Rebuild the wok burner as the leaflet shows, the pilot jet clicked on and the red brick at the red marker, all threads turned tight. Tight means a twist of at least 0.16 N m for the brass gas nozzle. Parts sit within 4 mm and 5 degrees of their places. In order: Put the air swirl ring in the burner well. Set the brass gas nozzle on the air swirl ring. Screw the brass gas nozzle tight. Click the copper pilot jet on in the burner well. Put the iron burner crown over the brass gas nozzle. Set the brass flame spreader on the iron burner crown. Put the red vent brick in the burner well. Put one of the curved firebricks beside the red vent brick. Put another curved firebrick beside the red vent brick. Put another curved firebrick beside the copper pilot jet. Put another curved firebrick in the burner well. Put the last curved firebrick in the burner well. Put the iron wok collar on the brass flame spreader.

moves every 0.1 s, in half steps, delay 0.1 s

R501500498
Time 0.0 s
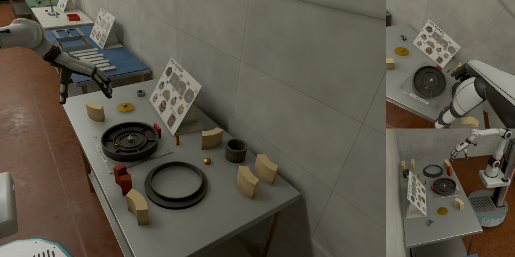C534 R399633493500600500586499551136t521485675i530648677m506649678r482650673l460647646e297582404

hold
Ri501500500m501500500r500485502l500497502
R498498499i503500500m502500500r501441491l502469509
Ri503500500m503500500r502416458l509424494
Rr503430425l510414454
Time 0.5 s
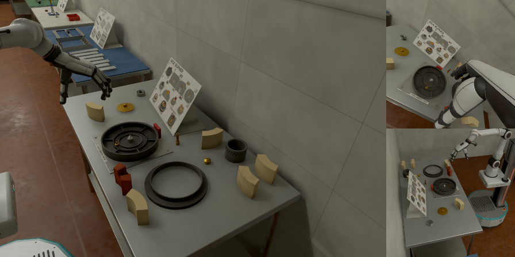C534 R399633493500600500586500551136t521485675i532648677m507649678r483607670l462626654e297582404

Rr502469435l506446436
Rr501494470l501487452
Ri501500500r501500496l500501479
Rr501500497l501500495
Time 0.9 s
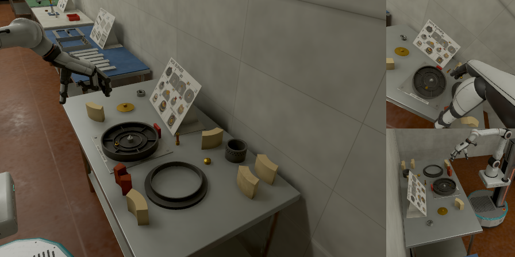C534 R399633493500600500586499550136t521484675i533648677m509649678r485556598l469555591e297582404

Rr501500497l501499496 B503503500
Rr500500497l501500497 B512509500
Rr500500498l501501498 B523518500
Rl500501499 B533526500
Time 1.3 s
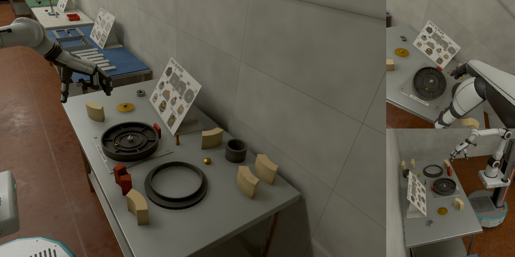C534 R400633496501600501586499551136t521484675i534648677m509649678r486556596l470554586e297582406

B540532500
Rr500501499 B545535500
B547536500
B545535500
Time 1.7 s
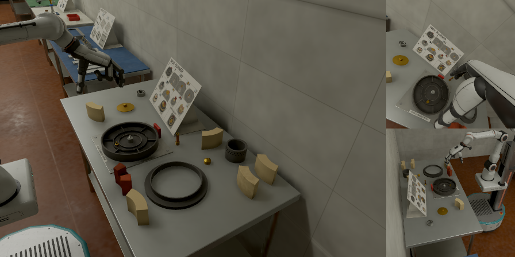C534 R409633518500600501586499551136t521484675i534648677m509649678r486557594l470555585e305582426

B541532500
B533526500
B523519500
B512510500
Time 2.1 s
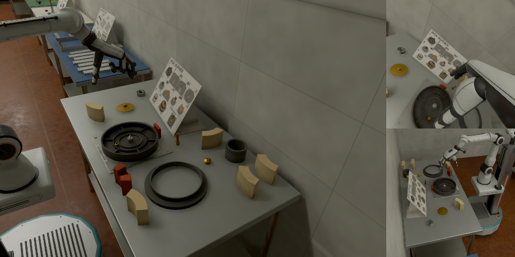C534 R417633538500600500586500551136t521484675i534648677m509649678r486557594l470555585e314582447

hold
hold
hold
hold
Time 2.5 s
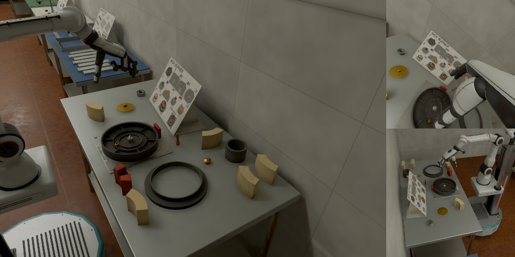C534 R417633539500600500586500550136t521484675i534648677m509649678r486557594l470555585e315582450

R501498498
R499490497e500492500
R499480497e500480500
R500468500e500468500
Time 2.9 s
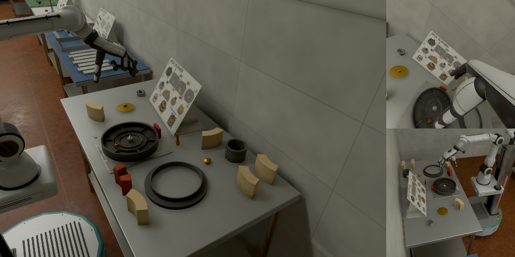C534 R417632539500600500586500551136t521484675i534648677m509649678r486557594l470555585e315582450

R501458498e502460501
R501448498e502458501
R501448498e502458501
R498456499e500458500
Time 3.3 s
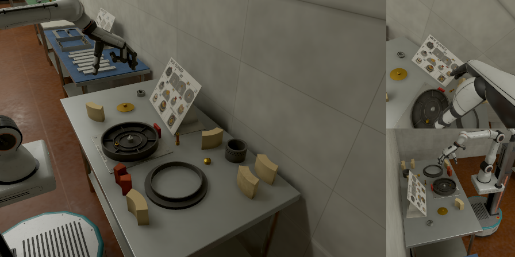C534 R418622539500600501586499550136t521484675i534648677m509649678r486557594l470555585e315574450

R498456499e500458500
R501458498e500458500
R501460498e500458500
R501460498e500458500
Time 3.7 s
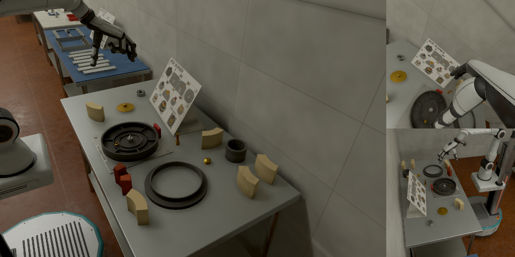C534 R418613539500600500586500551136t521484675i534648677m509649678r486557594l470555585e315565450

R499458497e500460500
R499458497e500460500
R501458498e500460500
R500458500e500460500
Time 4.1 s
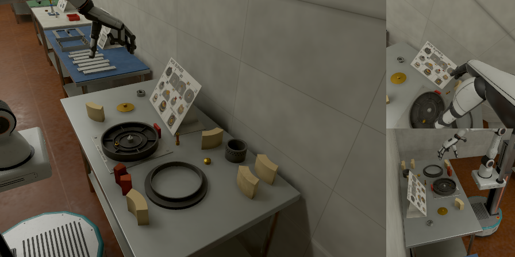C534 R417604539500600500586500551136t521484675i534648677m509649678r486557594l470555585e315556450

R500458500e500460500
R499460497e500460500
R499464497e498458499
R499474497e498460499
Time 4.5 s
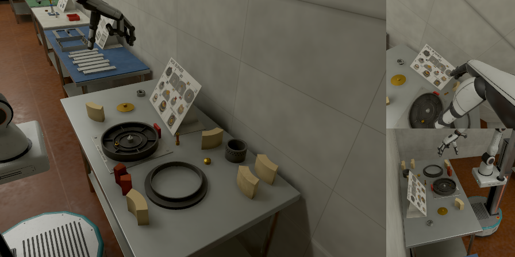C534 R417595539500600500586500551136t521484675i534648677m509649678r486557594l470555585e315547450

R501486498e500476500
hold
hold
hold
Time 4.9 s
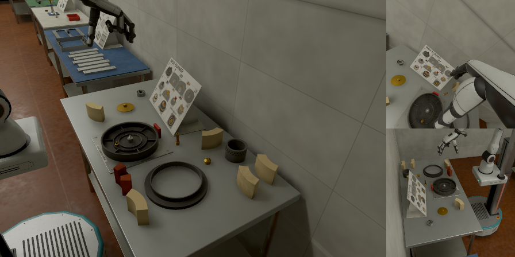C534 R418593539500600500586500551136t521484675i534648677m509649678r486557594l470555585e315542450

hold
R499502502i500498501
R500516522t500506501i500491501m500494500
R501534545500498500500t500511502i500486501m500488500
R502550565500496500500t500512501i500488500m500488500
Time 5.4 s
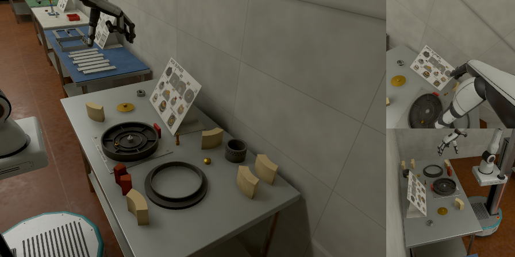C534 R417594541500600501586500550136t521486676i534645678m509648678r486557594l470555585e316542451

R503560577t500513500i500490499m500488500
R502564583500496500500t500510500i500489500m500488500
R502566583t500511500i500488500m500488500
R502566583503496499500t500512500i500488500m500488500
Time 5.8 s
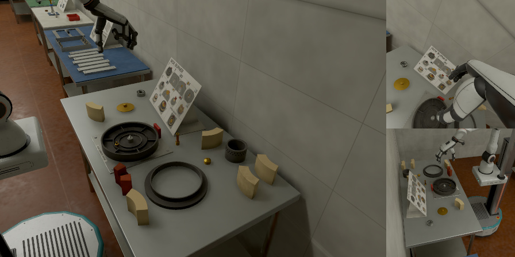C534 R418607557500600499585501553106t522502677i534628678m509631678r486557594l470555585e325540458

R501568580t500510500i500495500m500489500
R501566580504496497500t500508500i500496500m500495500
R501568580t500502500m500497500
R502568579504496500500t500498500i500499500
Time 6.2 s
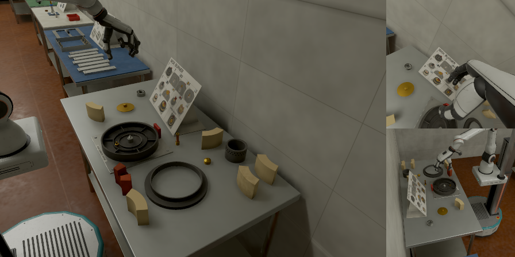C534 R419621575500600499584501555082t522515677i534618678m509618678r486557594l470555585e334541471

R502570579t500503500i500497500m500496500r500500499l501500499
R503568577503498499500t500501500i500499500m500499500r499500500
R503568577504496497500t500504500i500498500m500498500r500500499l500500499
R503570577t500501500i500501500m500501500r500500501l500500501
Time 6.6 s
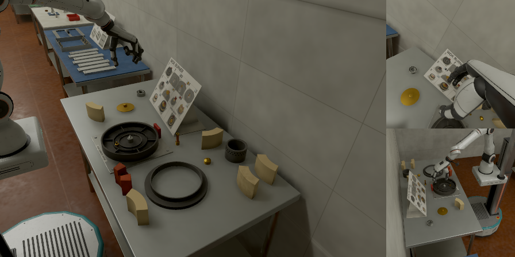C534 R419637593499600499582501557077t522516677i534615678m509615678r486557593l470555584e343545486

R502572574503496499500
R502572574t500499500
R503572572504498497500
R503572572505496498500
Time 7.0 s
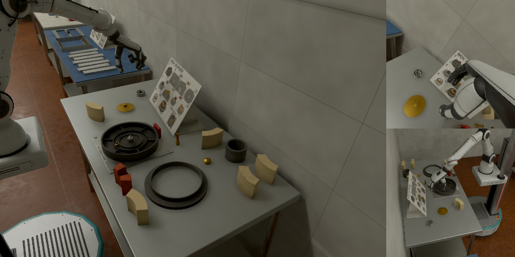C534 R420653610499600499581501559077t522517677i534615678m509616678r486557594l470555585e350553502

R503574572l500500499
R503572572504498497500
R501574572504498497500
R504574571503496499500
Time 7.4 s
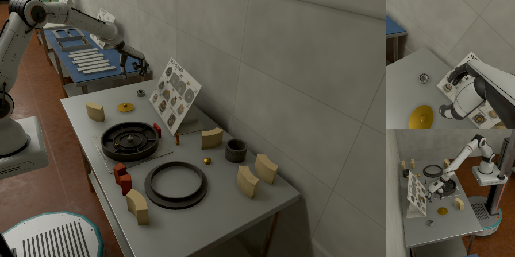C534 R420669627500600499579501561078t522517677i534616678m509616678r486557594l470555585e355566517

R504574569
R504576571505498498500
R504576571505498498500
R504572569504496497500
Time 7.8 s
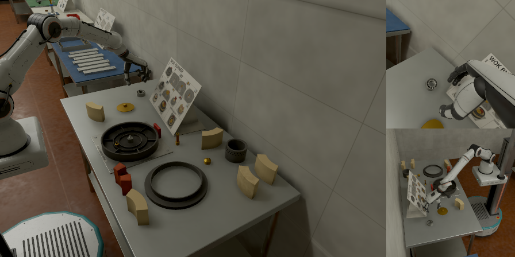C534 R421686643499600499578501563078t522517677i534616678m509616678r486557594l469555584e359584531

R503568563
R502554550
R504534533
R504514515505498498500
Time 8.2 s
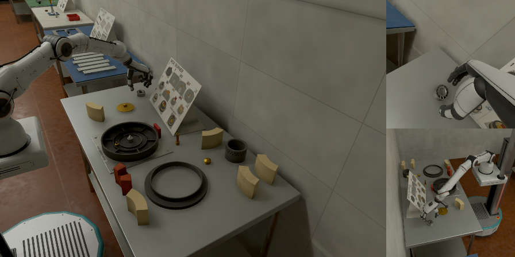C534 R421701656499600499577501564078t522517677i534616678m509616678r486557594l469555584e361607540

hold
R501496498503500499500
hold
hold
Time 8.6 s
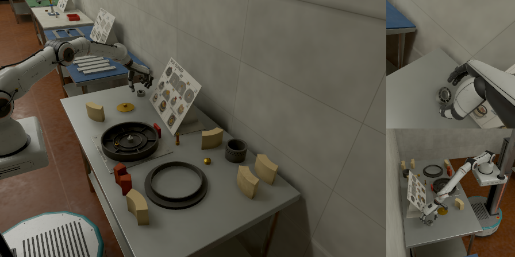C534 R421703659500600500576500565078t522517677i534616678m509616678r486557594l469555584e361610541

hold
hold
R502494496
R500492496
hold
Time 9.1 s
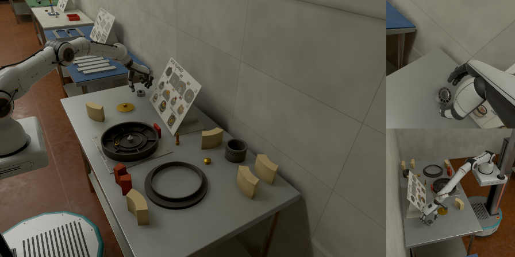C534 R422703659500600501576500565078t522517677i534616678m509616678r486557594l469555584e361610541

R499496497
hold
hold
R501518498t500504500i500496500m500495500
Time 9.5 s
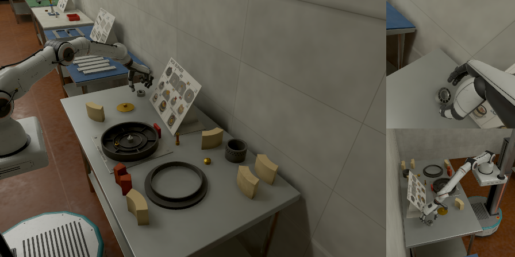C534 R422703659500600501576500565078t522517677i534616678m509616678r486557594l469555584e361610541

R501538498t500505500i500495500
R502540496i500495500m500495500
R501524498t500501500i500499500m500499500r500500499
R499512497t500507499i500497500m500496499r500500498l501500499
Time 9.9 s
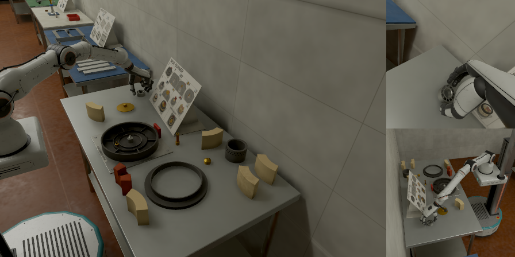C534 R422710659500600500576500565068t522521677i534611678m509611678r486557594l469555584e361615542

R497510496t500501500i500499500m500499500r499500500l501500500
R499504497t500504500i500497500m500497500r499500500
Rt500499500i500501500m500501500r500500501l500500501
hold
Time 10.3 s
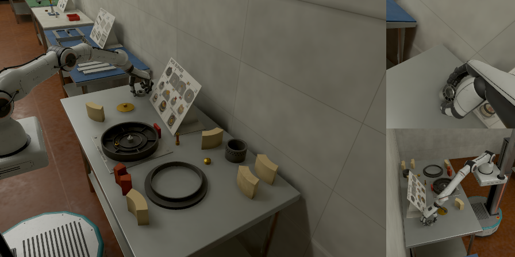C534 R422712659500600501576500565063t522524677i534609678m508608678r485557594l470555584e362616542

Ri500501500
R499498497t500503500i500497500m500497500
R499498497500502500500t500505500i500495500m500496500
Ri500495500m500496500
Rt499504500i500495500m500496500
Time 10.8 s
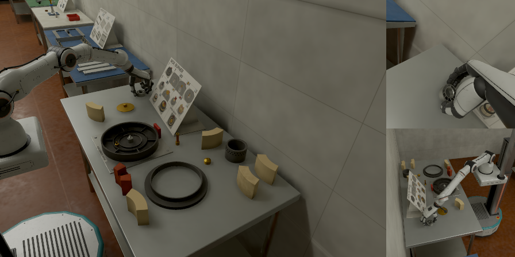C534 R422712659500600500577500564058t522527677i534606678m508606678r486557594l470555585e362617542

Rt499499500i500495500m500496500
Rt500498500i500495500m500496500
Ri500499500m501496500
Ri500501500m501496500
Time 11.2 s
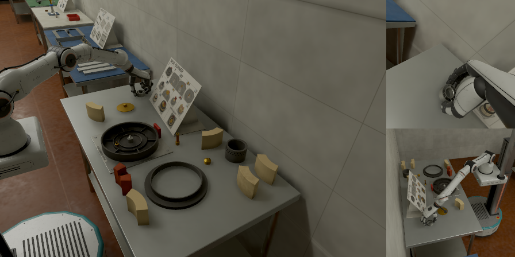C534 R422712659500600500577500564054t521526677i534601678m508602678r486557594l470555585e361617542

Rm500496500
Rt500507499i500495499m500498499r500500499l500500499
R499496497t501515498i499491498m499496498r500500496l501501496
R498488495t501521496i499489498m500493497
R498476490t501519497r500500496l501501496
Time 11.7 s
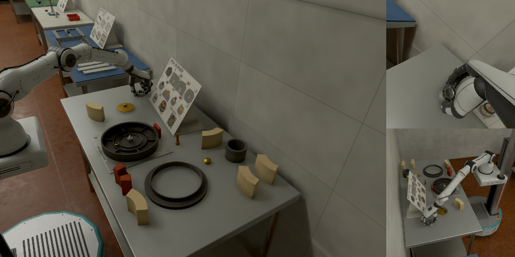C534 R422712659500600500577500564051t521527676i534600678m509600677r486557593l470556583e361617542

R501458480500502500500t501519497m500491498r500500496l501501496
R501448465500506500500i499490498r500500496
R504448442500512500500r500501496l500501497
R504454422500516500500r500501496l500501497
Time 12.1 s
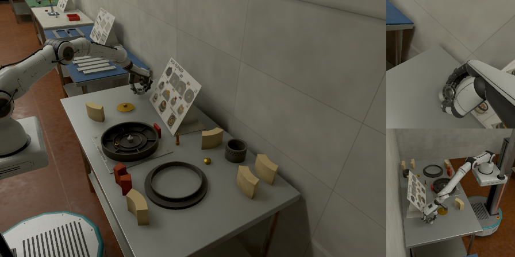C534 R422705655500600501578499562050t521529676i534600678m509599678r486557587l470557578e361606540

R506460405499520502500
R504464395497522501500r499501496l500501497
R505466389497524501500
R506468387497524501500
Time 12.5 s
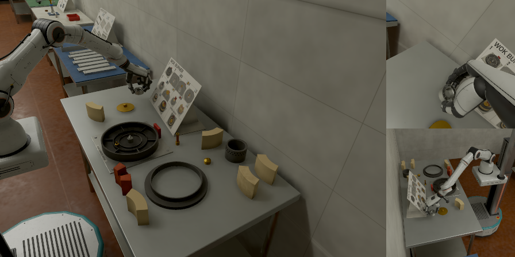C534 R423697636501600502586499551050t521529677i534599678m509599678r486558583l470558575e359584531

R507472388496524500500r500502498l500501499
R507474388495524502500
R507474388496526503500
R507476388497526501500
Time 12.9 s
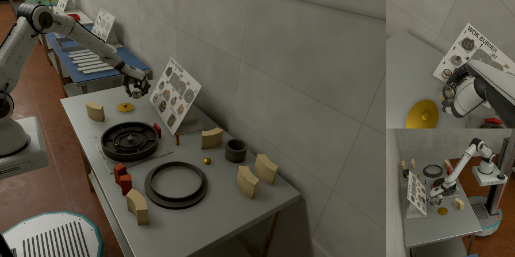C534 R425691612501600502594499534050t521529677i534599678m509599678r486560580l469560573e357569519

R507480385496524500500
R507482385496524500500
R507484385497526501500
R507486385497526501500
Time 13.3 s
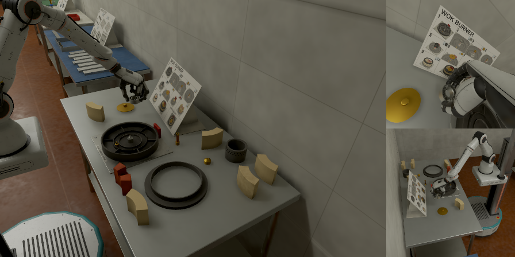C534 R426687589501600502599499517050t521529677i534599678m509599678r486560580l469560573e354558507

R508490386497524501500
R508494386497524501500
R507500385497526501500
R507504385497526501500
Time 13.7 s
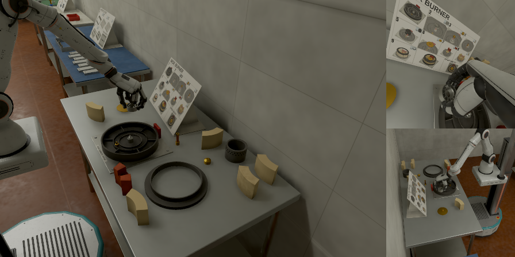C534 R428685564501600502600499499050t521529677i534599678m509599678r486560580l469560573e351551496

R508508386496524500500
R507514388496524500500
R507528399497524501500
R505544411497520501500
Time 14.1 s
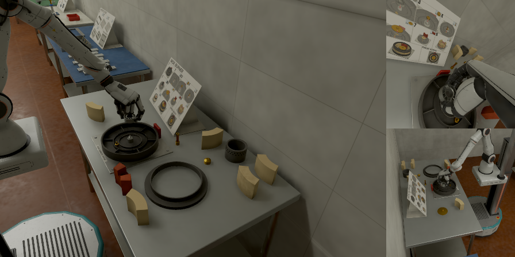C534 R429687540501600501598500480050t521529677i534599678m509599678r486560580l469560573e350548488

R505552436497514501500
R501548465498508499500
R500528487
hold
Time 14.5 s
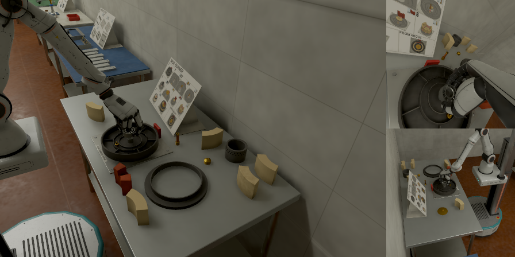C534 R430698526500600501595501470050t521529677i534599678m509599678r486560580l469560573e355549489

hold
hold
hold
hold
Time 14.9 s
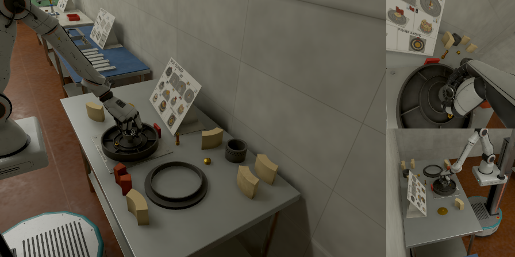C534 R430699526500600501595500470050t521529677i534599678m509599678r486560580l469560573e356550490

hold
R500500500
hold
hold
hold
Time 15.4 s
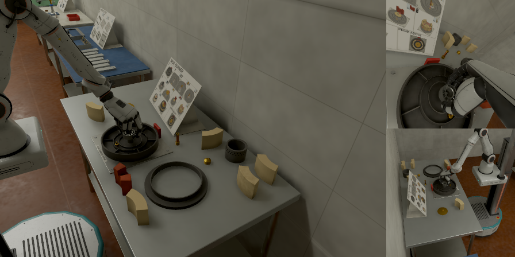C534 R430699526500600500595500470050t521529677i534599678m509599678r486560580l469560573e356550490

R501504498
R504512500
R503524499
R501532498
R499530497
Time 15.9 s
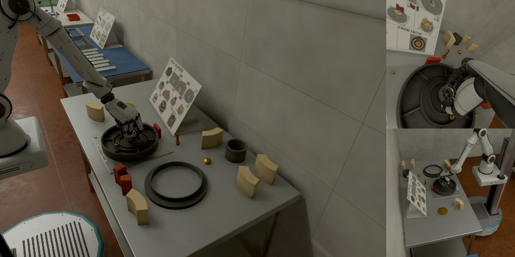C534 R431702526500600500595500470050t521529677i534599678m509599678r486560580l469560573e358552492

R499520497
hold
hold
R498498499
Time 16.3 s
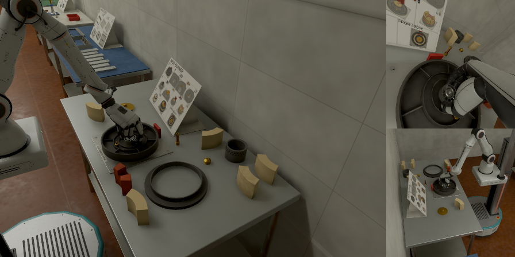C534 R431708526500600500595500470050t521529677i534599678m509599678r486560580l469560573e361554495

hold
Rt501514498i498492499m500494498r500501499
R499498497500502500500t500505499i499497499m500498499
R499494497t500499500i500501500m500501500r500499500
R499472497t500499500i501501500m500501500r500499500
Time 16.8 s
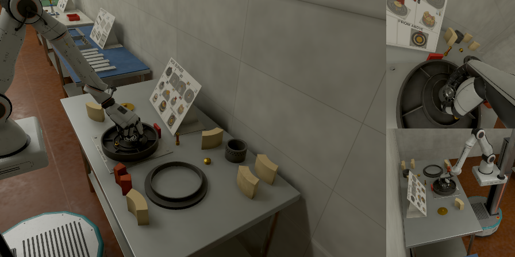C534 R431708526501600500595500469050t521528677i534600678m509600678r486561580l469560573e361554495

R499446497t500499500i500502500m500502500
R498430499t500498500i500502500m500502500
R498432499t500495500i500508500m500508500r500499502l500499502
R499456497t500497500i500507500r500498509l501497507
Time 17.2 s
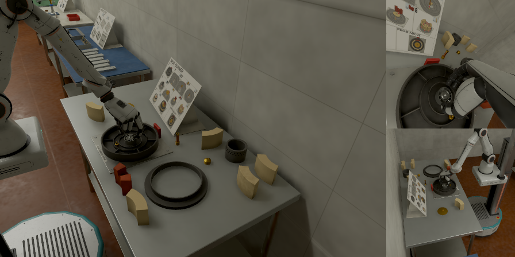C534 R431698526501600501595499469054t521526677i534602678m509602678r486560580l469560573e356550489

Rt500499500l500498504
Rr500499505l501498507
Rr500500503l501499506
Rr500500503 B500499500
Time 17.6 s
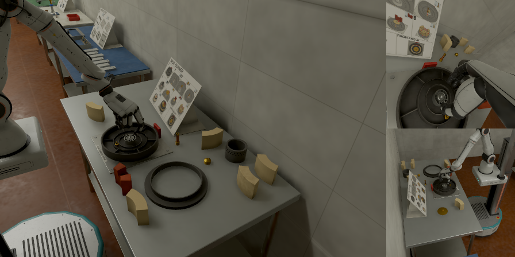C534 R431693526501600500595500469064t521523677i534609678m509609678r486558588l469557579e352548486

B500493500
Rr499500503l500500501 B501481500
B501468500
Rr500500502 B502456500
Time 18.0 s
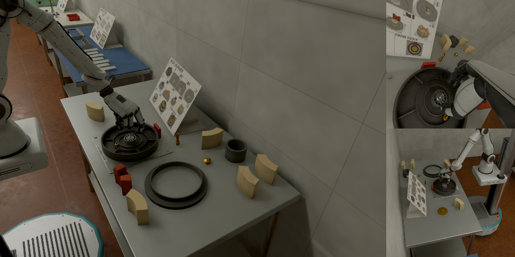C534 R432693524501600500595499469064t521523677i534609678m509609678r486557591l470556584e354548483

B502447500
B502441500
B502438500
B502439500
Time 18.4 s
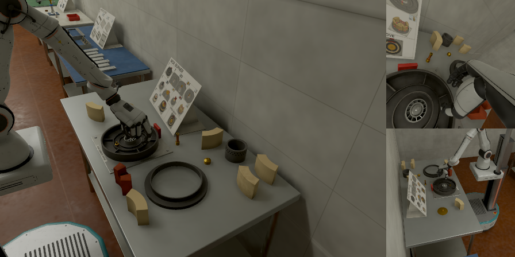C534 R445693504501600500595500469064t521523677i534609678m509609678r486557593l469556584e366548465

B502440500
B502446500
B502455500
B501466500
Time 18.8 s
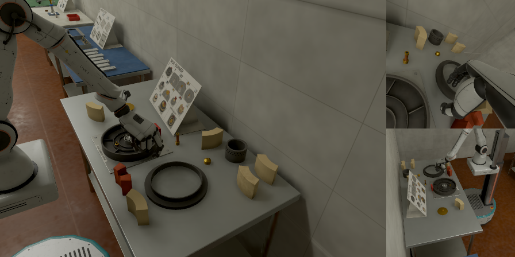C534 R458693483500600501595500469064t521523677i534609678m509609678r486557593l469556584e380548443

B501480500
R496498503 B500492500
hold
hold
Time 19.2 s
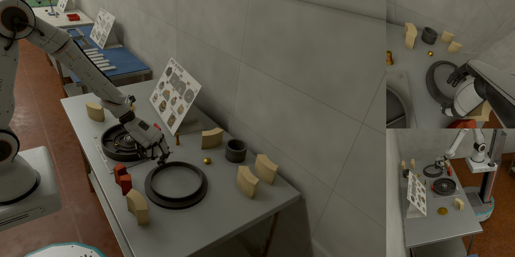C534 R464693474500600501595500469064t521523677i534609678m509609678r486557593l469556584e385548435

hold
hold
R525498508500498500500t500504500i500497500m500497500
R551496518500496500500t500505500i500495500m500495500
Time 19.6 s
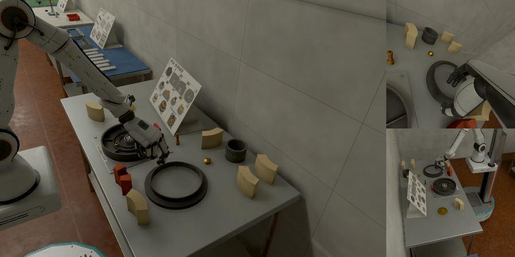C534 R463693475500600500595500469064t521523677i534609678m509609678r486557593l469556584e385548435

R575496528500496500500t500505500i500495500m500495500
R590498530500494500500t500503500i499498500m500499500
R595502533501494498500t501512498i499495499m500495499r500500497l501500498
R593504532501494498500t500501500i500499500m500499500r500500501l501500500
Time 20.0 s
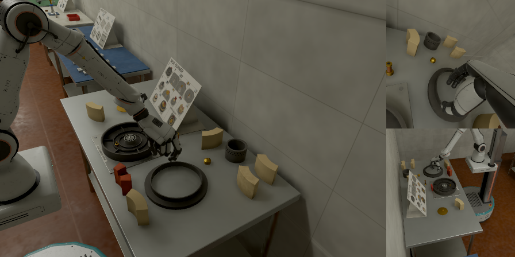C534 R479692481500600500596500473054t521529677i534604678m509604678r486557593l469556584e393552439

R594508535501494498500t500507499i500496499m500495499r500500498l501500499
R593514534502494496500t499495501i500502501m500502501r500500502l500500502
R593522532502494496500
R592524531502494496500
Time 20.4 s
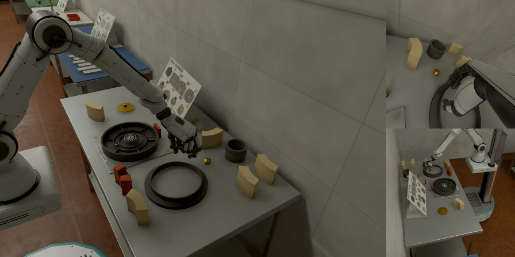C534 R499695488499600500597501477045t521535676i533601677m509601677r486557592l470556584e406561444

R589526532502494496500t500498500
R579526529502494496500
R563522522
R546516516503498495500
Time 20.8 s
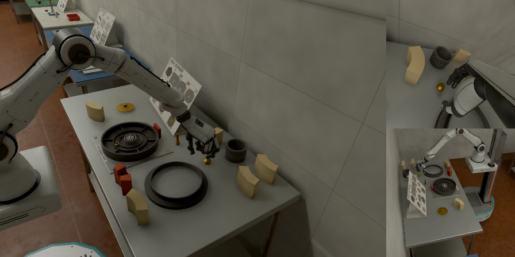C534 R518701495499600500598501482052t521530677i533603678m509603678r486557594l470556585e417574449

R523506507
hold
hold
hold
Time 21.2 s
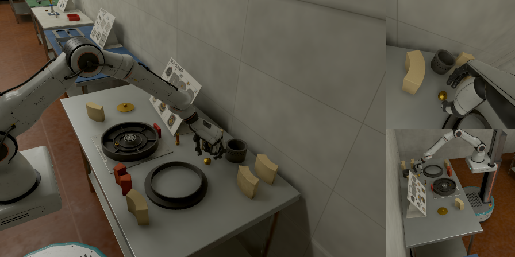C534 R524703497500600500598500482052t521530677i533603678m509603678r486557594l470556585e421579451

R500498500500500500500
hold
R498508499t500505500i500494500m500494500
R498522499
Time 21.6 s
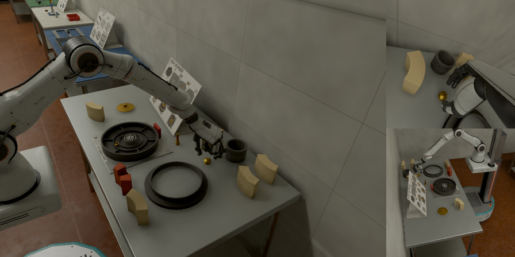C534 R525703498500600500598500483052t521530677i533603678m509603678r486557594l470556585e421580451

R498532499t500505500i500494500m500494500
R498532499t501500500m500499500
R499528497t501505499i500496499m500497499r500500498l500500498
R499520497t500501500i500500499m500499500r499500500l500499500
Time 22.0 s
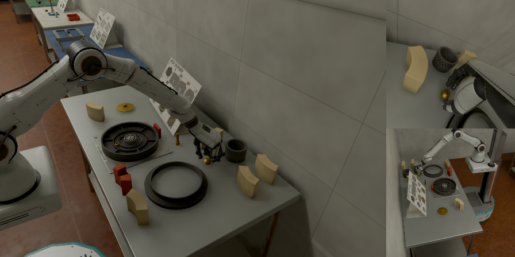C534 R524710498500600500598500482041t521535677i533596678m509597678r486557594l470556585e423583452

R499510497t500502499i500499499m500498499l501500500
R498502499t500505499i500497499m500497499r500500497l501500498
Rt500500501i500501500m500501500r500500501l501500500
Ri500502501r500500501
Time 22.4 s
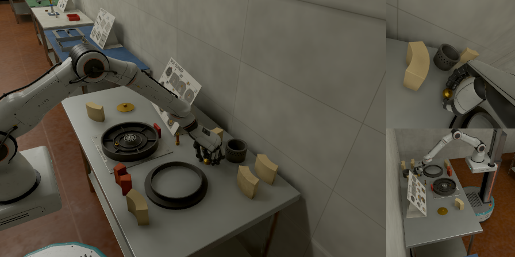C534 R524713498500600500598500483035t522538676i533594677m509594677r486557593l470556584e424585453

hold
R499498497500498500500t500504500i500496500m500494500
Rt500506500i500489500m500490500
Rt500506500i500495500m500495500
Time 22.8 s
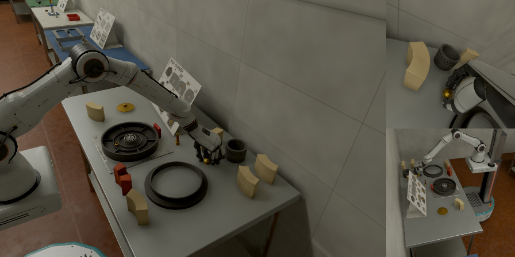C534 R524713498500600500599500483033t522539677i533593678m509593678r486557594l470555585e424585453

Rt500505500i500495500m500495500
Rt500506498i500498499m500498499
Rt501515496i499493498m500494498r500500496l500501497
Rt502523492i498489496m499490495l501500496
Rt502524492i498489496m499489495r500500496l501500496
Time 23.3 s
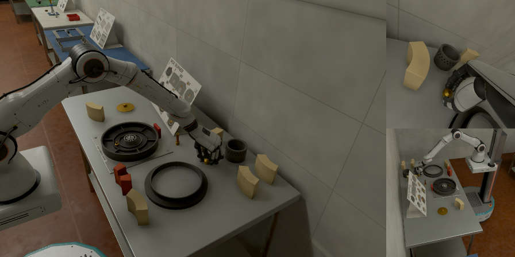C534 R524713498500600500599500483024t522543677i534589678m509588678r486557592l470556583e424585452

R498494499t502525492i498487496m499488495r500500496l501501496
R496484500t502523493r500500496l501501496
R488468503r500501496
R478454505500498500500r500501496l500501497
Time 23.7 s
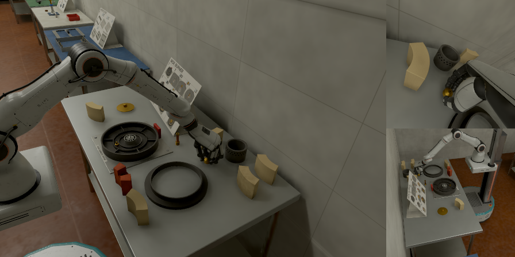C534 R524711498500600500599500483023t522544676i534589678m508587677r486557586l470557578e423584452

R459448511500496500500
R436448518500492500500t501523493m500490496r500501496l500501497
R417452524500490500500
R409454527499490502500r499501497l500501497
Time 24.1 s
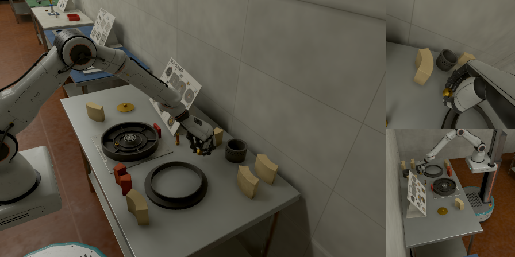C534 R513700501501600501599499488022t522544676i534588678m508587677r486558582l470558574e416574451

R402458528499488502500
R397458528499488502500r499502499l500501499
R397462528499488502500
R397466530500488504500
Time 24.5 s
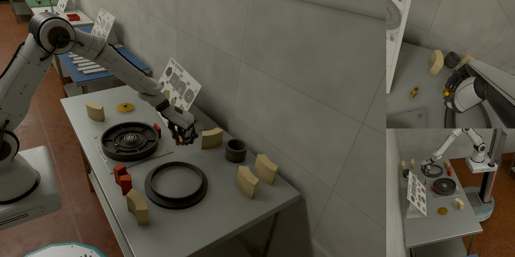C534 R492692507502600500600498496022t522544676i534588678m508587677r486559580l469559572e403562449

R397472530500488504500r500502499
R395478529498488504500
R392488530499486502500
R394500531501486503500
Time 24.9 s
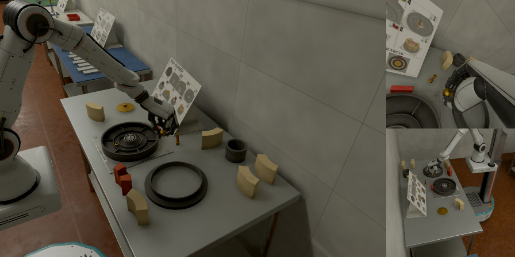C534 R470686514502600500600498505022t522544676i534588678m508587677r486561579l469559572e390554447

R391512532500488504500
R394518531500488504500
R397524530501488503500
R403530526499488502500
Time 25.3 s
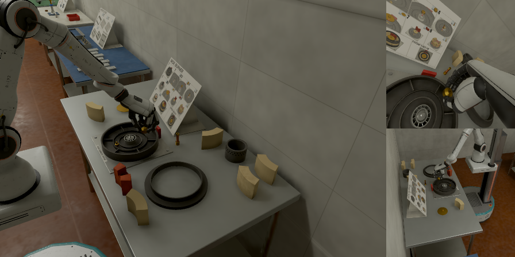C534 R447689522502600501599498514022t522544676i534588678m508587677r486561579l469559572e381552448

R416536522499490502500
R442534514501492503500
R465526508
R486510502
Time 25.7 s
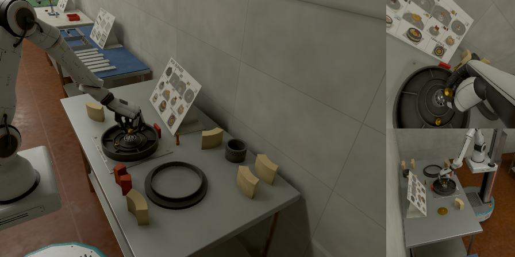C534 R431697526502600500598498521022t522544676i534588678m508587677r486561579l469559572e376553453

hold
hold
hold
R500504496
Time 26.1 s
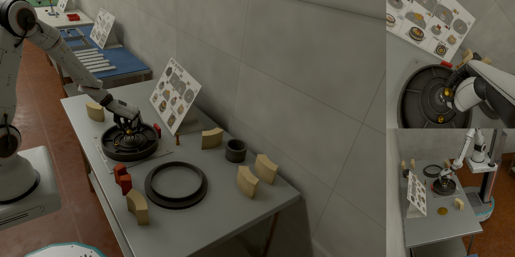C534 R430697527501600501598499521022t522544676i534588678m508587677r486561579l469559572e376554453

R499510493
R498514495
R499512497
R499510497
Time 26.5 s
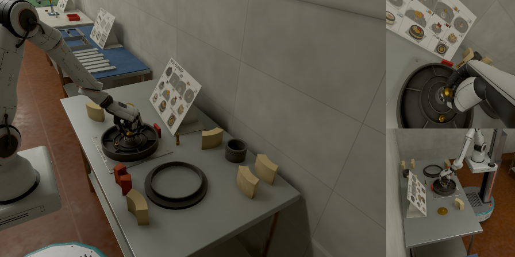C534 R430700526501600501598499521022t522544676i534588678m508587677r486561579l469559572e377554455

R499506497502506501500
R501502498502544501500
R501500498500586500500
R498502499497606501500
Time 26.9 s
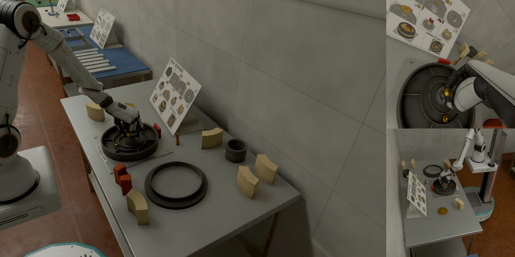C534 R430701526501600502600499498022t521543676i534587678m508586677r486561579l469559572e377556458

R498502499498610504500
R498502499498608504500m500492497
R498502499498608504500
R498502499498608504500
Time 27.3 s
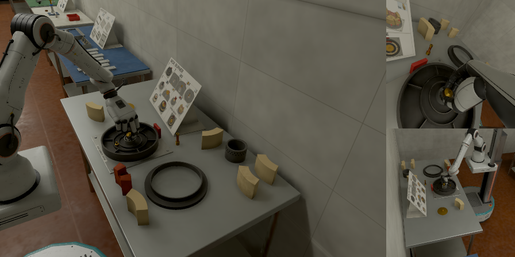C534 R430701527501600501567500426022t521544676i534587678m508586677r486561579l469559572e379568471

R500502500501606503500
R501502498501608503500
R501502498501606503500
R501502498503608504500
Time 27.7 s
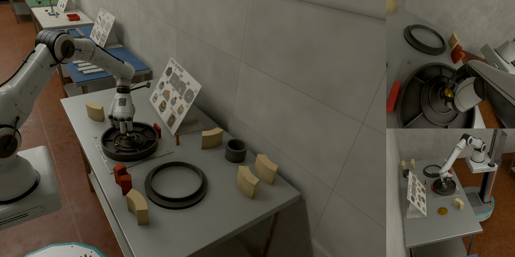C534 R430701527501600500493500400022t521544676i534587678m508586677r486561579l469559572e389582479

R501502498503612504500
R501502498503610504500
R504502497504602502500
R502500496504564502500
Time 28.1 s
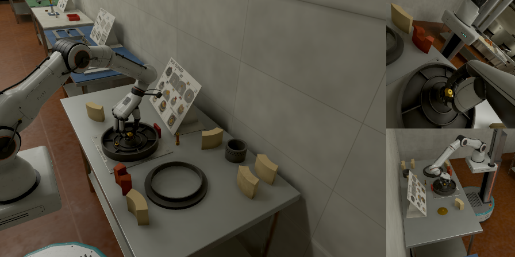C534 R430701527501600499422500438022t521544676i534587678m508587677r486561579l469559572e402589477

hold
hold
hold
R501502498t502512497i499494498m500495498
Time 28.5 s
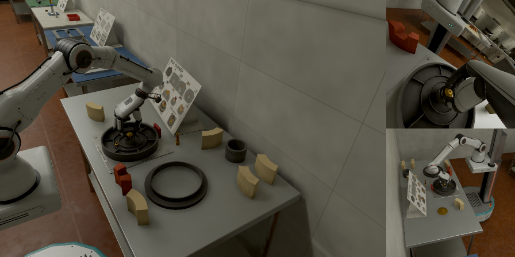C534 R430701527500600500412500453022t520544676i534587678m508587677r486561579l469559572e405587474

Rt499500500i500499500m500499500
Rt500499500i500501500m500501500
R501502498501492498500t500498500i500502500m500502500
R501500498501456498500t500498500i500502500m500502500
R501496498502418501500t500497500i500502500m500502500
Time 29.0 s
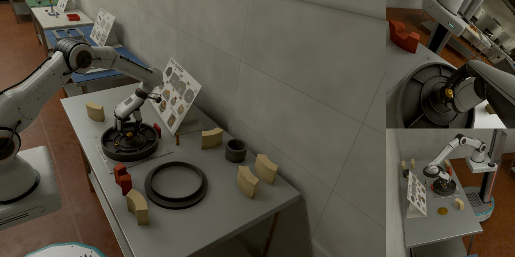C534 R430701527500600500413500451026t520542677i534589678m508589677r486561579l469559572e405588474

R498494499500398500500t500497500i499504500m500505500r500497504l501498503
R498496499499392497500t501498500i499504500m500506500r500496505l501496505
R496498498499392497500m501504500r500497509l501497508
R496496498499396497500r500499506l500499505
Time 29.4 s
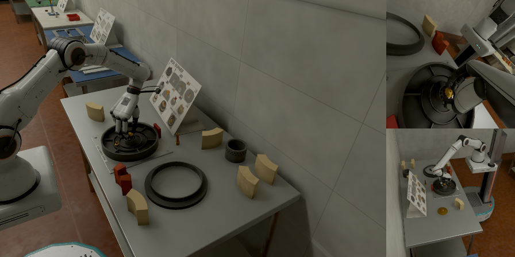C534 R430701527499600502465501406034t520539677i534594678m508594677r486558583l469557575e396587479

R497496496497396496500m500499500l501500503
R497496496497396496500r500500503l501500502
R497496496499396497500r500500503l501500502
R497496496501392498500r500500503l500500503
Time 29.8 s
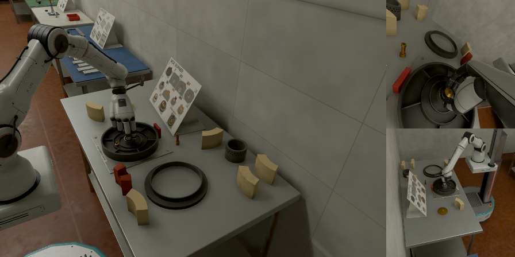C534 R430701527499600501540501409035t521538677i534595678m509595677r486557589l470556581e384576476

R495496496501392498500r500500503
R497496496500394496500l500500502
R498496495502396496500
R498496495501398498500
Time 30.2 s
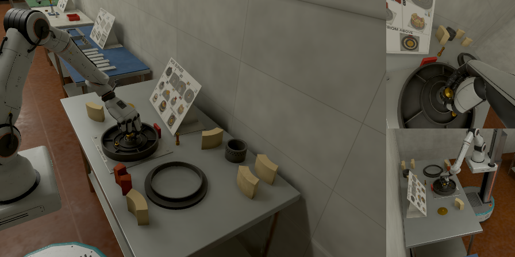C534 R430701527500600500594500466035t521538677i534595678m509594677r486557593l469556584e377562465

R498498495501410498500
R496498494503420499500
R496498494502432501500
R496498494502446501500
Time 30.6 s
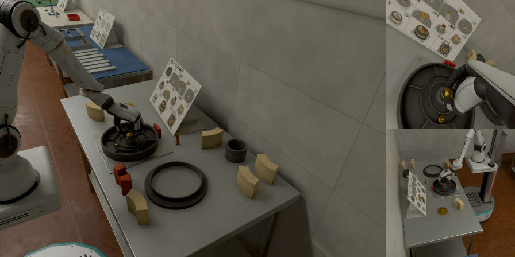C534 R431701527501600500594499534035t521538677i534595678m509594677r486557594l469556584e378554454

R498498495502454501500
R500498496502470501500
R500498496
R499496497502498501500
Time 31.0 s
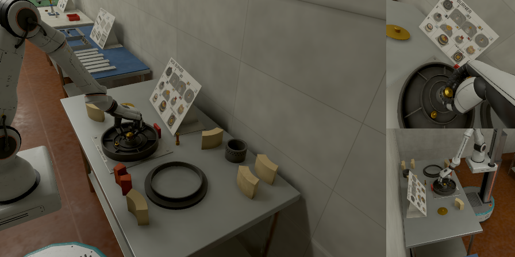C534 R430701526501600500577499564035t521538677i534595678m509594677r486557594l469556584e381552449

hold
Rt500501500m500501501
Rt500505500i500495500m500496501
hold
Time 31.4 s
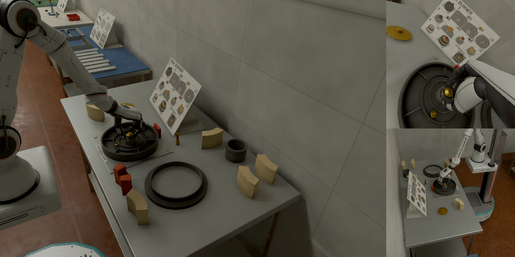C534 R430701526500600501576499565035t521539677i534595678m509595678r486557594l469556584e381552449

R499498497500502500500t500505500i500495500m500494500
Rt500504500i500499500m500494500
Rt500501500m500499500
Rt501512497i499493498m500494497r500500498l501500498
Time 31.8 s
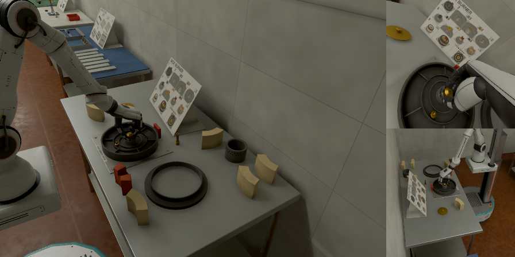C534 R430701526501600500577499564026t521544677i534591678m509590679r486557594l469556584e381552449

R499500497502512501500t502521493i498488497m500490495r500500496l501501496
R501500498502530501500r500500496
R501498498500544500500t502520494i498488497m500489496r500500496l501501496
R501498498498558499500t503523493i498488496m499488495r500500496l501501497
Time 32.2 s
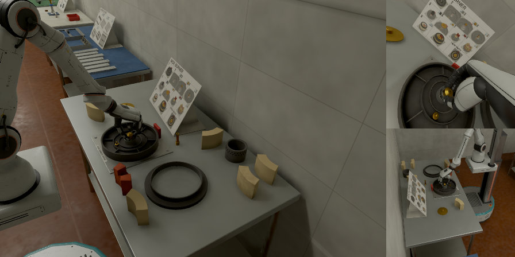C534 R430701526500600502585499552023t521545676i534589678m509589678r486557590l470556581e380553450

R498498499498568499500t503526492i498487496m499487495r500501496l501501497
R500498500498578499500t504527491r500501496l500501497
R501498498498594499500t504526491m500488495r500501496l500501497
R501498498497602501500t504524492i498489497m500489496r500501496l500501497
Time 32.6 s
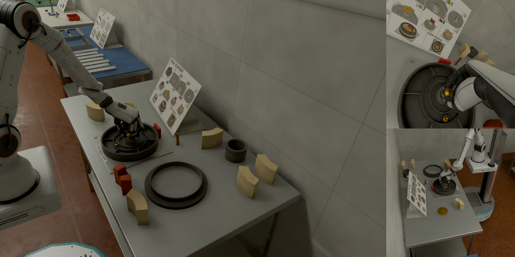C534 R430701527500600502600500500022t521545676i534588678m508587678r486558585l470558576e377556457

R500498500497604501500
R500498500499606502500t503523493m499490496r499501497l500501497
R500498500499606502500t502522493i498490497m499491496r499502498
R503500499499604502500t502521494r499502498
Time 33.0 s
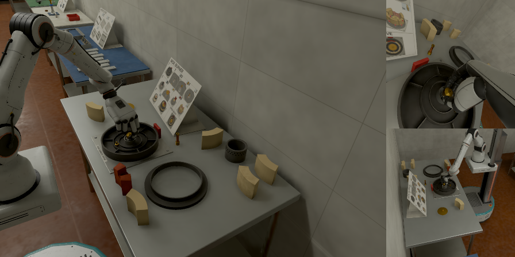C534 R430701527501600502570501429022t521545676i534589678m509588678r486559581l469559573e378567470

R503500499498606504500t502520494i499490497m500491496
R503498499500604504500r500501499
R504500497501604503500
R502498496502604501500
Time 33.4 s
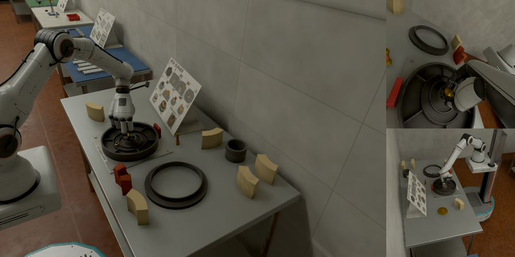C534 R430701527501600501498501400022t521545676i534589678m509588678r486561580l469559572e389582479

R504498497501606503500
R504500495501606503500
R503498495504606502500
R503498495504582502500
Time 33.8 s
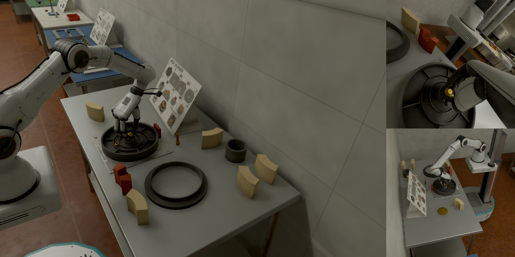C534 R430701527501600499428500431022t521545676i534588678m509588678r486561579l469559572e401589478

R503498495503538504500
hold
Rt504517495i498492497m500493497
hold
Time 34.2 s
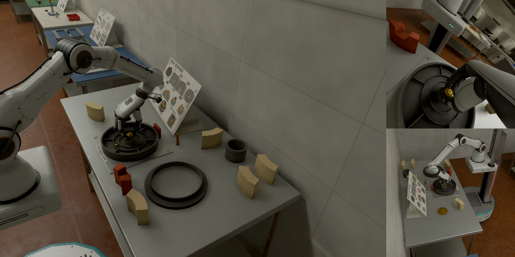C534 R431701527500600500412500452022t520545676i534588678m509588678r486561579l469559572e405588474

Rt502508498i499496499m500496499
Rt499500500i501500500m500499500
Rt500499500i500501500m500501500
Rt500499500i500501500m500501500
R501498498501476498500t500499500i500502500m500502500
R499498497501436498500t500498500i500503500m500503500
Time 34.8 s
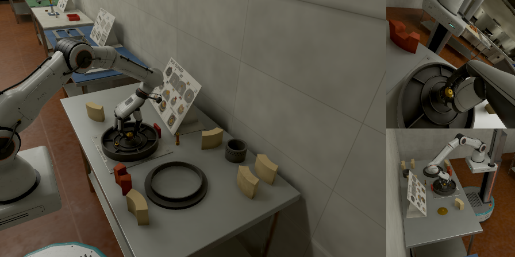C534 R431701527499600501412500452026t520543677i534590678m509590678r486561579l469559572e405587473

R496498500501406498500t501496500i500505500m500505499r500500504l500498505
R496498500498396499500i499503500r500498505
R496498500497392496500m500502500r500497510l501497508
R496498498499396497500l501499505
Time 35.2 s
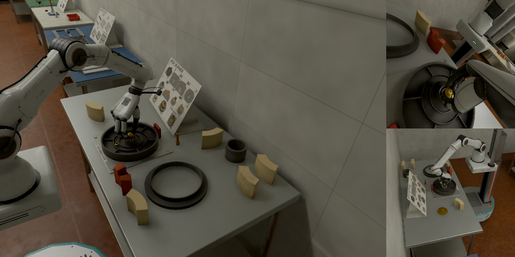C534 R431701527499600502456501410034t521539677i534595678m509595678r486560583l469558576e398587478

R496498498499396497500r500500505l500500504
R496496498497392496500r500500503l500500502
R495496497497394496500r500500503l500500502
R495496496499396497500l501500502
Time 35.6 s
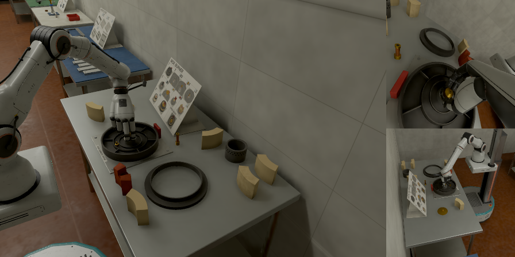C534 R430701527499600501533502406035t521539677i533595678m509595678r486558591l469557581e385577477

R497496496501396498500r500499502l501500502
R497496496502398496500
R497496496502396496500l501499501
R497496496501396498500
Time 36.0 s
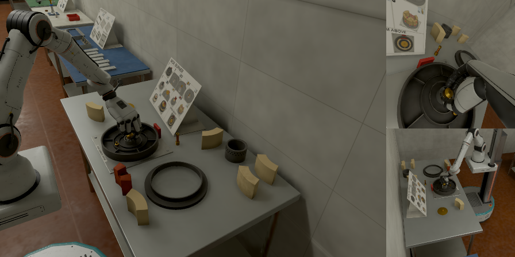C534 R430701527499600501590501457035t521539677i533595678m509595678r486557594l470556584e377563467

R498496495501400498500
R496498494503416499500
R495498496503426499500
R495498496502438501500
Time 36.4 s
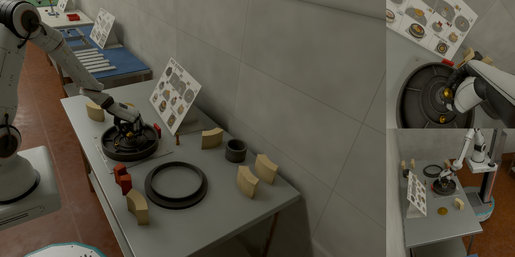C534 R431701526501600500596500527035t521539677i533595678m509595678r486557594l470555584e378555455

R498498495502450501500
R500498496504462502500
R498498495502480501500
R497498496502496501500
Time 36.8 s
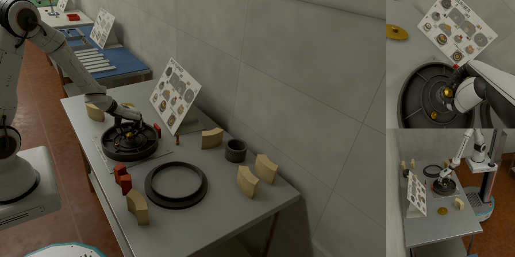C534 R430701526501600500578499563035t521539677i533595678m509595678r486557594l470555584e381552449

R498498499
hold
Rt500504500i500496500m500496500
Rt500505500i500495500m500495500
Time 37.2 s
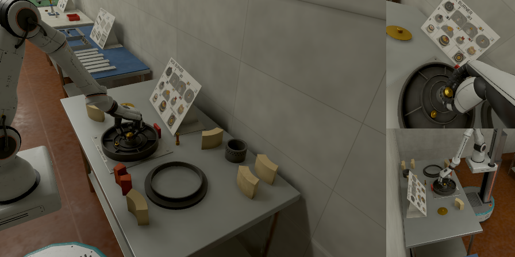C534 R430701526500600501576499564035t521539677i533595678m509595678r486557594l470555584e381552449

R499498497500502500500i500495500m500495500
Rt500504500i500499500m500495500
Rt500501499i500498499m500498499
Rt502514496i499492498m500493497r500501497l500500498
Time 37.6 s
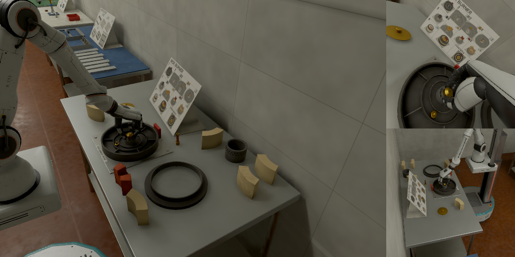C534 R430701526500600501577499564027t521543677i534591678m509590679r486557594l470555584e381552449

R499498497500506500500t502523493i498487496m500489495r500500496l500500496
R501498498502522501500t502523493i498487496m499488495r500500496l501501496
R500496500502538501500t502523492i498487496r500500496l501501496
R500496500500552500500t504526491i498486496m499487495r500500496l501501496
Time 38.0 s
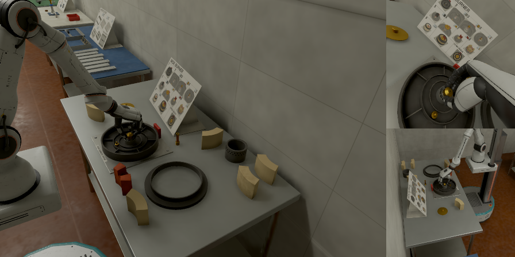C534 R430701526500600501581499558023t521545676i534590678m509589678r486557590l470556581e380553450

R500496500498564499500t505530489i498485495m500486494r500500496
R500496500498574499500t505531489i497484495r500501496l500501497
R502496501498588499500r499501496l500501497
R502496501498600499500t505530489i497485495r499501496l500501497
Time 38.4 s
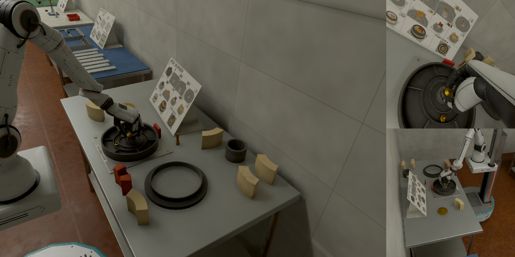C534 R430701526500600502599500515022t520545676i534589678m509588677r486557585l470557577e377556456

R500498500497604501500
R500498500499604502500t506528490i498487496m499488495r500502498l500501498
R503498499499604502500
R503498499499606502500t505527491m500489495r500502498l500501499
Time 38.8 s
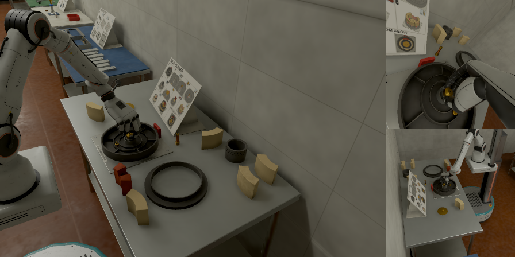C534 R430701527501600502582501443022t520545676i534589678m509588677r486558581l469558574e378566469

R503498499499606502500t505526491m500489495r499502498
R503498499499604502500
R504498497501604503500i497487496
R504498497501606503500
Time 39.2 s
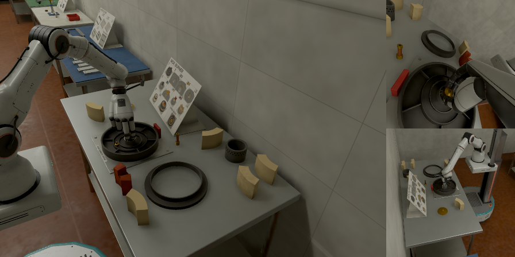C534 R430701527501600501517501401022t521545676i534589678m509588677r485561580l469559572e387580479

R504498495501606503500
R504498495501608503500
R503498495503606504500
R503498495504596502500
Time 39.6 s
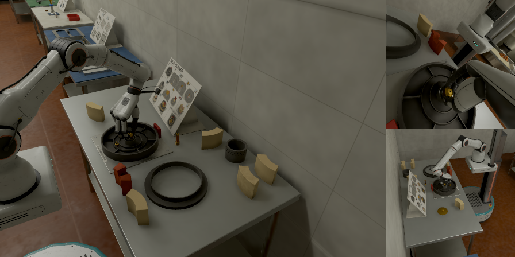C534 R430702527501600500441500419022t521545676i534589678m509588677r485561580l469559572e400589478

R503496495504556502500
R502496496504518502500
hold
R500496496502500501500
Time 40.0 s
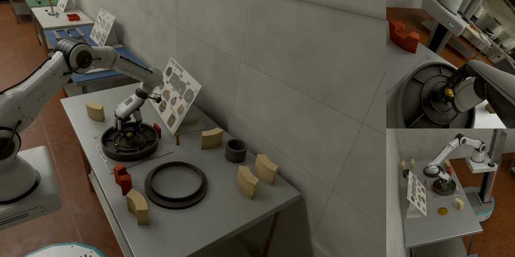C534 R431702527500600500412500453022t521545676i534589678m509588677r485561580l469559572e405587474

Rt503518494i498490497m500492497
Rt501505499i500497499m500498499
R500496496500498500500t500499500i500501500m500501500
Rt500499500i500502500m500501500
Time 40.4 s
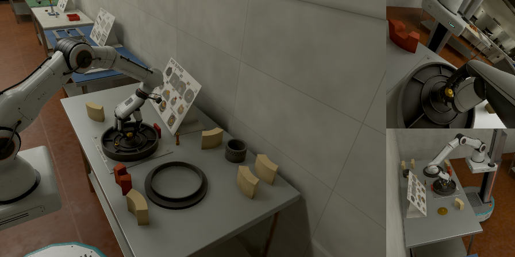C534 R431701527500600501412500453024t521544676i534590678m509589678r485561580l469559572e405587473

R501498498500490500500t500499500i500502500m500502500
R501498498501454498500t501499500i500502500m500502500
R498498499501416498500t501497500i500503500m500503500
R496498500501398498500t500497500m500502499
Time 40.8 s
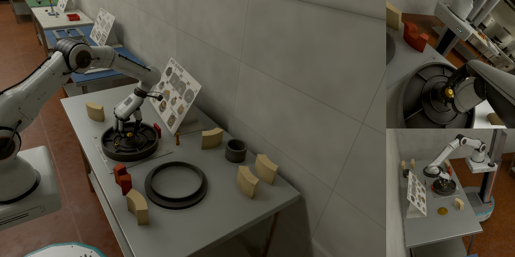C534 R431701527500600502426501433029t521542676i534592678m509592678r485561580l469559572e404588475

R496498500498394499500r500500501l500500501
R496498498497394496500t500499500m500501500r501496504l500500504
R496498498497394496500t500499500r501497509l500497507
R496498498499396497500m500501501r501499506l500498504
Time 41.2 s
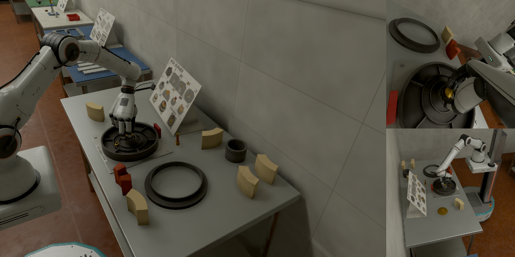C534 R430701527499600502496502400033t521540676i534594678m509594677r486558582l468559575e393584479

R497498496499394497500r500500504l501498506
R495496496500396496500r499500503l502498504
R495496496500396496500l502498504
R497496496499396497500r500500503l501500502
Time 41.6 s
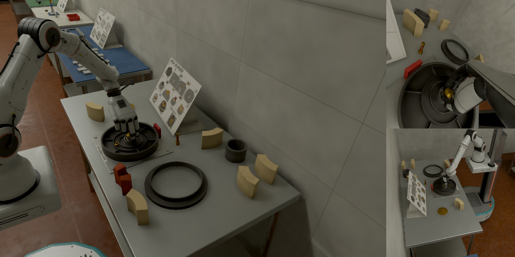C534 R430701527499600501568502427034t521539676i534594678m509595678r486557589l470556582e381571474

R497496496501396498500r500500503l500500502
R497496496502396496500r500500503
R498498495502398496500
R496498494503410499500
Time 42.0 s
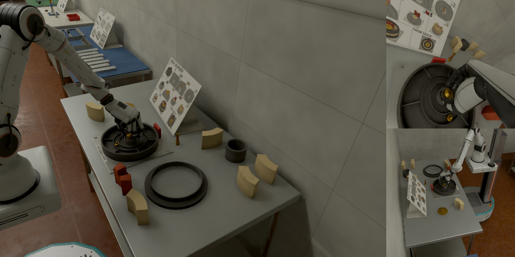C534 R431701527500600500600500497034t521539676i534594678m509595678r486557593l469555584e377559462

R495498496502424501500r500500501
R495498496502432501500
R498500495502446501500
R498500495502456501500
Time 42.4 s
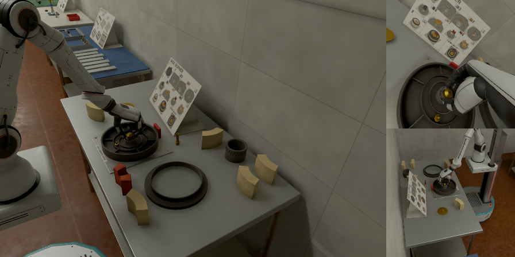C534 R431701527501600500586499551035t521539676i534594678m509595678r486557594l469555584e379553452

R498498495502472501500
hold
hold
hold
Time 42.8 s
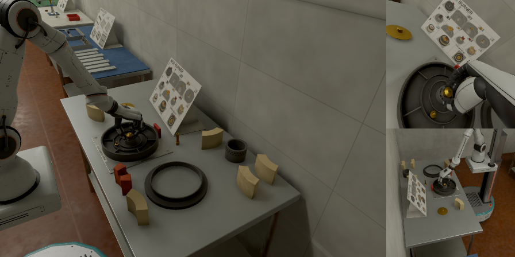C534 R430701526501600500576499565035t521539676i534594678m509595678r486557594l469555584e381552449

R499498497i500498500m500498500
R499498497502502501500t500504501i500495500m500495500
Ri500495500m500495500
Rt500504500i500494500m500495500
Rt500506500i499500500m500499500
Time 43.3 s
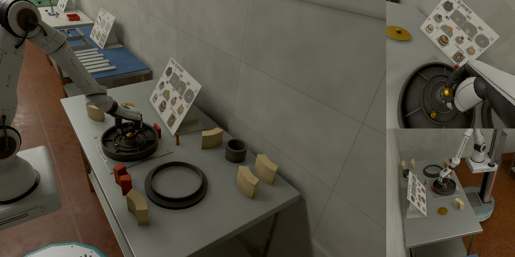C534 R430701526500600501577499564028t521542677i534591678m509590678r486557594l469555584e381552449

R499498497500504500500t501509497i499495498m500496498r500500499l501500499
R498498499500518500500t502520494i498489497m500491496r500500496l501501497
R498500499500534500500t503524492i498486496m500488495l501501496
R498498499500548500500t503521494i498488497m500490496r500500496l501501496
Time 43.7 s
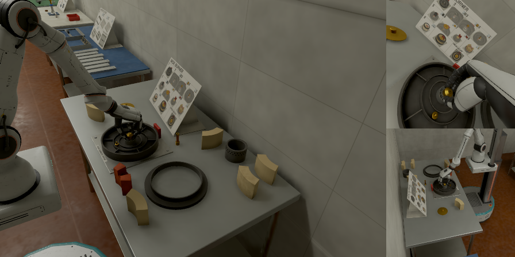C534 R430701526500600501583499556023t520545676i534590678m509589678r486557591l470556582e380553450

R498498499500562500500t503524492i498487496m500489495r500500496l501501496
R498498499498570499500t504527491i498486496m499488495r500500496
R500498500498580499500t504526491r500501496l500501497
R500498500497598501500i498487496r500501496l500501497
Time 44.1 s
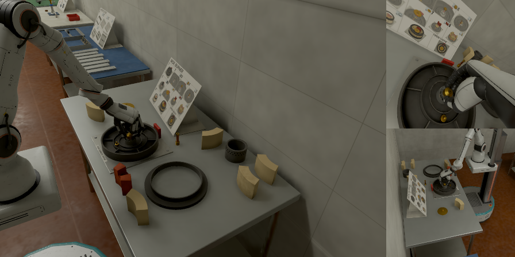C534 R430701526501600502599499512022t521545676i534589678m508588677r486557586l470557578e377555456

R500498500499604502500t504525492m500490496r500501496l500501497
R499498502499604502500
R499498502496604503500t503524492i497489496m500491496r499501497l500501497
R502498501498604504500
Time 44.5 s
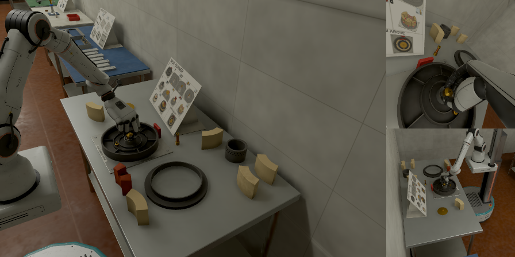C534 R430702527501600502579500439022t521545676i535589678m508588677r486558582l470558574e377565468

R502498501499604502500t503523493r499502498
R503498499499608502500
R503498499501608503500t503524492i498487496m500490496r500502499
R503498499501604503500
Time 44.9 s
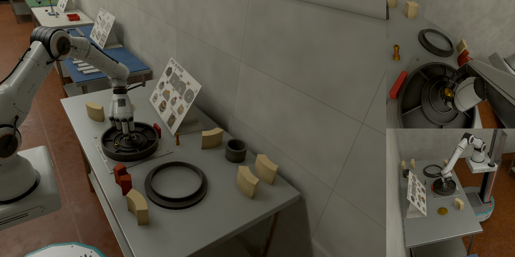C534 R430702527501600500512500401022t521545676i534589678m508588677r486560580l469559572e386579478

R504498497501606503500
R504498497503608504500
R503498495504606502500
R503498495504602502500
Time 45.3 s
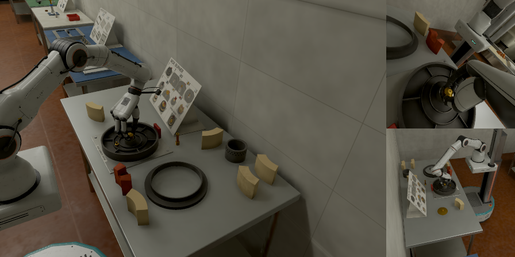C534 R430702527501600500438500422022t521545676i534589678m508588677r486561580l469559572e399589479

R502498496503570504500
R502496496503530504500
hold
hold
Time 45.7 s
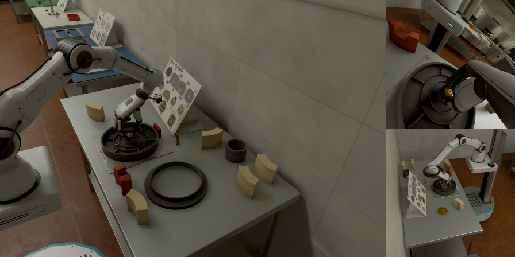C534 R431702527500600500412500453022t521545676i534589678m508588677r486561580l469559572e405588474

Rt502517495i498491497m500493497l500501500
hold
R500496496
Ri498490497
Rt503520494i498489497m500492497
Rt503523492i498487496m500490496
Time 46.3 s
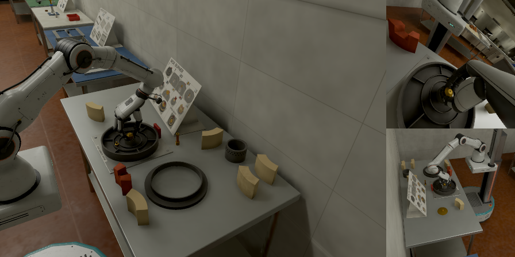C534 R431702527499600501412500453022t521545676i534589678m508588677r486561580l469560572e406587473

Rt504526492i498486496m500489496
Rt503523493i498488496m500490496
Rt501510498i499495499m500496499
R500496496501498498500t500499500i500501500m500501500
Rt500499500i500502500
R499496497500496500500t500498500i500502500m500502500
R499498497500466500500t500498500i500502500m500502500
R499498497500426500500t500497500i500503500m500504500
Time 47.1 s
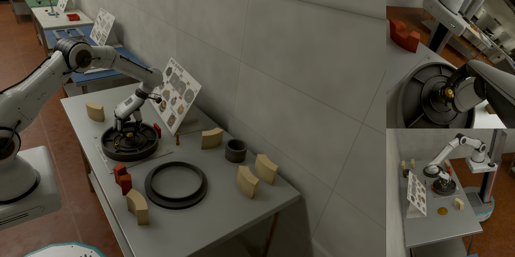C534 R431701527500600501413500451027t520542677i534591678m508590678r486561580l469560572e405587473

R496498500499402497500
R496498500499394497500t501498500r500499502l501498503
R496498500499394497500r500499505l500498503
R496498498497394496500t501499500r500498505l501497507
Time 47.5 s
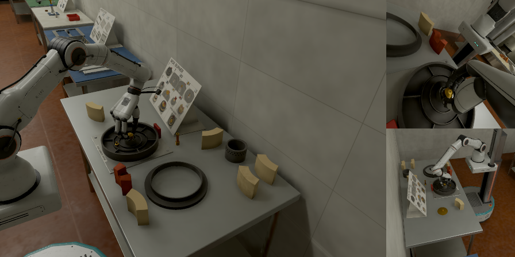C534 R430701527499600502460502408034t520540677i534594678m508594678r486560580l469559573e397587478

R496498498497392496500r500498509l500499504
R496496498499394497500l502497505
R496496498499394497500r500501505l501498504
R495496496500394496500m501500500r500500503l501498504
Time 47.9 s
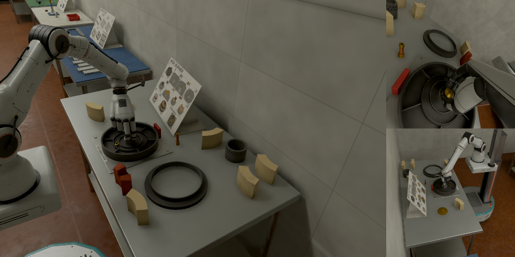C534 R430702527499600502538502408034t521539677i534594678m508594678r486558590l469556579e385576476

R495496496500394496500r500500503
R497496496501396498500l500501502
R497498496501394498500r500499501
R498498495501396498500l500501501
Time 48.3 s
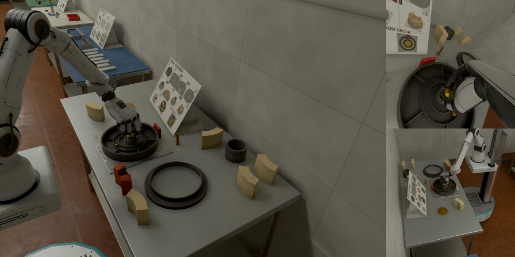C534 R430701527499600501593501463034t521539677i534594678m509594678r486558593l470555583e377563466

R495498496503408499500
R495496496503424499500
R495498496503432499500
R498498495503442499500
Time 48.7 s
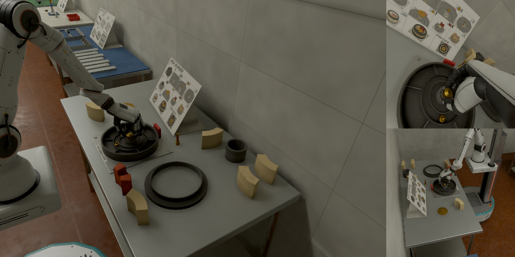C534 R430701527500600500595500531034t521539677i534594678m509594678r486557594l469555584e378554454

R498498495502454501500
R497498496502466501500
hold
R497498496502496501500
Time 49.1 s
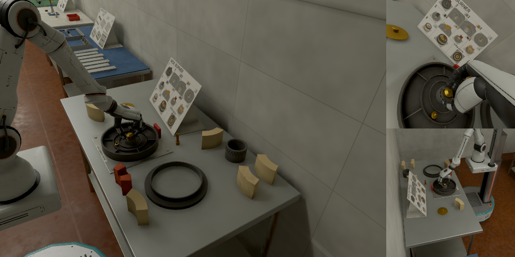C534 R430701526501600500578499563034t521539677i534594678m509594678r486557594l469555584e381552450

hold
hold
R501498498502502501500t500505500i500495500m500495500
hold
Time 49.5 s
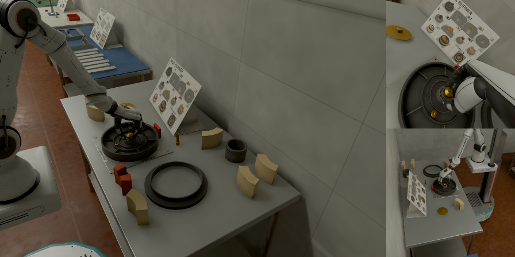C534 R430701526501600501576499564034t521539677i534594678m509594678r486557594l469555584e381552449

Rt500505500i500495500m500495500
Rt500504500i499500500m499500500
Rt500505499i499496499m499496499
R499498497500504500500t502518494i498490497m499490496r500501496l501501497
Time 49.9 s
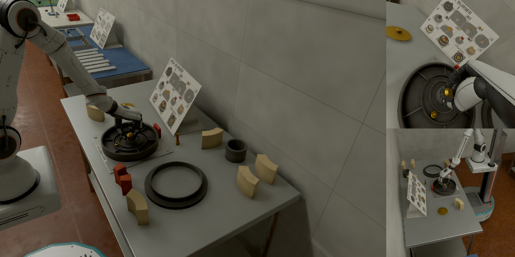C534 R430701526500600501577499564026t521543677i534591678m509591678r486557594l469555584e381552449

R499498497500520500500t503529490i498484495m500484494r500500496l501501496
R501500498500536500500t503529489i498484494m500485493r500500496
R501498498500550500500t503529490i498483495m499485494r500500496l501501497
R501498498500560500500i497485495r500500496l501501497
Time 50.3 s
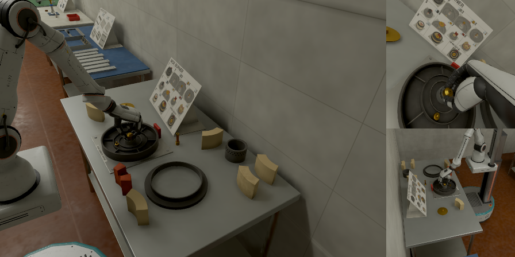C534 R430702526500600502588499548022t521545676i534588677m509588677r486557589l470557580e380553451

R500498500498566499500r500500496l501501497
R501498498497580501500t503528490i497486496m500487495r499501496l500501497
R501498498497596501500t503527491i498487496m500488495r499501496l500500497
R501498498497602501500t502526491m500489495r500501496l500501497
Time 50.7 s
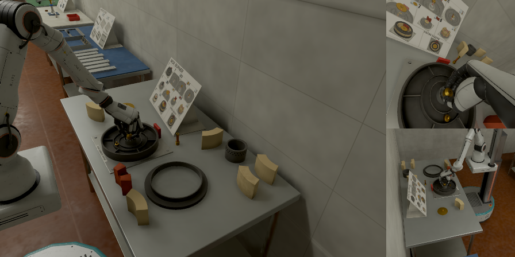C534 R430702527500600502600500494022t521545676i534588678m509588678r486558584l470558576e376557459

R500498500497606501500t502525491i498488496r500501497l500501497
R500498500499606502500t502524492m500490496
R501498498499604502500i498489497r499502498
R501498498498606504500
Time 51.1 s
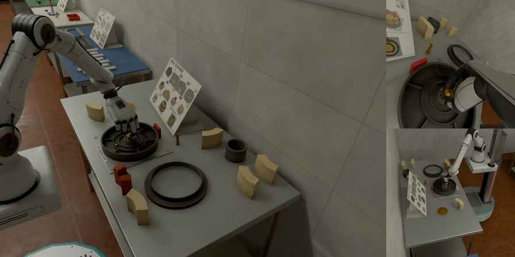C534 R430702527501600502566501425022t521545676i534588678m509588678r486559581l469559573e379568471

R501498498500606504500
R504500497501606503500
R502500496501604503500
R502498496501604503500t502522493r500502499
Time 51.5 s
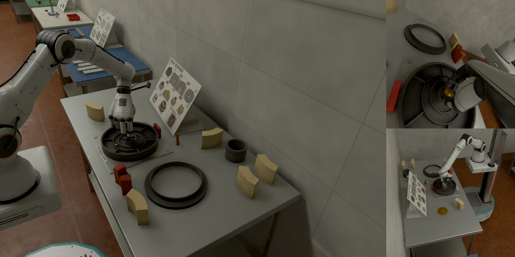C534 R430702527501600501492501400022t521545676i534588678m509588678r486560580l469559573e389582479

R502498496501606503500
R503498495503608504500m499490496r500501499
R503498495504602502500
R502498496504570502500
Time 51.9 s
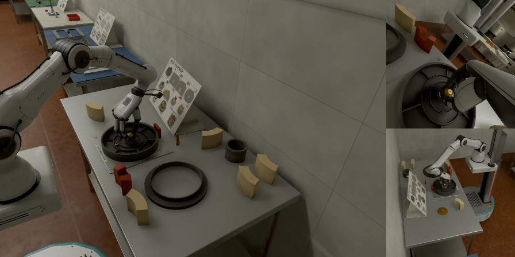C534 R431702527501600500423500436022t521545676i534588678m509588678r486561579l469559572e402589477

R502498496504526502500
hold
hold
Rt502513497i499494498m500494498
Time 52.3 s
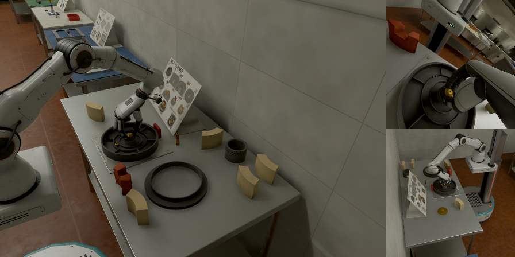C534 R431702527500600500412500453022t520545676i534588678m508588678r486561579l469559572e406587473

Rt500502500i500499500m500499500
Rt500499500i500501500m500501500
R499498497500492500500t500499500i500501500m500501500
R499500497500456500500t500498500i500502500m500502500
R498500499501418498500t500498500i500502500m500502500
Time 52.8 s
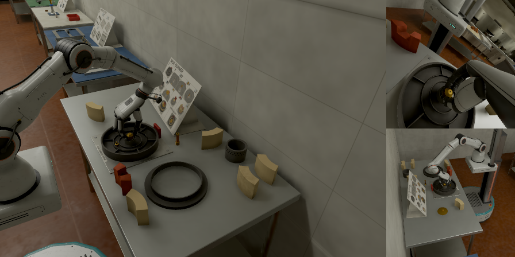C534 R431702527499600501415500447027t520542677i534590678m508590678r486561579l469559572e405587474

R496498500501400498500t500496500i500505500m500505500r500498503l501498503
R496498500499394497500t501496500m500504499r500499505l501496504
R498498499499394497500t501498500r500496507l501498507
R496498498497394496500r500498508l500499505
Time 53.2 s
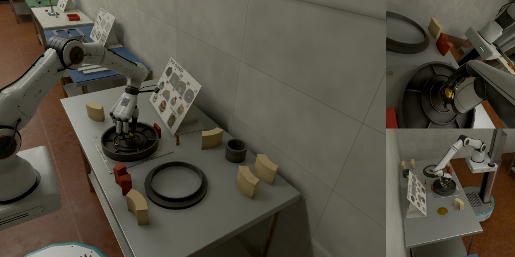C534 R430702527499600502473502404035t521538677i534595678m508595678r486559583l470556576e396587479

R497496496497394496500r500500505
R497496496499394497500r500501505l500500502
R497496496500394496500r500500503l501500502
R495496496500394496500r500500503l501500502
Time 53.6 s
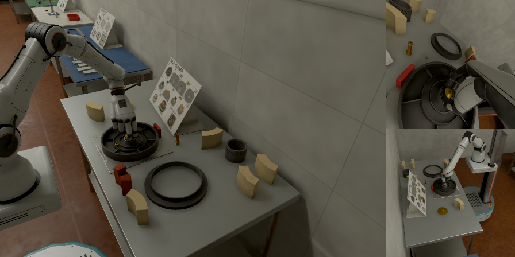C534 R430702527499600501551502414036t521538677i534595678m508595677r486558591l469556581e384576476

R497496496502394496500r500499502l501500502
R497496496501394498500l500500503
R498496495501396498500
R498496495502398496500
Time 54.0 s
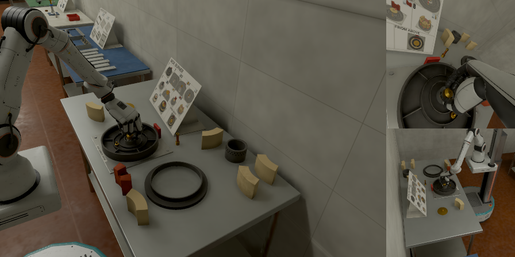C534 R430702527499600501597501476036t521538677i534595678m508595677r486557594l470556584e377562465

R496498494503410499500
R495498496503424499500
R497498496503434499500
R495498496503446499500
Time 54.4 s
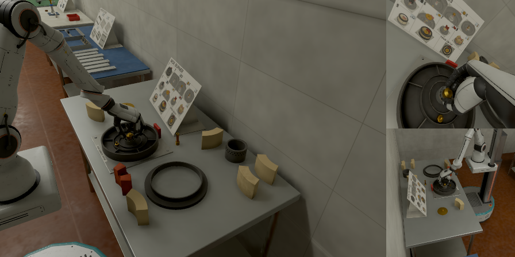C534 R431702527500600500592499539036t521538677i534595678m508595677r486557594l469556585e378554454

R498498495502456501500
R498498495502470501500
R500498496502486501500
R499498497
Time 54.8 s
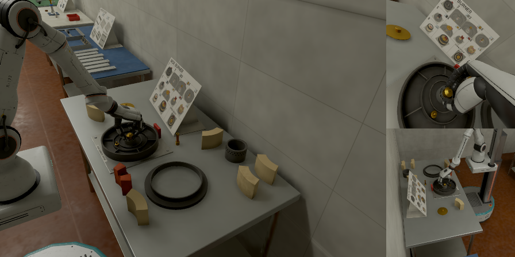C534 R430702526501600501577499564036t521538677i534595678m508595677r486557594l469556585e381553450

R499498497
hold
Rt500505500i499494500m500495501
R499498497500502500500m500490501
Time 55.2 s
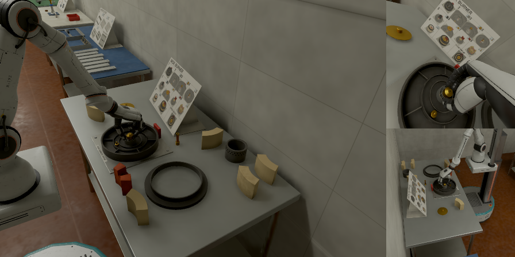C534 R430702526500600501577499564036t521538677i534595678m508595678r486557594l469556585e381552449

Rt500505500i500494500m500495500
Rt500504500i500499499
Rt500500499i500497499m500497499
Rt501511497i499492498m500491497r500500498l501500498
R499498497500510500500t502522493i498485496m500486495r500500496l501501496
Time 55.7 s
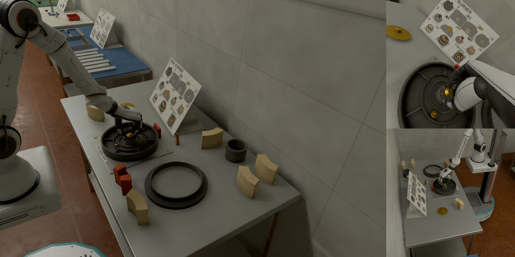C534 R430702526500600501577499564026t521543677i534591678m508590678r486557594l469556585e381553449

R499498497502526501500t503532489i497481494m499482492r500500496
R498498499500540500500r500500496l501501496
R498498499500554500500t504529490i497484495m499484493r500500496l501501497
R499498497500564500500t504528490i497485495m500485494r500500496l501501497
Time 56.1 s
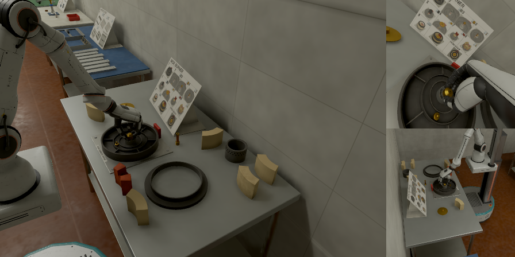C534 R430702526500600502587499549022t520545676i534588678m508587678r486557589l470557580e379553451

R499498497498572499500t505525492i497487496m500486495r500501496l500501497
R500498500497588501500t504524492i498487496m500487495r500501496l500500497
R500498500497600501500t504523493i498488496m500488495r499501496l500500497
R498498499497604501500t503522493m500489495r499501496l500501497
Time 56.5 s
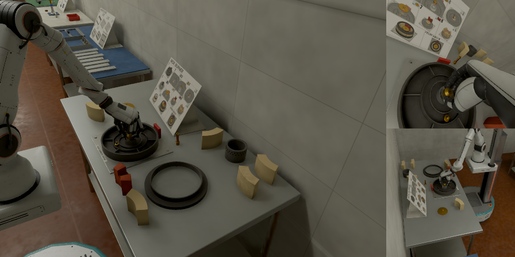C534 R430702527500600502600500495022t521544676i534588678m508587678r487558584l470558576e376558460

R500498500499604502500t503521494i498489497m500490496l500501497
R500500500498606504500t503520494i498490497r500502498l500501498
R500500500498608504500r500502499
R502500501499606502500t503519494m499490496r500502499
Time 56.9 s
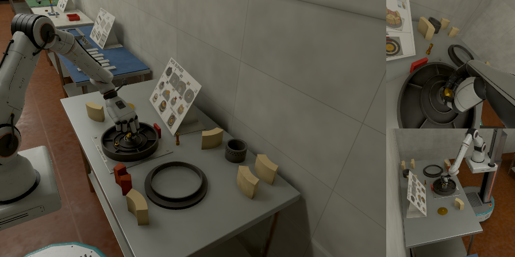C534 R430702527501600502567501426022t521544676i534588678m509587678r486559580l469559573e380570473

R503500499499604502500i498490497r499502499
R503500499501606503500m499491496
R504500497501604503500
R504498497501592503500
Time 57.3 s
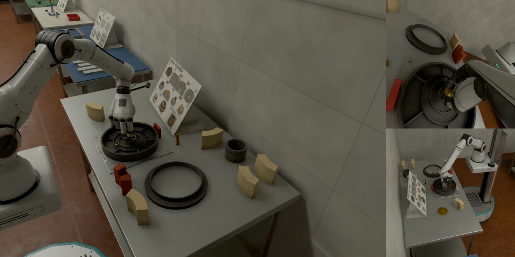C534 R430702527501600500494501400022t521544676i534588678m508587678r486561579l469559572e391584480

R502498496503578504500t503521494i498489497m500490496
R502498496504572502500
R502498496502570501500t506521494m500489496
R501498498502568501500
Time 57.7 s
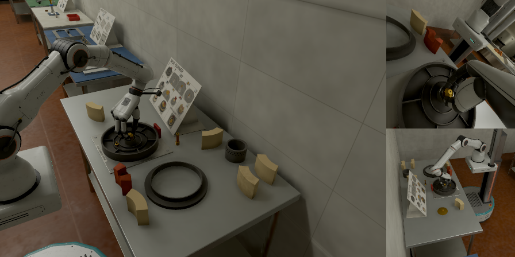C534 R431702527500600500437501422022t517544676i534587678m509588678r485561579l469559572e401589478

R501498498504558502500t510520494i498492497
R501498498504534502500
Rt513518495i498493497
hold
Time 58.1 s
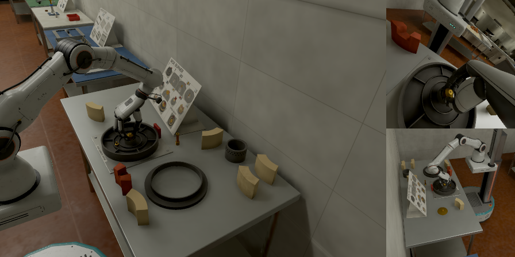C534 R431702526500600500412500452021t514545675i535585678m509589679r485561579l469559572e405588474

Rt515520495i497493498m499487495
Rt510513497i498495499m499492497
Rt502503500i499499500m500498500
R501498498501500498500t499499500i500500499m500501500
Rt499498500i500501500m500502500
R501498498502486501500i500501500m500502500
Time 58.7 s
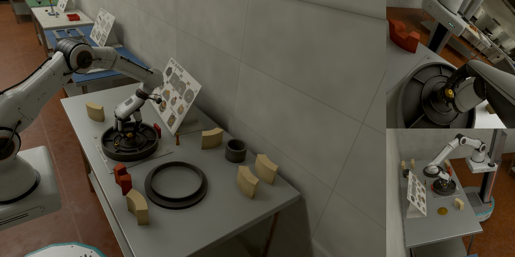C534 R431702527500600500412500452024t515544676i535588678m509590679r485561579l469559572e405588473

R498498499502448501500t500498500i500502500m500503500
R498498499501410498500t502496500i499505499m500505499r500499502l500499502
R496498500499394497500t504496500i499506499r501495505l501496504
R496498498499392497500t505498500i499504500m500502499r500497508l500498506
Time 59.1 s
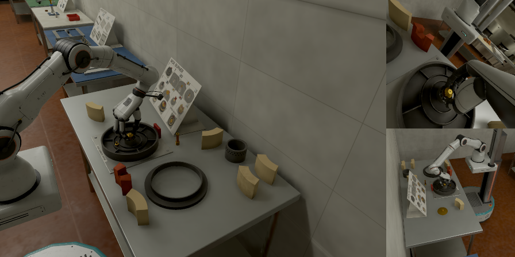C534 R431702527499600502434501425030t515541676i535591678m509593678r485561580l469559573e401588477

R497498496499392497500t504499501r500499505l502497506
R499496497497392496500t503500501m500499500r500500504l501499507
R498498499498390495500i500500501r500500503l501499506
R496498498500390496500r500500503l500501504
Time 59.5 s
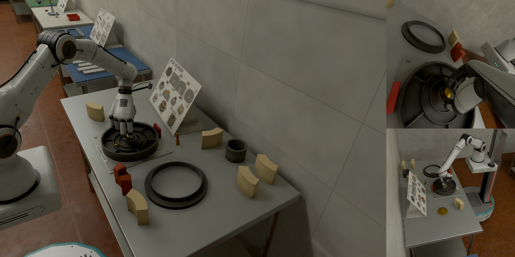C534 R430702527499600502510502400036t520538677i534595678m509595678r486557587l470555580e389581478

R495496496499390497500r500500503
R497496496499392497500r500500503l501500501
R500496496500392496500r500500503
R498496495502404496500
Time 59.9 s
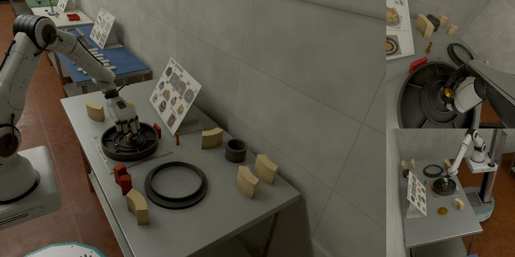C534 R430702527499600501579502439035t521539677i534595678m509595678r486557591l469556584e379567470

R495496496501444498500
Rr500500501
hold
R499498497
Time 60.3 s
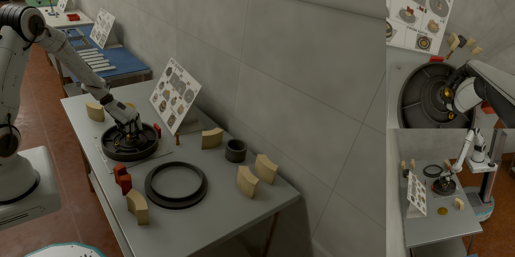C534 R430702527499600501598501479035t521539677i534595678m509595678r486557593l470555585e376560463

Rt501505500i500495500m500497500
Rt501506500i500494500m500495500
Ri500494500
R499498497500502500500t500505499i499499499m500495500
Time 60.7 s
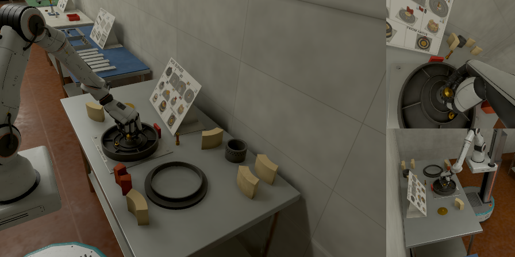C534 R430702526500600501598500479028t521542677i534591679m509592678r486557594l470555585e376560463

Rt500500499m500495500
Rt501509497i499493498m500497498r500500499l500500499
R499498497500508500500t502520494i498487497m499492496r500500496l500500496
R500498500500532500500t502527492i498484496m499489495l501500496
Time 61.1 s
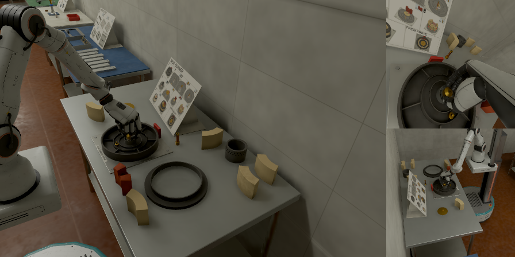C534 R430702526500600501598500478025t521544676i534591678m509589678r486557594l470555585e376560463

R498498499500556500500t502524493i498486496m499491496r500500496l501501496
R498498499500568500500t504524492m500490496r500500496l501501496
R499500497499570502500t508524492r500500496
R500498496499570502500t511521494i497488497r500501496l501501497
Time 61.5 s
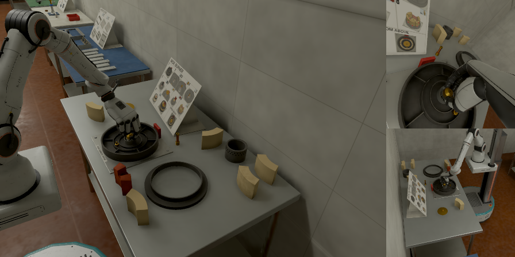C534 R430702527501600502584500446021t515547675i535588678m508589677r486557588l470556579e378566469

R499498497499570502500t514522493i496488496r500501496l500501497
R501498498499570502500t515523493i496487496m499490496r500501496l500501497
R503498499501570503500t517521494m499492497r499501496l500501497
R505498503502570501500t518520495i497487496m500496498l500501497
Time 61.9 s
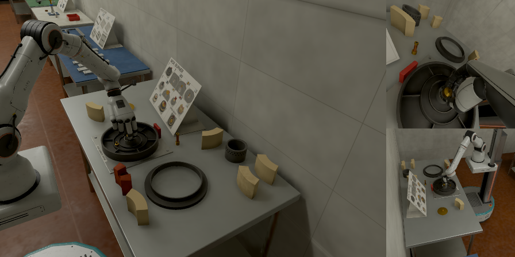C534 R429702526501600500546500411018t512548675i535589678m509585676r486558583l470557575e383575476

R508498502501570503500t518518495i497488496r499502498l500501498
R508498502501570503500t520515496m500499499l500501499
R513498502502562501500t519512497i497489497m500501501r500502499
R512498499504536502500t518511497m500502501r500502499
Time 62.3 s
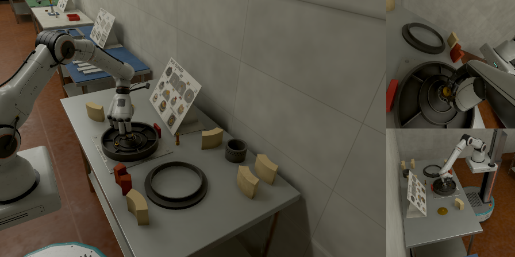C534 R428702527501600499495499400015t512550674i534589678m509583675r486559580l469559573e390584480

Rt518510498
Rt518508499m501500500
R514498498503500499500m500499500
Rt512505499i498493498
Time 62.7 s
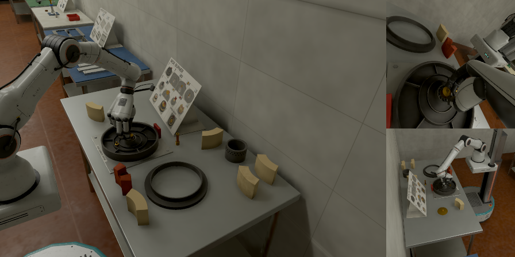C534 R428702527499600500479500402015t511551674i534589678m509584676r486561580l469559572e393586480

Rt503501500i500499500m499501500
R514498498503498499500t501500500i500501500m500502500
Rt501499500i500502500m500503500
R512492499t503498500i500502500m500503500
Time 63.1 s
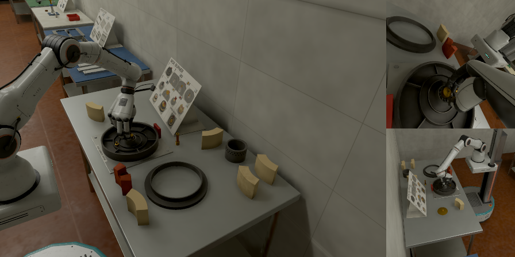C534 R429702527499600500480500402017t508549674i534591679m508585676r486561580l469559572e393586480

R514468498501496498500t503498500i500502500m500503500
R525444499501490498500t506492501i500506500m500507501r500499502l500499502
R551436500503478499500t508488501i500506499m500511501r500500505l500499504
R575448501500466500500t508490502m500508502r500498505l500498504
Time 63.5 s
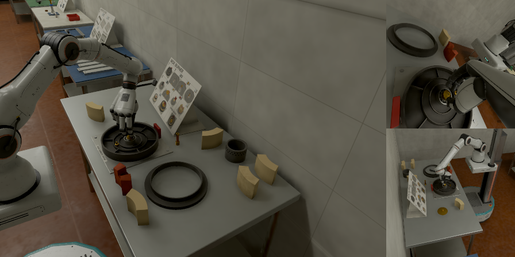C534 R433694527500600501484501401029t513543675i534595679m508592676r486560581l469559574e393583478

R594460503498458499500r500497509l501498508
R600474504499456497500t503498501
R602484505501454498500r500499507l500500504
R605492504501452498500r500500503l501500502
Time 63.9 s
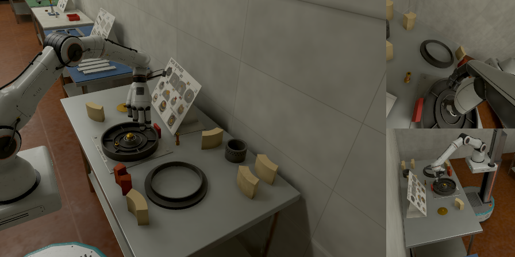C534 R453687528499600501514501401042t520535677i534598678m508598678r486557590l469556582e396584476

R605502504502452496500t501500500r500500503l501500502
R603510503502454496500
R596518504502456496500l500499501
R588524502500458496500l500499501
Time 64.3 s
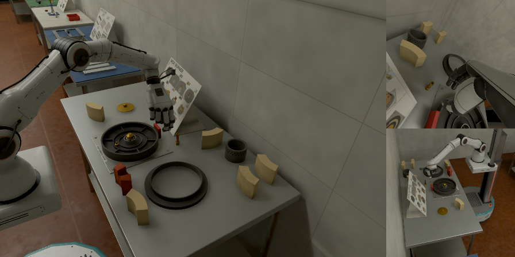C534 R475688530498600500547501412042t521535677i534598678m508598678r486557594l470556584e402587475

R567522504503468495500
R544516501503478495500
R521508499
hold
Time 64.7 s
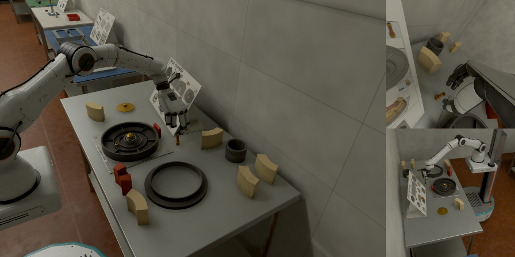C534 R487693531499600500564501423042t521535677i534598678m508598678r486557594l469555585e406590475

R501498498
hold
R501504498t500504500i500497500m501497500
R501526498t501505499i500499500m500498499r500500499
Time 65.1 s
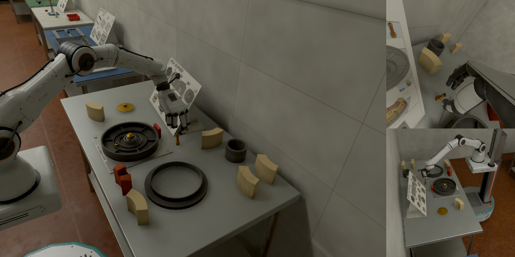C534 R488693531501600501564500423042t521535677i534598678m508598678r486557594l469555585e406590474

R499546497t500501500i500501500m500499500
R499558497t500501500i500501500m500499500
R500558500t501509498i499495499m500495499r500500498l501501498
R499552497t500501500i500498500m500499500r500500501l501500500
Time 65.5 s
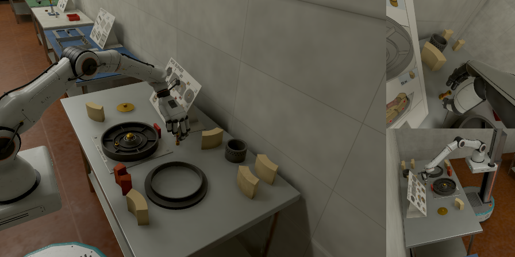C534 R488703531501600500564500423037t521538676i534598678m509595678r486557593l469555585e408595476

R499540497t500503499i500499500m500498499r499500500l501500500
R499526497t499495501i501500501m500502501r500500501
R499518497
hold
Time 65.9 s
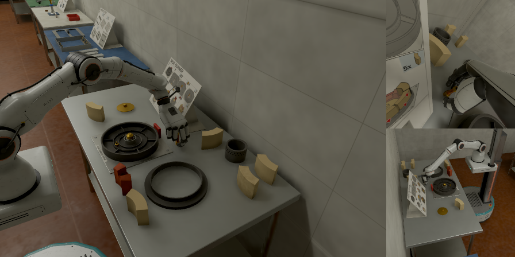C534 R488712531501600500564500423033t521540676i534595678m509594678r486557593l470555584e409600478

hold
hold
R499498497
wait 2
R498498499
hold
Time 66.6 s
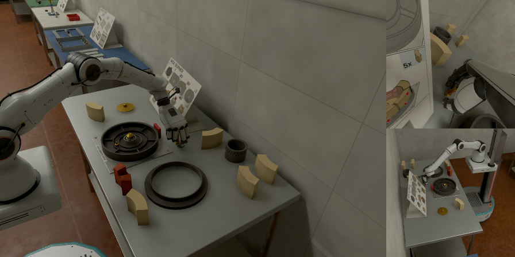C534 R488712531501600501564500423035t521539676i534594678m509595678r486557594l470555584e409601478

hold
hold
R499498497500498500500t500503500i500496500m500496500
Rt500504500i500494500m500495500
Rt500504500m500495500
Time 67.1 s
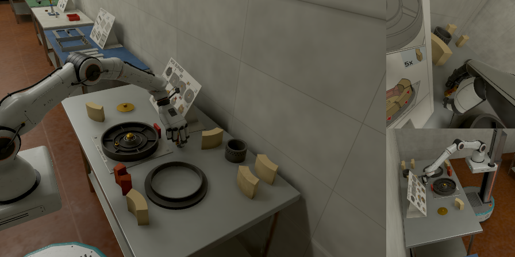C534 R488713531501600501565500424031t521540676i534592678m509593678r486557594l470555584e409601478

Rt500504501i500494500m500495500
Rt500503500i500494500m500495500
Rt500504500i500494500m500495500
Rt500505500i499494500m500495500
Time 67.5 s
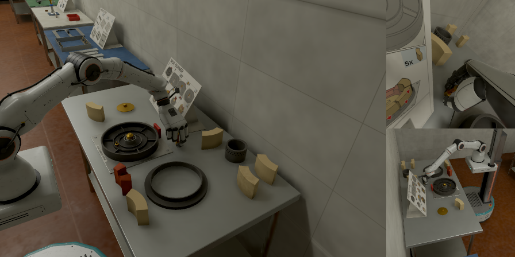C534 R488713531501600501565500424019t521545677i534585678m509586678r486557594l470555584e409601478

Ri500494500m500495500
Rt500505500i500496500m500494500
Rt500500499i500500499m500498499
Rt501514496i498493497m500495497r500500498l500500499
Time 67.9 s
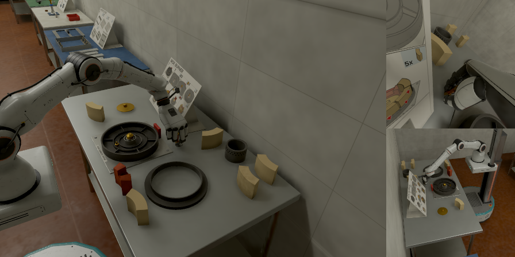C534 R488712531501600501565500424012t521547677i534580679m509581679r486557594l470555584e409600478

Rt502526491i497487495m499490494r500500496l500500496
R499490497m499489495r500500496l501500496
R495478496t503524492r500500496l501501496
R489460495t503523492m500489495r500500496l501501496
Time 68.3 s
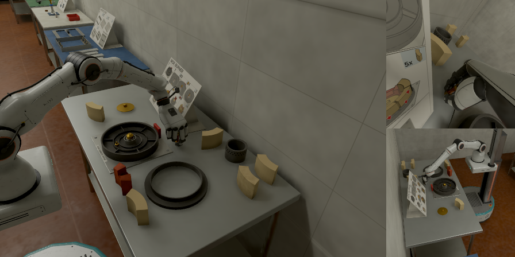C534 R488712531501600501565500424008t521550676i534579678m508580678r486557590l470556581e409600478

R478448494i497487495r500500496
R461438492t503524491m500488494r500501496l500501497
R445434489t504528489i496485494m499487493r500501496l500501497
R432432485t504531488i496483494m499485493r499501496l500501497
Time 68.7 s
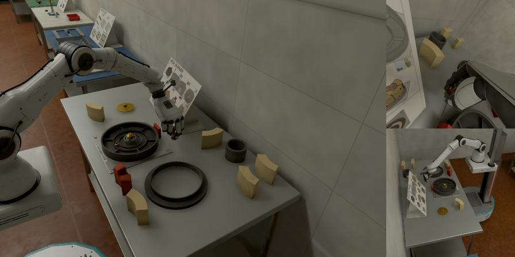C534 R481700530501600501565500424008t521551676i534579678m509581678r486557585l470557576e405590476

R420434481t504532487i496482493m499484492r499501497l500501497
R409444481r499502498
R403456480499498502500r500502498l500501498
R399472480
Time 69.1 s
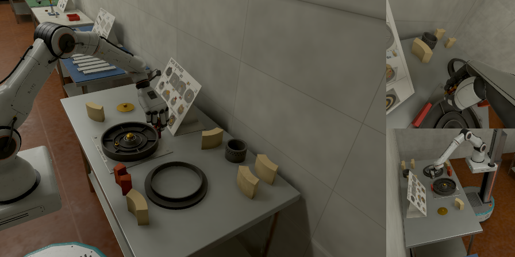C534 R464688527502600502565500424007t521551676i534579678m509580677r486559581l469558573e395574470

R397482479r500502499
R395490478496500503500
R393498477496498503500
R395512478
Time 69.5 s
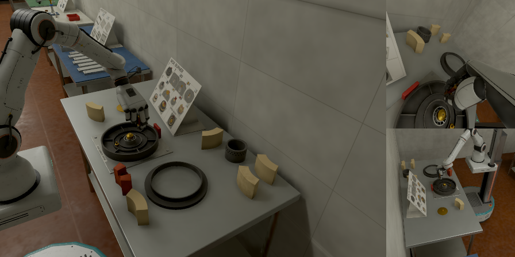C534 R441684522501600501566500425007t521551676i534579678m509580677r486561580l469559572e383563464

R399526480
R413546482
R427560485
R452558488501498503500
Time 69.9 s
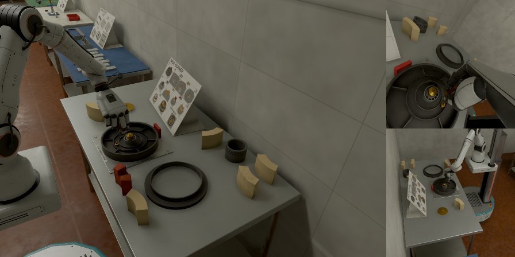C534 R421692519501600501567500425007t521551676i534579678m509580677r486561580l469559572e375560464

R472546493501498503500
R489524495
hold
R499498497
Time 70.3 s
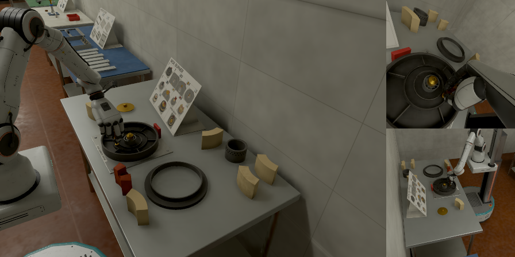C534 R416700518501600501567500426007t521551676i534579678m509580677r486561580l469559572e373563468

Rt504526491i496485494m499487494r499501499l500501500
Rt504522492i497487495m499489495
R500504500
R499510502
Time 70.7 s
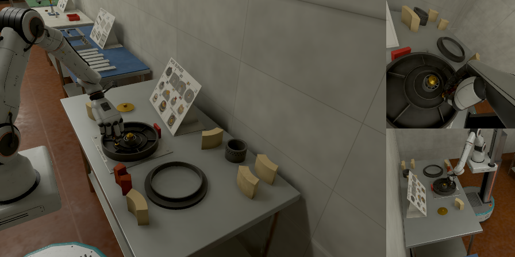C534 R416700518500600501567500426008t522551676i534579678m509580678r485562579l468560572e373563467

R498514499
R499512497
R499512497
R498514499t503525491i496485494m499488494
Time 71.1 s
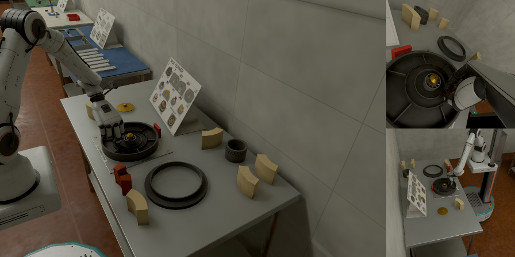C534 R416703518500600501567500426008t522551676i535579678m509580678r485562579l468560572e373564469

R498512499t504529489i496483493m499486493
R498510499t504532487i495482492m499484492
R498514499
R498516499m499485493
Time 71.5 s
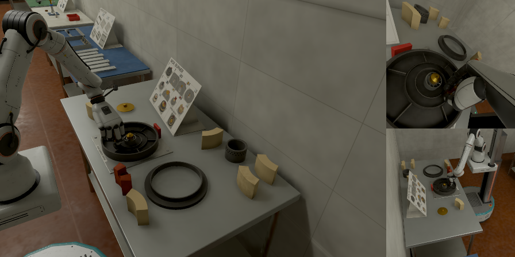C534 R416705518501600501567500426007t522551676i534579678m509580677r485562579l468560572e374566470

R498516499
hold
hold
R498502499
R498492499
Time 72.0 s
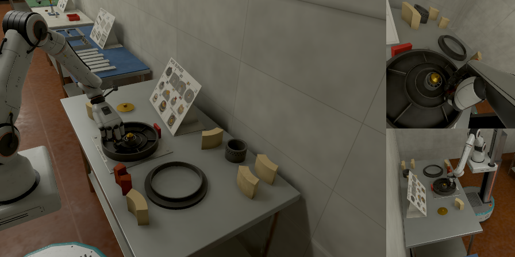C534 R416706518501600500567500426007t521551676i534579678m509580677r485562579l468560572e374566471

R498490499
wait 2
Rt502517495i498491497m499492497
R498492499502498501500t500501500i500499500m500499500
Rt500499500i500501500m500501500
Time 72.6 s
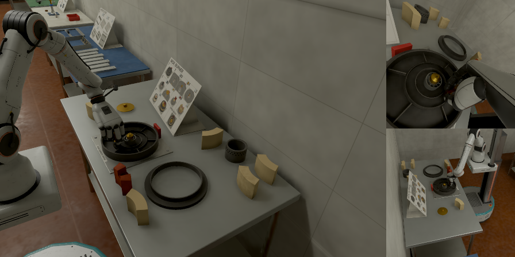C534 R416705518500600500567500426008t521551676i534580678m509581678r485562579l468560572e374566470

R499488497t500499500i500501500m500502500
R504466497t500499499i499501499m500502499
R512438497t500498499i499502499m500502499
R526418497500494500500t500492500i500510500m500508500r500497504l501498505
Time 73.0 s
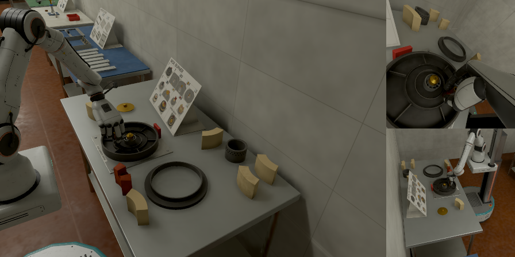C534 R416700518500600501568501427013t521549676i534582678m509584678r485562579l468560572e373564468

R545414495500490500500t500487500i500515500m500513500r500498504l500499505
R570430494498484499500t500482500i500517500m500516500r500497509l501498504
R590456493498478499500t500482500i500517500m500517500r500499506l501498506
R602482492500476500500t500482500i500517500m500517500l501499505
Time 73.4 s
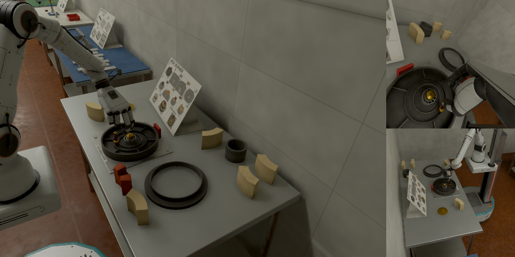C534 R428684517500600501575501434046t521532676i534599678m509599678r485558586l469558577e375557459

R606498491501476498500t500483500i500517500m500517500r500500503
R611504491499474497500t500483500i500517500m500517500r500500503l500500502
R608504492499474497500t500483500i500517500m500517500r500500503l501500502
R608502492502474496500t500483500i500517500m500518500r500500503
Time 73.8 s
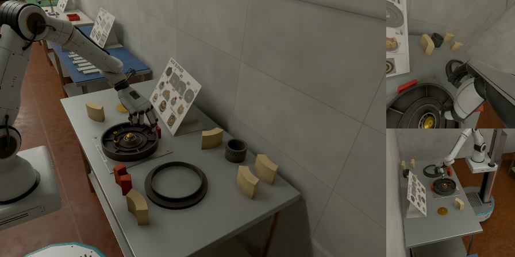C534 R451683516499600500586501449090t521510676i534622678m509621678r485558591l469557582e382556456

R607504490502474496500t500487500i500514500m500514500l501499501
R607504490502474496500i500508500r500499502l500499501
R606504491502476496500
R609504491502476496500l501499501
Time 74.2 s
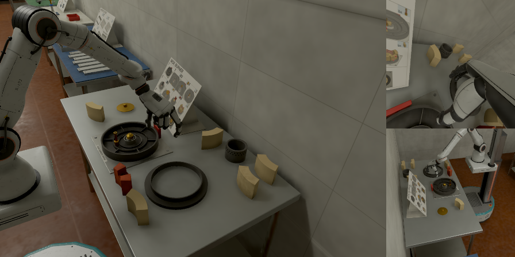C534 R475684515499600500594501467122t521495676i534638678m509638678r486557594l469556584e391559454

R609506491502474496500
R606504491502474496500
R606504491502476496500
R609504491504474497500
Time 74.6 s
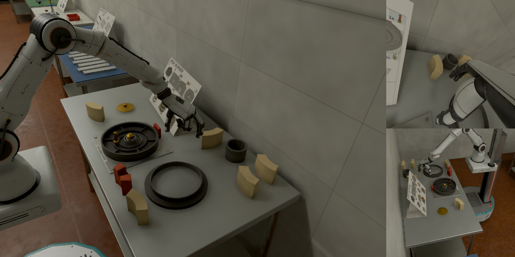C534 R498685514499600499599501485122t521495676i534638678m509638678r486557594l470555585e402564453

R609506491504474497500
R607504490502476496500
R606504491502476496500
R602506492504476497500
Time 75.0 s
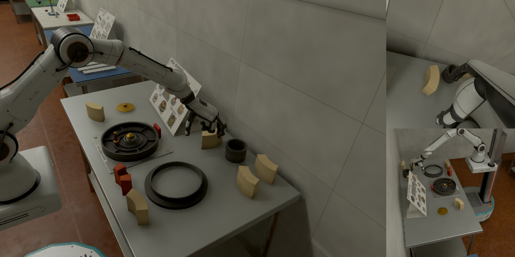C534 R521686512499600499600501505122t521495676i534638678m509638678r486557594l470555585e414573451

R597506492504478497500
R593508492502480496500
R590508493502480496500
R584514492504480497500
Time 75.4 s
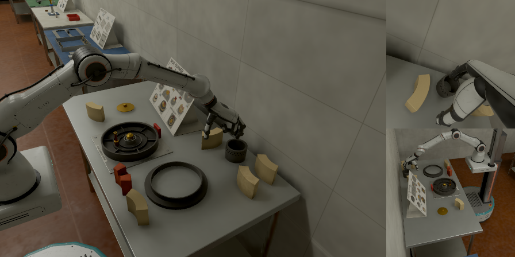C534 R542688511499600499598501522122t521495676i534638678m509638678r486557594l470555585e426586450

R575516492504482495500
R556514494504486495500
R539510497502492496500
R519506498502496496500
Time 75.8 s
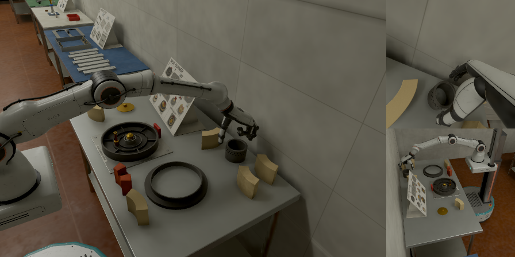C534 R556690510499600500594501534122t521495676i534638678m509638678r486557594l470555585e436604448

hold
hold
hold
hold
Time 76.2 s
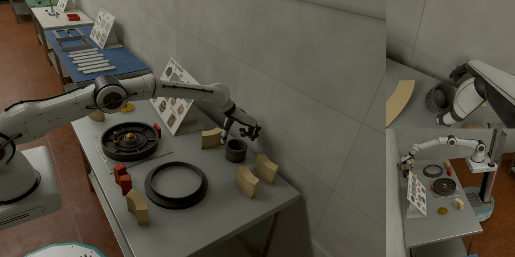C534 R558691510501600500594499535122t521495676i534638678m509638678r486557594l470555585e437608448

hold
R500522500t500506500i500496500m500495500
R500546500
R498558499i500496500m500495500
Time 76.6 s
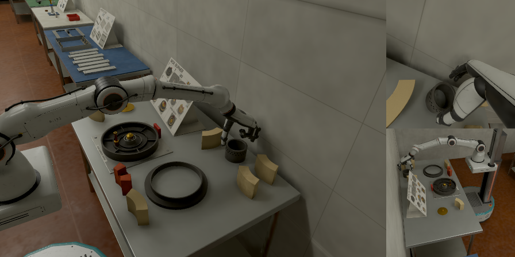C534 R558694510501600500594499535116t521498676i534636678m509636678r486557594l470555585e437609448

R498550499t500503501i500499500m500499500
R497538496t500501500i500498500m500499500
R497526496
R498510499t500499500
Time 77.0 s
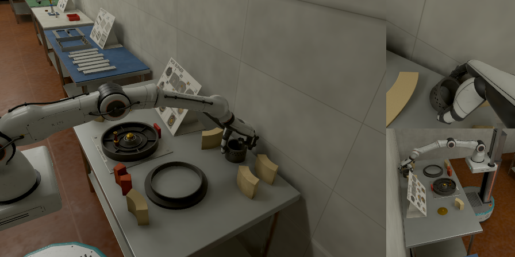C534 R558704510501600500594499535110t521502677i534633678m509633678r486557594l470555585e439615449

R498502499
R498496499500500500500
hold
hold
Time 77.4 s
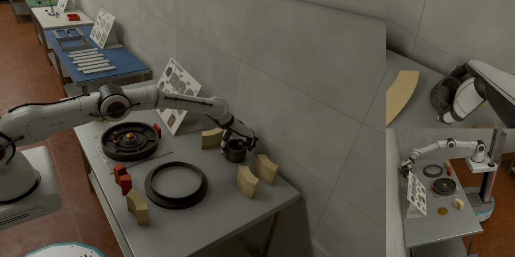C534 R558705510501600500594499535111t521500677i534632678m509633678r486557594l470555585e439616449

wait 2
R498498499500502500500t500504500i500496500m500495500
hold
Rt500504500i500496500m500495500
Rt500504500i500496500m500495500
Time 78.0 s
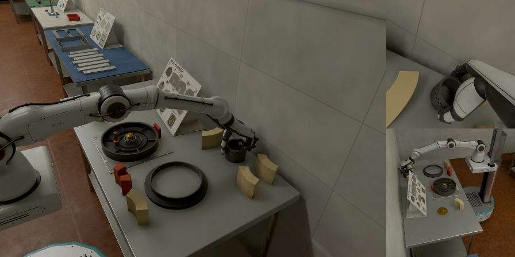C534 R558706510500600500594500534103t521504677i534629678m509628678r486557594l470555585e439617449

Rt500504500i500496500m500495500
Rt500504500i500496500m500495500
Rt500499500i500496500m500495500
Ri500496500m501500500
Rt500501500i500501500
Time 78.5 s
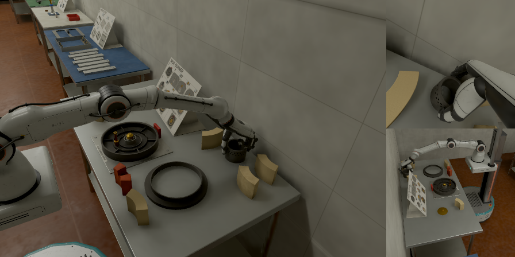C534 R558705510500600500594499534096t521505677i534623678m509622678r486557594l470555585e439617449

Rt501515500i500495500m500494499r500500498l500501498
Rt501528499i499488500m499487498r500500496l501500496
Rt502537497i499482499m499482497r500500496l501501496
R496490498r500500496l501501496
R496480498t502537496i499481499m500481497r500500496l501501496
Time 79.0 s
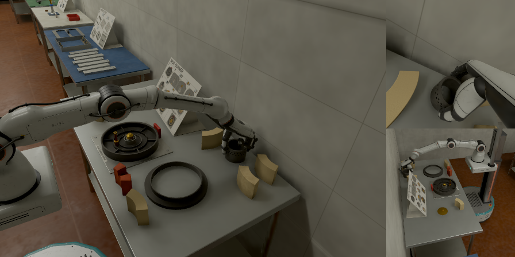C534 R558706510500600500594500534092t521509677i534622678m509622678r486557590l470556581e439617449

R494462499r500501496
R488442501i498481499r500501496l500501497
R479422501r500501496l500501497
R470408503500502500500
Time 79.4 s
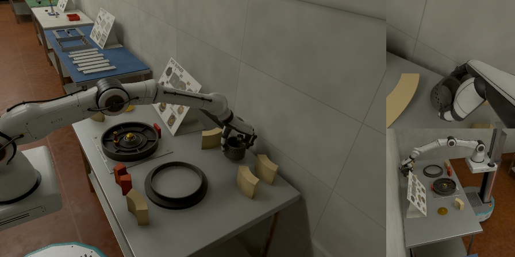C534 R556700510501600500594499534091t522509677i534622678m509621678r486557585l470557576e438611449

R458408504500506500500r500501496l500501497
R448410506500506500500
R437422505499506502500
R429430508499508502500r499502498l500501499
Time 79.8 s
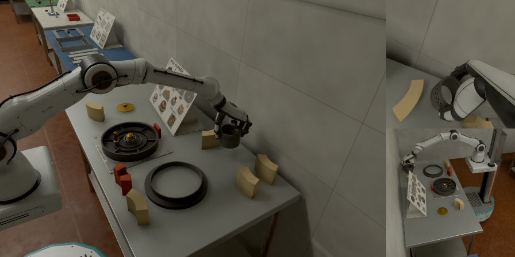C534 R547683511501600501595498530091t522509677i534622678m509621678r486558581l469559573e431591448

R420448510499508502500
R412464511498508504500
R406478510496510503500
R409484509497510501500
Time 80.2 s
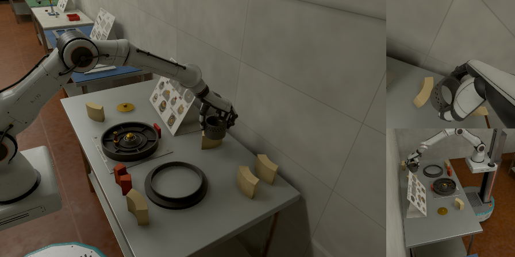C534 R529675514501600501597498524091t522509677i534622678m509621678r485560580l469560572e419574447

R409488509498510504500
R406490510498510504500
R408492511499510502500
R408492511499510502500
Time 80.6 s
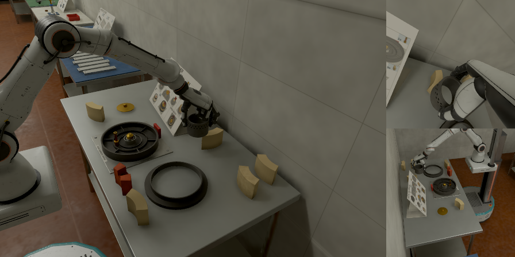C534 R509675516501600501599498516091t522509677i534622678m509621678r485560580l469560572e407564447

R409492509498510504500
R406494510498510504500
R406494510499510502500
R408494511499510502500
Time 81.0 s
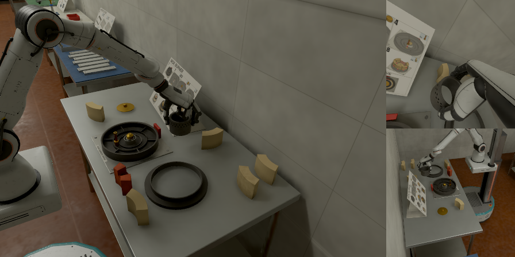C534 R489675519501600501600498509091t522509677i534622678m509621678r485560580l469560572e397557447

R409494509498510504500
R407494508498510504500
R406494510499510502500
R409494509499510502500
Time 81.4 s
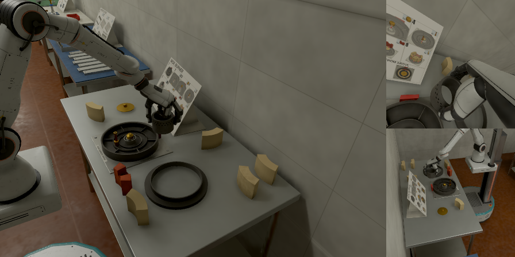C534 R469676522501600502600499501091t522509677i534622678m509621678r485560580l469560572e387553446

R409496509498510504500t500537496r500502499
R409494509498510504500
R408494511498510504500
R411496510499510502500
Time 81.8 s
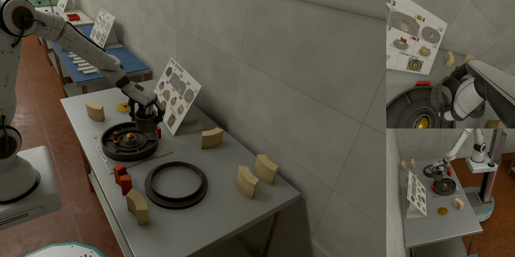C534 R449676524501600501600499493091t521509677i534622678m509621678r486561579l469560572e379551446

R423498507499510502500
R437498505498508504500
R454498504498504504500
R466498501
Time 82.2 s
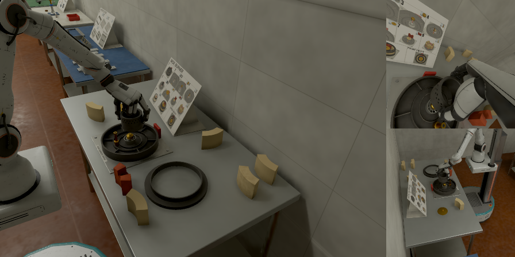C534 R434678526501600501599499487091t521509677i534621678m509621678r486561579l469560572e373550448

R483494498499502502500
hold
hold
hold
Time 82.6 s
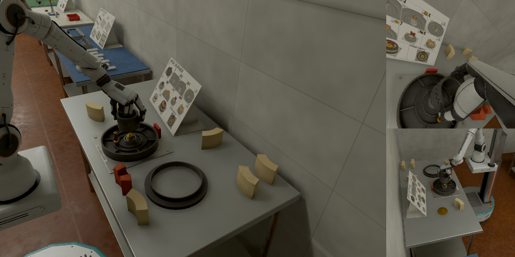C534 R431678527501600501599500486091t521509677i534621678m509621678r486561579l469560572e372550448

R499498497501500503500
R499508497500500504500
R499532497
R501550498
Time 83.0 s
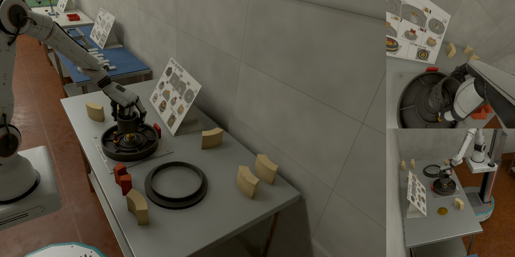C534 R431681527498600501599502486091t520509677i534621678m509621678r486561579l469560572e373551449

R499558497
R499550497
R497540496t503537496m501481497
R498530495
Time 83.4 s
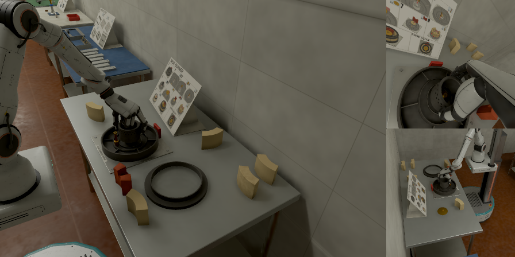C534 R431695527498600500599502486091t520509677i534621678m509621678r486561579l469560572e376556457

R499520497
R499510497
R499498497
hold
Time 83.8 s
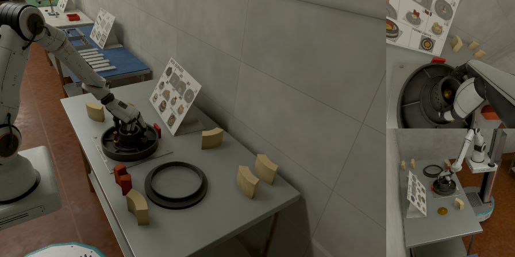C534 R431701527499600500599501486091t521509677i534622678m509621678r486561579l469560572e377559461

hold
R499500497t501528498i498486499m500486498
R499498497502502501500t500509500i499495500m500495499
R499480497t500499500i500501500m500501500
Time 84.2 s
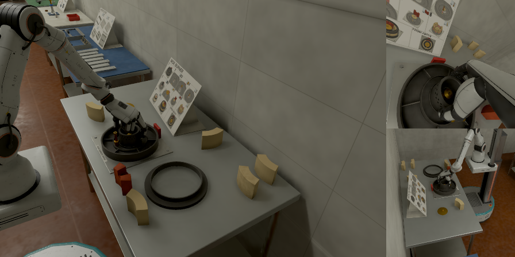C534 R431701527499600501599501486092t521508677i534621678m509621678r486561579l469560572e377559461

R500462496501498503500t500499500i500502500m500502500
R500442496t500499500i500502500m500502500
R500442496499500502500t500499500i500502500m500502500
R499464497t500495500i500506500m500507500r500499502l500499502
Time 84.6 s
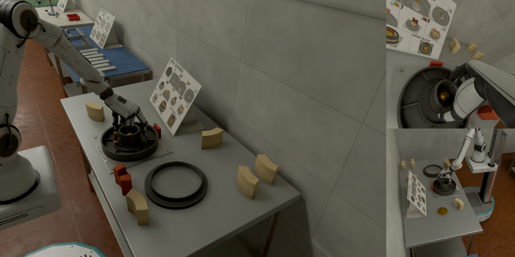C534 R431692527499600502599501487097t521506677i534624678m509624678r486561579l469560572e375555457

R499486497t500493500i500508500m500509500l500500504
R499500497t500495500r500497508l500498505
Ri499504500r500498505l501497508
Rr500498509
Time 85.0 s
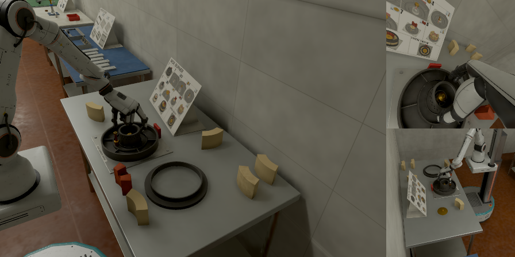C534 R431689527498600501599502486112t521499677i534632678m510633678r486559585l468558577e375554454

Rr500499507l501500504
R497484505500498500500t500505500i500495500m499494500r500499506l501499504
R491460522500494500500t500510500i500489500m499489500
R485448550500488500500t500511500i500489500m500488500
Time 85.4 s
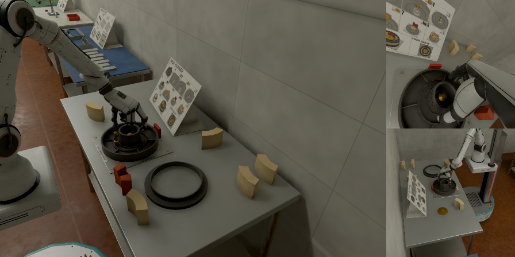C534 R430687528498600501599502487107t521502677i533630678m509630678r486557593l469556584e375554454

R478456578500484500500t500511500i500489500m500488500
R473476598500480500500t500510500i500489500m500488500
R470494603501476498500t500510500i500489500m500488500
R469504605501474498500t500509500i500489500m500488500
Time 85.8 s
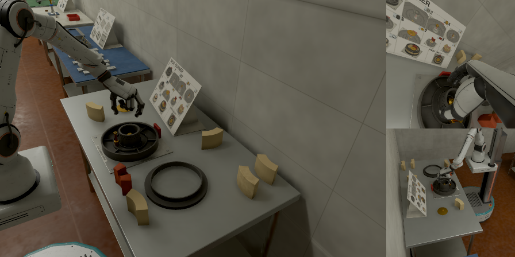C534 R425680546498600500600502500077t521516677i533615678m509613678r486557594l470555585e372555457

R469510605503476499500t500509500i500488500m500488500
R470516603503476499500t500509500i500488500m500495500
R471522601503476499500t500510500i500494500m500495500
R470526603504476500500t500499500m500498500
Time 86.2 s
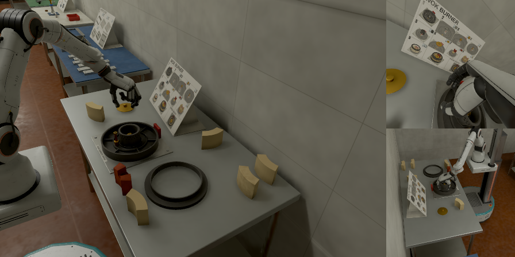C534 R419683569499600499598501518052t521527677i533600678m509602678r486557594l470555585e371564469

R470530603504478500500t501507499i500495499m500492499r500500498l501501498
R470534599504478500500t500502500i500498500m500498500r500500501l501500500
R471538597504478500500t500505500r500500501
R474540596504478500500t500505499i500499499m500500499r500500501
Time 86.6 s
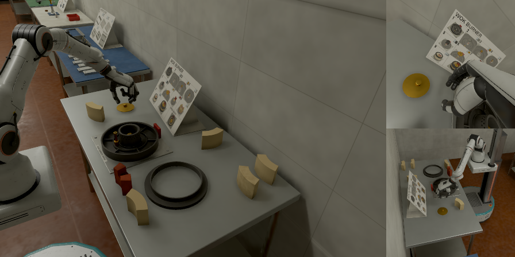C534 R412690591500600499594501535043t522532677i533597678m509596678r486557593l470555584e370579482

R474542594504478500500t500502500i500501500m500501500
R477540580504482500500
R483534558505486498500
R492520536507492499500
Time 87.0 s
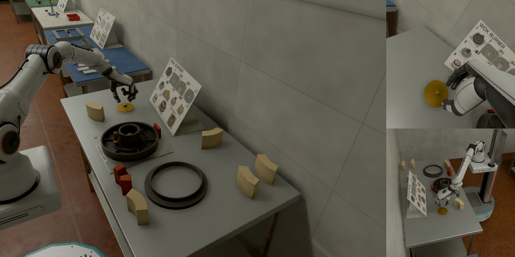C534 R406699610500600498588501548042t522535677i533598678m509597678r486557594l470555585e369599493

R497506516504496500500
hold
hold
hold
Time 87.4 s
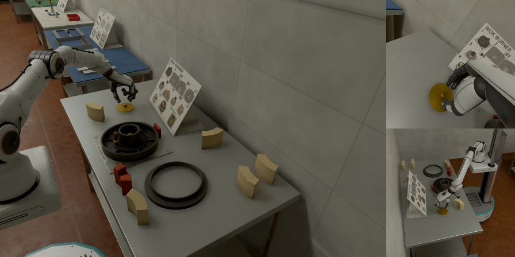C534 R406701614500600500586500550042t522534677i533598678m509598678r486557594l470555585e369605495

hold
R499518497t500503500i500497500m500497500
R499536497t500505500i500495500m500495500
R500540496502500501500t500505500i500494500m500495500
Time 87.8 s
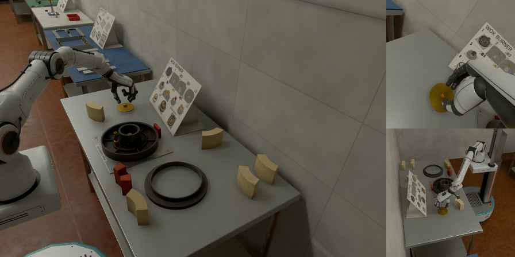C534 R406704614500600500586500550039t522536677i533596678m509596678r486557594l470555585e369605495

R501526498t500505500i500495500m500496500
Rt500503499i500498499m500498499
R499502497t500510497i500495498m500495498r500501497l500501497
Rt500501500i500499500m500499500r499500500l500501500
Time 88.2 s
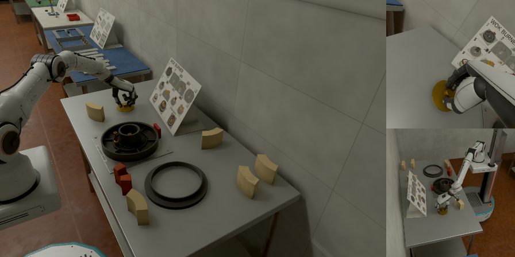C534 R406709614500600501586500550028t522542676i533591678m509591677r486557594l470555585e369609496

Rt500506499i500496500m500497500r500500498l500500498
Rt501509498i499495499m500496499r500500496l500500496
Rt502519494i499490497m500490496l501501496
R501496498500502500500t502521493i499490497m499490496r500500496l501501496
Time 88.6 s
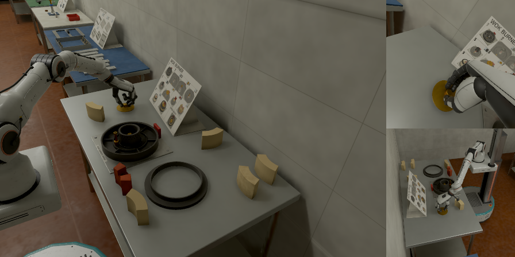C534 R406709614500600501586500550016t522549675i533585677m509586676r486557590l470556581e369609496

Rt502519494i499490497r500501496l501501497
Ri498490497r500501496l501501497
Rt501512496i498492498m500496499r500501496l500501497
Rt501511497i498493499r500501496l500501497
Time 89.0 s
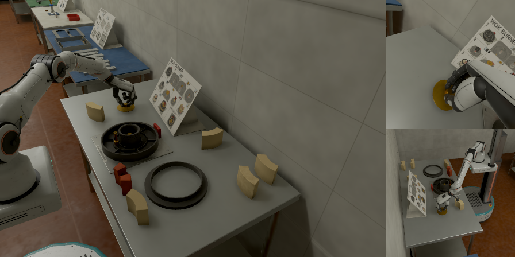C534 R406709614500600501587500550011t522552674i533584677m508584675r486558585l470558577e369609496

Ri499493498r499501496l500501497
Rt501513497i499491498m500495499l500501497
Rt501513496i499491497r499502498
R498496495
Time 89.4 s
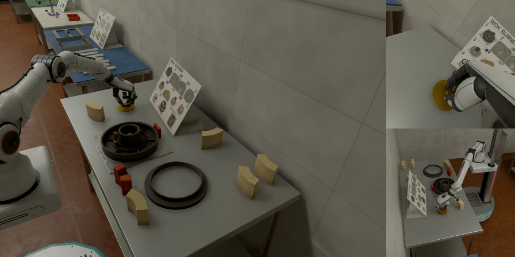C534 R406709614500600501587500550011t522551675i534584678m508583676r486559581l469559573e369609496

R500490491t501515495i498490497m500494498r500502499
R502480487500502500500t501516495m500493498
R505464480501506498500t501519494i498488496m500492497
R507448472501510498500t502521493i497487496m500490496
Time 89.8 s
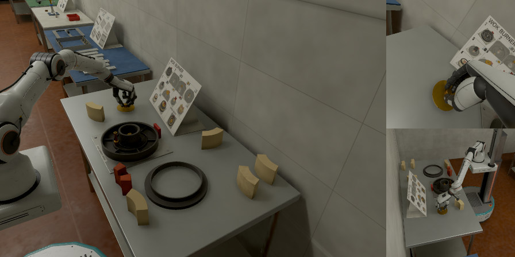C534 R406708612500600501587500548011t522551675i534583678m508583677r486561580l469559572e369607495

R512438452500518500500t502522492i497487495
R516440434500524500500t502523492i497486495m500488495
R520442421500530500500
R525442412497534501500
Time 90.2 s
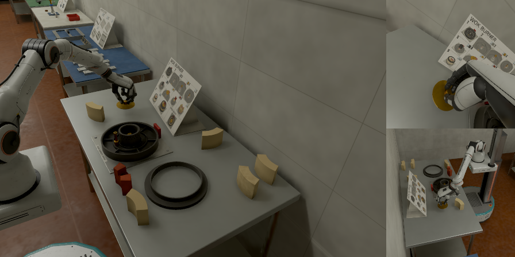C534 R409697601500600502594499535010t522551676i534583678m508583677r486561580l469559572e369593490

R527444408497536501500
R525448408497536501500
R524450405496536500500
R526452404496536500500
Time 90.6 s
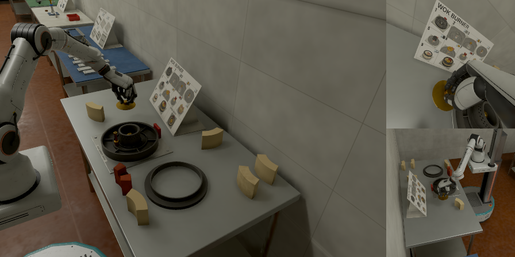C534 R415687582500600503600500509010t522551676i534583678m509583677r486561580l469559572e370578481

R526456404496538500500
R528460400496538500500
R526466399497538501500
R527474398498540499500
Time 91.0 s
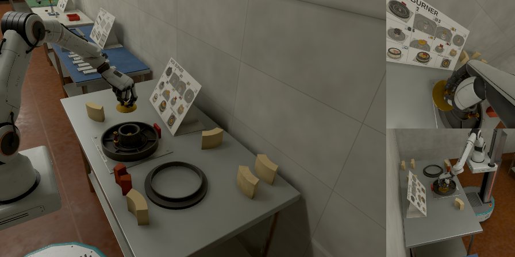C534 R420679561500600502598501482010t522551676i534583678m509583677r486561580l469559572e371567472

R526488399496540498500
R526502401496538500500
R526516404497538501500
R526524410497536501500
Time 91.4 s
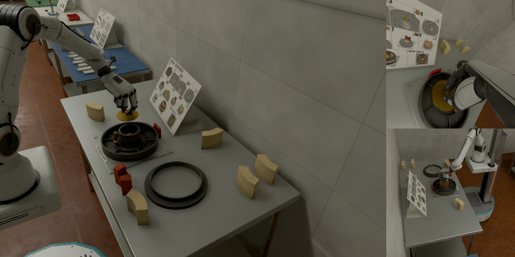C534 R426678540500600502589501454010t522551676i534583678m509583677r486561580l469559572e373560464

R519522429496528500500t503524491i497486495
R512516452496518500500
R506508474
R501500489498504499500
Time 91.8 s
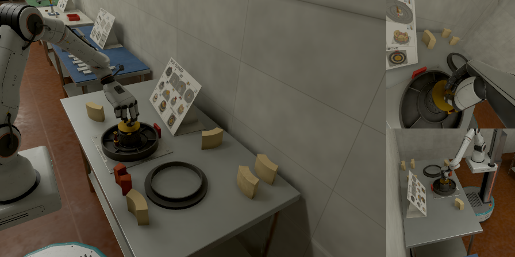C534 R430684527500600501579501439010t522551676i534583678m509583677r486561580l469559572e376559462

hold
R499494497500500500500
hold
hold
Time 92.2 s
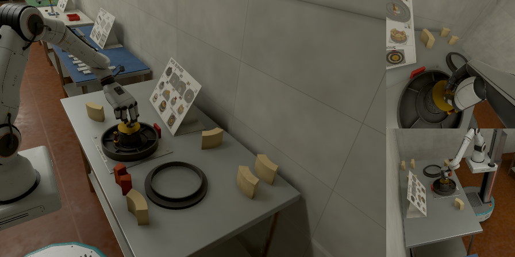C534 R430684526500600501579501438010t522551676i534583678m509583677r486561580l469559572e376560462

R500500500
R499506502
R497510501
R498510499
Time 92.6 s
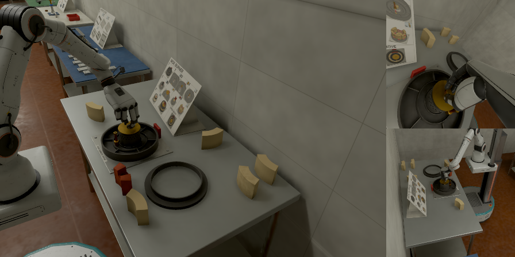C534 R430686527500600501579501438010t522551676i534583678m509583677r486561580l469559572e376560463

R499508497
R499502497
R499498497
hold
hold
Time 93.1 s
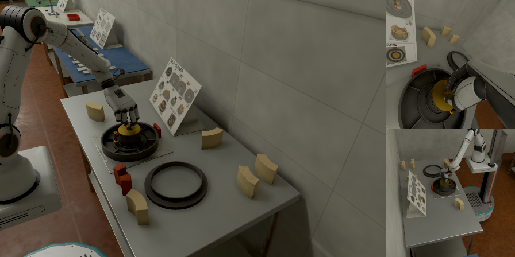C534 R430688527500600501579500438010t522551676i534582678m509583677r486561580l469559572e377561465

R500502496t502512496i498493497m500494497
R500498496500502500500t500499500i500499500m500499500
R502476487i500501500m500501500
R504452473500506500500t500499500i500502500m500502500
R507438448502512501500t500500499i500502500m500503500
R510442425500518500500t500494500i500507500m500507500r500498503l500499502
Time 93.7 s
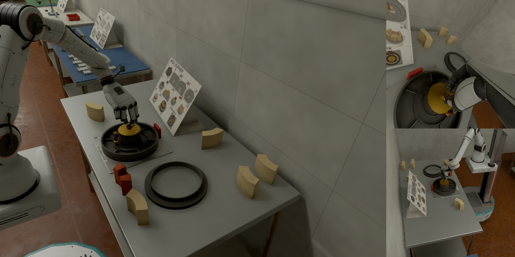C534 R431682524501600501577500436014t522549676i534584678m509584677r486561580l469559572e376559462

R513460409500522500500t499488500i500512500m500512500r500499505l501497508
R515480401499524502500t499485501i500515500m500515501r500496507l500499506
R516492394497526501500r500498509l500499503
R515498396497526501500l500500502
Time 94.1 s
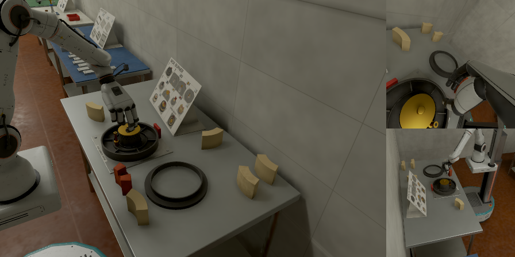C534 R434675504500600502565502424041t521536676i534598678m509598678r486557586l469557579e376551449

R515506396497526501500r500501505l501500503
R515510396498526499500r500500503l501500502
R515514396496526498500l500500502
R514518398496526500500l500500502
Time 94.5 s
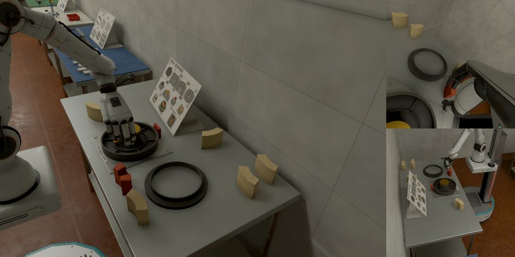C534 R437676482500600502550502413048t521532677i534601678m509601678r486557593l469557581e376547439

R515526396497526501500l500500502
R516528403498524499500l501500502
R514532407498524499500l501499501
R513534413498522499500l501499501
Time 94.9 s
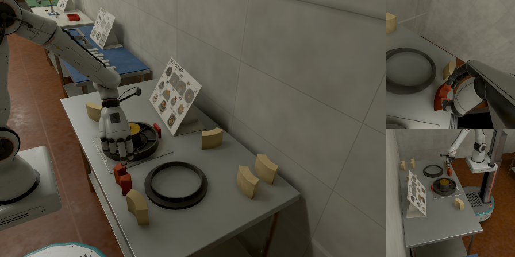C534 R440682461500600502533502405048t521532677i534601678m509601678r486557594l469557583e378545433

R509532431496516498500
R506526452496512498500
R502512477l500500501
hold
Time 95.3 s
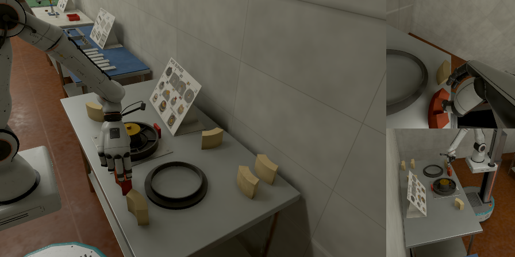C534 R442688448500600501522501402048t521532677i534601678m509601678r486557594l470556584e382546431

hold
hold
hold
hold
R500500500
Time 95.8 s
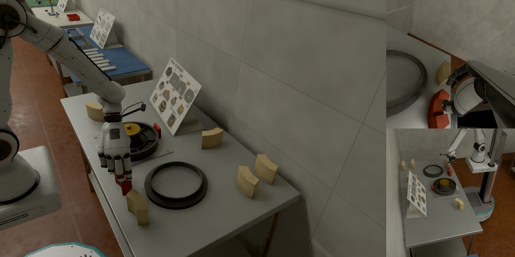C534 R442688447501600500522500402048t521532677i534601678m509601678r486557594l470556585e382546432

R500502500
hold
hold
hold
R499514497t500501500m500499500
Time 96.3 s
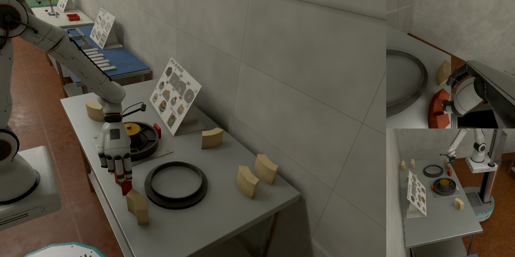C534 R443689448501600500522500402048t521532677i534601678m509601678r486557594l470556585e383546432

R499532497t501507499i499498500m500496499r500500499l500500499
R499536497t500502500i500499500m500497500r500501500l501500500
R500530500t500504499i500498500m500498499
R498524499t501510498i500495499m500495498r500501497l501500497
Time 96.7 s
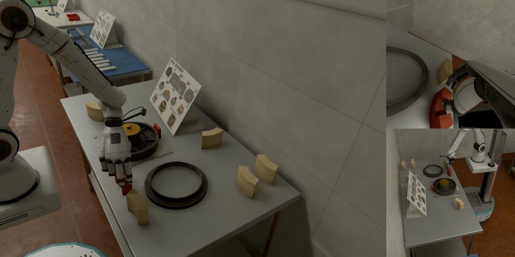C534 R443694447501600500522500402041t522536676i533600678m509598678r486557593l470556584e386548435

R499516497t501500500i500500501m500499500r499500500l500499500
R499508497t500504500i500498500m500497500r500500498l500500499
Rt499493501i500501500m500503501r500500502l500500502
Rt499495501
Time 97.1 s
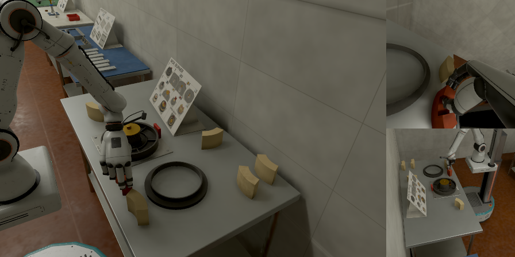C534 R442698447501600500522500402037t522539676i534598678m509596677r486557592l470555584e388550438

Ri500501500r500500502
Rt500502500i500499500m500498500
Rt500506500i500497500m500496500
Ri500496500
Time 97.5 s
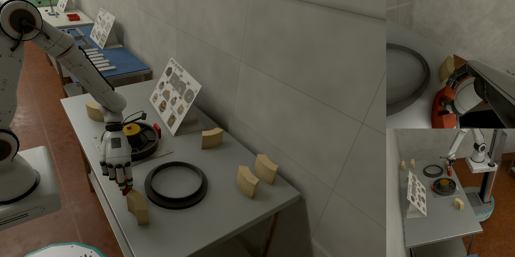C534 R442698447501600500522500402040t521536677i533597678m509597677r486557594l470556585e388550437

Rt500504500i500497500m500496500
Rt501500500i500497500m500496500
Rt500499500i500496500m500496500
Ri500501500m500496500
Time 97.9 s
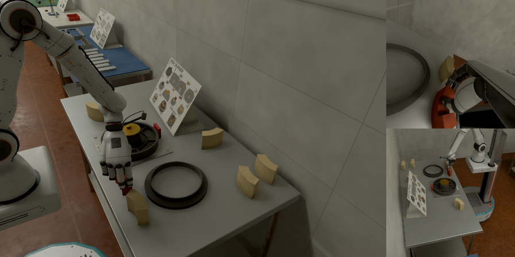C534 R442698447501600500522500402032t521539677i534594678m509591677r486557594l470556585e388550437

Rm500496500
R500498500m500496500
R500490500t500506499i500498500m500498500
R499478502t501516496i499492498m500494497r500500496l500500497
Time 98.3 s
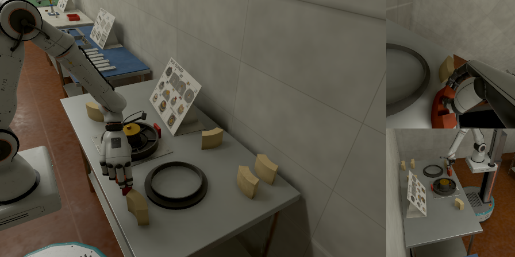C534 R442698447501600500522500402032t521539677i534595678m509588678r486557594l470556585e388550437

R502462510t501517496l501500496
R503448521t502516496i499493498m500492496r500500496l501501496
R508440544502500501500t502520494i499492498m500491496r500500496l501501496
R512438563t503523493i499490498m499490496r500500496
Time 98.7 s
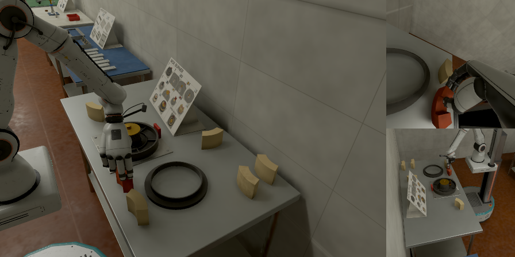C534 R443690451501600500522500402022t522546675i533591677m509587677r486557590l470556581e384547435

R515446585t501516495i499491498m499491497r500501496l501501497
R515452594501500503500t501510497i499493499r500501496l500501497
R516454595t498482507i501507503m501506505r500500508l500498507
R516452595504500502500t498485507i502504503m501504505l500498508
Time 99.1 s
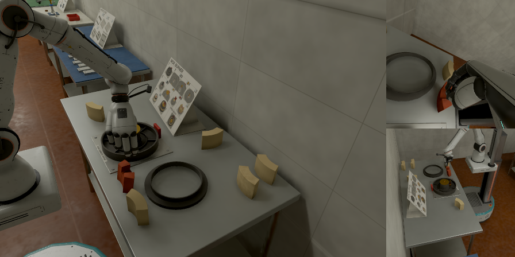C534 R446677469500600501521501402000t523565670i532581675m508577673r486558585l470558577e383548437

R512470563t498490505i502502502m501502503
Rt499502501i501497500m500496500
Rt500505500i500495500m500495500
Rt500504500i500496500m500495500
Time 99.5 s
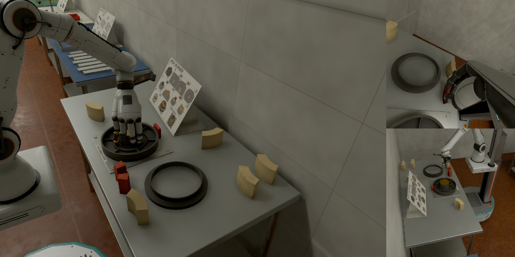C534 R448672481499600502521502402007t521553676i534584678m509579678r486557594l470555585e385550443

R499498497t500504500i500496500m500495500
R497500492t500495500i500502500m500507500
R492508467500504500500t500488500i500508500m500514500
R485518439498508499500t500483500i500514500m500519500
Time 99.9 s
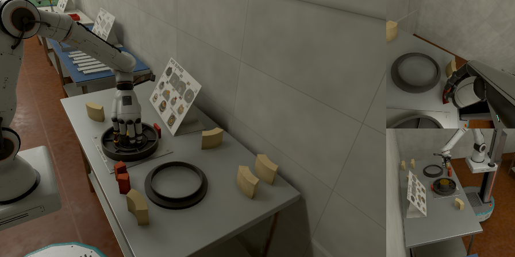C534 R447673479500600502521502402005t521554676i534581678m509578678r486557594l470555585e384550442

R477530418498512499500t500482500i500517500m500518500
R474538407500512500500t500486500i500513500m500513500
R473546405498512499500t500492500
R477546415498512499500
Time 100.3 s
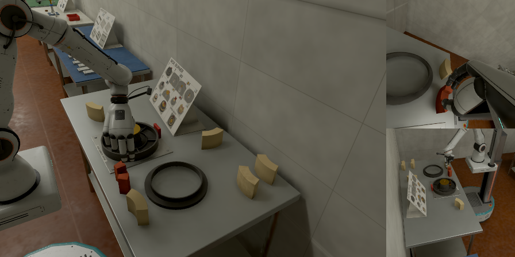C534 R443680462500600502513502401045t521534676i534600678m509600678r486557594l470555585e383547436

R482538436498510499500
R488528452497506501500
R493512477
R497504492
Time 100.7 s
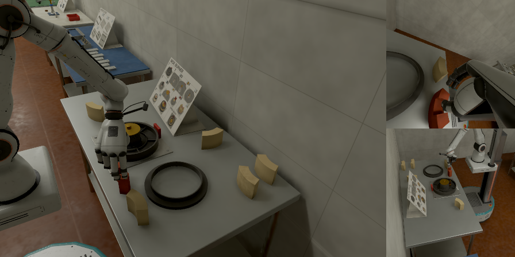C534 R440688449500600501507501400048t521532676i534601678m509601678r486557594l470555585e383547433

hold
hold
R500516500t500503500i500497500m500497500
R501532498t500506500i499498500r499500499l500500499
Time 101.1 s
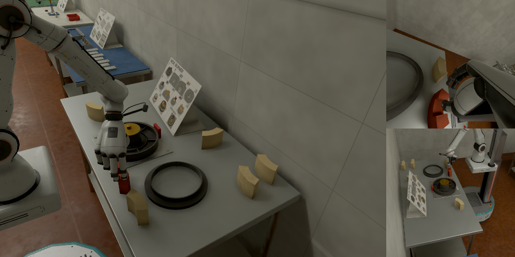C534 R440689449500600501507501400048t521532676i534601678m509601678r486557594l470555585e384547433

R501538498t500502500i500499500m500499500r499500500
R499532497t500505499i500498499m500498499r500500499
R498524499t500499500i500499500m500499500r500499500
R498516499l501500500
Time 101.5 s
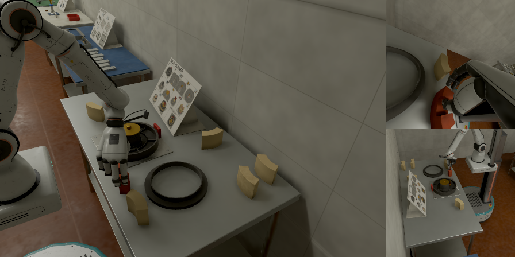C534 R440697449500600500507500400040t521537676i534598677m509598677r486557593l470556584e388550438

R499508497m500501501
hold
Rr500501500
hold
Rt500502500i500498500m500497500
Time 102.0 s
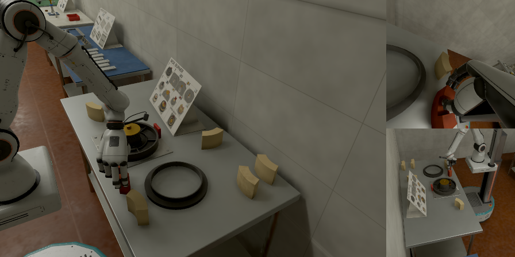C534 R440698449500600500507500400042t521535676i534598678m509598678r486557594l470556584e389551439

Rt500504500i500496500m500495500
R500498500500498500500t500504500i500496500m500495500
Rt500504500i500496500m500495500
Rt500503500i500496500m500495500
Rt500503500i500501500m500494500
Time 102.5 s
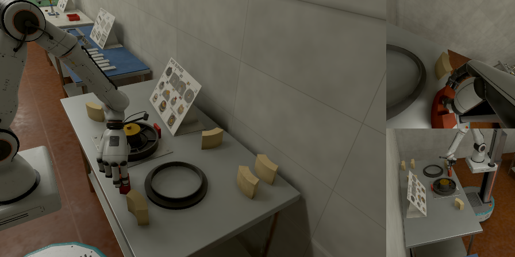C534 R440698449500600500508500400033t521539676i534594678m509593678r486557594l470556584e389551439

Rt500499500i500501500m500494500
Rt500501500i500499500m500499500
Rt501513497i499492499m499494497r500500498l500500499
Rt502526492i498486496m499489494r500500496l500500496
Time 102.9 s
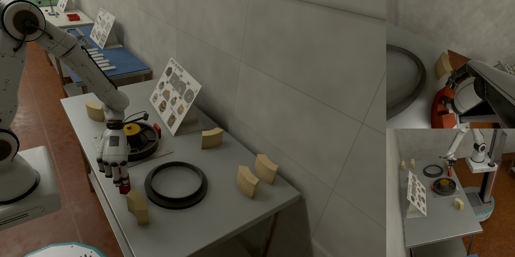C534 R440698449500600500508500400030t521540677i534594678m509589679r486557594l470556584e389551439

Rt503535488i498483494m499484492r500500496l501500496
R498490499r500500496l501501496
R500478500501502498500i498483495m499484493r500500496l501501496
R501460507r500501496
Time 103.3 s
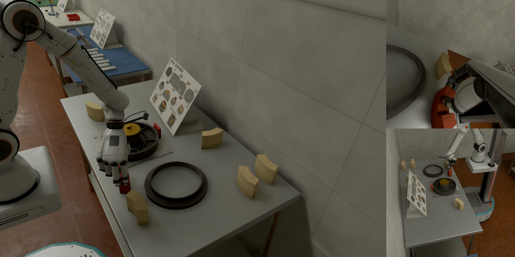C534 R440697449500600500508500400026t521542676i534591677m509587677r486557589l470556579e389550439

R505446518500500500500r500501496l500501497
R509434542502498501500i498485496r500501496l500501497
R512434562502496501500
R515438579502496501500m500486494r499501496l500501497
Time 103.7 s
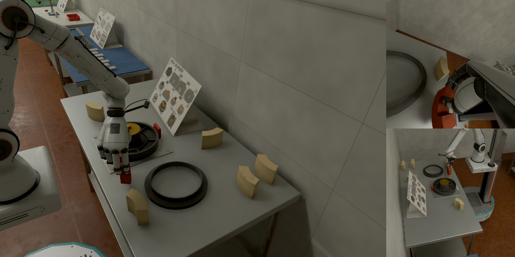C534 R441686456501600500508500400026t521541677i533591678m508587677r486558583l470558575e384548436

R517442588504496502500
R519446594504496502500
R519448594504494502500t505535488r500502499l500501499
R519450594505494503500
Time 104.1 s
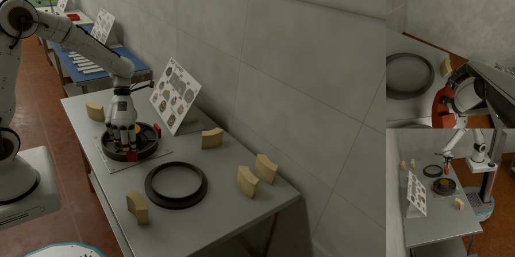C534 R445674475500600500511500401026t521541677i534591678m509587677r486559580l469559573e384549440

R519452594506496501500
R520462596506496501500t504535487r500502499
R523472600506494501500
R523486600504494500500
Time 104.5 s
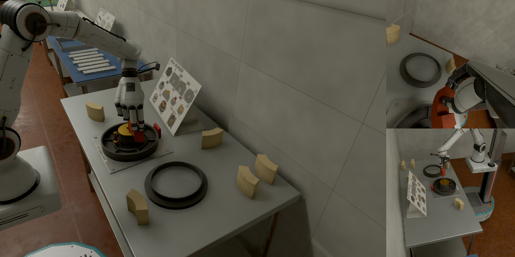C534 R449665497499600502515502401026t521542677i534591678m509587677r486561580l469560572e387554449

R522496602504494500500
R520514601506494501500
R521532595506494501500
R518556578506494501500
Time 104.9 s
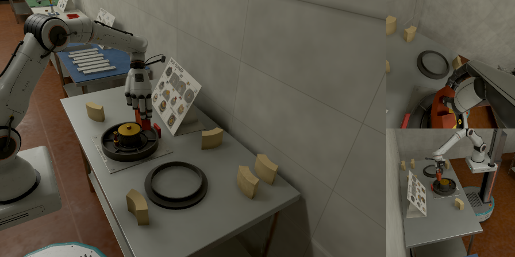C534 R453667519498600502519502402026t521542676i534591678m509587677r486561579l469560572e392567464

R513570560
R509564536
R507546519507498499500
R504522506
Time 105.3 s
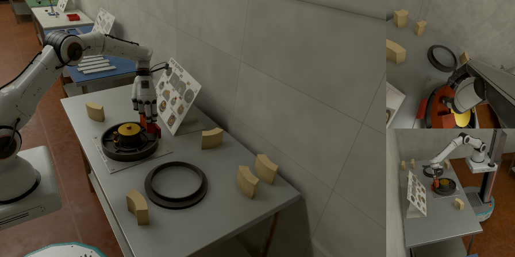C534 R456681531498600503520503402026t521542676i534591678m509587677r486561579l469560572e397582475

hold
hold
hold
hold
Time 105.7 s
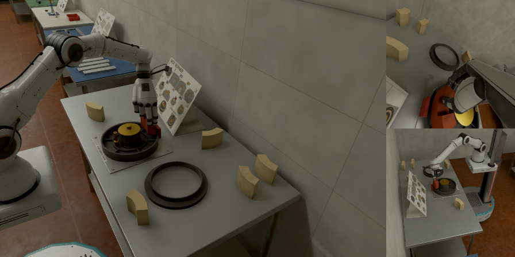C534 R456683532498600504521505402026t521542676i534591678m509587677r486561579l469560572e397583476

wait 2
R500492496
hold
R500494496504500502500
hold
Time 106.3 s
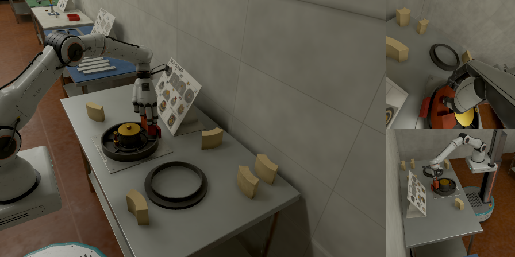C534 R456683532498600505521505402026t521542676i534591678m509587677r486561579l469560572e397583476

R499494497502500501500
R499496497
R500504496502502501500
R500514496
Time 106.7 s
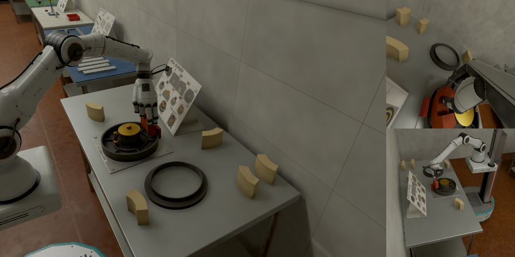C534 R456683532498600505521506402026t521542676i534591678m509587677r486561579l469560572e397583475

R500524496
R499528497
R500524496
R499516497
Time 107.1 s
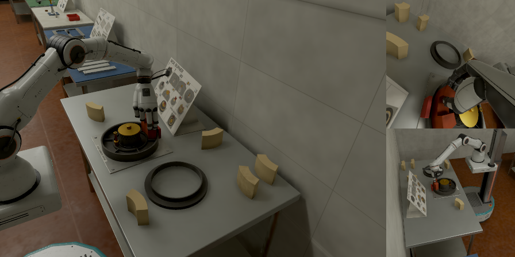C534 R456690532498600505520505402026t521542676i534591678m509587677r486561579l469560572e398585477

R499510497
R499504497
hold
hold
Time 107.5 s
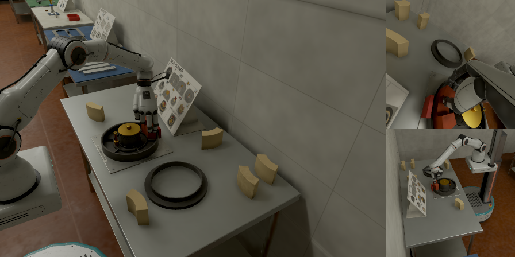C534 R456693532498600505520506402026t521542676i534591678m509587677r486561579l469560572e399586477

R501500498500502500500t504527492i498488497m499489496
R501496498t501509498i499496499m500496499
R499478497t500499500i500501500m500501500
R499458497t500499500i500501500
R499440497t500499500i500502500m500502500
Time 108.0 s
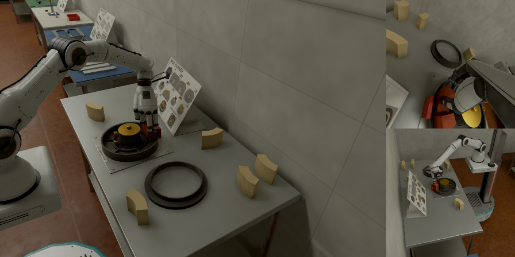C534 R457692532498600505520505402029t521540677i533592678m509588678r486561579l469560572e399587477

R499440497t500498500i500502500m500502500
R499464497t500494500i500507500m500509500r500500504l500499502
R499488497t500492500i500509500m500511500r500496508l501497507
Ri500506500m500509500r500498505l501498505
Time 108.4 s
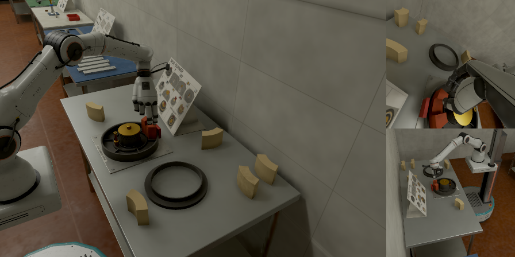C534 R457681532498600506520506402035t521538677i534596678m509592678r486561580l469559573e397582475

Ri500502500r500497508l501498507
R499498497500498500500r500499507l501499506
Rr500499507l501499506
B501496500
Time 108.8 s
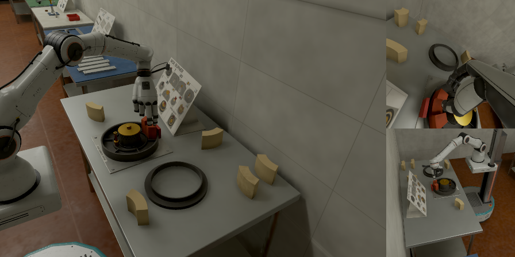C534 R457681532498600505520506402048t521532677i534601678m509601678r486557590l469556581e397582475

B503486500
B506471500
B509458501
B511449501
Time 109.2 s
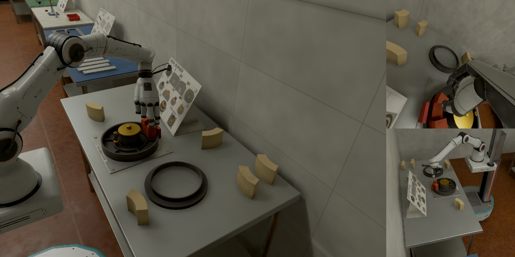C534 R460681528498600505520505402048t521531677i534601678m509601678r486557594l470556584e402582470

B512445501
B512447501
B511453500
B508462500
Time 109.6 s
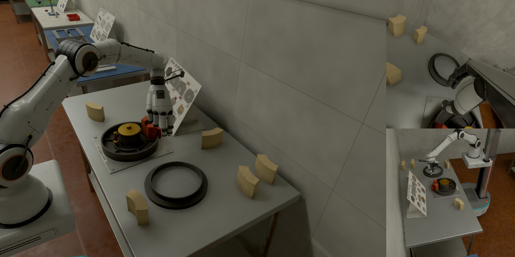C534 R477681510498600505521506402048t521531677i534601678m509601678r486557594l470556584e417582453

B505476500
B502491500
hold
hold
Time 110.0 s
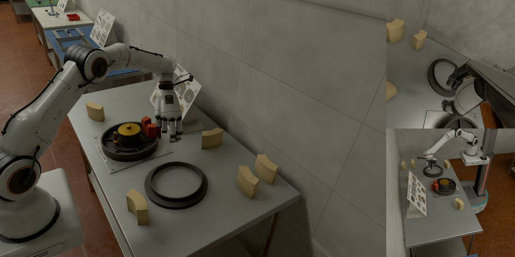C534 R485681501497600506521506402048t521531677i534601678m509601678r486557594l470556584e425582445

hold
hold
hold
hold
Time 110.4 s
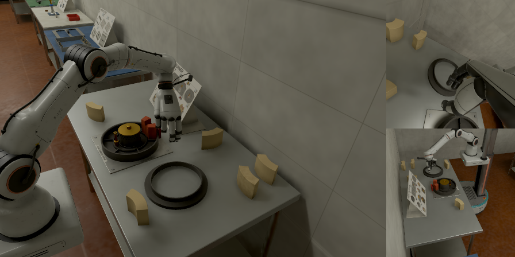C534 R484681502498600505521505402048t521531677i534601678m509601678r486557594l470556584e425582445

R504498497500498500500
R527494491500486500500t501498500i500502500m500502500
R553490483500472500500
R575486479500462500500
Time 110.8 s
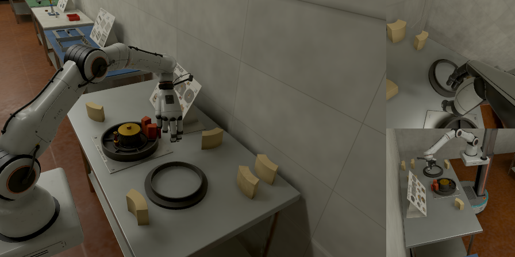C534 R486681502498600505525505403049t521531677i534602678m509601678r486557594l470556585e426582445

R589486477499454497500
R596486476499450497500
R597488474501448498500
R598490472502448496500
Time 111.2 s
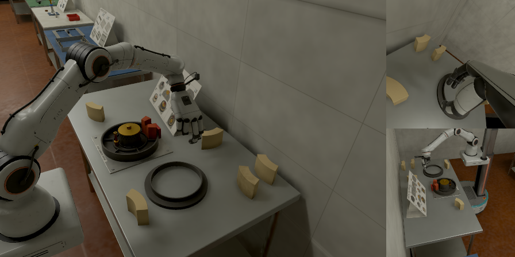C534 R505678497496600503555504416052t522529677i534603678m509603678r486557594l470556585e429579440

R597490474503450495500
R596494476501450494500
R597498474500450496500
R597500474502450496500
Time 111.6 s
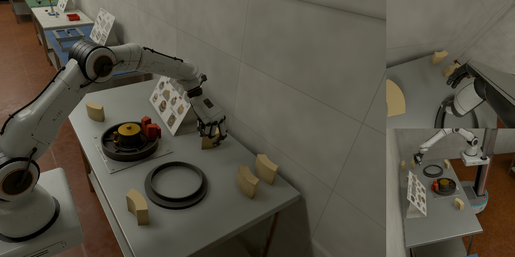C534 R526677492496600501582503444052t522529677i534603678m509603678r486557594l470556585e435576433

R597502474504450495500
R597506474504450495500
R597508474503450495500
R593510474503452495500
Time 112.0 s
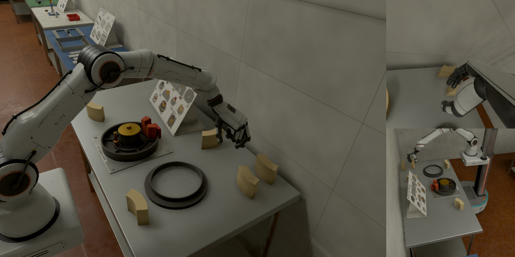C534 R547678487497600499598503478052t522529677i534603678m509603678r486557594l470556585e443577426

R587510476504454495500
R577512480506460496500
R569512482504466495500
R562512483504470495500
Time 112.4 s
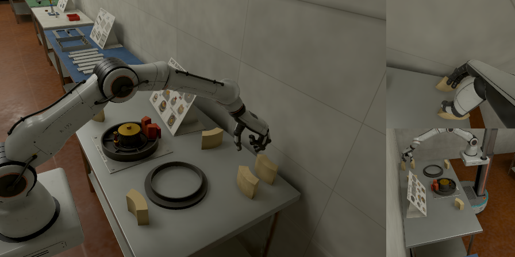C534 R566681482498600498599502513052t522529677i534603678m509603678r486557594l470556585e453584421

R559514484504472495500
R554516484504472495500
R549518486505474498500
R538516490505480498500
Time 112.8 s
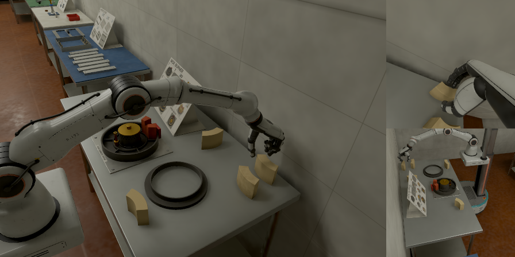C534 R579685479500600499594501535052t522529677i534603678m509603678r486557594l470556585e461595417

R528512493504486497500
R514504498
R503500499503498499500
hold
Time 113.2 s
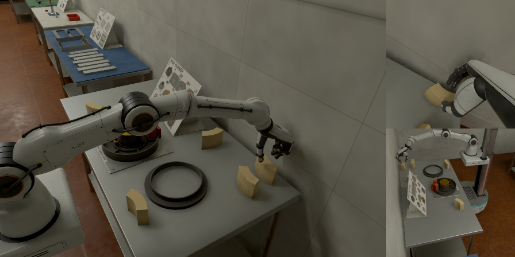C534 R586688477500600500589500546052t522529677i534603678m509603678r486557594l470556585e466605415

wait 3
R498498499
hold
hold
R496516500
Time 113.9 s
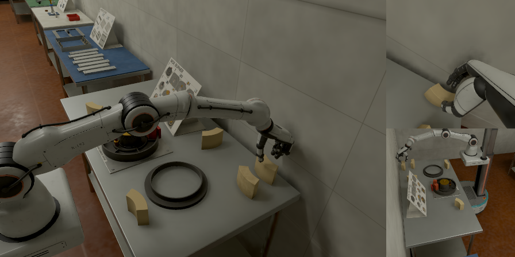C534 R586688477501600501589499546052t522529677i534603678m509603678r486557594l470556585e466605415

R496532500
R498538499
R498530499
R496524498
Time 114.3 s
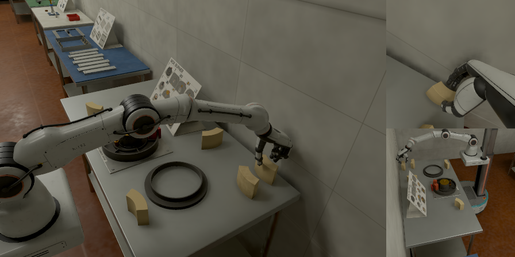C534 R586693478500600500589499546052t522529677i534603678m509603678r486557594l470556585e466608415

R498516499
hold
hold
hold
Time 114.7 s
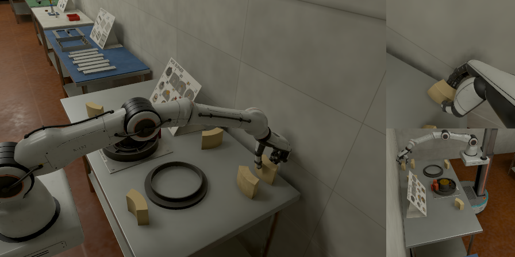C534 R586697478500600501589499546052t522529677i534603678m509603678r486557594l470556585e467610415

R496498498500498500500t500506500i500495500m500495500
hold
Rt500506500i500495500m500495500
R499498497t500505500i500495500m500495500
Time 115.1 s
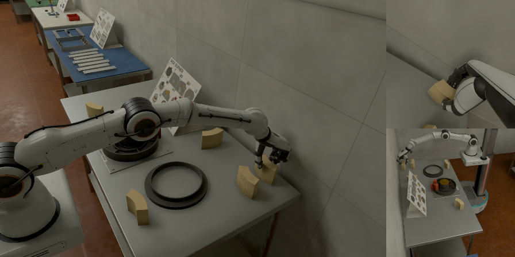C534 R586697478500600501588499547043t522535677i534599678m509598678r486557594l470556585e467610415

Rt500504500i500495500m500495500
Rt499500500i500498500m500499500
Rt500512497i499495499m499495498r500500498l500500499
Rt502526492i498489496m499489495r500500496l500500496
Rt503535488i498483495m499484493r500500496l501500496
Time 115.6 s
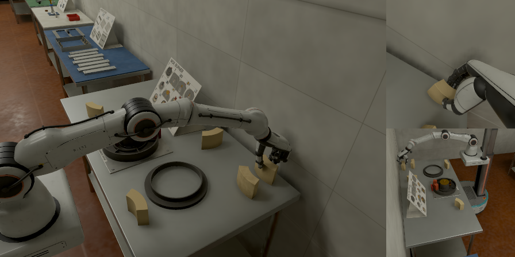C534 R586697478500600501588499547037t522538677i533596678m509596678r486557593l470556584e467610415

Rr500500496l501501496
R496488498i498483495m499483494r500500496l501501496
R493478501500498500500t503533489r500500496
R485460504500494500500r500501496l500501497
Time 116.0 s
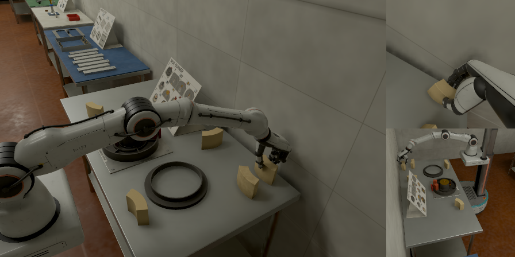C534 R585697477500600500588500547035t522539676i533595678m509595678r486557587l470557578e467609415

R472446507501488498500r499501496l500501497
R452440512501478498500
R431450518500470500500r499501496l500501497
R421458521499464502500
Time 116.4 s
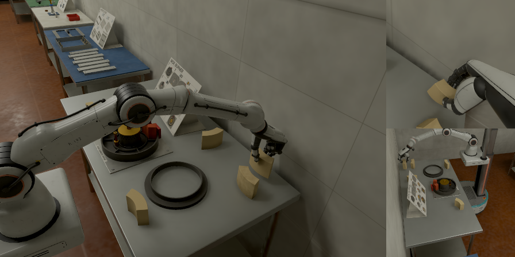C534 R578688480501600501582499558035t522539676i533595678m508595678r486558583l469558575e463598414

R413464522499460502500
R408462524501456503500r500502498l500501499
R403462526501454503500
R403464526500454504500
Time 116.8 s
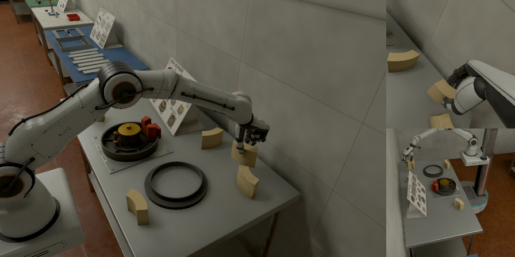C534 R559681485502600500561499579035t522539676i533595678m508595678r486560580l469559573e456582413

R400466527500452504500
R400466527500454504500
R400468527500454504500
R400470527500452504500
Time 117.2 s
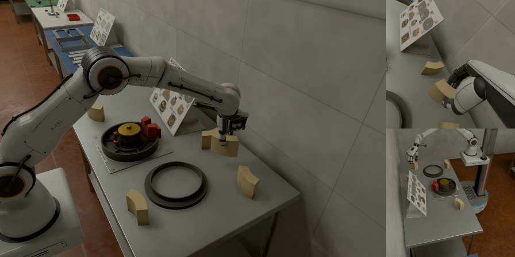C534 R538675491502600500530499595035t522539676i533596678m508595678r486560579l469559572e448573412

R397472528502452505500
R400472527502452505500
R397474528500452504500
R397476528498452504500
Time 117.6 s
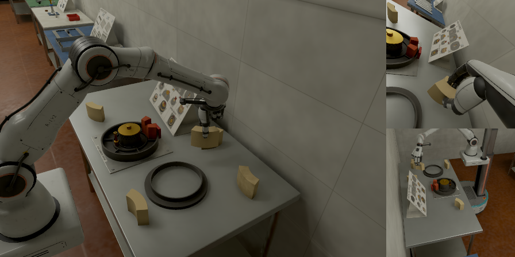C534 R516670497502600501494499600035t522539676i533595678m508595678r486560579l469559572e442567413

R398480526500452504500
R397480528500452504500
R396484527500452504500t502533489r500501500
R396484527498452504500
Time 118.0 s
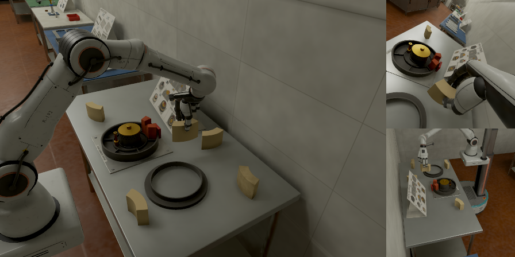C534 R494667503502600501460500591035t522539676i533596678m508595678r486560579l469559572e436564415

R396484527498452504500
R397486528500452504500
R397488528500452504500
R401494525498454504500
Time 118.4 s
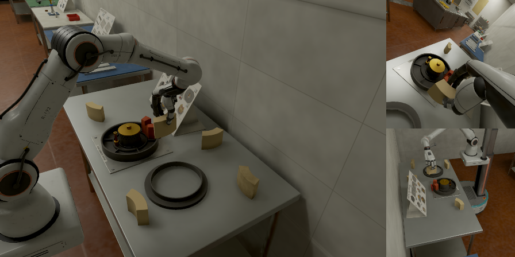C534 R472666509502600501430500571035t521539676i533595678m508595678r486561580l469560572e431563420

R406500523498456504500
R429512517498466504500
R455520509498480504500
R479514503
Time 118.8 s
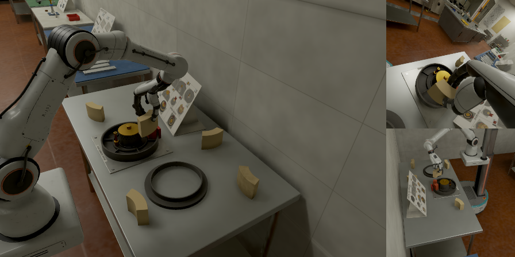C534 R455668514502600501413501548035t521539676i533595678m508595678r486561580l469560572e426564427

R494502499501498503500
hold
hold
R498500495502500501500
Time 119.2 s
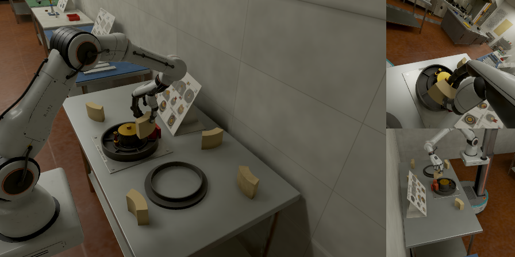C534 R453670514500600501411500547035t521539676i533595678m508595678r486561580l469560572e426566428

R499510493504498502500
R499536493
R500558496
R500566496
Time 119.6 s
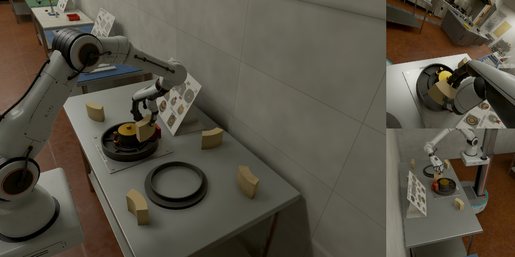C534 R453676514499600502411499546035t521539676i533595678m508595678r486561580l469560572e427567429

R499556497
R499546497
R499536497
R500524496
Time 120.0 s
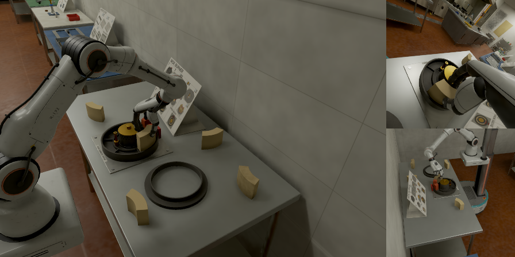C534 R453689514499600502411499546035t521539676i533595678m508595678r486561580l469560572e430572433

R500514496
R499502497
R499496497
hold
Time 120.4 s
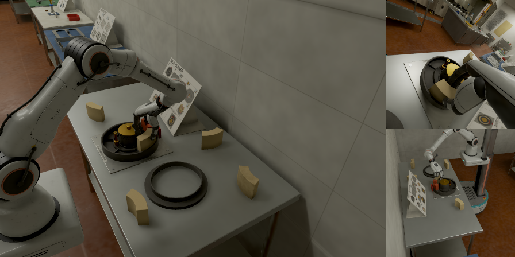C534 R453693514500600502411499546035t521539676i533595678m508595678r486561580l469560572e431574434

hold
R499500497501502498500t500517496i499491498m500491497
R499494497t501500500i500499500m500499500
R503470495t500499500i500501500m500501500
R509444491500502500500t500499500i500502500m500502500
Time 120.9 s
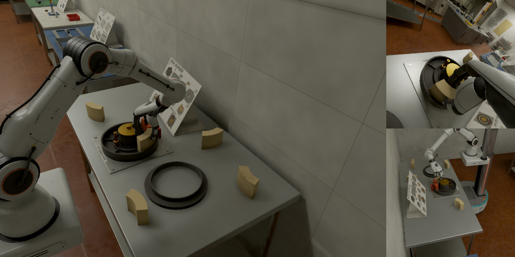C534 R453692514500600502411499547038t521537677i533596678m509596678r486561580l469560572e431573434

R529424476502510501500t500499500i500502500m500502500
R550428457502520501500t500496500i500503500m500503500r500499501l500499501
R567448444503528499500t500493500i500506500m500505500r500496504l501497504
R577470438501532498500i500504500r500497509l502496506
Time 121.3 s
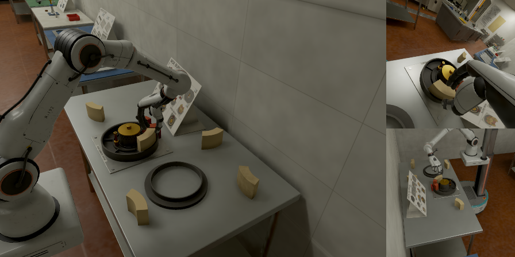C534 R461678508501600504417499556043t521535677i533599678m509599678r486560580l468559573e430566426

R582484433501534498500r500498509l501498507
R584490432502536496500r500500504
R583492431502536496500r500500503l500500502
R582492433502534496500r500500503l501500502
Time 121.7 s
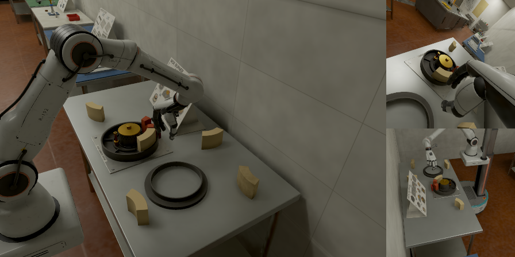C534 R480675494503600505435499576051t521530677i533603678m509603678r486557589l469556580e432561415

R582494433500534496500l501500502
R584494432500536496500r500500503l501500503
R581494435500534496500
R583496434501534494500l500500502
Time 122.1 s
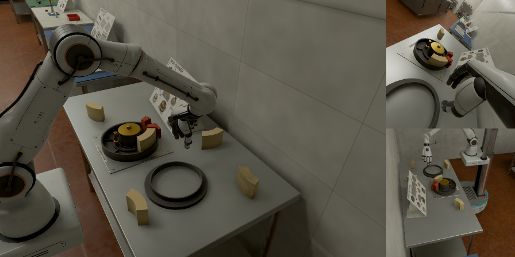C534 R498674479506600505457499590051t521530677i533603678m509603678r486557593l470556583e435559407

R583496436501534494500
R581496435501534494500i501500500
R583498434498536495500
R583500436498536495500
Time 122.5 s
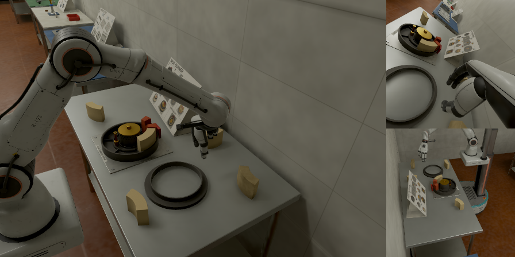C534 R517673465510599503482498598051t521530677i534603678m509603678r486557593l470556585e438559400

R583502436499534493500
R583500436499534493500
R583500436499534493500
R583502436499536493500
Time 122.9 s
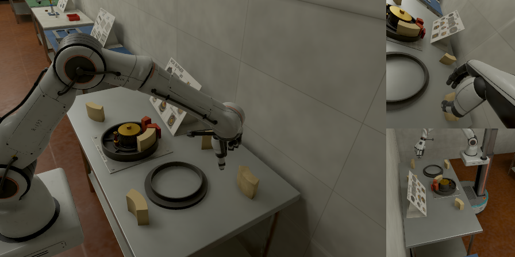C534 R536673451513599500508499600051t521530677i534603678m509603678r486557593l470556585e442560395

R583506436498536495500
R584506437498536495500
R584506437496534494500
R583506438497534492500
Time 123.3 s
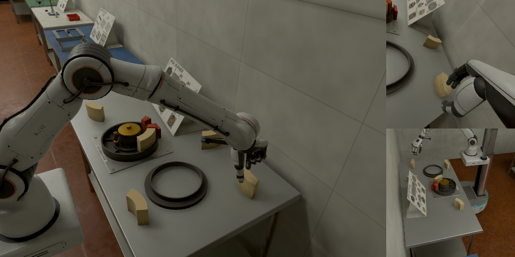C534 R554675437514599496535499594051t521530677i534603678m509603678r486557593l470556585e447564391

R583508438497536492500
R583510438496536494500
R585508439496534494500
R585510439496534494500
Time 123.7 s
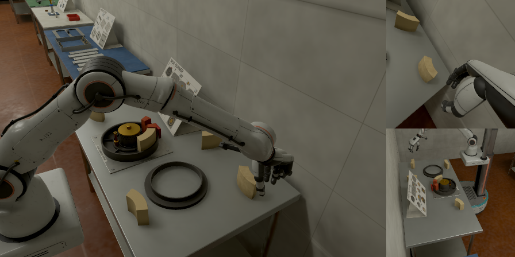C534 R573677422514598490558500581051t521530677i534603678m509603678r486557593l470556585e454570388

R583510438496536494500
R585510439495536493500
R584510441495534493500
R584512441495534493500
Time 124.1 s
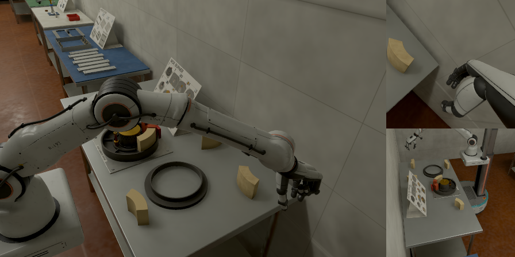C534 R591680408512598484578501563051t521530677i534603678m509603678r486557593l470556585e462581386

R578514445495532493500
R574514449495530496500
R556512463495522496500
R536510477495514496500
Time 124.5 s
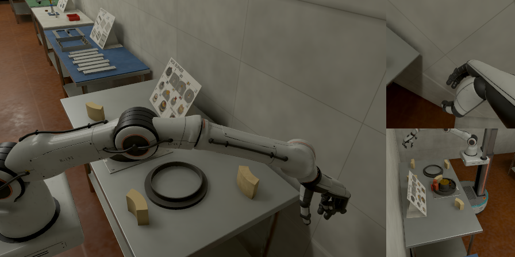C534 R608683396509598480590501543051t521530677i534603678m509603678r486557593l470556585e471599384

R517502493496506494500
R504500500
hold
hold
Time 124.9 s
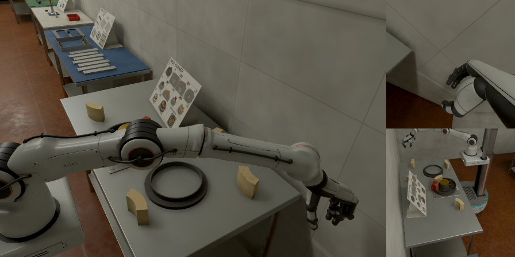C534 R611684393510597478592500539051t521530677i534603678m509603678r486557593l470556585e474608384

hold
R497498501500500500500
B500502500
B499509500
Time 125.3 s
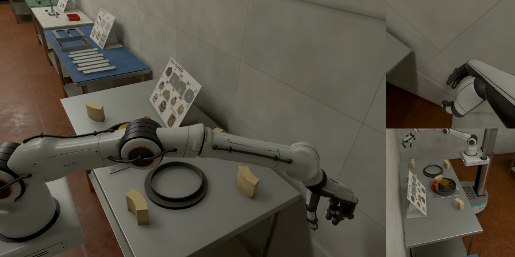C534 R611684394510597478592499539051t521530677i534603678m509603678r486557593l470556585e474607384

R496496503 B497520500
B496532500
B495542500
B494550499
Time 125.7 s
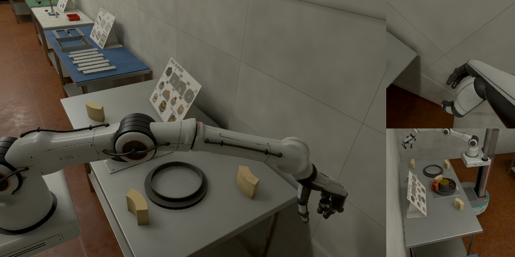C534 R605684402510597478592499539051t521530677i534603678m509603678r486557593l470556585e469607391

B493557499
B492562500
B492564500
B492565499
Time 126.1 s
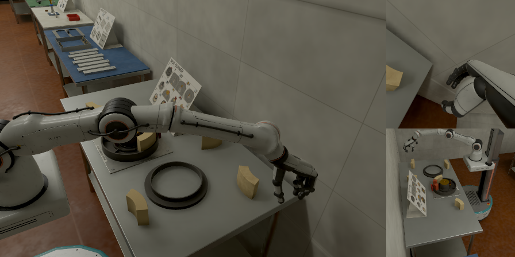C534 R589684422510597478592500539051t521530677i534603678m509603678r486557593l470556585e454607410

B492565499
B492562500
B493555500
B494549500
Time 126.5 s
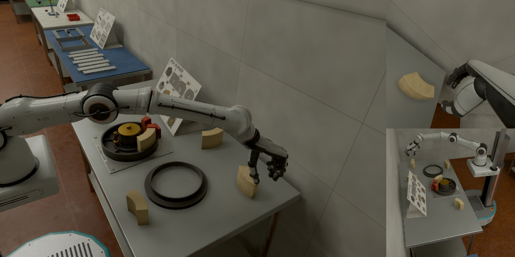C534 R572684444510597478592499539051t521530677i534603678m509603678r486557593l470556585e437608432

B495541500
B496531500
B497520500
hold
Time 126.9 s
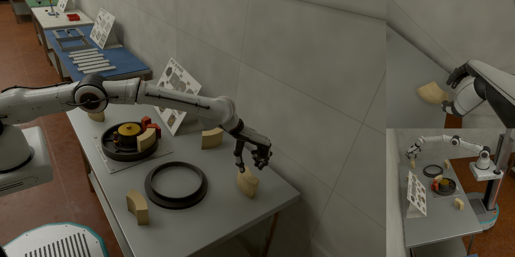C534 R563684457510597478592499539051t521530677i534603678m509603678r486557593l470556585e426607446

hold
hold
hold
hold
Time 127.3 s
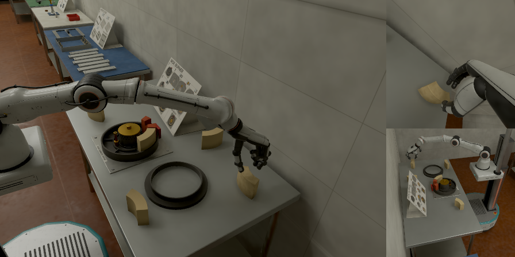C534 R562684457510597478592500539051t521530677i534603678m509603678r486557593l470556585e425608448

hold
hold
R496518503
R497540505
R497554505500498500500
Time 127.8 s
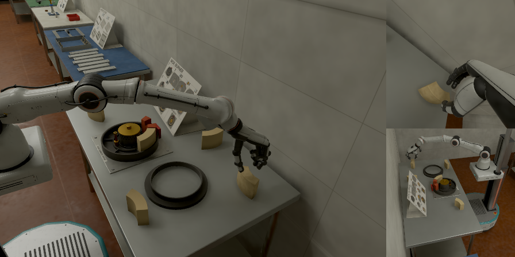C534 R562685457510597478592499539051t521530677i534603678m509603678r486557593l470556585e425608448

R499548502
R497536501
R497524501
R497512501
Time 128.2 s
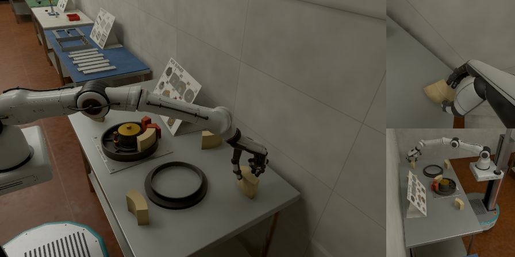C534 R562696458510597478592500540051t521530677i534603678m509603678r486557593l470556585e426613448

hold
hold
hold
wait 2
R495496502
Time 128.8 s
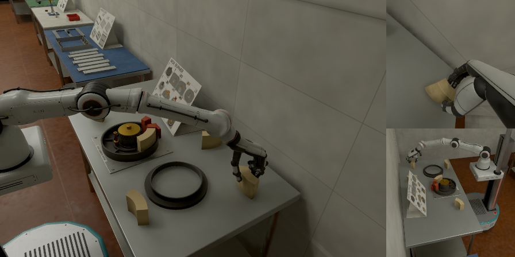C534 R562698458510597478592499540051t521530677i534603678m509603678r486557593l470556585e426614448

hold
R497496501
hold
hold
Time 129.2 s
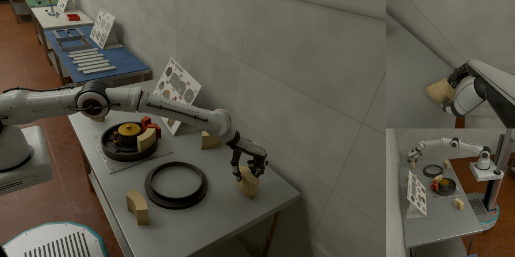C534 R562697458510597478592499540051t521530677i534603678m509603678r486557593l470556585e426613448

R497496501500502500500t500505500i500495500m500494500
hold
Ri500495500m500494500
Rt500504500i500495500m500494499
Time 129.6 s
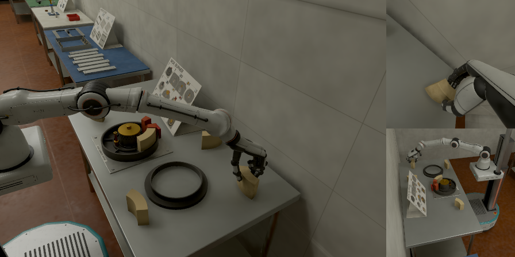C534 R562697458510597478592499539044t521534677i534599678m509598678r486557593l470556585e426614448

Rt500504500i500495500m500499499
Rt500504500i499500500
Rt500506499i499497499m500496499l500500499
Rt501518495i498490497m500488496r500501497l501500497
Rt503529491i498483495m500482494r500500496l501501496
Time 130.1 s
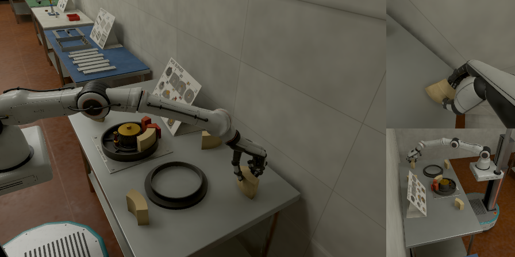C534 R562697458510597478592500539038t521537677i534597678m509597678r486557593l470556584e426614448

Rt503532489i498482495m499482493r500500496l501501496
R496488500t503532489i498482495m499482493r500500496l501501496
R492478503r500500496l501501497
R484460510501504498500r499501496l500501497
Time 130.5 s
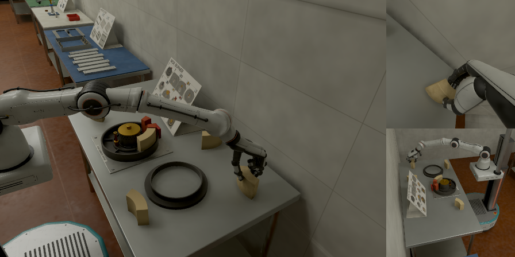C534 R562698458509597478592500539035t522539676i534595678m509595678r486557589l470557579e426613448

R476444517499510497500r499501496l500501497
R465442527498514499500
R455456534499518502500r500501496l500501497
R448466539499520502500
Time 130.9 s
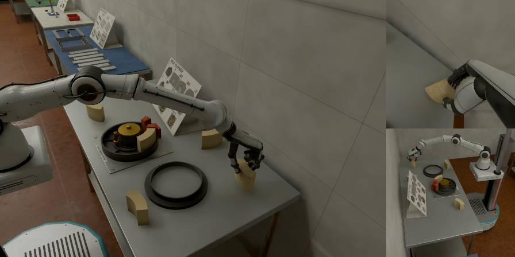C534 R557689461509597478594499533035t522539676i534595678m509595678r486558584l470558576e422600451

R445470540499522502500r500501497l500501497
R442472543500524500500r500502498
R439474544497526501500
R431472551497530501500
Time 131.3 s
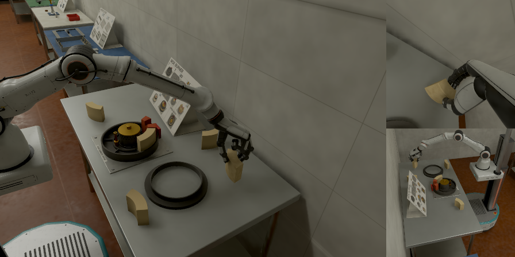C534 R546684469505597477599498517035t522539676i534595678m509595678r486559580l469559572e415586456

R426468557499532502500
R418468560498534504500
R415468561496536503500
R415468561496536503500
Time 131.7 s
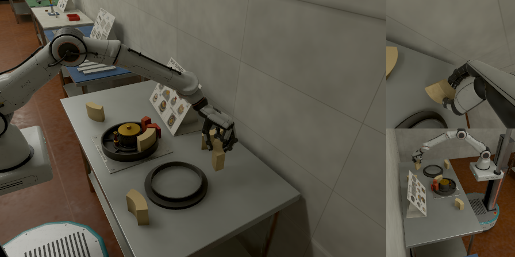C534 R530680481500597477600499493035t522539676i534595678m509595678r486560580l469559572e406575464

R415468561498536504500
R415468561498536504500
R417468562499536502500
R416468559498536504500
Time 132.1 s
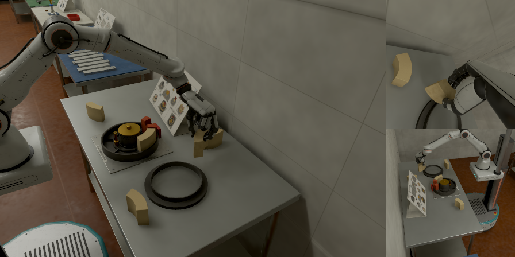C534 R511674494494597478594499467035t522539676i534595678m509595678r486560580l469559572e397569472

R416468559498536504500
R415468561498536504500
R415468561498536504500
R416468559498536504500
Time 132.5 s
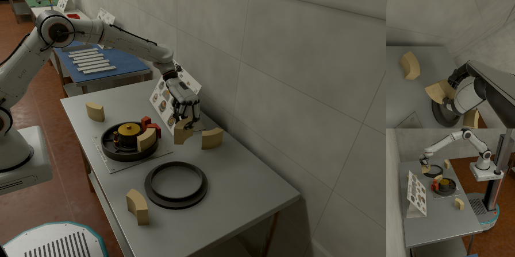C534 R493668507489598481582499443035t522539676i534595678m509595678r486560580l469559572e391567480

R416470559500536504500
R413472560500536504500
R413478560498536504500
R413486560498538504500
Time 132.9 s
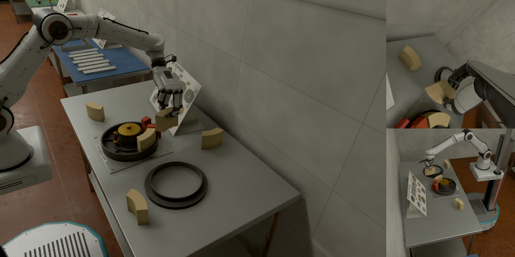C534 R475663521484598485565499424035t522539676i534595678m509595678r486560580l469559572e387568486

R412490562500538504500
R413492560500538504500
R412496558501536503500
R411500559501536503500
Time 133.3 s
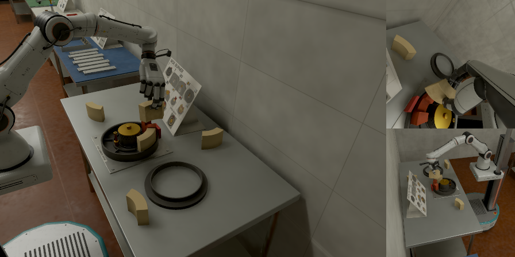C534 R456661534480597490541500409035t522539676i534595678m509595678r486560580l469559572e384572494

R412504557500536504500
R416516555500536504500
R425528548501532503500
R445534536501524503500t501532490m499482494r499501499
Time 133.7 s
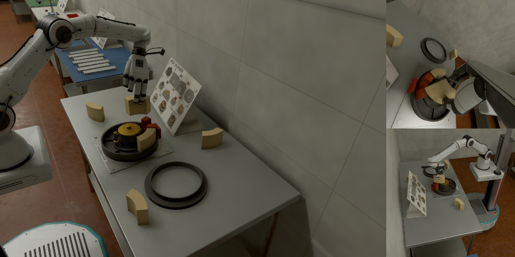C534 R437663548478597496516500401035t522539676i534595678m509595678r486560580l469559572e381577501

R466532519503514504500
R486518506
R496502500501502503500
R499494497
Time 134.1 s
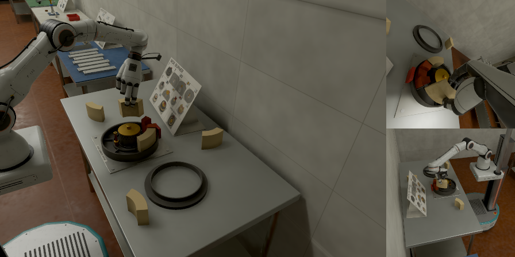C534 R429671553477597499504500400035t521538676i534594678m509594678r485561579l469560572e381581505

hold
hold
hold
R500496496
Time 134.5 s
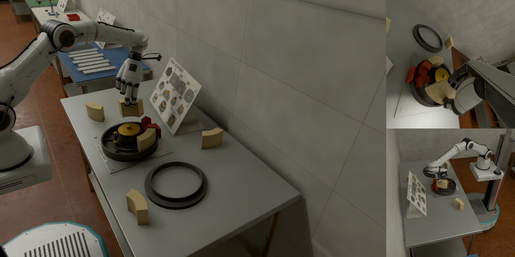C534 R429671554476597499504500400035t521538676i533594678m509594678r485561579l469560572e381581505

R501496494
hold
hold
hold
R502500496501502503500
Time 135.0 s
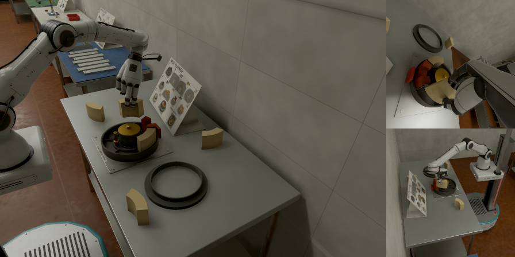C534 R429671553476597499504500400035t521538676i533594678m509594678r485561579l469560572e381581505

R504512495499502506500t502533489i499484496
R504536495
R502556496
R500562496
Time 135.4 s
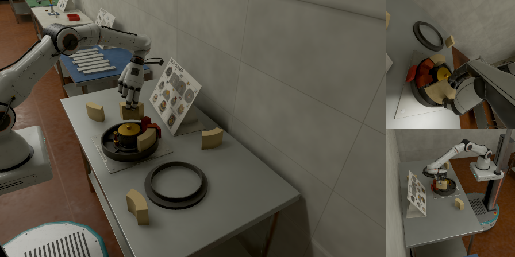C534 R430677553473596499503500400035t521538676i535594678m509595678r485561579l469560572e383584506

R500554496
R499542497
R499532497
R499524497
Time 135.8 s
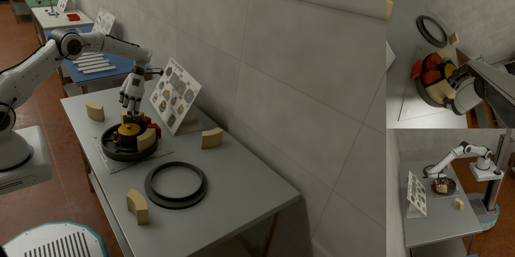C534 R430690553473596499503499400035t521538676i535594678m509595678r485561579l469560572e385590508

R499514497
R499504497
hold
hold
R499500497t501517496i499492498m499491497
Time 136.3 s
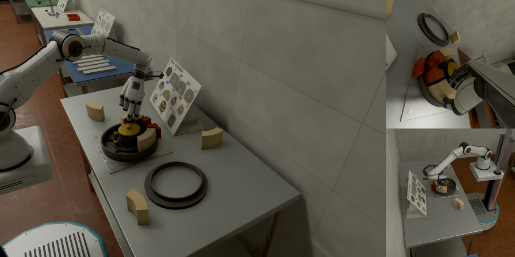C534 R430693553474596499503500400035t521538676i535594678m509595678r485561579l469560572e385591509

R499496497t500501500i500499500m500499500
R497474496t500499500i500501500m500501500
R493448501t500499500i500502500m500502500
R476426508502504496500t500499500i500502500m500502500
R456424518501508494500t500498500i500502500m500503500
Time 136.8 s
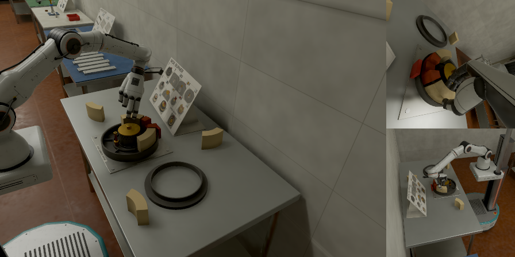C534 R429686554474597500503500400039t522536677i535596678m509596679r485561579l469560572e384589508

R433440528500512491500t500493500i500507500m500507500r500498506l501498505
R418462536498514490500t500494500i499506500m500506499r500498505l500498504
R412484540499516488500r500497510l501497508
R407498541499516488500t500499500r500499506l500499505
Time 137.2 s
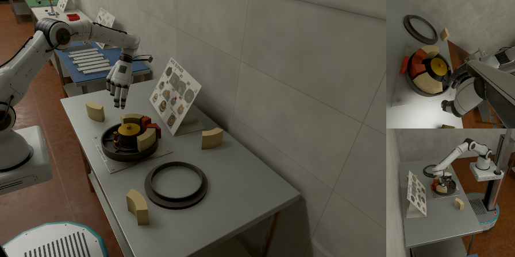C534 R415675561482598502493501400052t521530677i534603678m509603678r486559584l469557576e376580507

R410512539498516490500r500500505l500500504
R412520540498516490500r500500503l501500502
R412526540498516490500r500500503l501500502
R414530540500516491500l501500502
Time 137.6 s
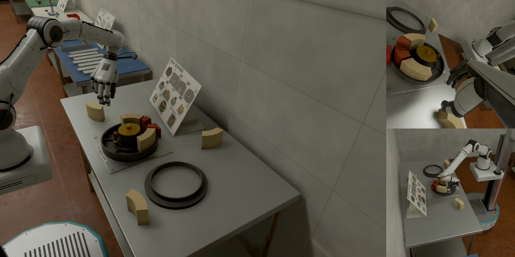C534 R396678570491600502481500402053t521530677i534603678m509604678r486558591l469556582e367580511

R419532539500514491500r500499502l500500502
R426534533500514491500
R441530525501510494500l501499501
R461522517502506496500l501499501
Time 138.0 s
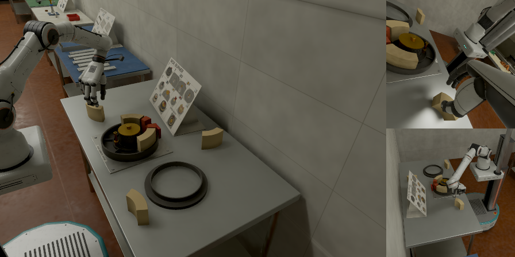C534 R379686578499600500470500405053t521530677i534603678m509604678r486557594l469556584e360585518

R480510508
hold
hold
hold
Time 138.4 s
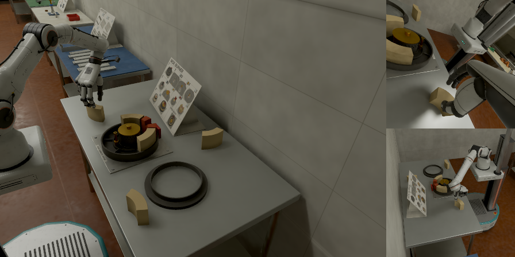C534 R376688580501600501469501405053t521530677i534603678m509604678r486557594l470555585e357587519

R499516497
R499532497
R500538496
R500530496
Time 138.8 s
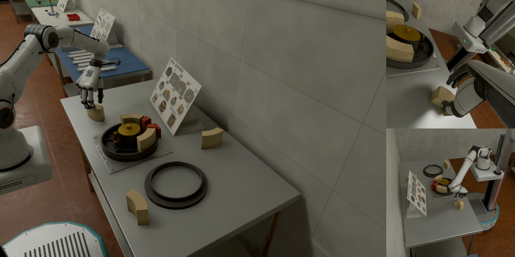C534 R376693581500600501469501405053t521530677i534603678m509604678r486557594l470555585e358589520

R500522496500498500500
R499514497
R499506497
hold
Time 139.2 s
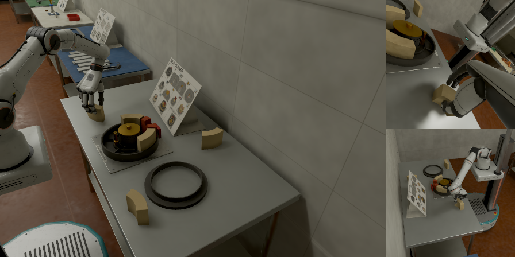C534 R376698580500600500469500405053t521530677i534603678m509604678r486557594l470555585e358592522

R499498497
hold
Rt500503500i500496500m500497500
Rt500505500i500494500m500495500
R501498498500502500500t500505500i500494500m500495500
Rt500504500i500494500m500495500
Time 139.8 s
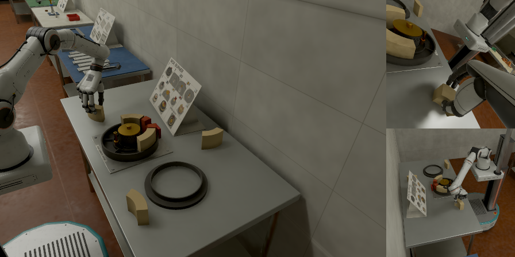C534 R376698580500600501470501405047t522532677i534600678m509601678r486557594l470555585e358592522

Rt500504500i500494500m500495500
Rt500499500i500494500m500495500
Ri500494500m500495500
Ri500499500m500495500
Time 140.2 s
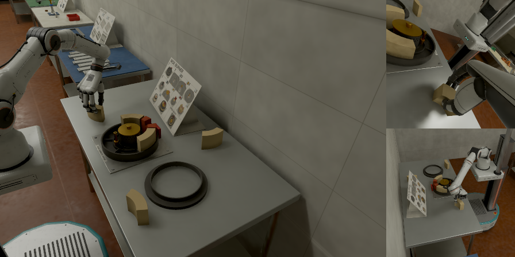C534 R376698580500600500469501405038t521535677i534593679m509595678r486557594l470555585e358592522

R499498497m500495500
Rt500508499i499494499m500498499
Rt502521495i498487496m499492496r500501497l500501497
Rt503533491i497482495m499486494r500500496l501500496
Rt503536489i497481493m499484493r500500496l501501496
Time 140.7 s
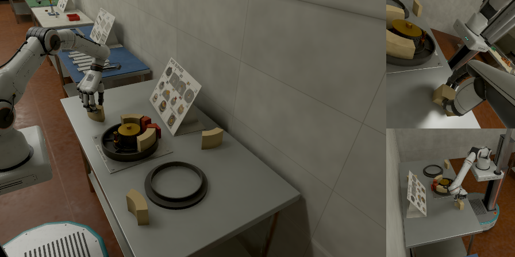C534 R376698580500600500469501405035t521535677i534591679m509591678r486557593l470556584e358592522

Ri497480494r500500496l501501496
R499496497r500500496
R499490497r500501496l500501497
R499480497502498501500r500501496l500501497
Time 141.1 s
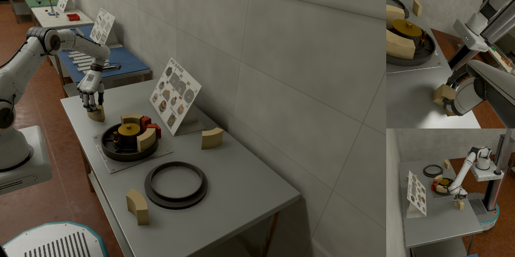C534 R376698580500600500469501405033t521536676i534590679m509591677r486557588l470557578e358592522

R499466497
R500452496r500501496l500501497
R503440490500502500500
R507428481500504500500r500501497l500501497
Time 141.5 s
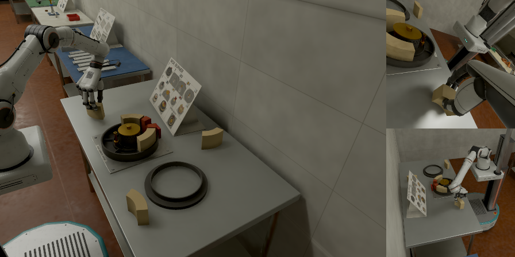C534 R376693580500600501470501405033t520536677i534589679m509591678r486558583l469558575e358588520

R516428463501506503500
R525436443501510503500t505536489r499502498
R534448430501512503500
R535454428501514503500
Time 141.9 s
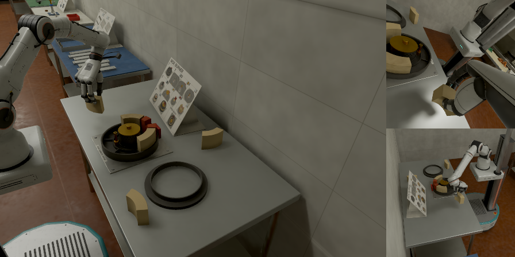C534 R379679573500600502465502406033t520536677i534589679m509591678r486559580l469559572e359577512

R535458424499514502500
R534458421498514504500
R535462424500514504500
R536464422501514503500
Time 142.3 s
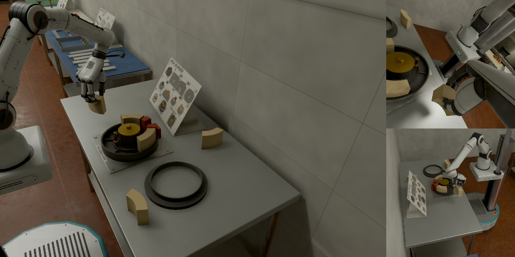C534 R387671557498600503456502410033t521536677i534590679m509591678r486560580l469559572e362565500

R537468420499514502500
R537470420499514502500
R537474420501516503500
R537478420501516503500
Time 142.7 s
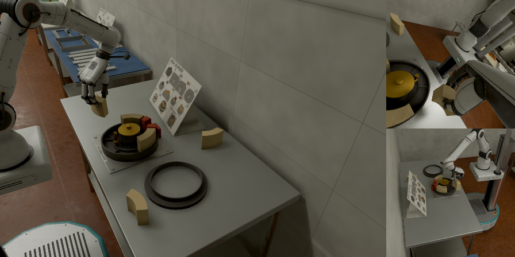C534 R395665541497600505447503415033t521536677i534590679m509591678r486560580l469559572e364556487

R538480416501514503500
R538486416501514503500
R537500418499514502500
R536516422499514502500
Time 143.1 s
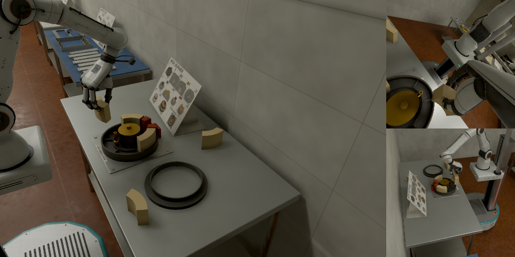C534 R403662524496600507438503422033t521536677i534590679m509591678r486560580l469559572e365551476

R530536434502512501500
R523552447502510501500
R515556465500506500500
R508550479500504500500
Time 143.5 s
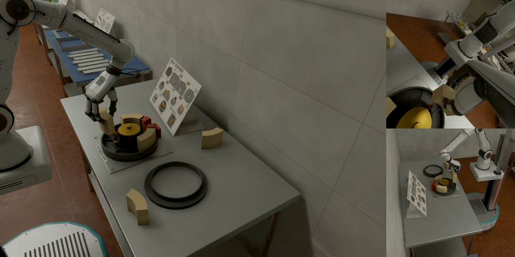C534 R410670510496600509430503428033t521536677i534590679m509591678r486560580l469559572e368550472

R503536490
R502522492
R500506496
hold
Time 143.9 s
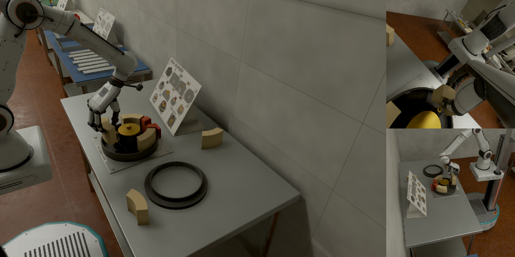C534 R411680507496600508429503429033t521536677i534590679m509591678r486560580l469559572e372553474

hold
hold
R499496497
R499500497500502500500
R497504496497506501500
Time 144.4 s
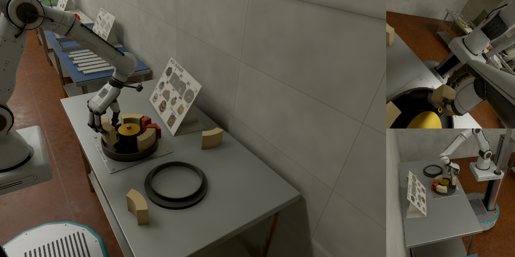C534 R411680507496600508429503429033t521536677i534590679m509591678r486560580l469559572e373553474

R497516496496506503500
R497532496497502501500
R499540497500500500500
R498534499
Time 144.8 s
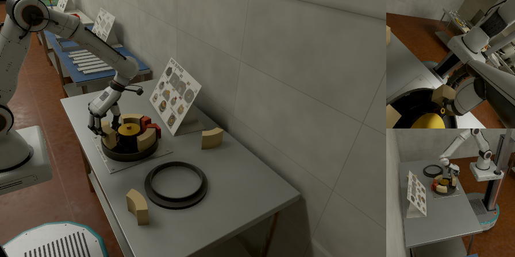C534 R411685507496600505427500432033t521536677i534590679m509591678r486560580l469559572e376556477

R499524497t506536488r500501499
R499516497
R499508497
hold
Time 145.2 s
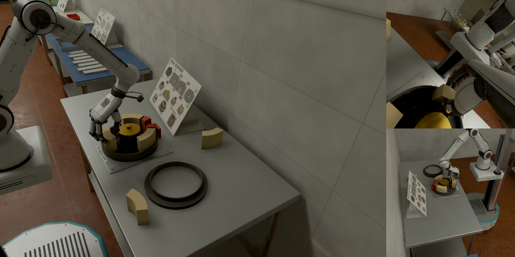C534 R411693507496600505427500432033t521536677i534590679m509591678r486560579l469559572e378558479

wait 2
R499500497t502518496i499490497m499492497
R499494497500502500500t500499500i500499500m500499500
R501470494i500501500m500501500
R506442487t500499500i500502500m500502500
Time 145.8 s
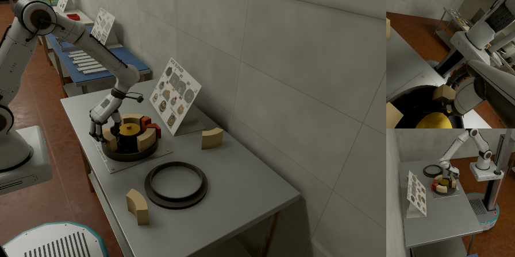C534 R411692507496600504427500432036t521534677i534590679m509591678r486561579l469559572e379559480

R518426462t500499500i500502500m500502500
R533434436t500497500i500507500m500506500r500499502l500499502
R545458417498502499500t500497500i499509500m500507500r500495505l501496504
R550478406496504498500t500499500i499507499r500498509l501497507
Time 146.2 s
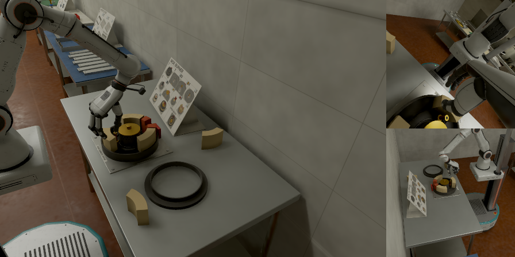C534 R416678497497600506426501432042t521532677i534595679m509596678r486560580l469558573e374553471

R552488401t500501500i500503499r500499506l501499505
R552494401496502498500r500500504l501500503
R553498399495504497500r500500503l501500502
R553502399t500501500r500500503l500500502
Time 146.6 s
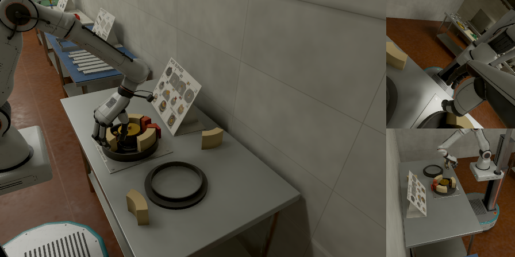C534 R428676476498600505425502434047t521532677i534600678m509600678r486557588l470556579e376551463

R555506400495504497500r500500503l500500502
R554512402r500500503l500500502
R552516401496502498500r500500503l501500502
R552518401496502498500i500499500l501500503
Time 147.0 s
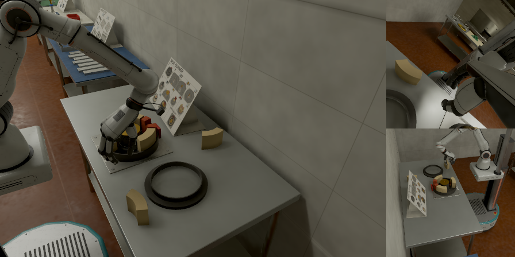C534 R440677455498600504423501436046t521533677i534600678m509600678r486557592l469556582e382553456

R552522401495504497500
R551526405
R549532408495502496500
R547534412495502496500
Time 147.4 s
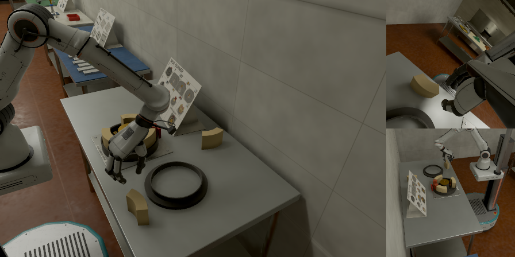C534 R452682434499600502421500438045t521533677i534599678m509600678r486557594l470556584e391558450

R537530433497502496500
R524524454
R510514476
R502504492
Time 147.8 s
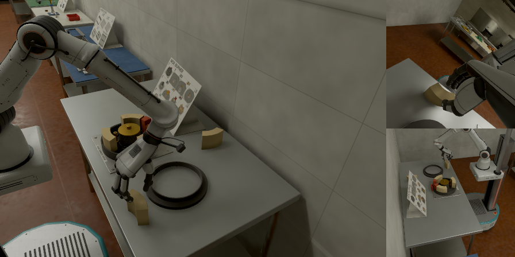C534 R459689421500600501421501439045t521533677i534599678m509600678r486557594l470556585e398564444

hold
R497498501498500499500
R497502501t500498500i500503500m500503500
R497520501498502499500t500497500i500504500
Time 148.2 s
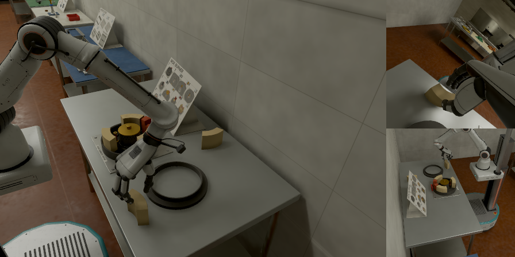C534 R459689420500600500421501439045t521533677i534599678m509600678r486557594l470556585e399564444

R496538500500504500500m500503500
R496540500500504500500
R498526499
R497516501
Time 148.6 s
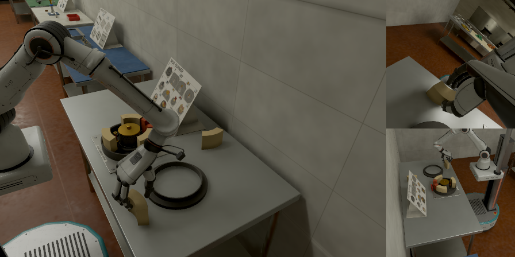C534 R459696420500600500419500441052t521530677i534603678m509603678r486557594l470556585e402567444

R497512501
hold
hold
hold
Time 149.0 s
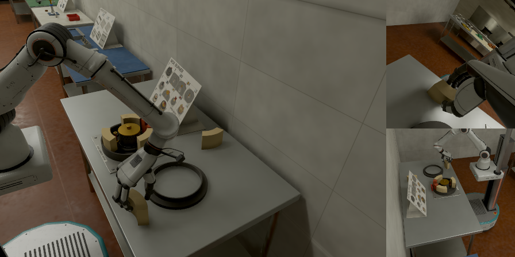C534 R459698421501600500419500441052t521530677i534603678m509603678r486557594l470556585e403568444

hold
hold
R497498501
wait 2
R499498502
hold
Rt500504500i500498500m500497500
Rt500506500i500495500m500494500
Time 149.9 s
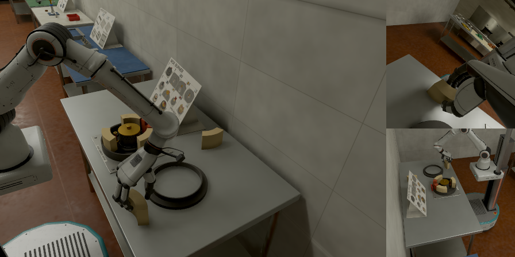C534 R459698421501600500419500441052t521530677i534603678m509603678r486557594l470556585e403568444

R498500499500498500500t500506500
Rt500505500i500495500m500494500
Rt500504500i500495500m500494500
Rt500499500i500495500m500499500
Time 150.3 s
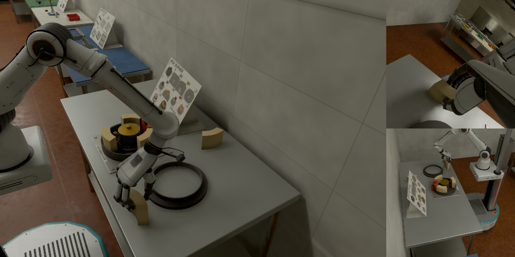C534 R459698421500600500420500440040t521536677i534598678m509597678r486557594l470556585e403568444

Rt500501499i499500500m500498499
R497498501t501514496i499495498m499493497r500500498l500500498
Rt502528492i498489497m499487495r500500496l500500496
Rt503536489i498484496m499483494r500500496l501500496
Rm499483494r500500496l501501496
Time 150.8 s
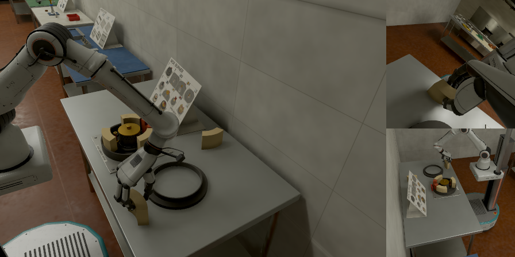C534 R459698421500600500420500440036t522538676i533595678m509595678r486557592l470556583e403568444

R496488503r500500496l501501496
R495478506500498500500t503533489r500500496
R490460515500494500500i499484495m500482493r500501496l500501497
R484450528500488500500r500501496l500501497
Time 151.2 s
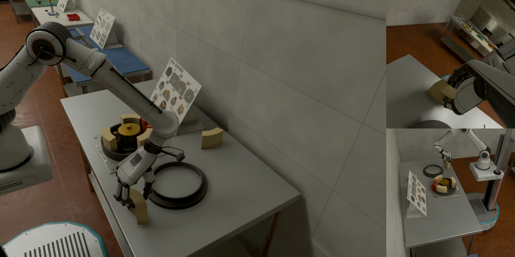C534 R459697422500600500420500440035t522539676i533595678m508595678r486557586l470557578e402567444

R477446551501476498500
R469452569500466500500r499501497l500501497
R461456585498458499500
R457460593499454502500r499502498l500501498
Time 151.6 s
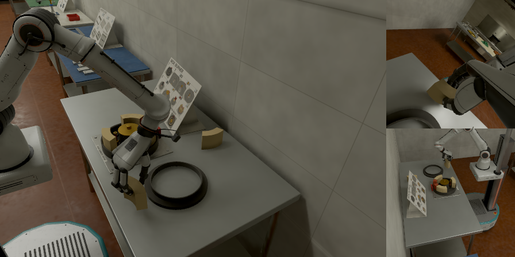C534 R454687432501600500432501427035t522539676i534595678m510595678r486558582l470558574e392559450

R456460594499454502500
R457460593500454500500
R456462592502456501500r500502498
R456460592502456501500
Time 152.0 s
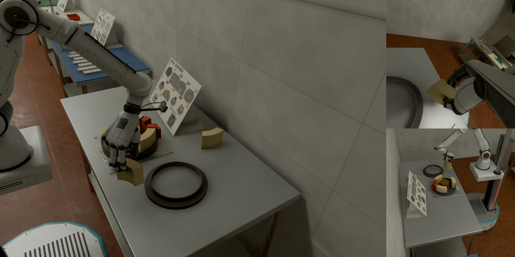C534 R445680452501600499461500408035t522539676i534595678m510595678r486560580l469559572e378551458

R457460593502454501500
R459460594501454503500
R457462593501454503500
R457462594502454501500
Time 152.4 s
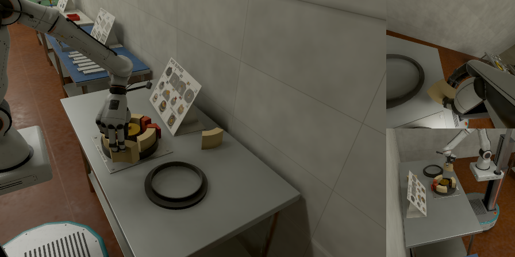C534 R436672473501600499495499400035t522539676i534595678m510595678r486561579l469559572e364546461

R457462593502454501500
R459462594502454501500
R457464593504454502500
R457468593504454502500
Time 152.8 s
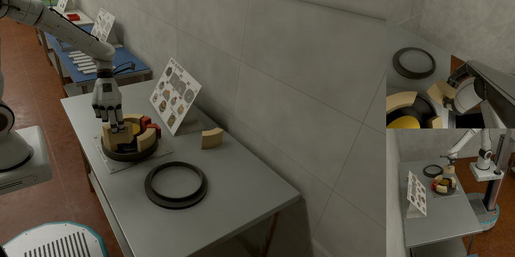C534 R427665494501600499530499405035t522539676i534595678m510595678r486561579l469559572e354544461

R457474597504452502500
R457480599502452501500
R457492597502452501500
R457506597504452502500
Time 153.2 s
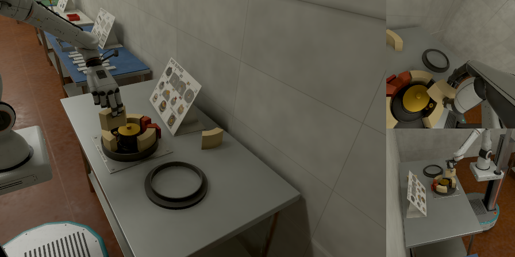C534 R417660515501600499561499421035t522539676i534595678m510595678r486561579l469559572e349543462

R462522588504454502500
R465534581504458502500
R477538558504472502500
R486534533504484502500
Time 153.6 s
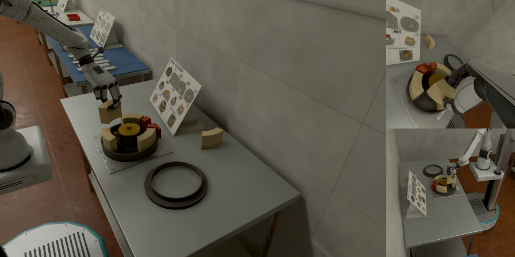C534 R408665535501600499584499446035t522539676i534595678m510595678r486561579l469559572e347544468

R497518512504492502500
hold
R502494496
hold
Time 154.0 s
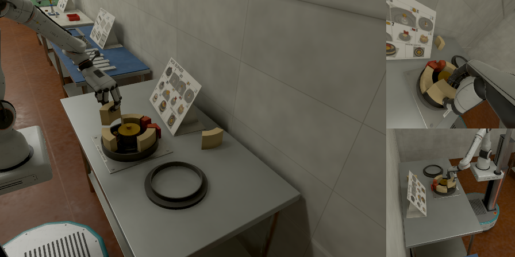C534 R406671540500600500589500454035t522539676i534595678m510595678r486561579l469559572e348546472

hold
hold
R502494496
R503494495
hold
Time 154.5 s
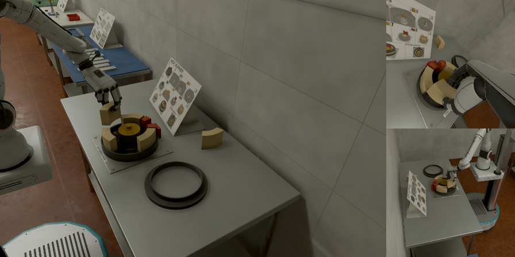C534 R406671539500600501588500453035t522539676i534595678m510595678r486561579l469559572e348545472

hold
R501494498
hold
R499498497498500499500
R499504497496500498500
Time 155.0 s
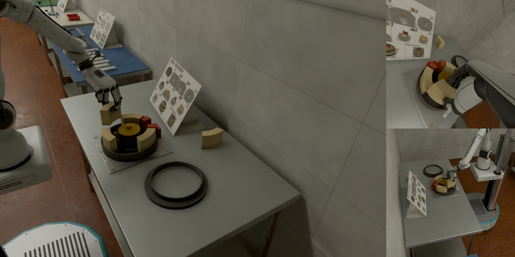C534 R407671539500600500588500453035t522539676i534595678m510595678r486561579l469559572e348545472

R499522497
R499548497
R499562497
R499560497
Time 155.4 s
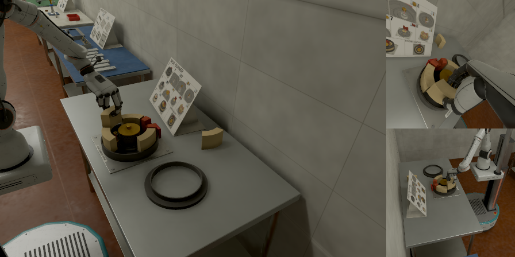C534 R407679539500600498588499453035t522539676i534595678m510595678r486561579l469559572e349547476

R499548497501500498500
R500538496
R499528497
R499520497
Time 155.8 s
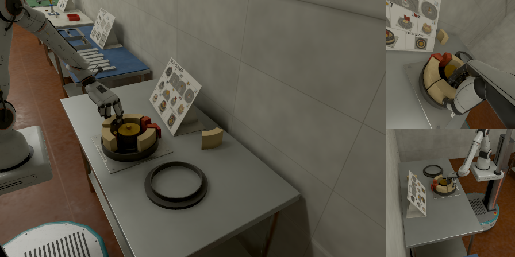C534 R407691539501600498588498453035t522539676i534595678m510595678r486561579l469559572e352551484

R499508497
R499498497
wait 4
R497496496
hold
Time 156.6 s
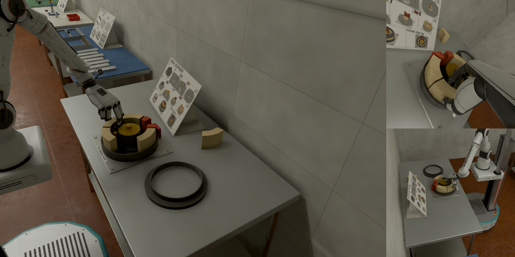C534 R407693539501600499588498453035t522539676i534595678m510595678r486561579l469559572e353553486

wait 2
R499498497t501517496i499492498m499491497
R499494497500502500500t500499500i500499500m500499500
R503470499i500501500m500501500
R510444498t500499500i500502500m500502500
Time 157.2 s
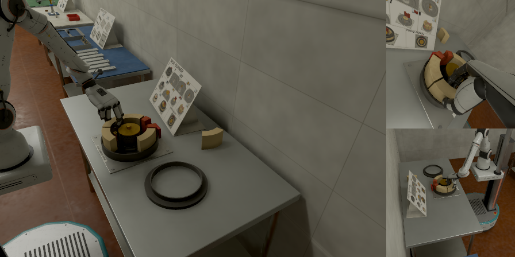C534 R407693539501600499588498453037t522538677i534596678m509596679r486561579l469559572e353553486

R536428495503504499500t500499500i500502500m500502500
R563432488503508499500t500497500i500504500m500504500r500499502l500499502
R586452488504512497500t500493500i500506500m500506500
R599470488506514496500r500497508l501497507
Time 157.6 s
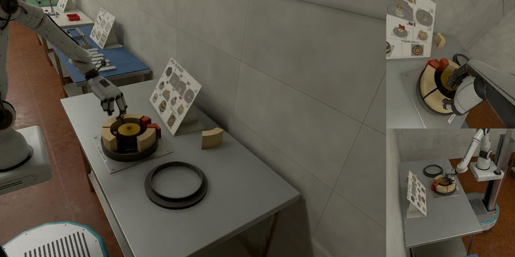C534 R414680539502600500587499450042t522535677i534598678m510598679r486561580l469559572e353549479

R604490488504514495500r500498506l501498505
R606500487504514495500t500499500m499501499r500496506l501497505
R605506489504516495500r500498505l501498504
R605508489505516494500
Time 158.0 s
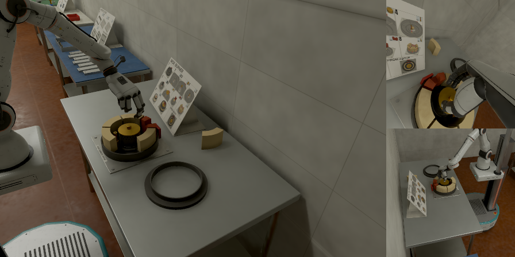C534 R436676537503600504581500441052t521530677i534603678m509603678r486557587l469556579e361551480

R604510488506514492500r500500503l501500503
R604510486506514492500r500501502
R602510487505514494500r500501502l500501502
R604510488505516494500r500501502
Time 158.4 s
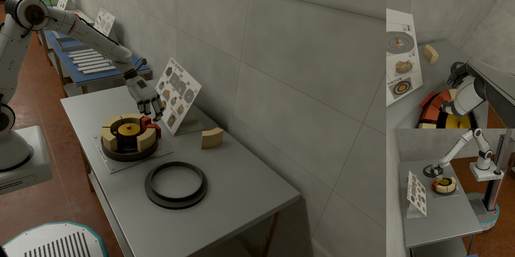C534 R459678535507600507574500433053t521530677i534603678m509604678r486556592l470554583e372557483

R604510488506516492500l500501501
R604510488504514491500
R604512488503514493500
R604512488503516493500
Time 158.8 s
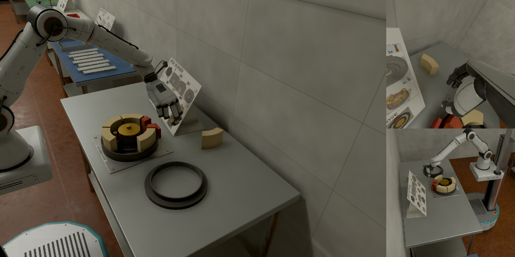C534 R482680533511599509566500425053t521530677i534603678m509604678r486557594l470555584e384567487

R603512490506514492500
R603512490506514492500
R604514488504514491500
R600516491504514491500
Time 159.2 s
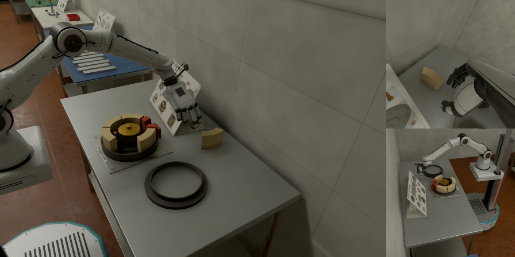C534 R505683531515598511557500418053t521530677i534603678m509604678r486557594l470555584e397581489

R588516492503512493500
R577516493503510493500
R555514496503508493500
R536510495503506495500
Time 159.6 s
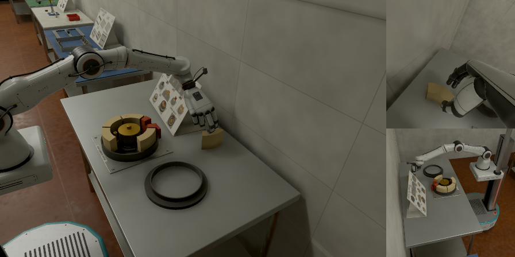C534 R525686529519597511549501413053t521530677i534603678m509604678r486557594l470555584e408602491

R516506499
hold
hold
hold
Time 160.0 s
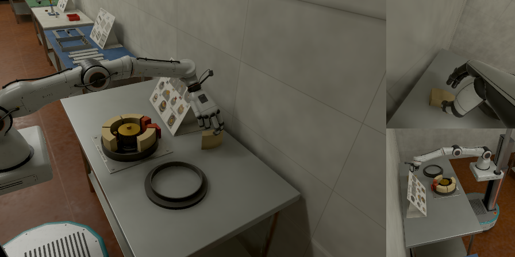C534 R530688529521597512546501411053t521530677i534603678m509604678r486557594l470555584e411612491

hold
hold
R499514497
R499532497
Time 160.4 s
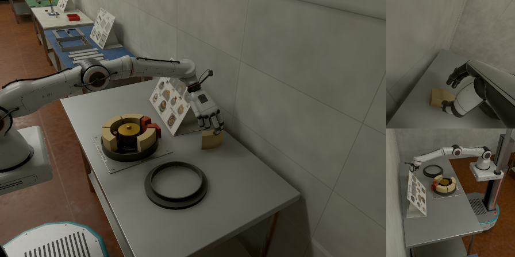C534 R530688529522597512546500411053t521530677i534603678m509604678r486557594l470555584e411612491

R497540496
R498532499
R498522499
R498518499500498500500
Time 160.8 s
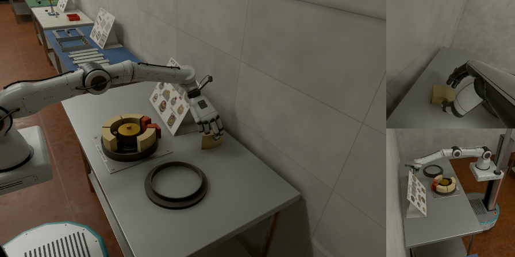C534 R530696529522597512546500411053t521530677i534603678m509604678r486557594l470555584e412615492

R499508497
hold
hold
hold
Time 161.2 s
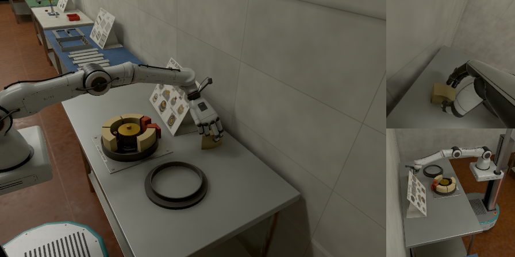C534 R530698529522597512547500412053t521530677i534603678m509604678r486557594l470555584e412616492

R496498498500502500500t500503500i500498500m500498500
Rt500505500i500495500m500496500
Rt500505500m500496500
Rt500504500i500495500m500496500
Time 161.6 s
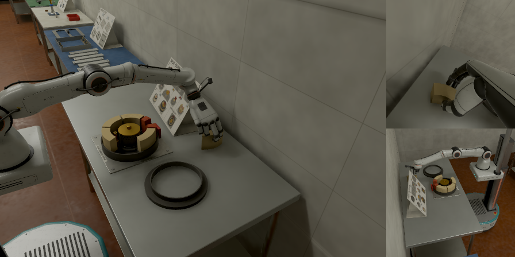C534 R530698529522597512546500411046t522533677i534600678m509601678r486557594l470555584e412617492

Rt500504500i500495500m500496500
Rt500504500i500495500m500496500
Rt500499500i500495500m500496500
Ri500499500m500496500
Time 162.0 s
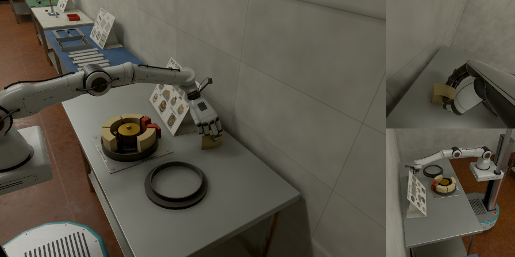C534 R530698529522597512547500411038t522536677i534594678m509596678r486557594l470555584e412617492

Ri499500500m500496501
Rm500496500
Rt500507499i499496499m500498499
Rt501521495i499490497m500493496r500500496l501501497
R496490498t503532491i498484496m500487494l501501496
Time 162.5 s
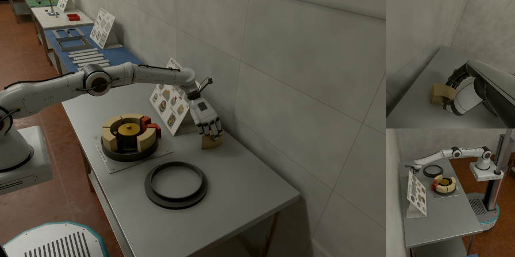C534 R530698529522597512546500411036t522536677i533593678m509593678r486557594l470555584e412617492

R493478497t503534489i498483495m499485494r500500496
R483458494i498482495m499484494r500500496l501501496
R471442491501502498500t503534489r500500496
R452436484500506500500m500483493r500501496l500501497
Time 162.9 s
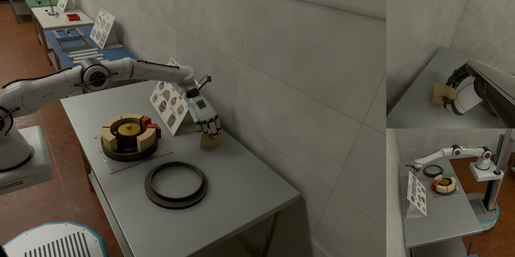C534 R528693528522597512546500411033t521538676i534592678m508592677r486557588l470557579e411611492

R434444479500508500500t504534489r500501496l500501497
R418446476500512500500
R409446472499512502500r499501496l500501497
R406446470498512504500
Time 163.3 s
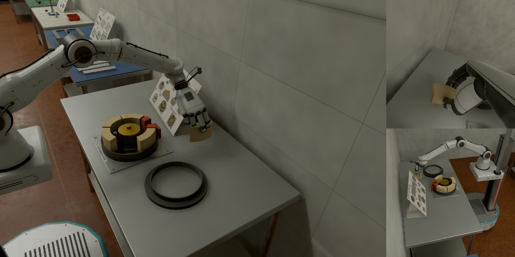C534 R513682524524596511540500408033t521538676i534592678m509592677r486558584l470558575e403588489

R404446469498514504500m499484494r499501497l500501497
R406448470498514504500
R405446472498514504500r500502498
R406448470498514504500
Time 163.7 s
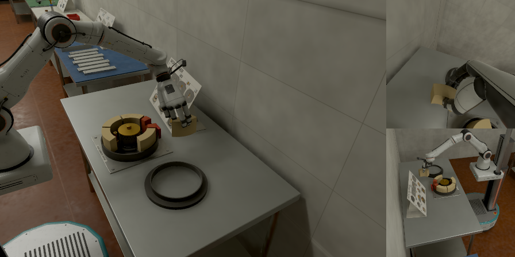C534 R493672518525597509532500405033t521538676i534592678m509592678r486559580l469559572e390570484

R403450471499514502500
R401458470499514502500
R399466469498514504500
R398478468498514504500
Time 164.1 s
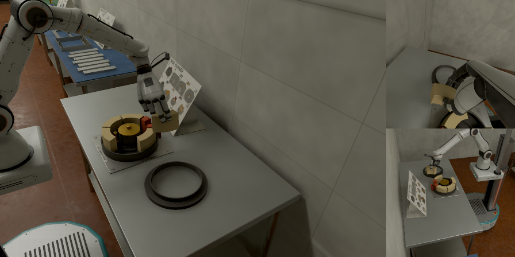C534 R472663512526596507522501403033t521538676i534592678m509592678r486560579l469559572e377557478

R396488467498514504500
R398498468498514504500
R397502470498516504500t506534489r500501500
R399510471499514502500
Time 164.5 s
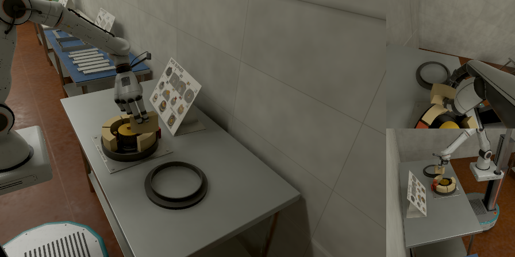C534 R449663505526597504513501401033t521538676i534592678m509592678r486560579l469559572e365549471

R407518473499512502500
R431528478498510504500
R456530485498508504500
R481518493
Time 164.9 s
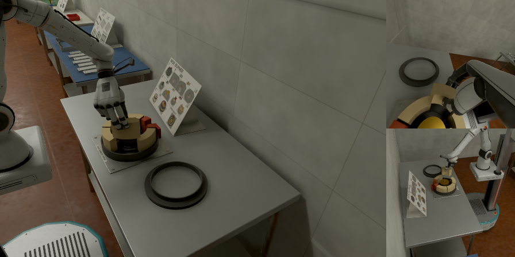C534 R432668500526597501505500400033t522538676i534592678m509592678r486561580l469559572e358546467

R493504497
hold
hold
R501502498501502503500
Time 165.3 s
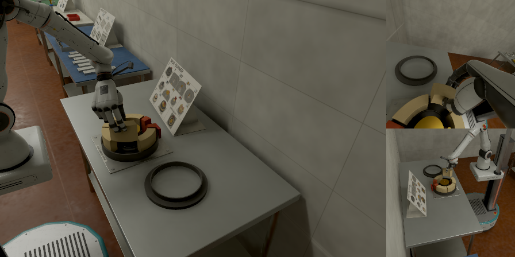C534 R431670499525597501503500400033t522538676i534592678m509592678r486561580l469559572e358546468

R501512498501504503500
R499538497
R499558497
R499564497
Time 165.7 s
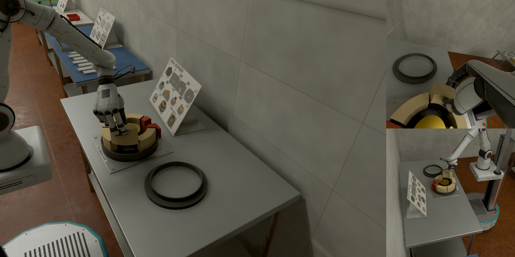C534 R431677499524597500502500400033t522538676i534592678m509592678r486561580l469559572e361548471

R498556499
R496546498
R497536496
R497524496
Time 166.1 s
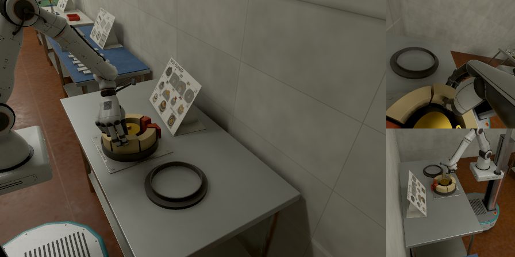C534 R431690500524597500502499400033t522538676i534592678m509592678r486561580l469559572e366552478

R497516496
hold
hold
R499496497
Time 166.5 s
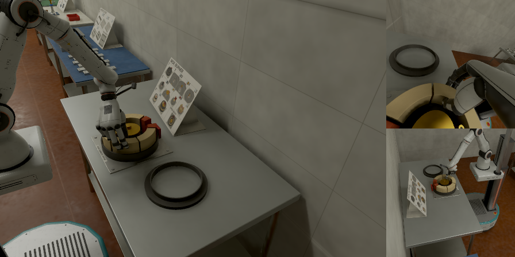C534 R431693499524597500502500400033t522538676i534592678m509592678r486561580l469559572e368554480

hold
R499500497t503526493i498486496m499488496
Rt501509498i499495499m500496499
R499494497502502501500t500499500i500501500m500501500
R504470495t500499500i500501500m500501500
R513442491500500500500t500499500i500502500m500502500
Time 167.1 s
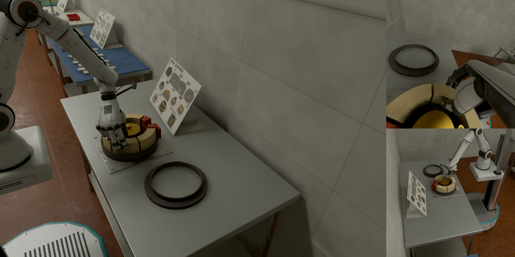C534 R431693499524597501501501400037t522535677i534593678m509593678r486561580l469559572e368554480

R538432476501498503500t500499500i500502500m500502500
R566442461501500507500t500496500i500507500m500506500r500499502l500499502
R586468451500500509500t500494500i500509500m500509500l500498505
R596494449500500509500r500497509
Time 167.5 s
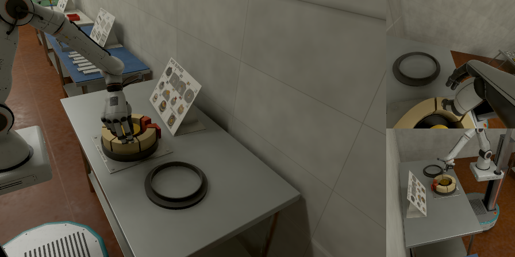C534 R441680494520598502501502400044t522533677i534598678m509598678r486560581l469559573e367550472

R595518446500500509500r500498506l501498507
R595530446501500507500t499500500l501499505
R592538447502500505500r500500503l500500504
R592542447502500505500l500500502
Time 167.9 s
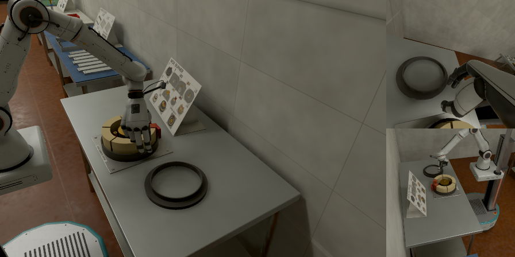C534 R461684483512599503501503400053t522529677i534603678m509603678r486558588l469556581e378555470

R591542449501500507500r500500503l501500502
R591542449501500507500r500500503l501500502
R586542451502500505500l501500502
R581540452500500504500r500500503l500499502
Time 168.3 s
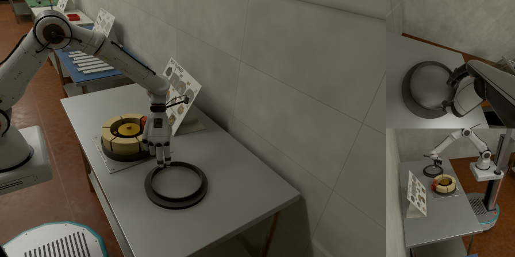C534 R481693472505600504501504400052t521530677i534603678m509603678r486558592l470556583e395565469

R565534462501500503500r500499502
R543528474502500501500
R522516486
hold
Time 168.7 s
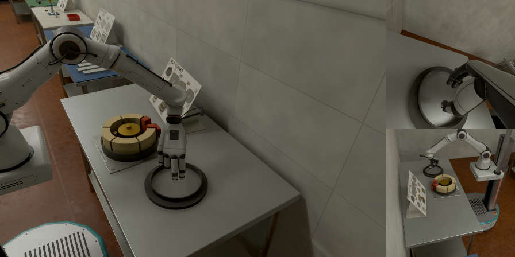C534 R494700465501600505500505400052t521530677i534603678m509603678r486557594l469555585e406576467

R498498499499500497500
hold
hold
Rt500495501i500507501m499502500r500500501
Rt500481503i499520503m499514502r499498519l501499505
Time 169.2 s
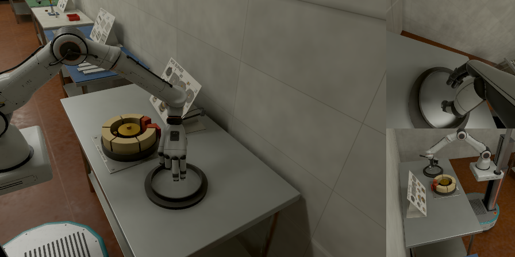C534 R494700465502600505500505400052t521530677i534603678m509603678r486557594l469555585e406577467

Rt500468501i497535501m498530502r497515555l502500535
Rt501466499i496534498m497538500r493562574l496533565
Rt501473496i497520497m497530498r497593554l488581556
Rt500485497i499510497l489587523
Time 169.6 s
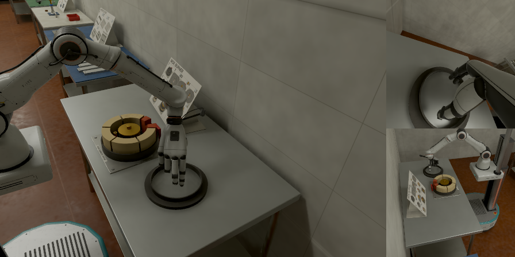C534 R494700465502600505500505400115t521499679i531638680m507633680r483573652l471557625e406577467

Rr502529501l496551497
Rm500502499r501509498l501517494
Rt501504501i501507498m500492500r499512497l501490504
Rt502506501i501506498m500485501r499515496l494494503
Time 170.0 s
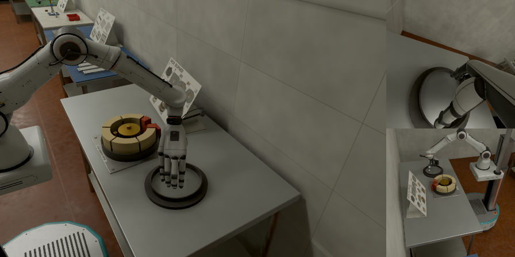C534 R494700465502600505500505400136t521485675i530644678m505649678r482645673l461639650e406577467

Rt502507501i501506498m499485501r498514495l497487505
Rt502509501i501506498m498487501r499512496l497486504
Rt502512500i500506497m499485499r499509497l498486504
Ri500506497m501485499l498486503
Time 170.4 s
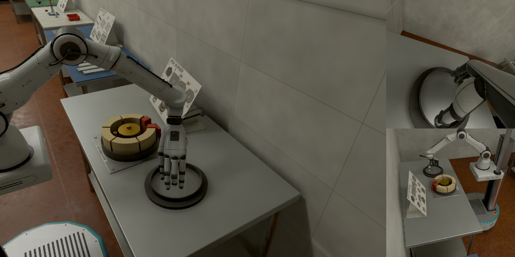C534 R494700465502600505500505400127t524493677i531650676m504632679r481664668l458621657e406577467

Ri500510496m502485499l499486502
Ri501514494m501486498l500486501
Ri501512494m500486497l501486501
Ri501507496m500486496l502487500
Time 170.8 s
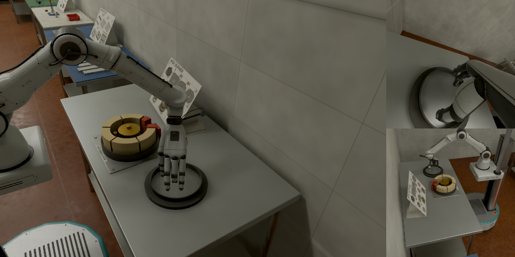C534 R494700465502600505500505400113t525503677i531662671m506612678r480669666l457601660e406577467

Rm501486496l504487499
Ri501506496m501487495l505488499
Ri500506497m501487495l505488498
Rm500487494l504490498
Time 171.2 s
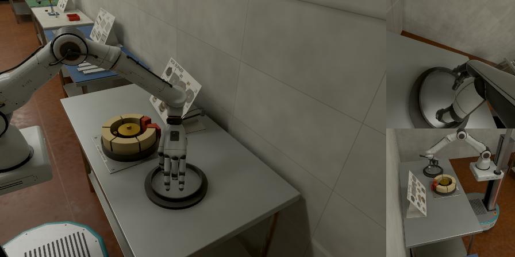C534 R494700465502600505500505400105t525503676i532665670m506594672r480669666l460585660e406577467

Rm500488493l502496499
R499498502i500501499m500488493l502497499
Rm501489493l501497499
Ri500502499m501489492l501497499
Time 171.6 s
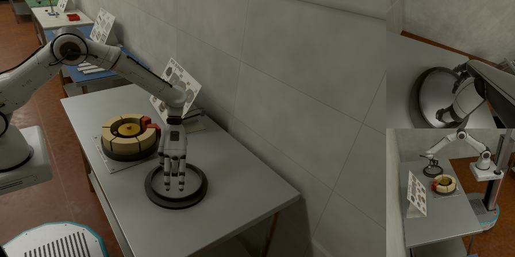C534 R494700465502600505500505400099t525503677i532668668m506578664r480669666l464576658e406577467

Ri501506497m500490492l501497499
Ri501505497m500490491l501498499
Ri500501499m501491491l501498499
R498512499m502491491l501498499
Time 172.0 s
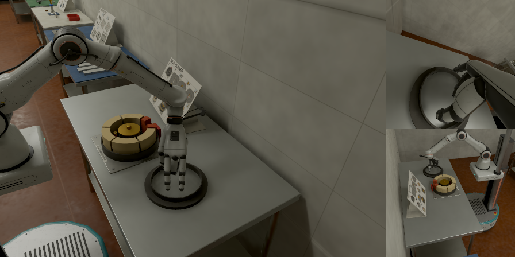C534 R494700465502600505500505400092t525503677i532669668m507564653r480669666l466572657e406577467

R498538499i500504497m500492490l501497499
R498554499m500492490l501497498
R498554499m499493490
R497544501m500493490l501499499
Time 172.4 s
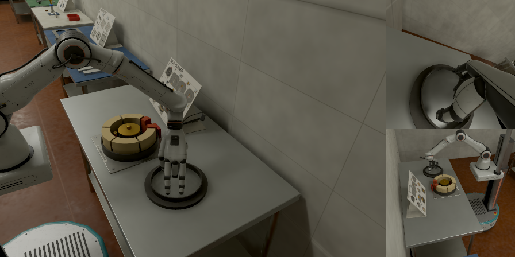C534 R494707465502600505500505400085t525503677i532665670m508553640r480669666l467568655e409581468

R497532501m500494490l502497498
R498518499m500497492
Rm500499494l501497498
R496506498t499501501m500500496l501497498
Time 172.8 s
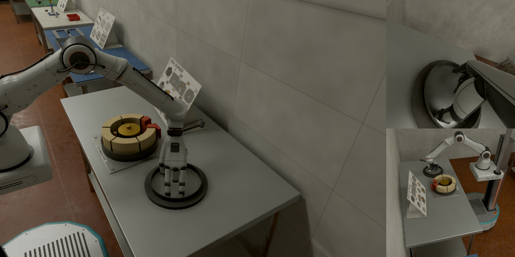C534 R494714465502600505501505400081t525503676i532665670m508545628r480669666l469565652e411585468

Rt498502501m500501496l501497498
Rm500501496l501497498
Rt497494501i501506497m500501496l501498498
Rt497484499m500501496l501498498
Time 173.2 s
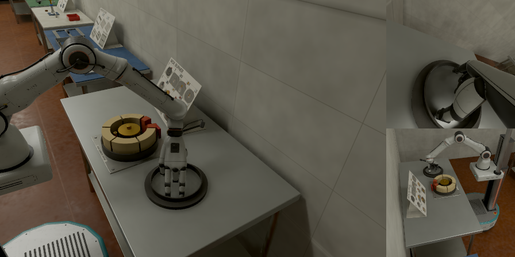C534 R494714465503600506500506400081t524503677i532665670m508546622r480669666l470561650e411585468

Rt497476496i502506497m500501496l501498498
Rt497472491i501506497l501498498
Rt498469488i501506497l501498498
Rt497472488i499501499l501498497
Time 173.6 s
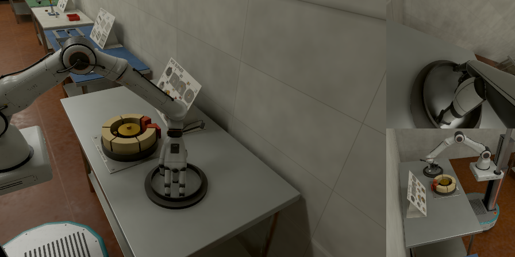C534 R494715465502600506500506400100t521488676i533671667m508547617r480668666l471559647e411585468

Rt497475489r500501499l501498497
Rt498477490i498506497r500503497l501498497
Rt500475488i497507496r499507495l501497497
Rt501474487i497507496r499510494l501497497
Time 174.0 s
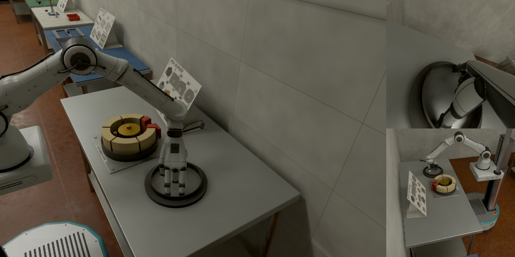C534 R494715464502600504500504400103t518482674i533665669m508547617r481665668l472556644e412585469

Rt503473487i497508495r499513493l501497497
hold
hold
R496502503503500499500t498472486i501500500r500504499l501499497
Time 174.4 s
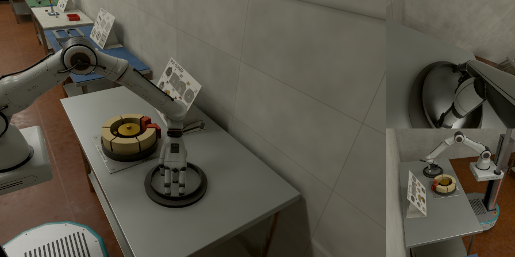C534 R494715465503600504501504400103t518482674i532666669m508547617r480665667l473552640e411585469

R497504501504500497500t495472486i501497502r500503500
R496504503505500498500t494473486i501494504l500499497
Rt496474486i501495503r500507498l500498497
Rt503475487i502502499r499511495l501498497
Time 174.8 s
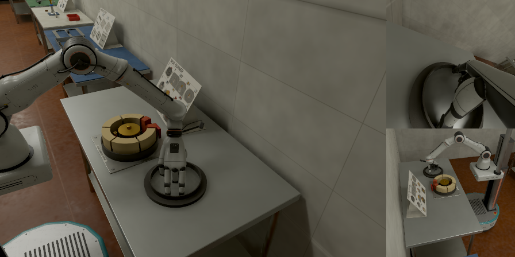C534 R494715464504600502500502400105t513479672i532662671m508547617r481664669l474551637e411586469

Rt509475487i502511494r498513493l501498496
R498504504
R499502502
R500500500t495476487i499511494r497508496l500499497
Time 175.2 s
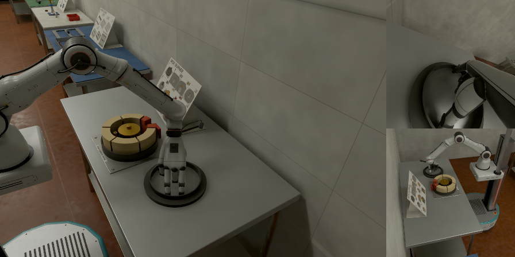C534 R494715465504600502501502400105t514479672i532663671m508547617r482665668l475548632e411586470

R500498500t491476487i499513492r496510494
R497496501t490477486r495510494l501499497
R496492500t491476486i501511494r496511494l501499497
R496490498t495475486i502506497r496512493l501499497
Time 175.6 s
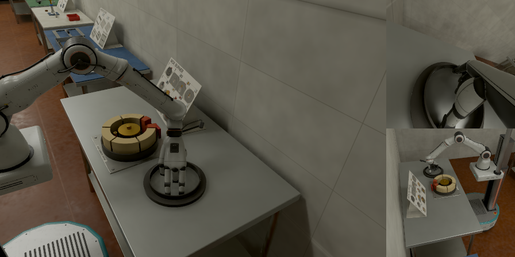C534 R494715465504600503501503400104t507481672i531664670m508547617r480666667l475547629e411585469

R496488498t498473485i503506497r497512493l500499497
R497484501
R497480501
R497476501t506476489i503508496r501503499l500500497
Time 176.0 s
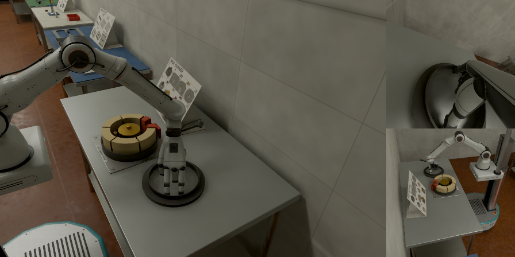C534 R494714465504600505501505400104t501480670i530662671m508547617r480666667l476546625e410584469

R498470499t510477490i504507496r502503500
R497462501499502502500t512477491i505506497r502503500l500500497
R489440508499506502500t508479490i504509496r501508497l500499496
R482422518499508502500t503480490i502514493r498514493
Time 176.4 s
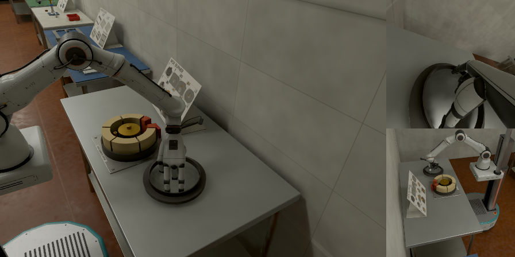C534 R493710465504600506500506400106t511476671i533659673m508547617r482661670l476546622e409581468

R471414528499512502500t500478488i499514493r496513494l500499496
R460420536498518504500
R455422543498520504500
R454424544496520503500
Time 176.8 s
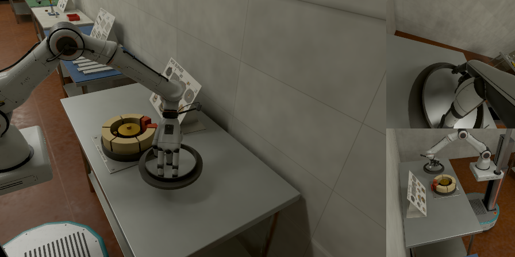C534 R488694471505600505491505401106t512477671i532660672m508547617r481662670l476545617e402573469

R448432548496522503500
R443444554498526504500
R437462561497528505500
R435476562497530505500
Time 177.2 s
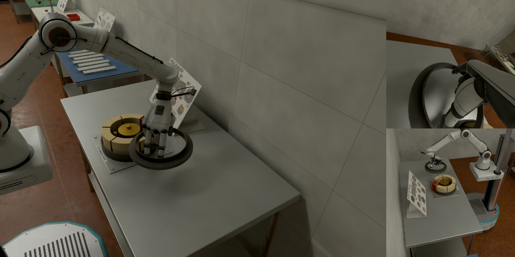C534 R477681482505600502473503404106t512477671i532660672m508547617r481662670l476545617e396568472

R433484565497530505500
R433486565497530505500
R432492563497530505500
R432496563498532504500
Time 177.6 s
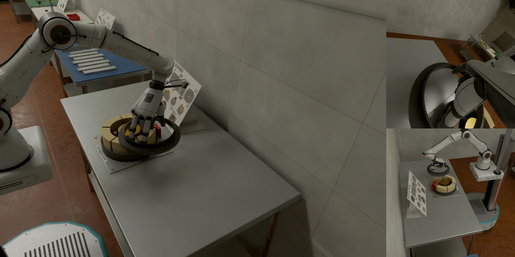C534 R462678496503600499452500412106t512477671i532660672m508547617r481662670l476545617e393569478

R431498564500532504500
R431500564499530506500
R432504563499530506500
R435508560500530504500
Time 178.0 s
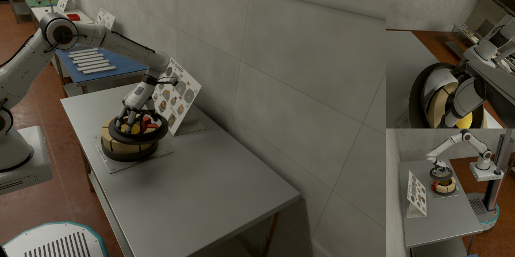C534 R448679510501600496433497426106t512477671i532660672m508547617r481662670l476545617e392571484

R444508551502526505500
R453510542502520505500
R466510528503516504500
R475506519503510504500
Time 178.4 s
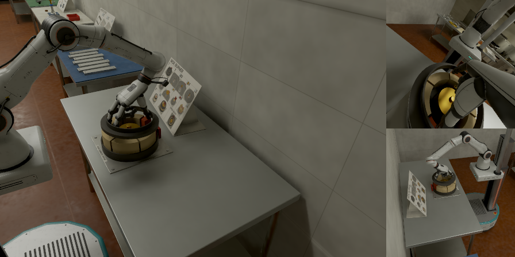C534 R436682521498600494420495440106t512477671i532660672m508547617r481662670l476545617e391574489

R487498509503506504500
hold
hold
hold
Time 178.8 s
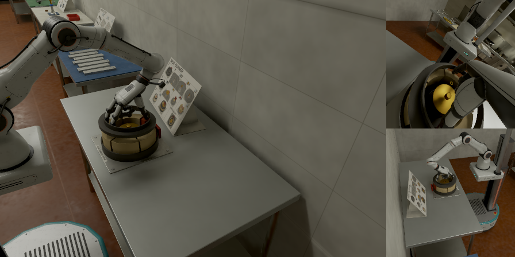C534 R433684525497600495417494444106t512477671i532660672m508547617r481662670l476545617e391574490

hold
hold
R500494496
hold
hold
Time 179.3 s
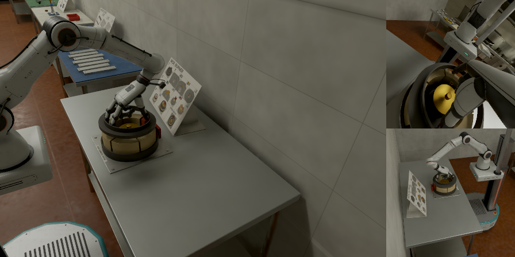C534 R433684524496600495417494444106t512477671i532660672m508547617r481662670l476545617e391574490

hold
R502498496502492501500
R504504495503486499500
R504510497
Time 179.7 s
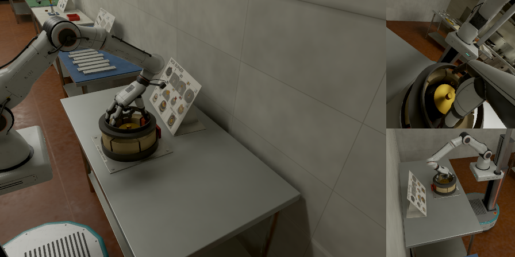C534 R433685524497600495420495441106t512477671i532660672m508547617r481662670l476545617e391575490

R501512498502498501500
R499512497
R499506497
R499502497
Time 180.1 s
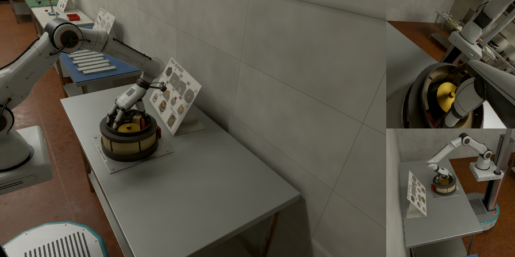C534 R434689524497600496421495439106t512477671i532660672m508547617r481662670l476545617e392576491

R499500497
hold
hold
hold
Rt503505502i500504498r500502497l500500496
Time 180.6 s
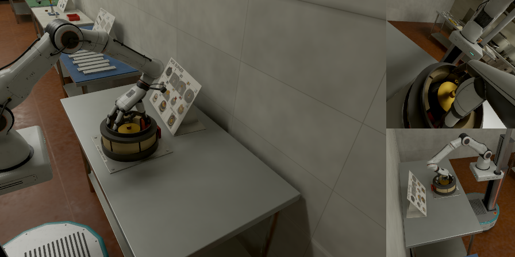C534 R434690524497600495421495439106t513477671i532660672m508547617r481662670l476545617e392577491

Rt504506503i501506497r500505496
Ri501507496r500505496l500500496
R497502496499500502500i501506497r500506497l500500496
Rr500502499
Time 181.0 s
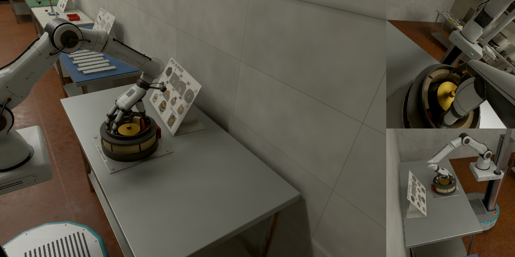C534 R434690524497600496421496439102t516483674i532664670m508547617r481664667l476545612e392577491

Ri501502499r499500501l500500496
Ri500501500r499496503l500501497
Ri500499501r498495504l500501497
Ri500498501r499495504l500501497
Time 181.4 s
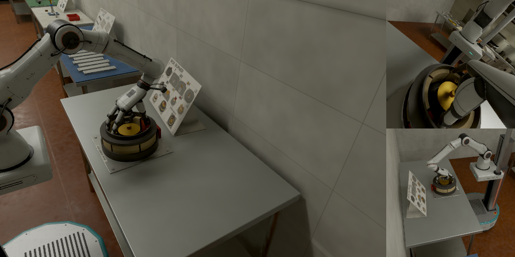C534 R434690524497600495421494439101t517483674i532663671m508547617r481663669l475545607e392578492

R498500495r500499500l500501496
Ri500503498r501502498
Ri500501499r502505496
Rt501507502i499499500r502492502
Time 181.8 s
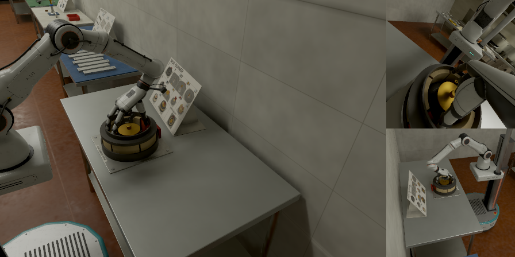C534 R434691524497600495421494439101t517483674i532662671m508547617r481661669l475546603e392578492

Rt502507501i498494503r501488504
Rr501486504
Rt501503500i499494503r500489503
Rt494505500i499494503r500487503
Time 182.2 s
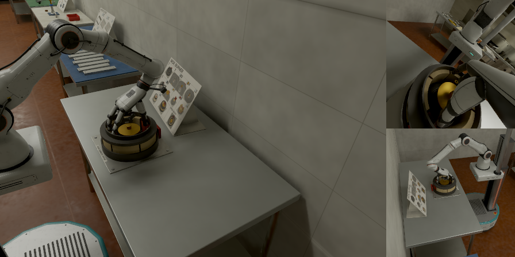C534 R433690524496600495421494439092t519490675i530658673m508547617r482652672l475546603e392577492

Rt492506500i499494503r500486503
Rt493506500i499494502r500486503
Rt496505500i500493502
Rt497505500i501494502r500492502
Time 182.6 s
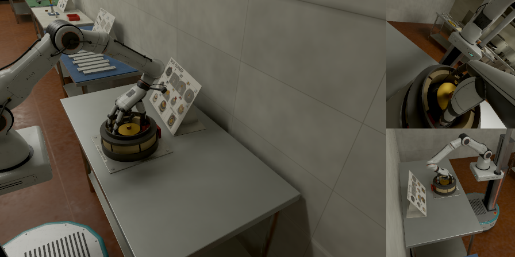C534 R433690524495600495421493439082t511496675i529652675m508547617r482645673l475546603e393578492

Ri501494503r500495501
Rt498504500i501494503r500499500
Rt500503500i501494502r500502499
Rt502502500i501494502r499505498
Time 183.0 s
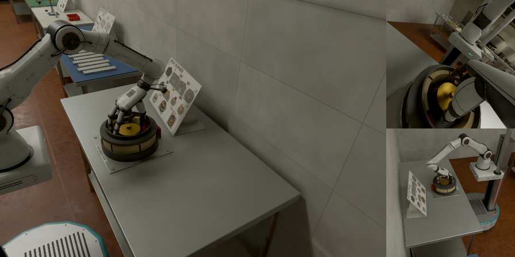C534 R433690524495600494421492439075t508502676i530648677m508547617r483645673l475546603e393578492

R501500498t506500500i501494502r499507498
R502482501t510499501r500503499
R505458503t509499501i500496501r500499501
R504428502i499504499
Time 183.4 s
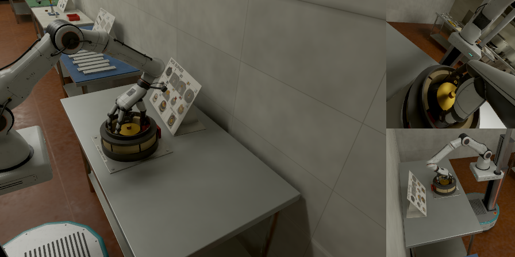C534 R434688524496600495421494439071t516502676i531642679m508547617r482651672l475546603e392578492

R497412496501496498500i499507498r500498501
R480416486501480498500
R465432476500462500500
R456446472497454501500
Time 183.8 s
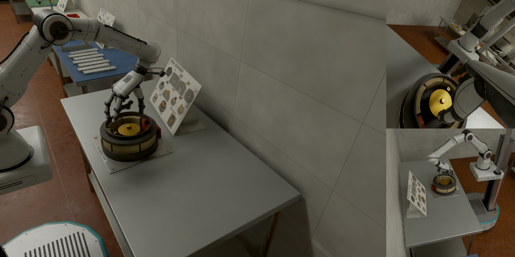C534 R432671523498600496428496431074t520502677i530647677m508547617r482648673l475546603e386569488

R454452471497452501500
R456458472497454501500
R459462474497456501500
R467468477497464501500
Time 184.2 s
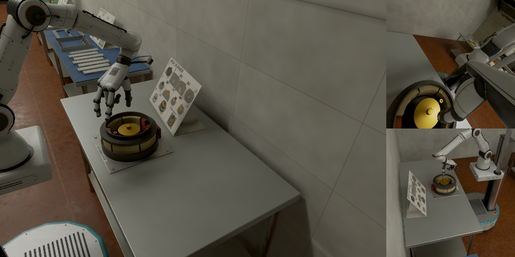C534 R423661517500600496456496410074t520502677i530647677m508547617r482648673l475546603e373557482

R477478484496476500500
R487488489496488500500
R495496496
hold
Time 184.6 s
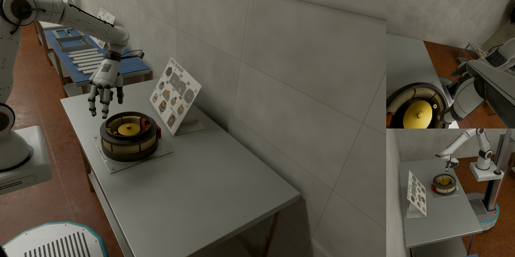C534 R418657514501600495470495405074t520502677i530647677m508547617r482648673l475546603e365552477

hold
hold
hold
hold
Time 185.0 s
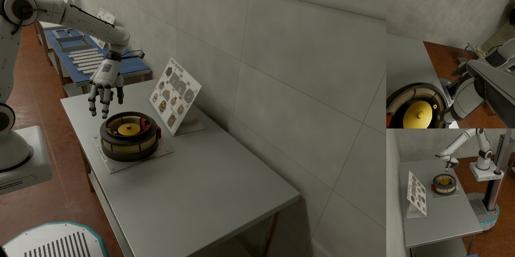C534 R419657514501600494470495405074t520502677i530647677m508547617r482648673l475546603e366552478

hold
hold
hold
hold
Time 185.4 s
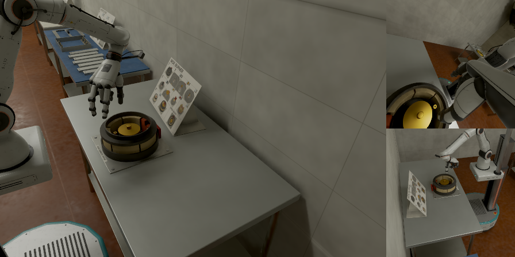C534 R419657514501600494470495405074t520502677i530647677m508547617r482648673l475546603e366552478

hold
hold
hold
hold
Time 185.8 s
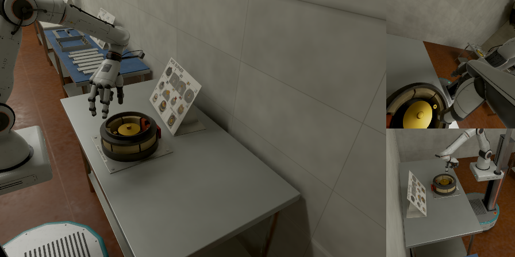C534 R419657514501600494470495405074t520502677i530647677m508547617r482648673l475546603e366552478

done
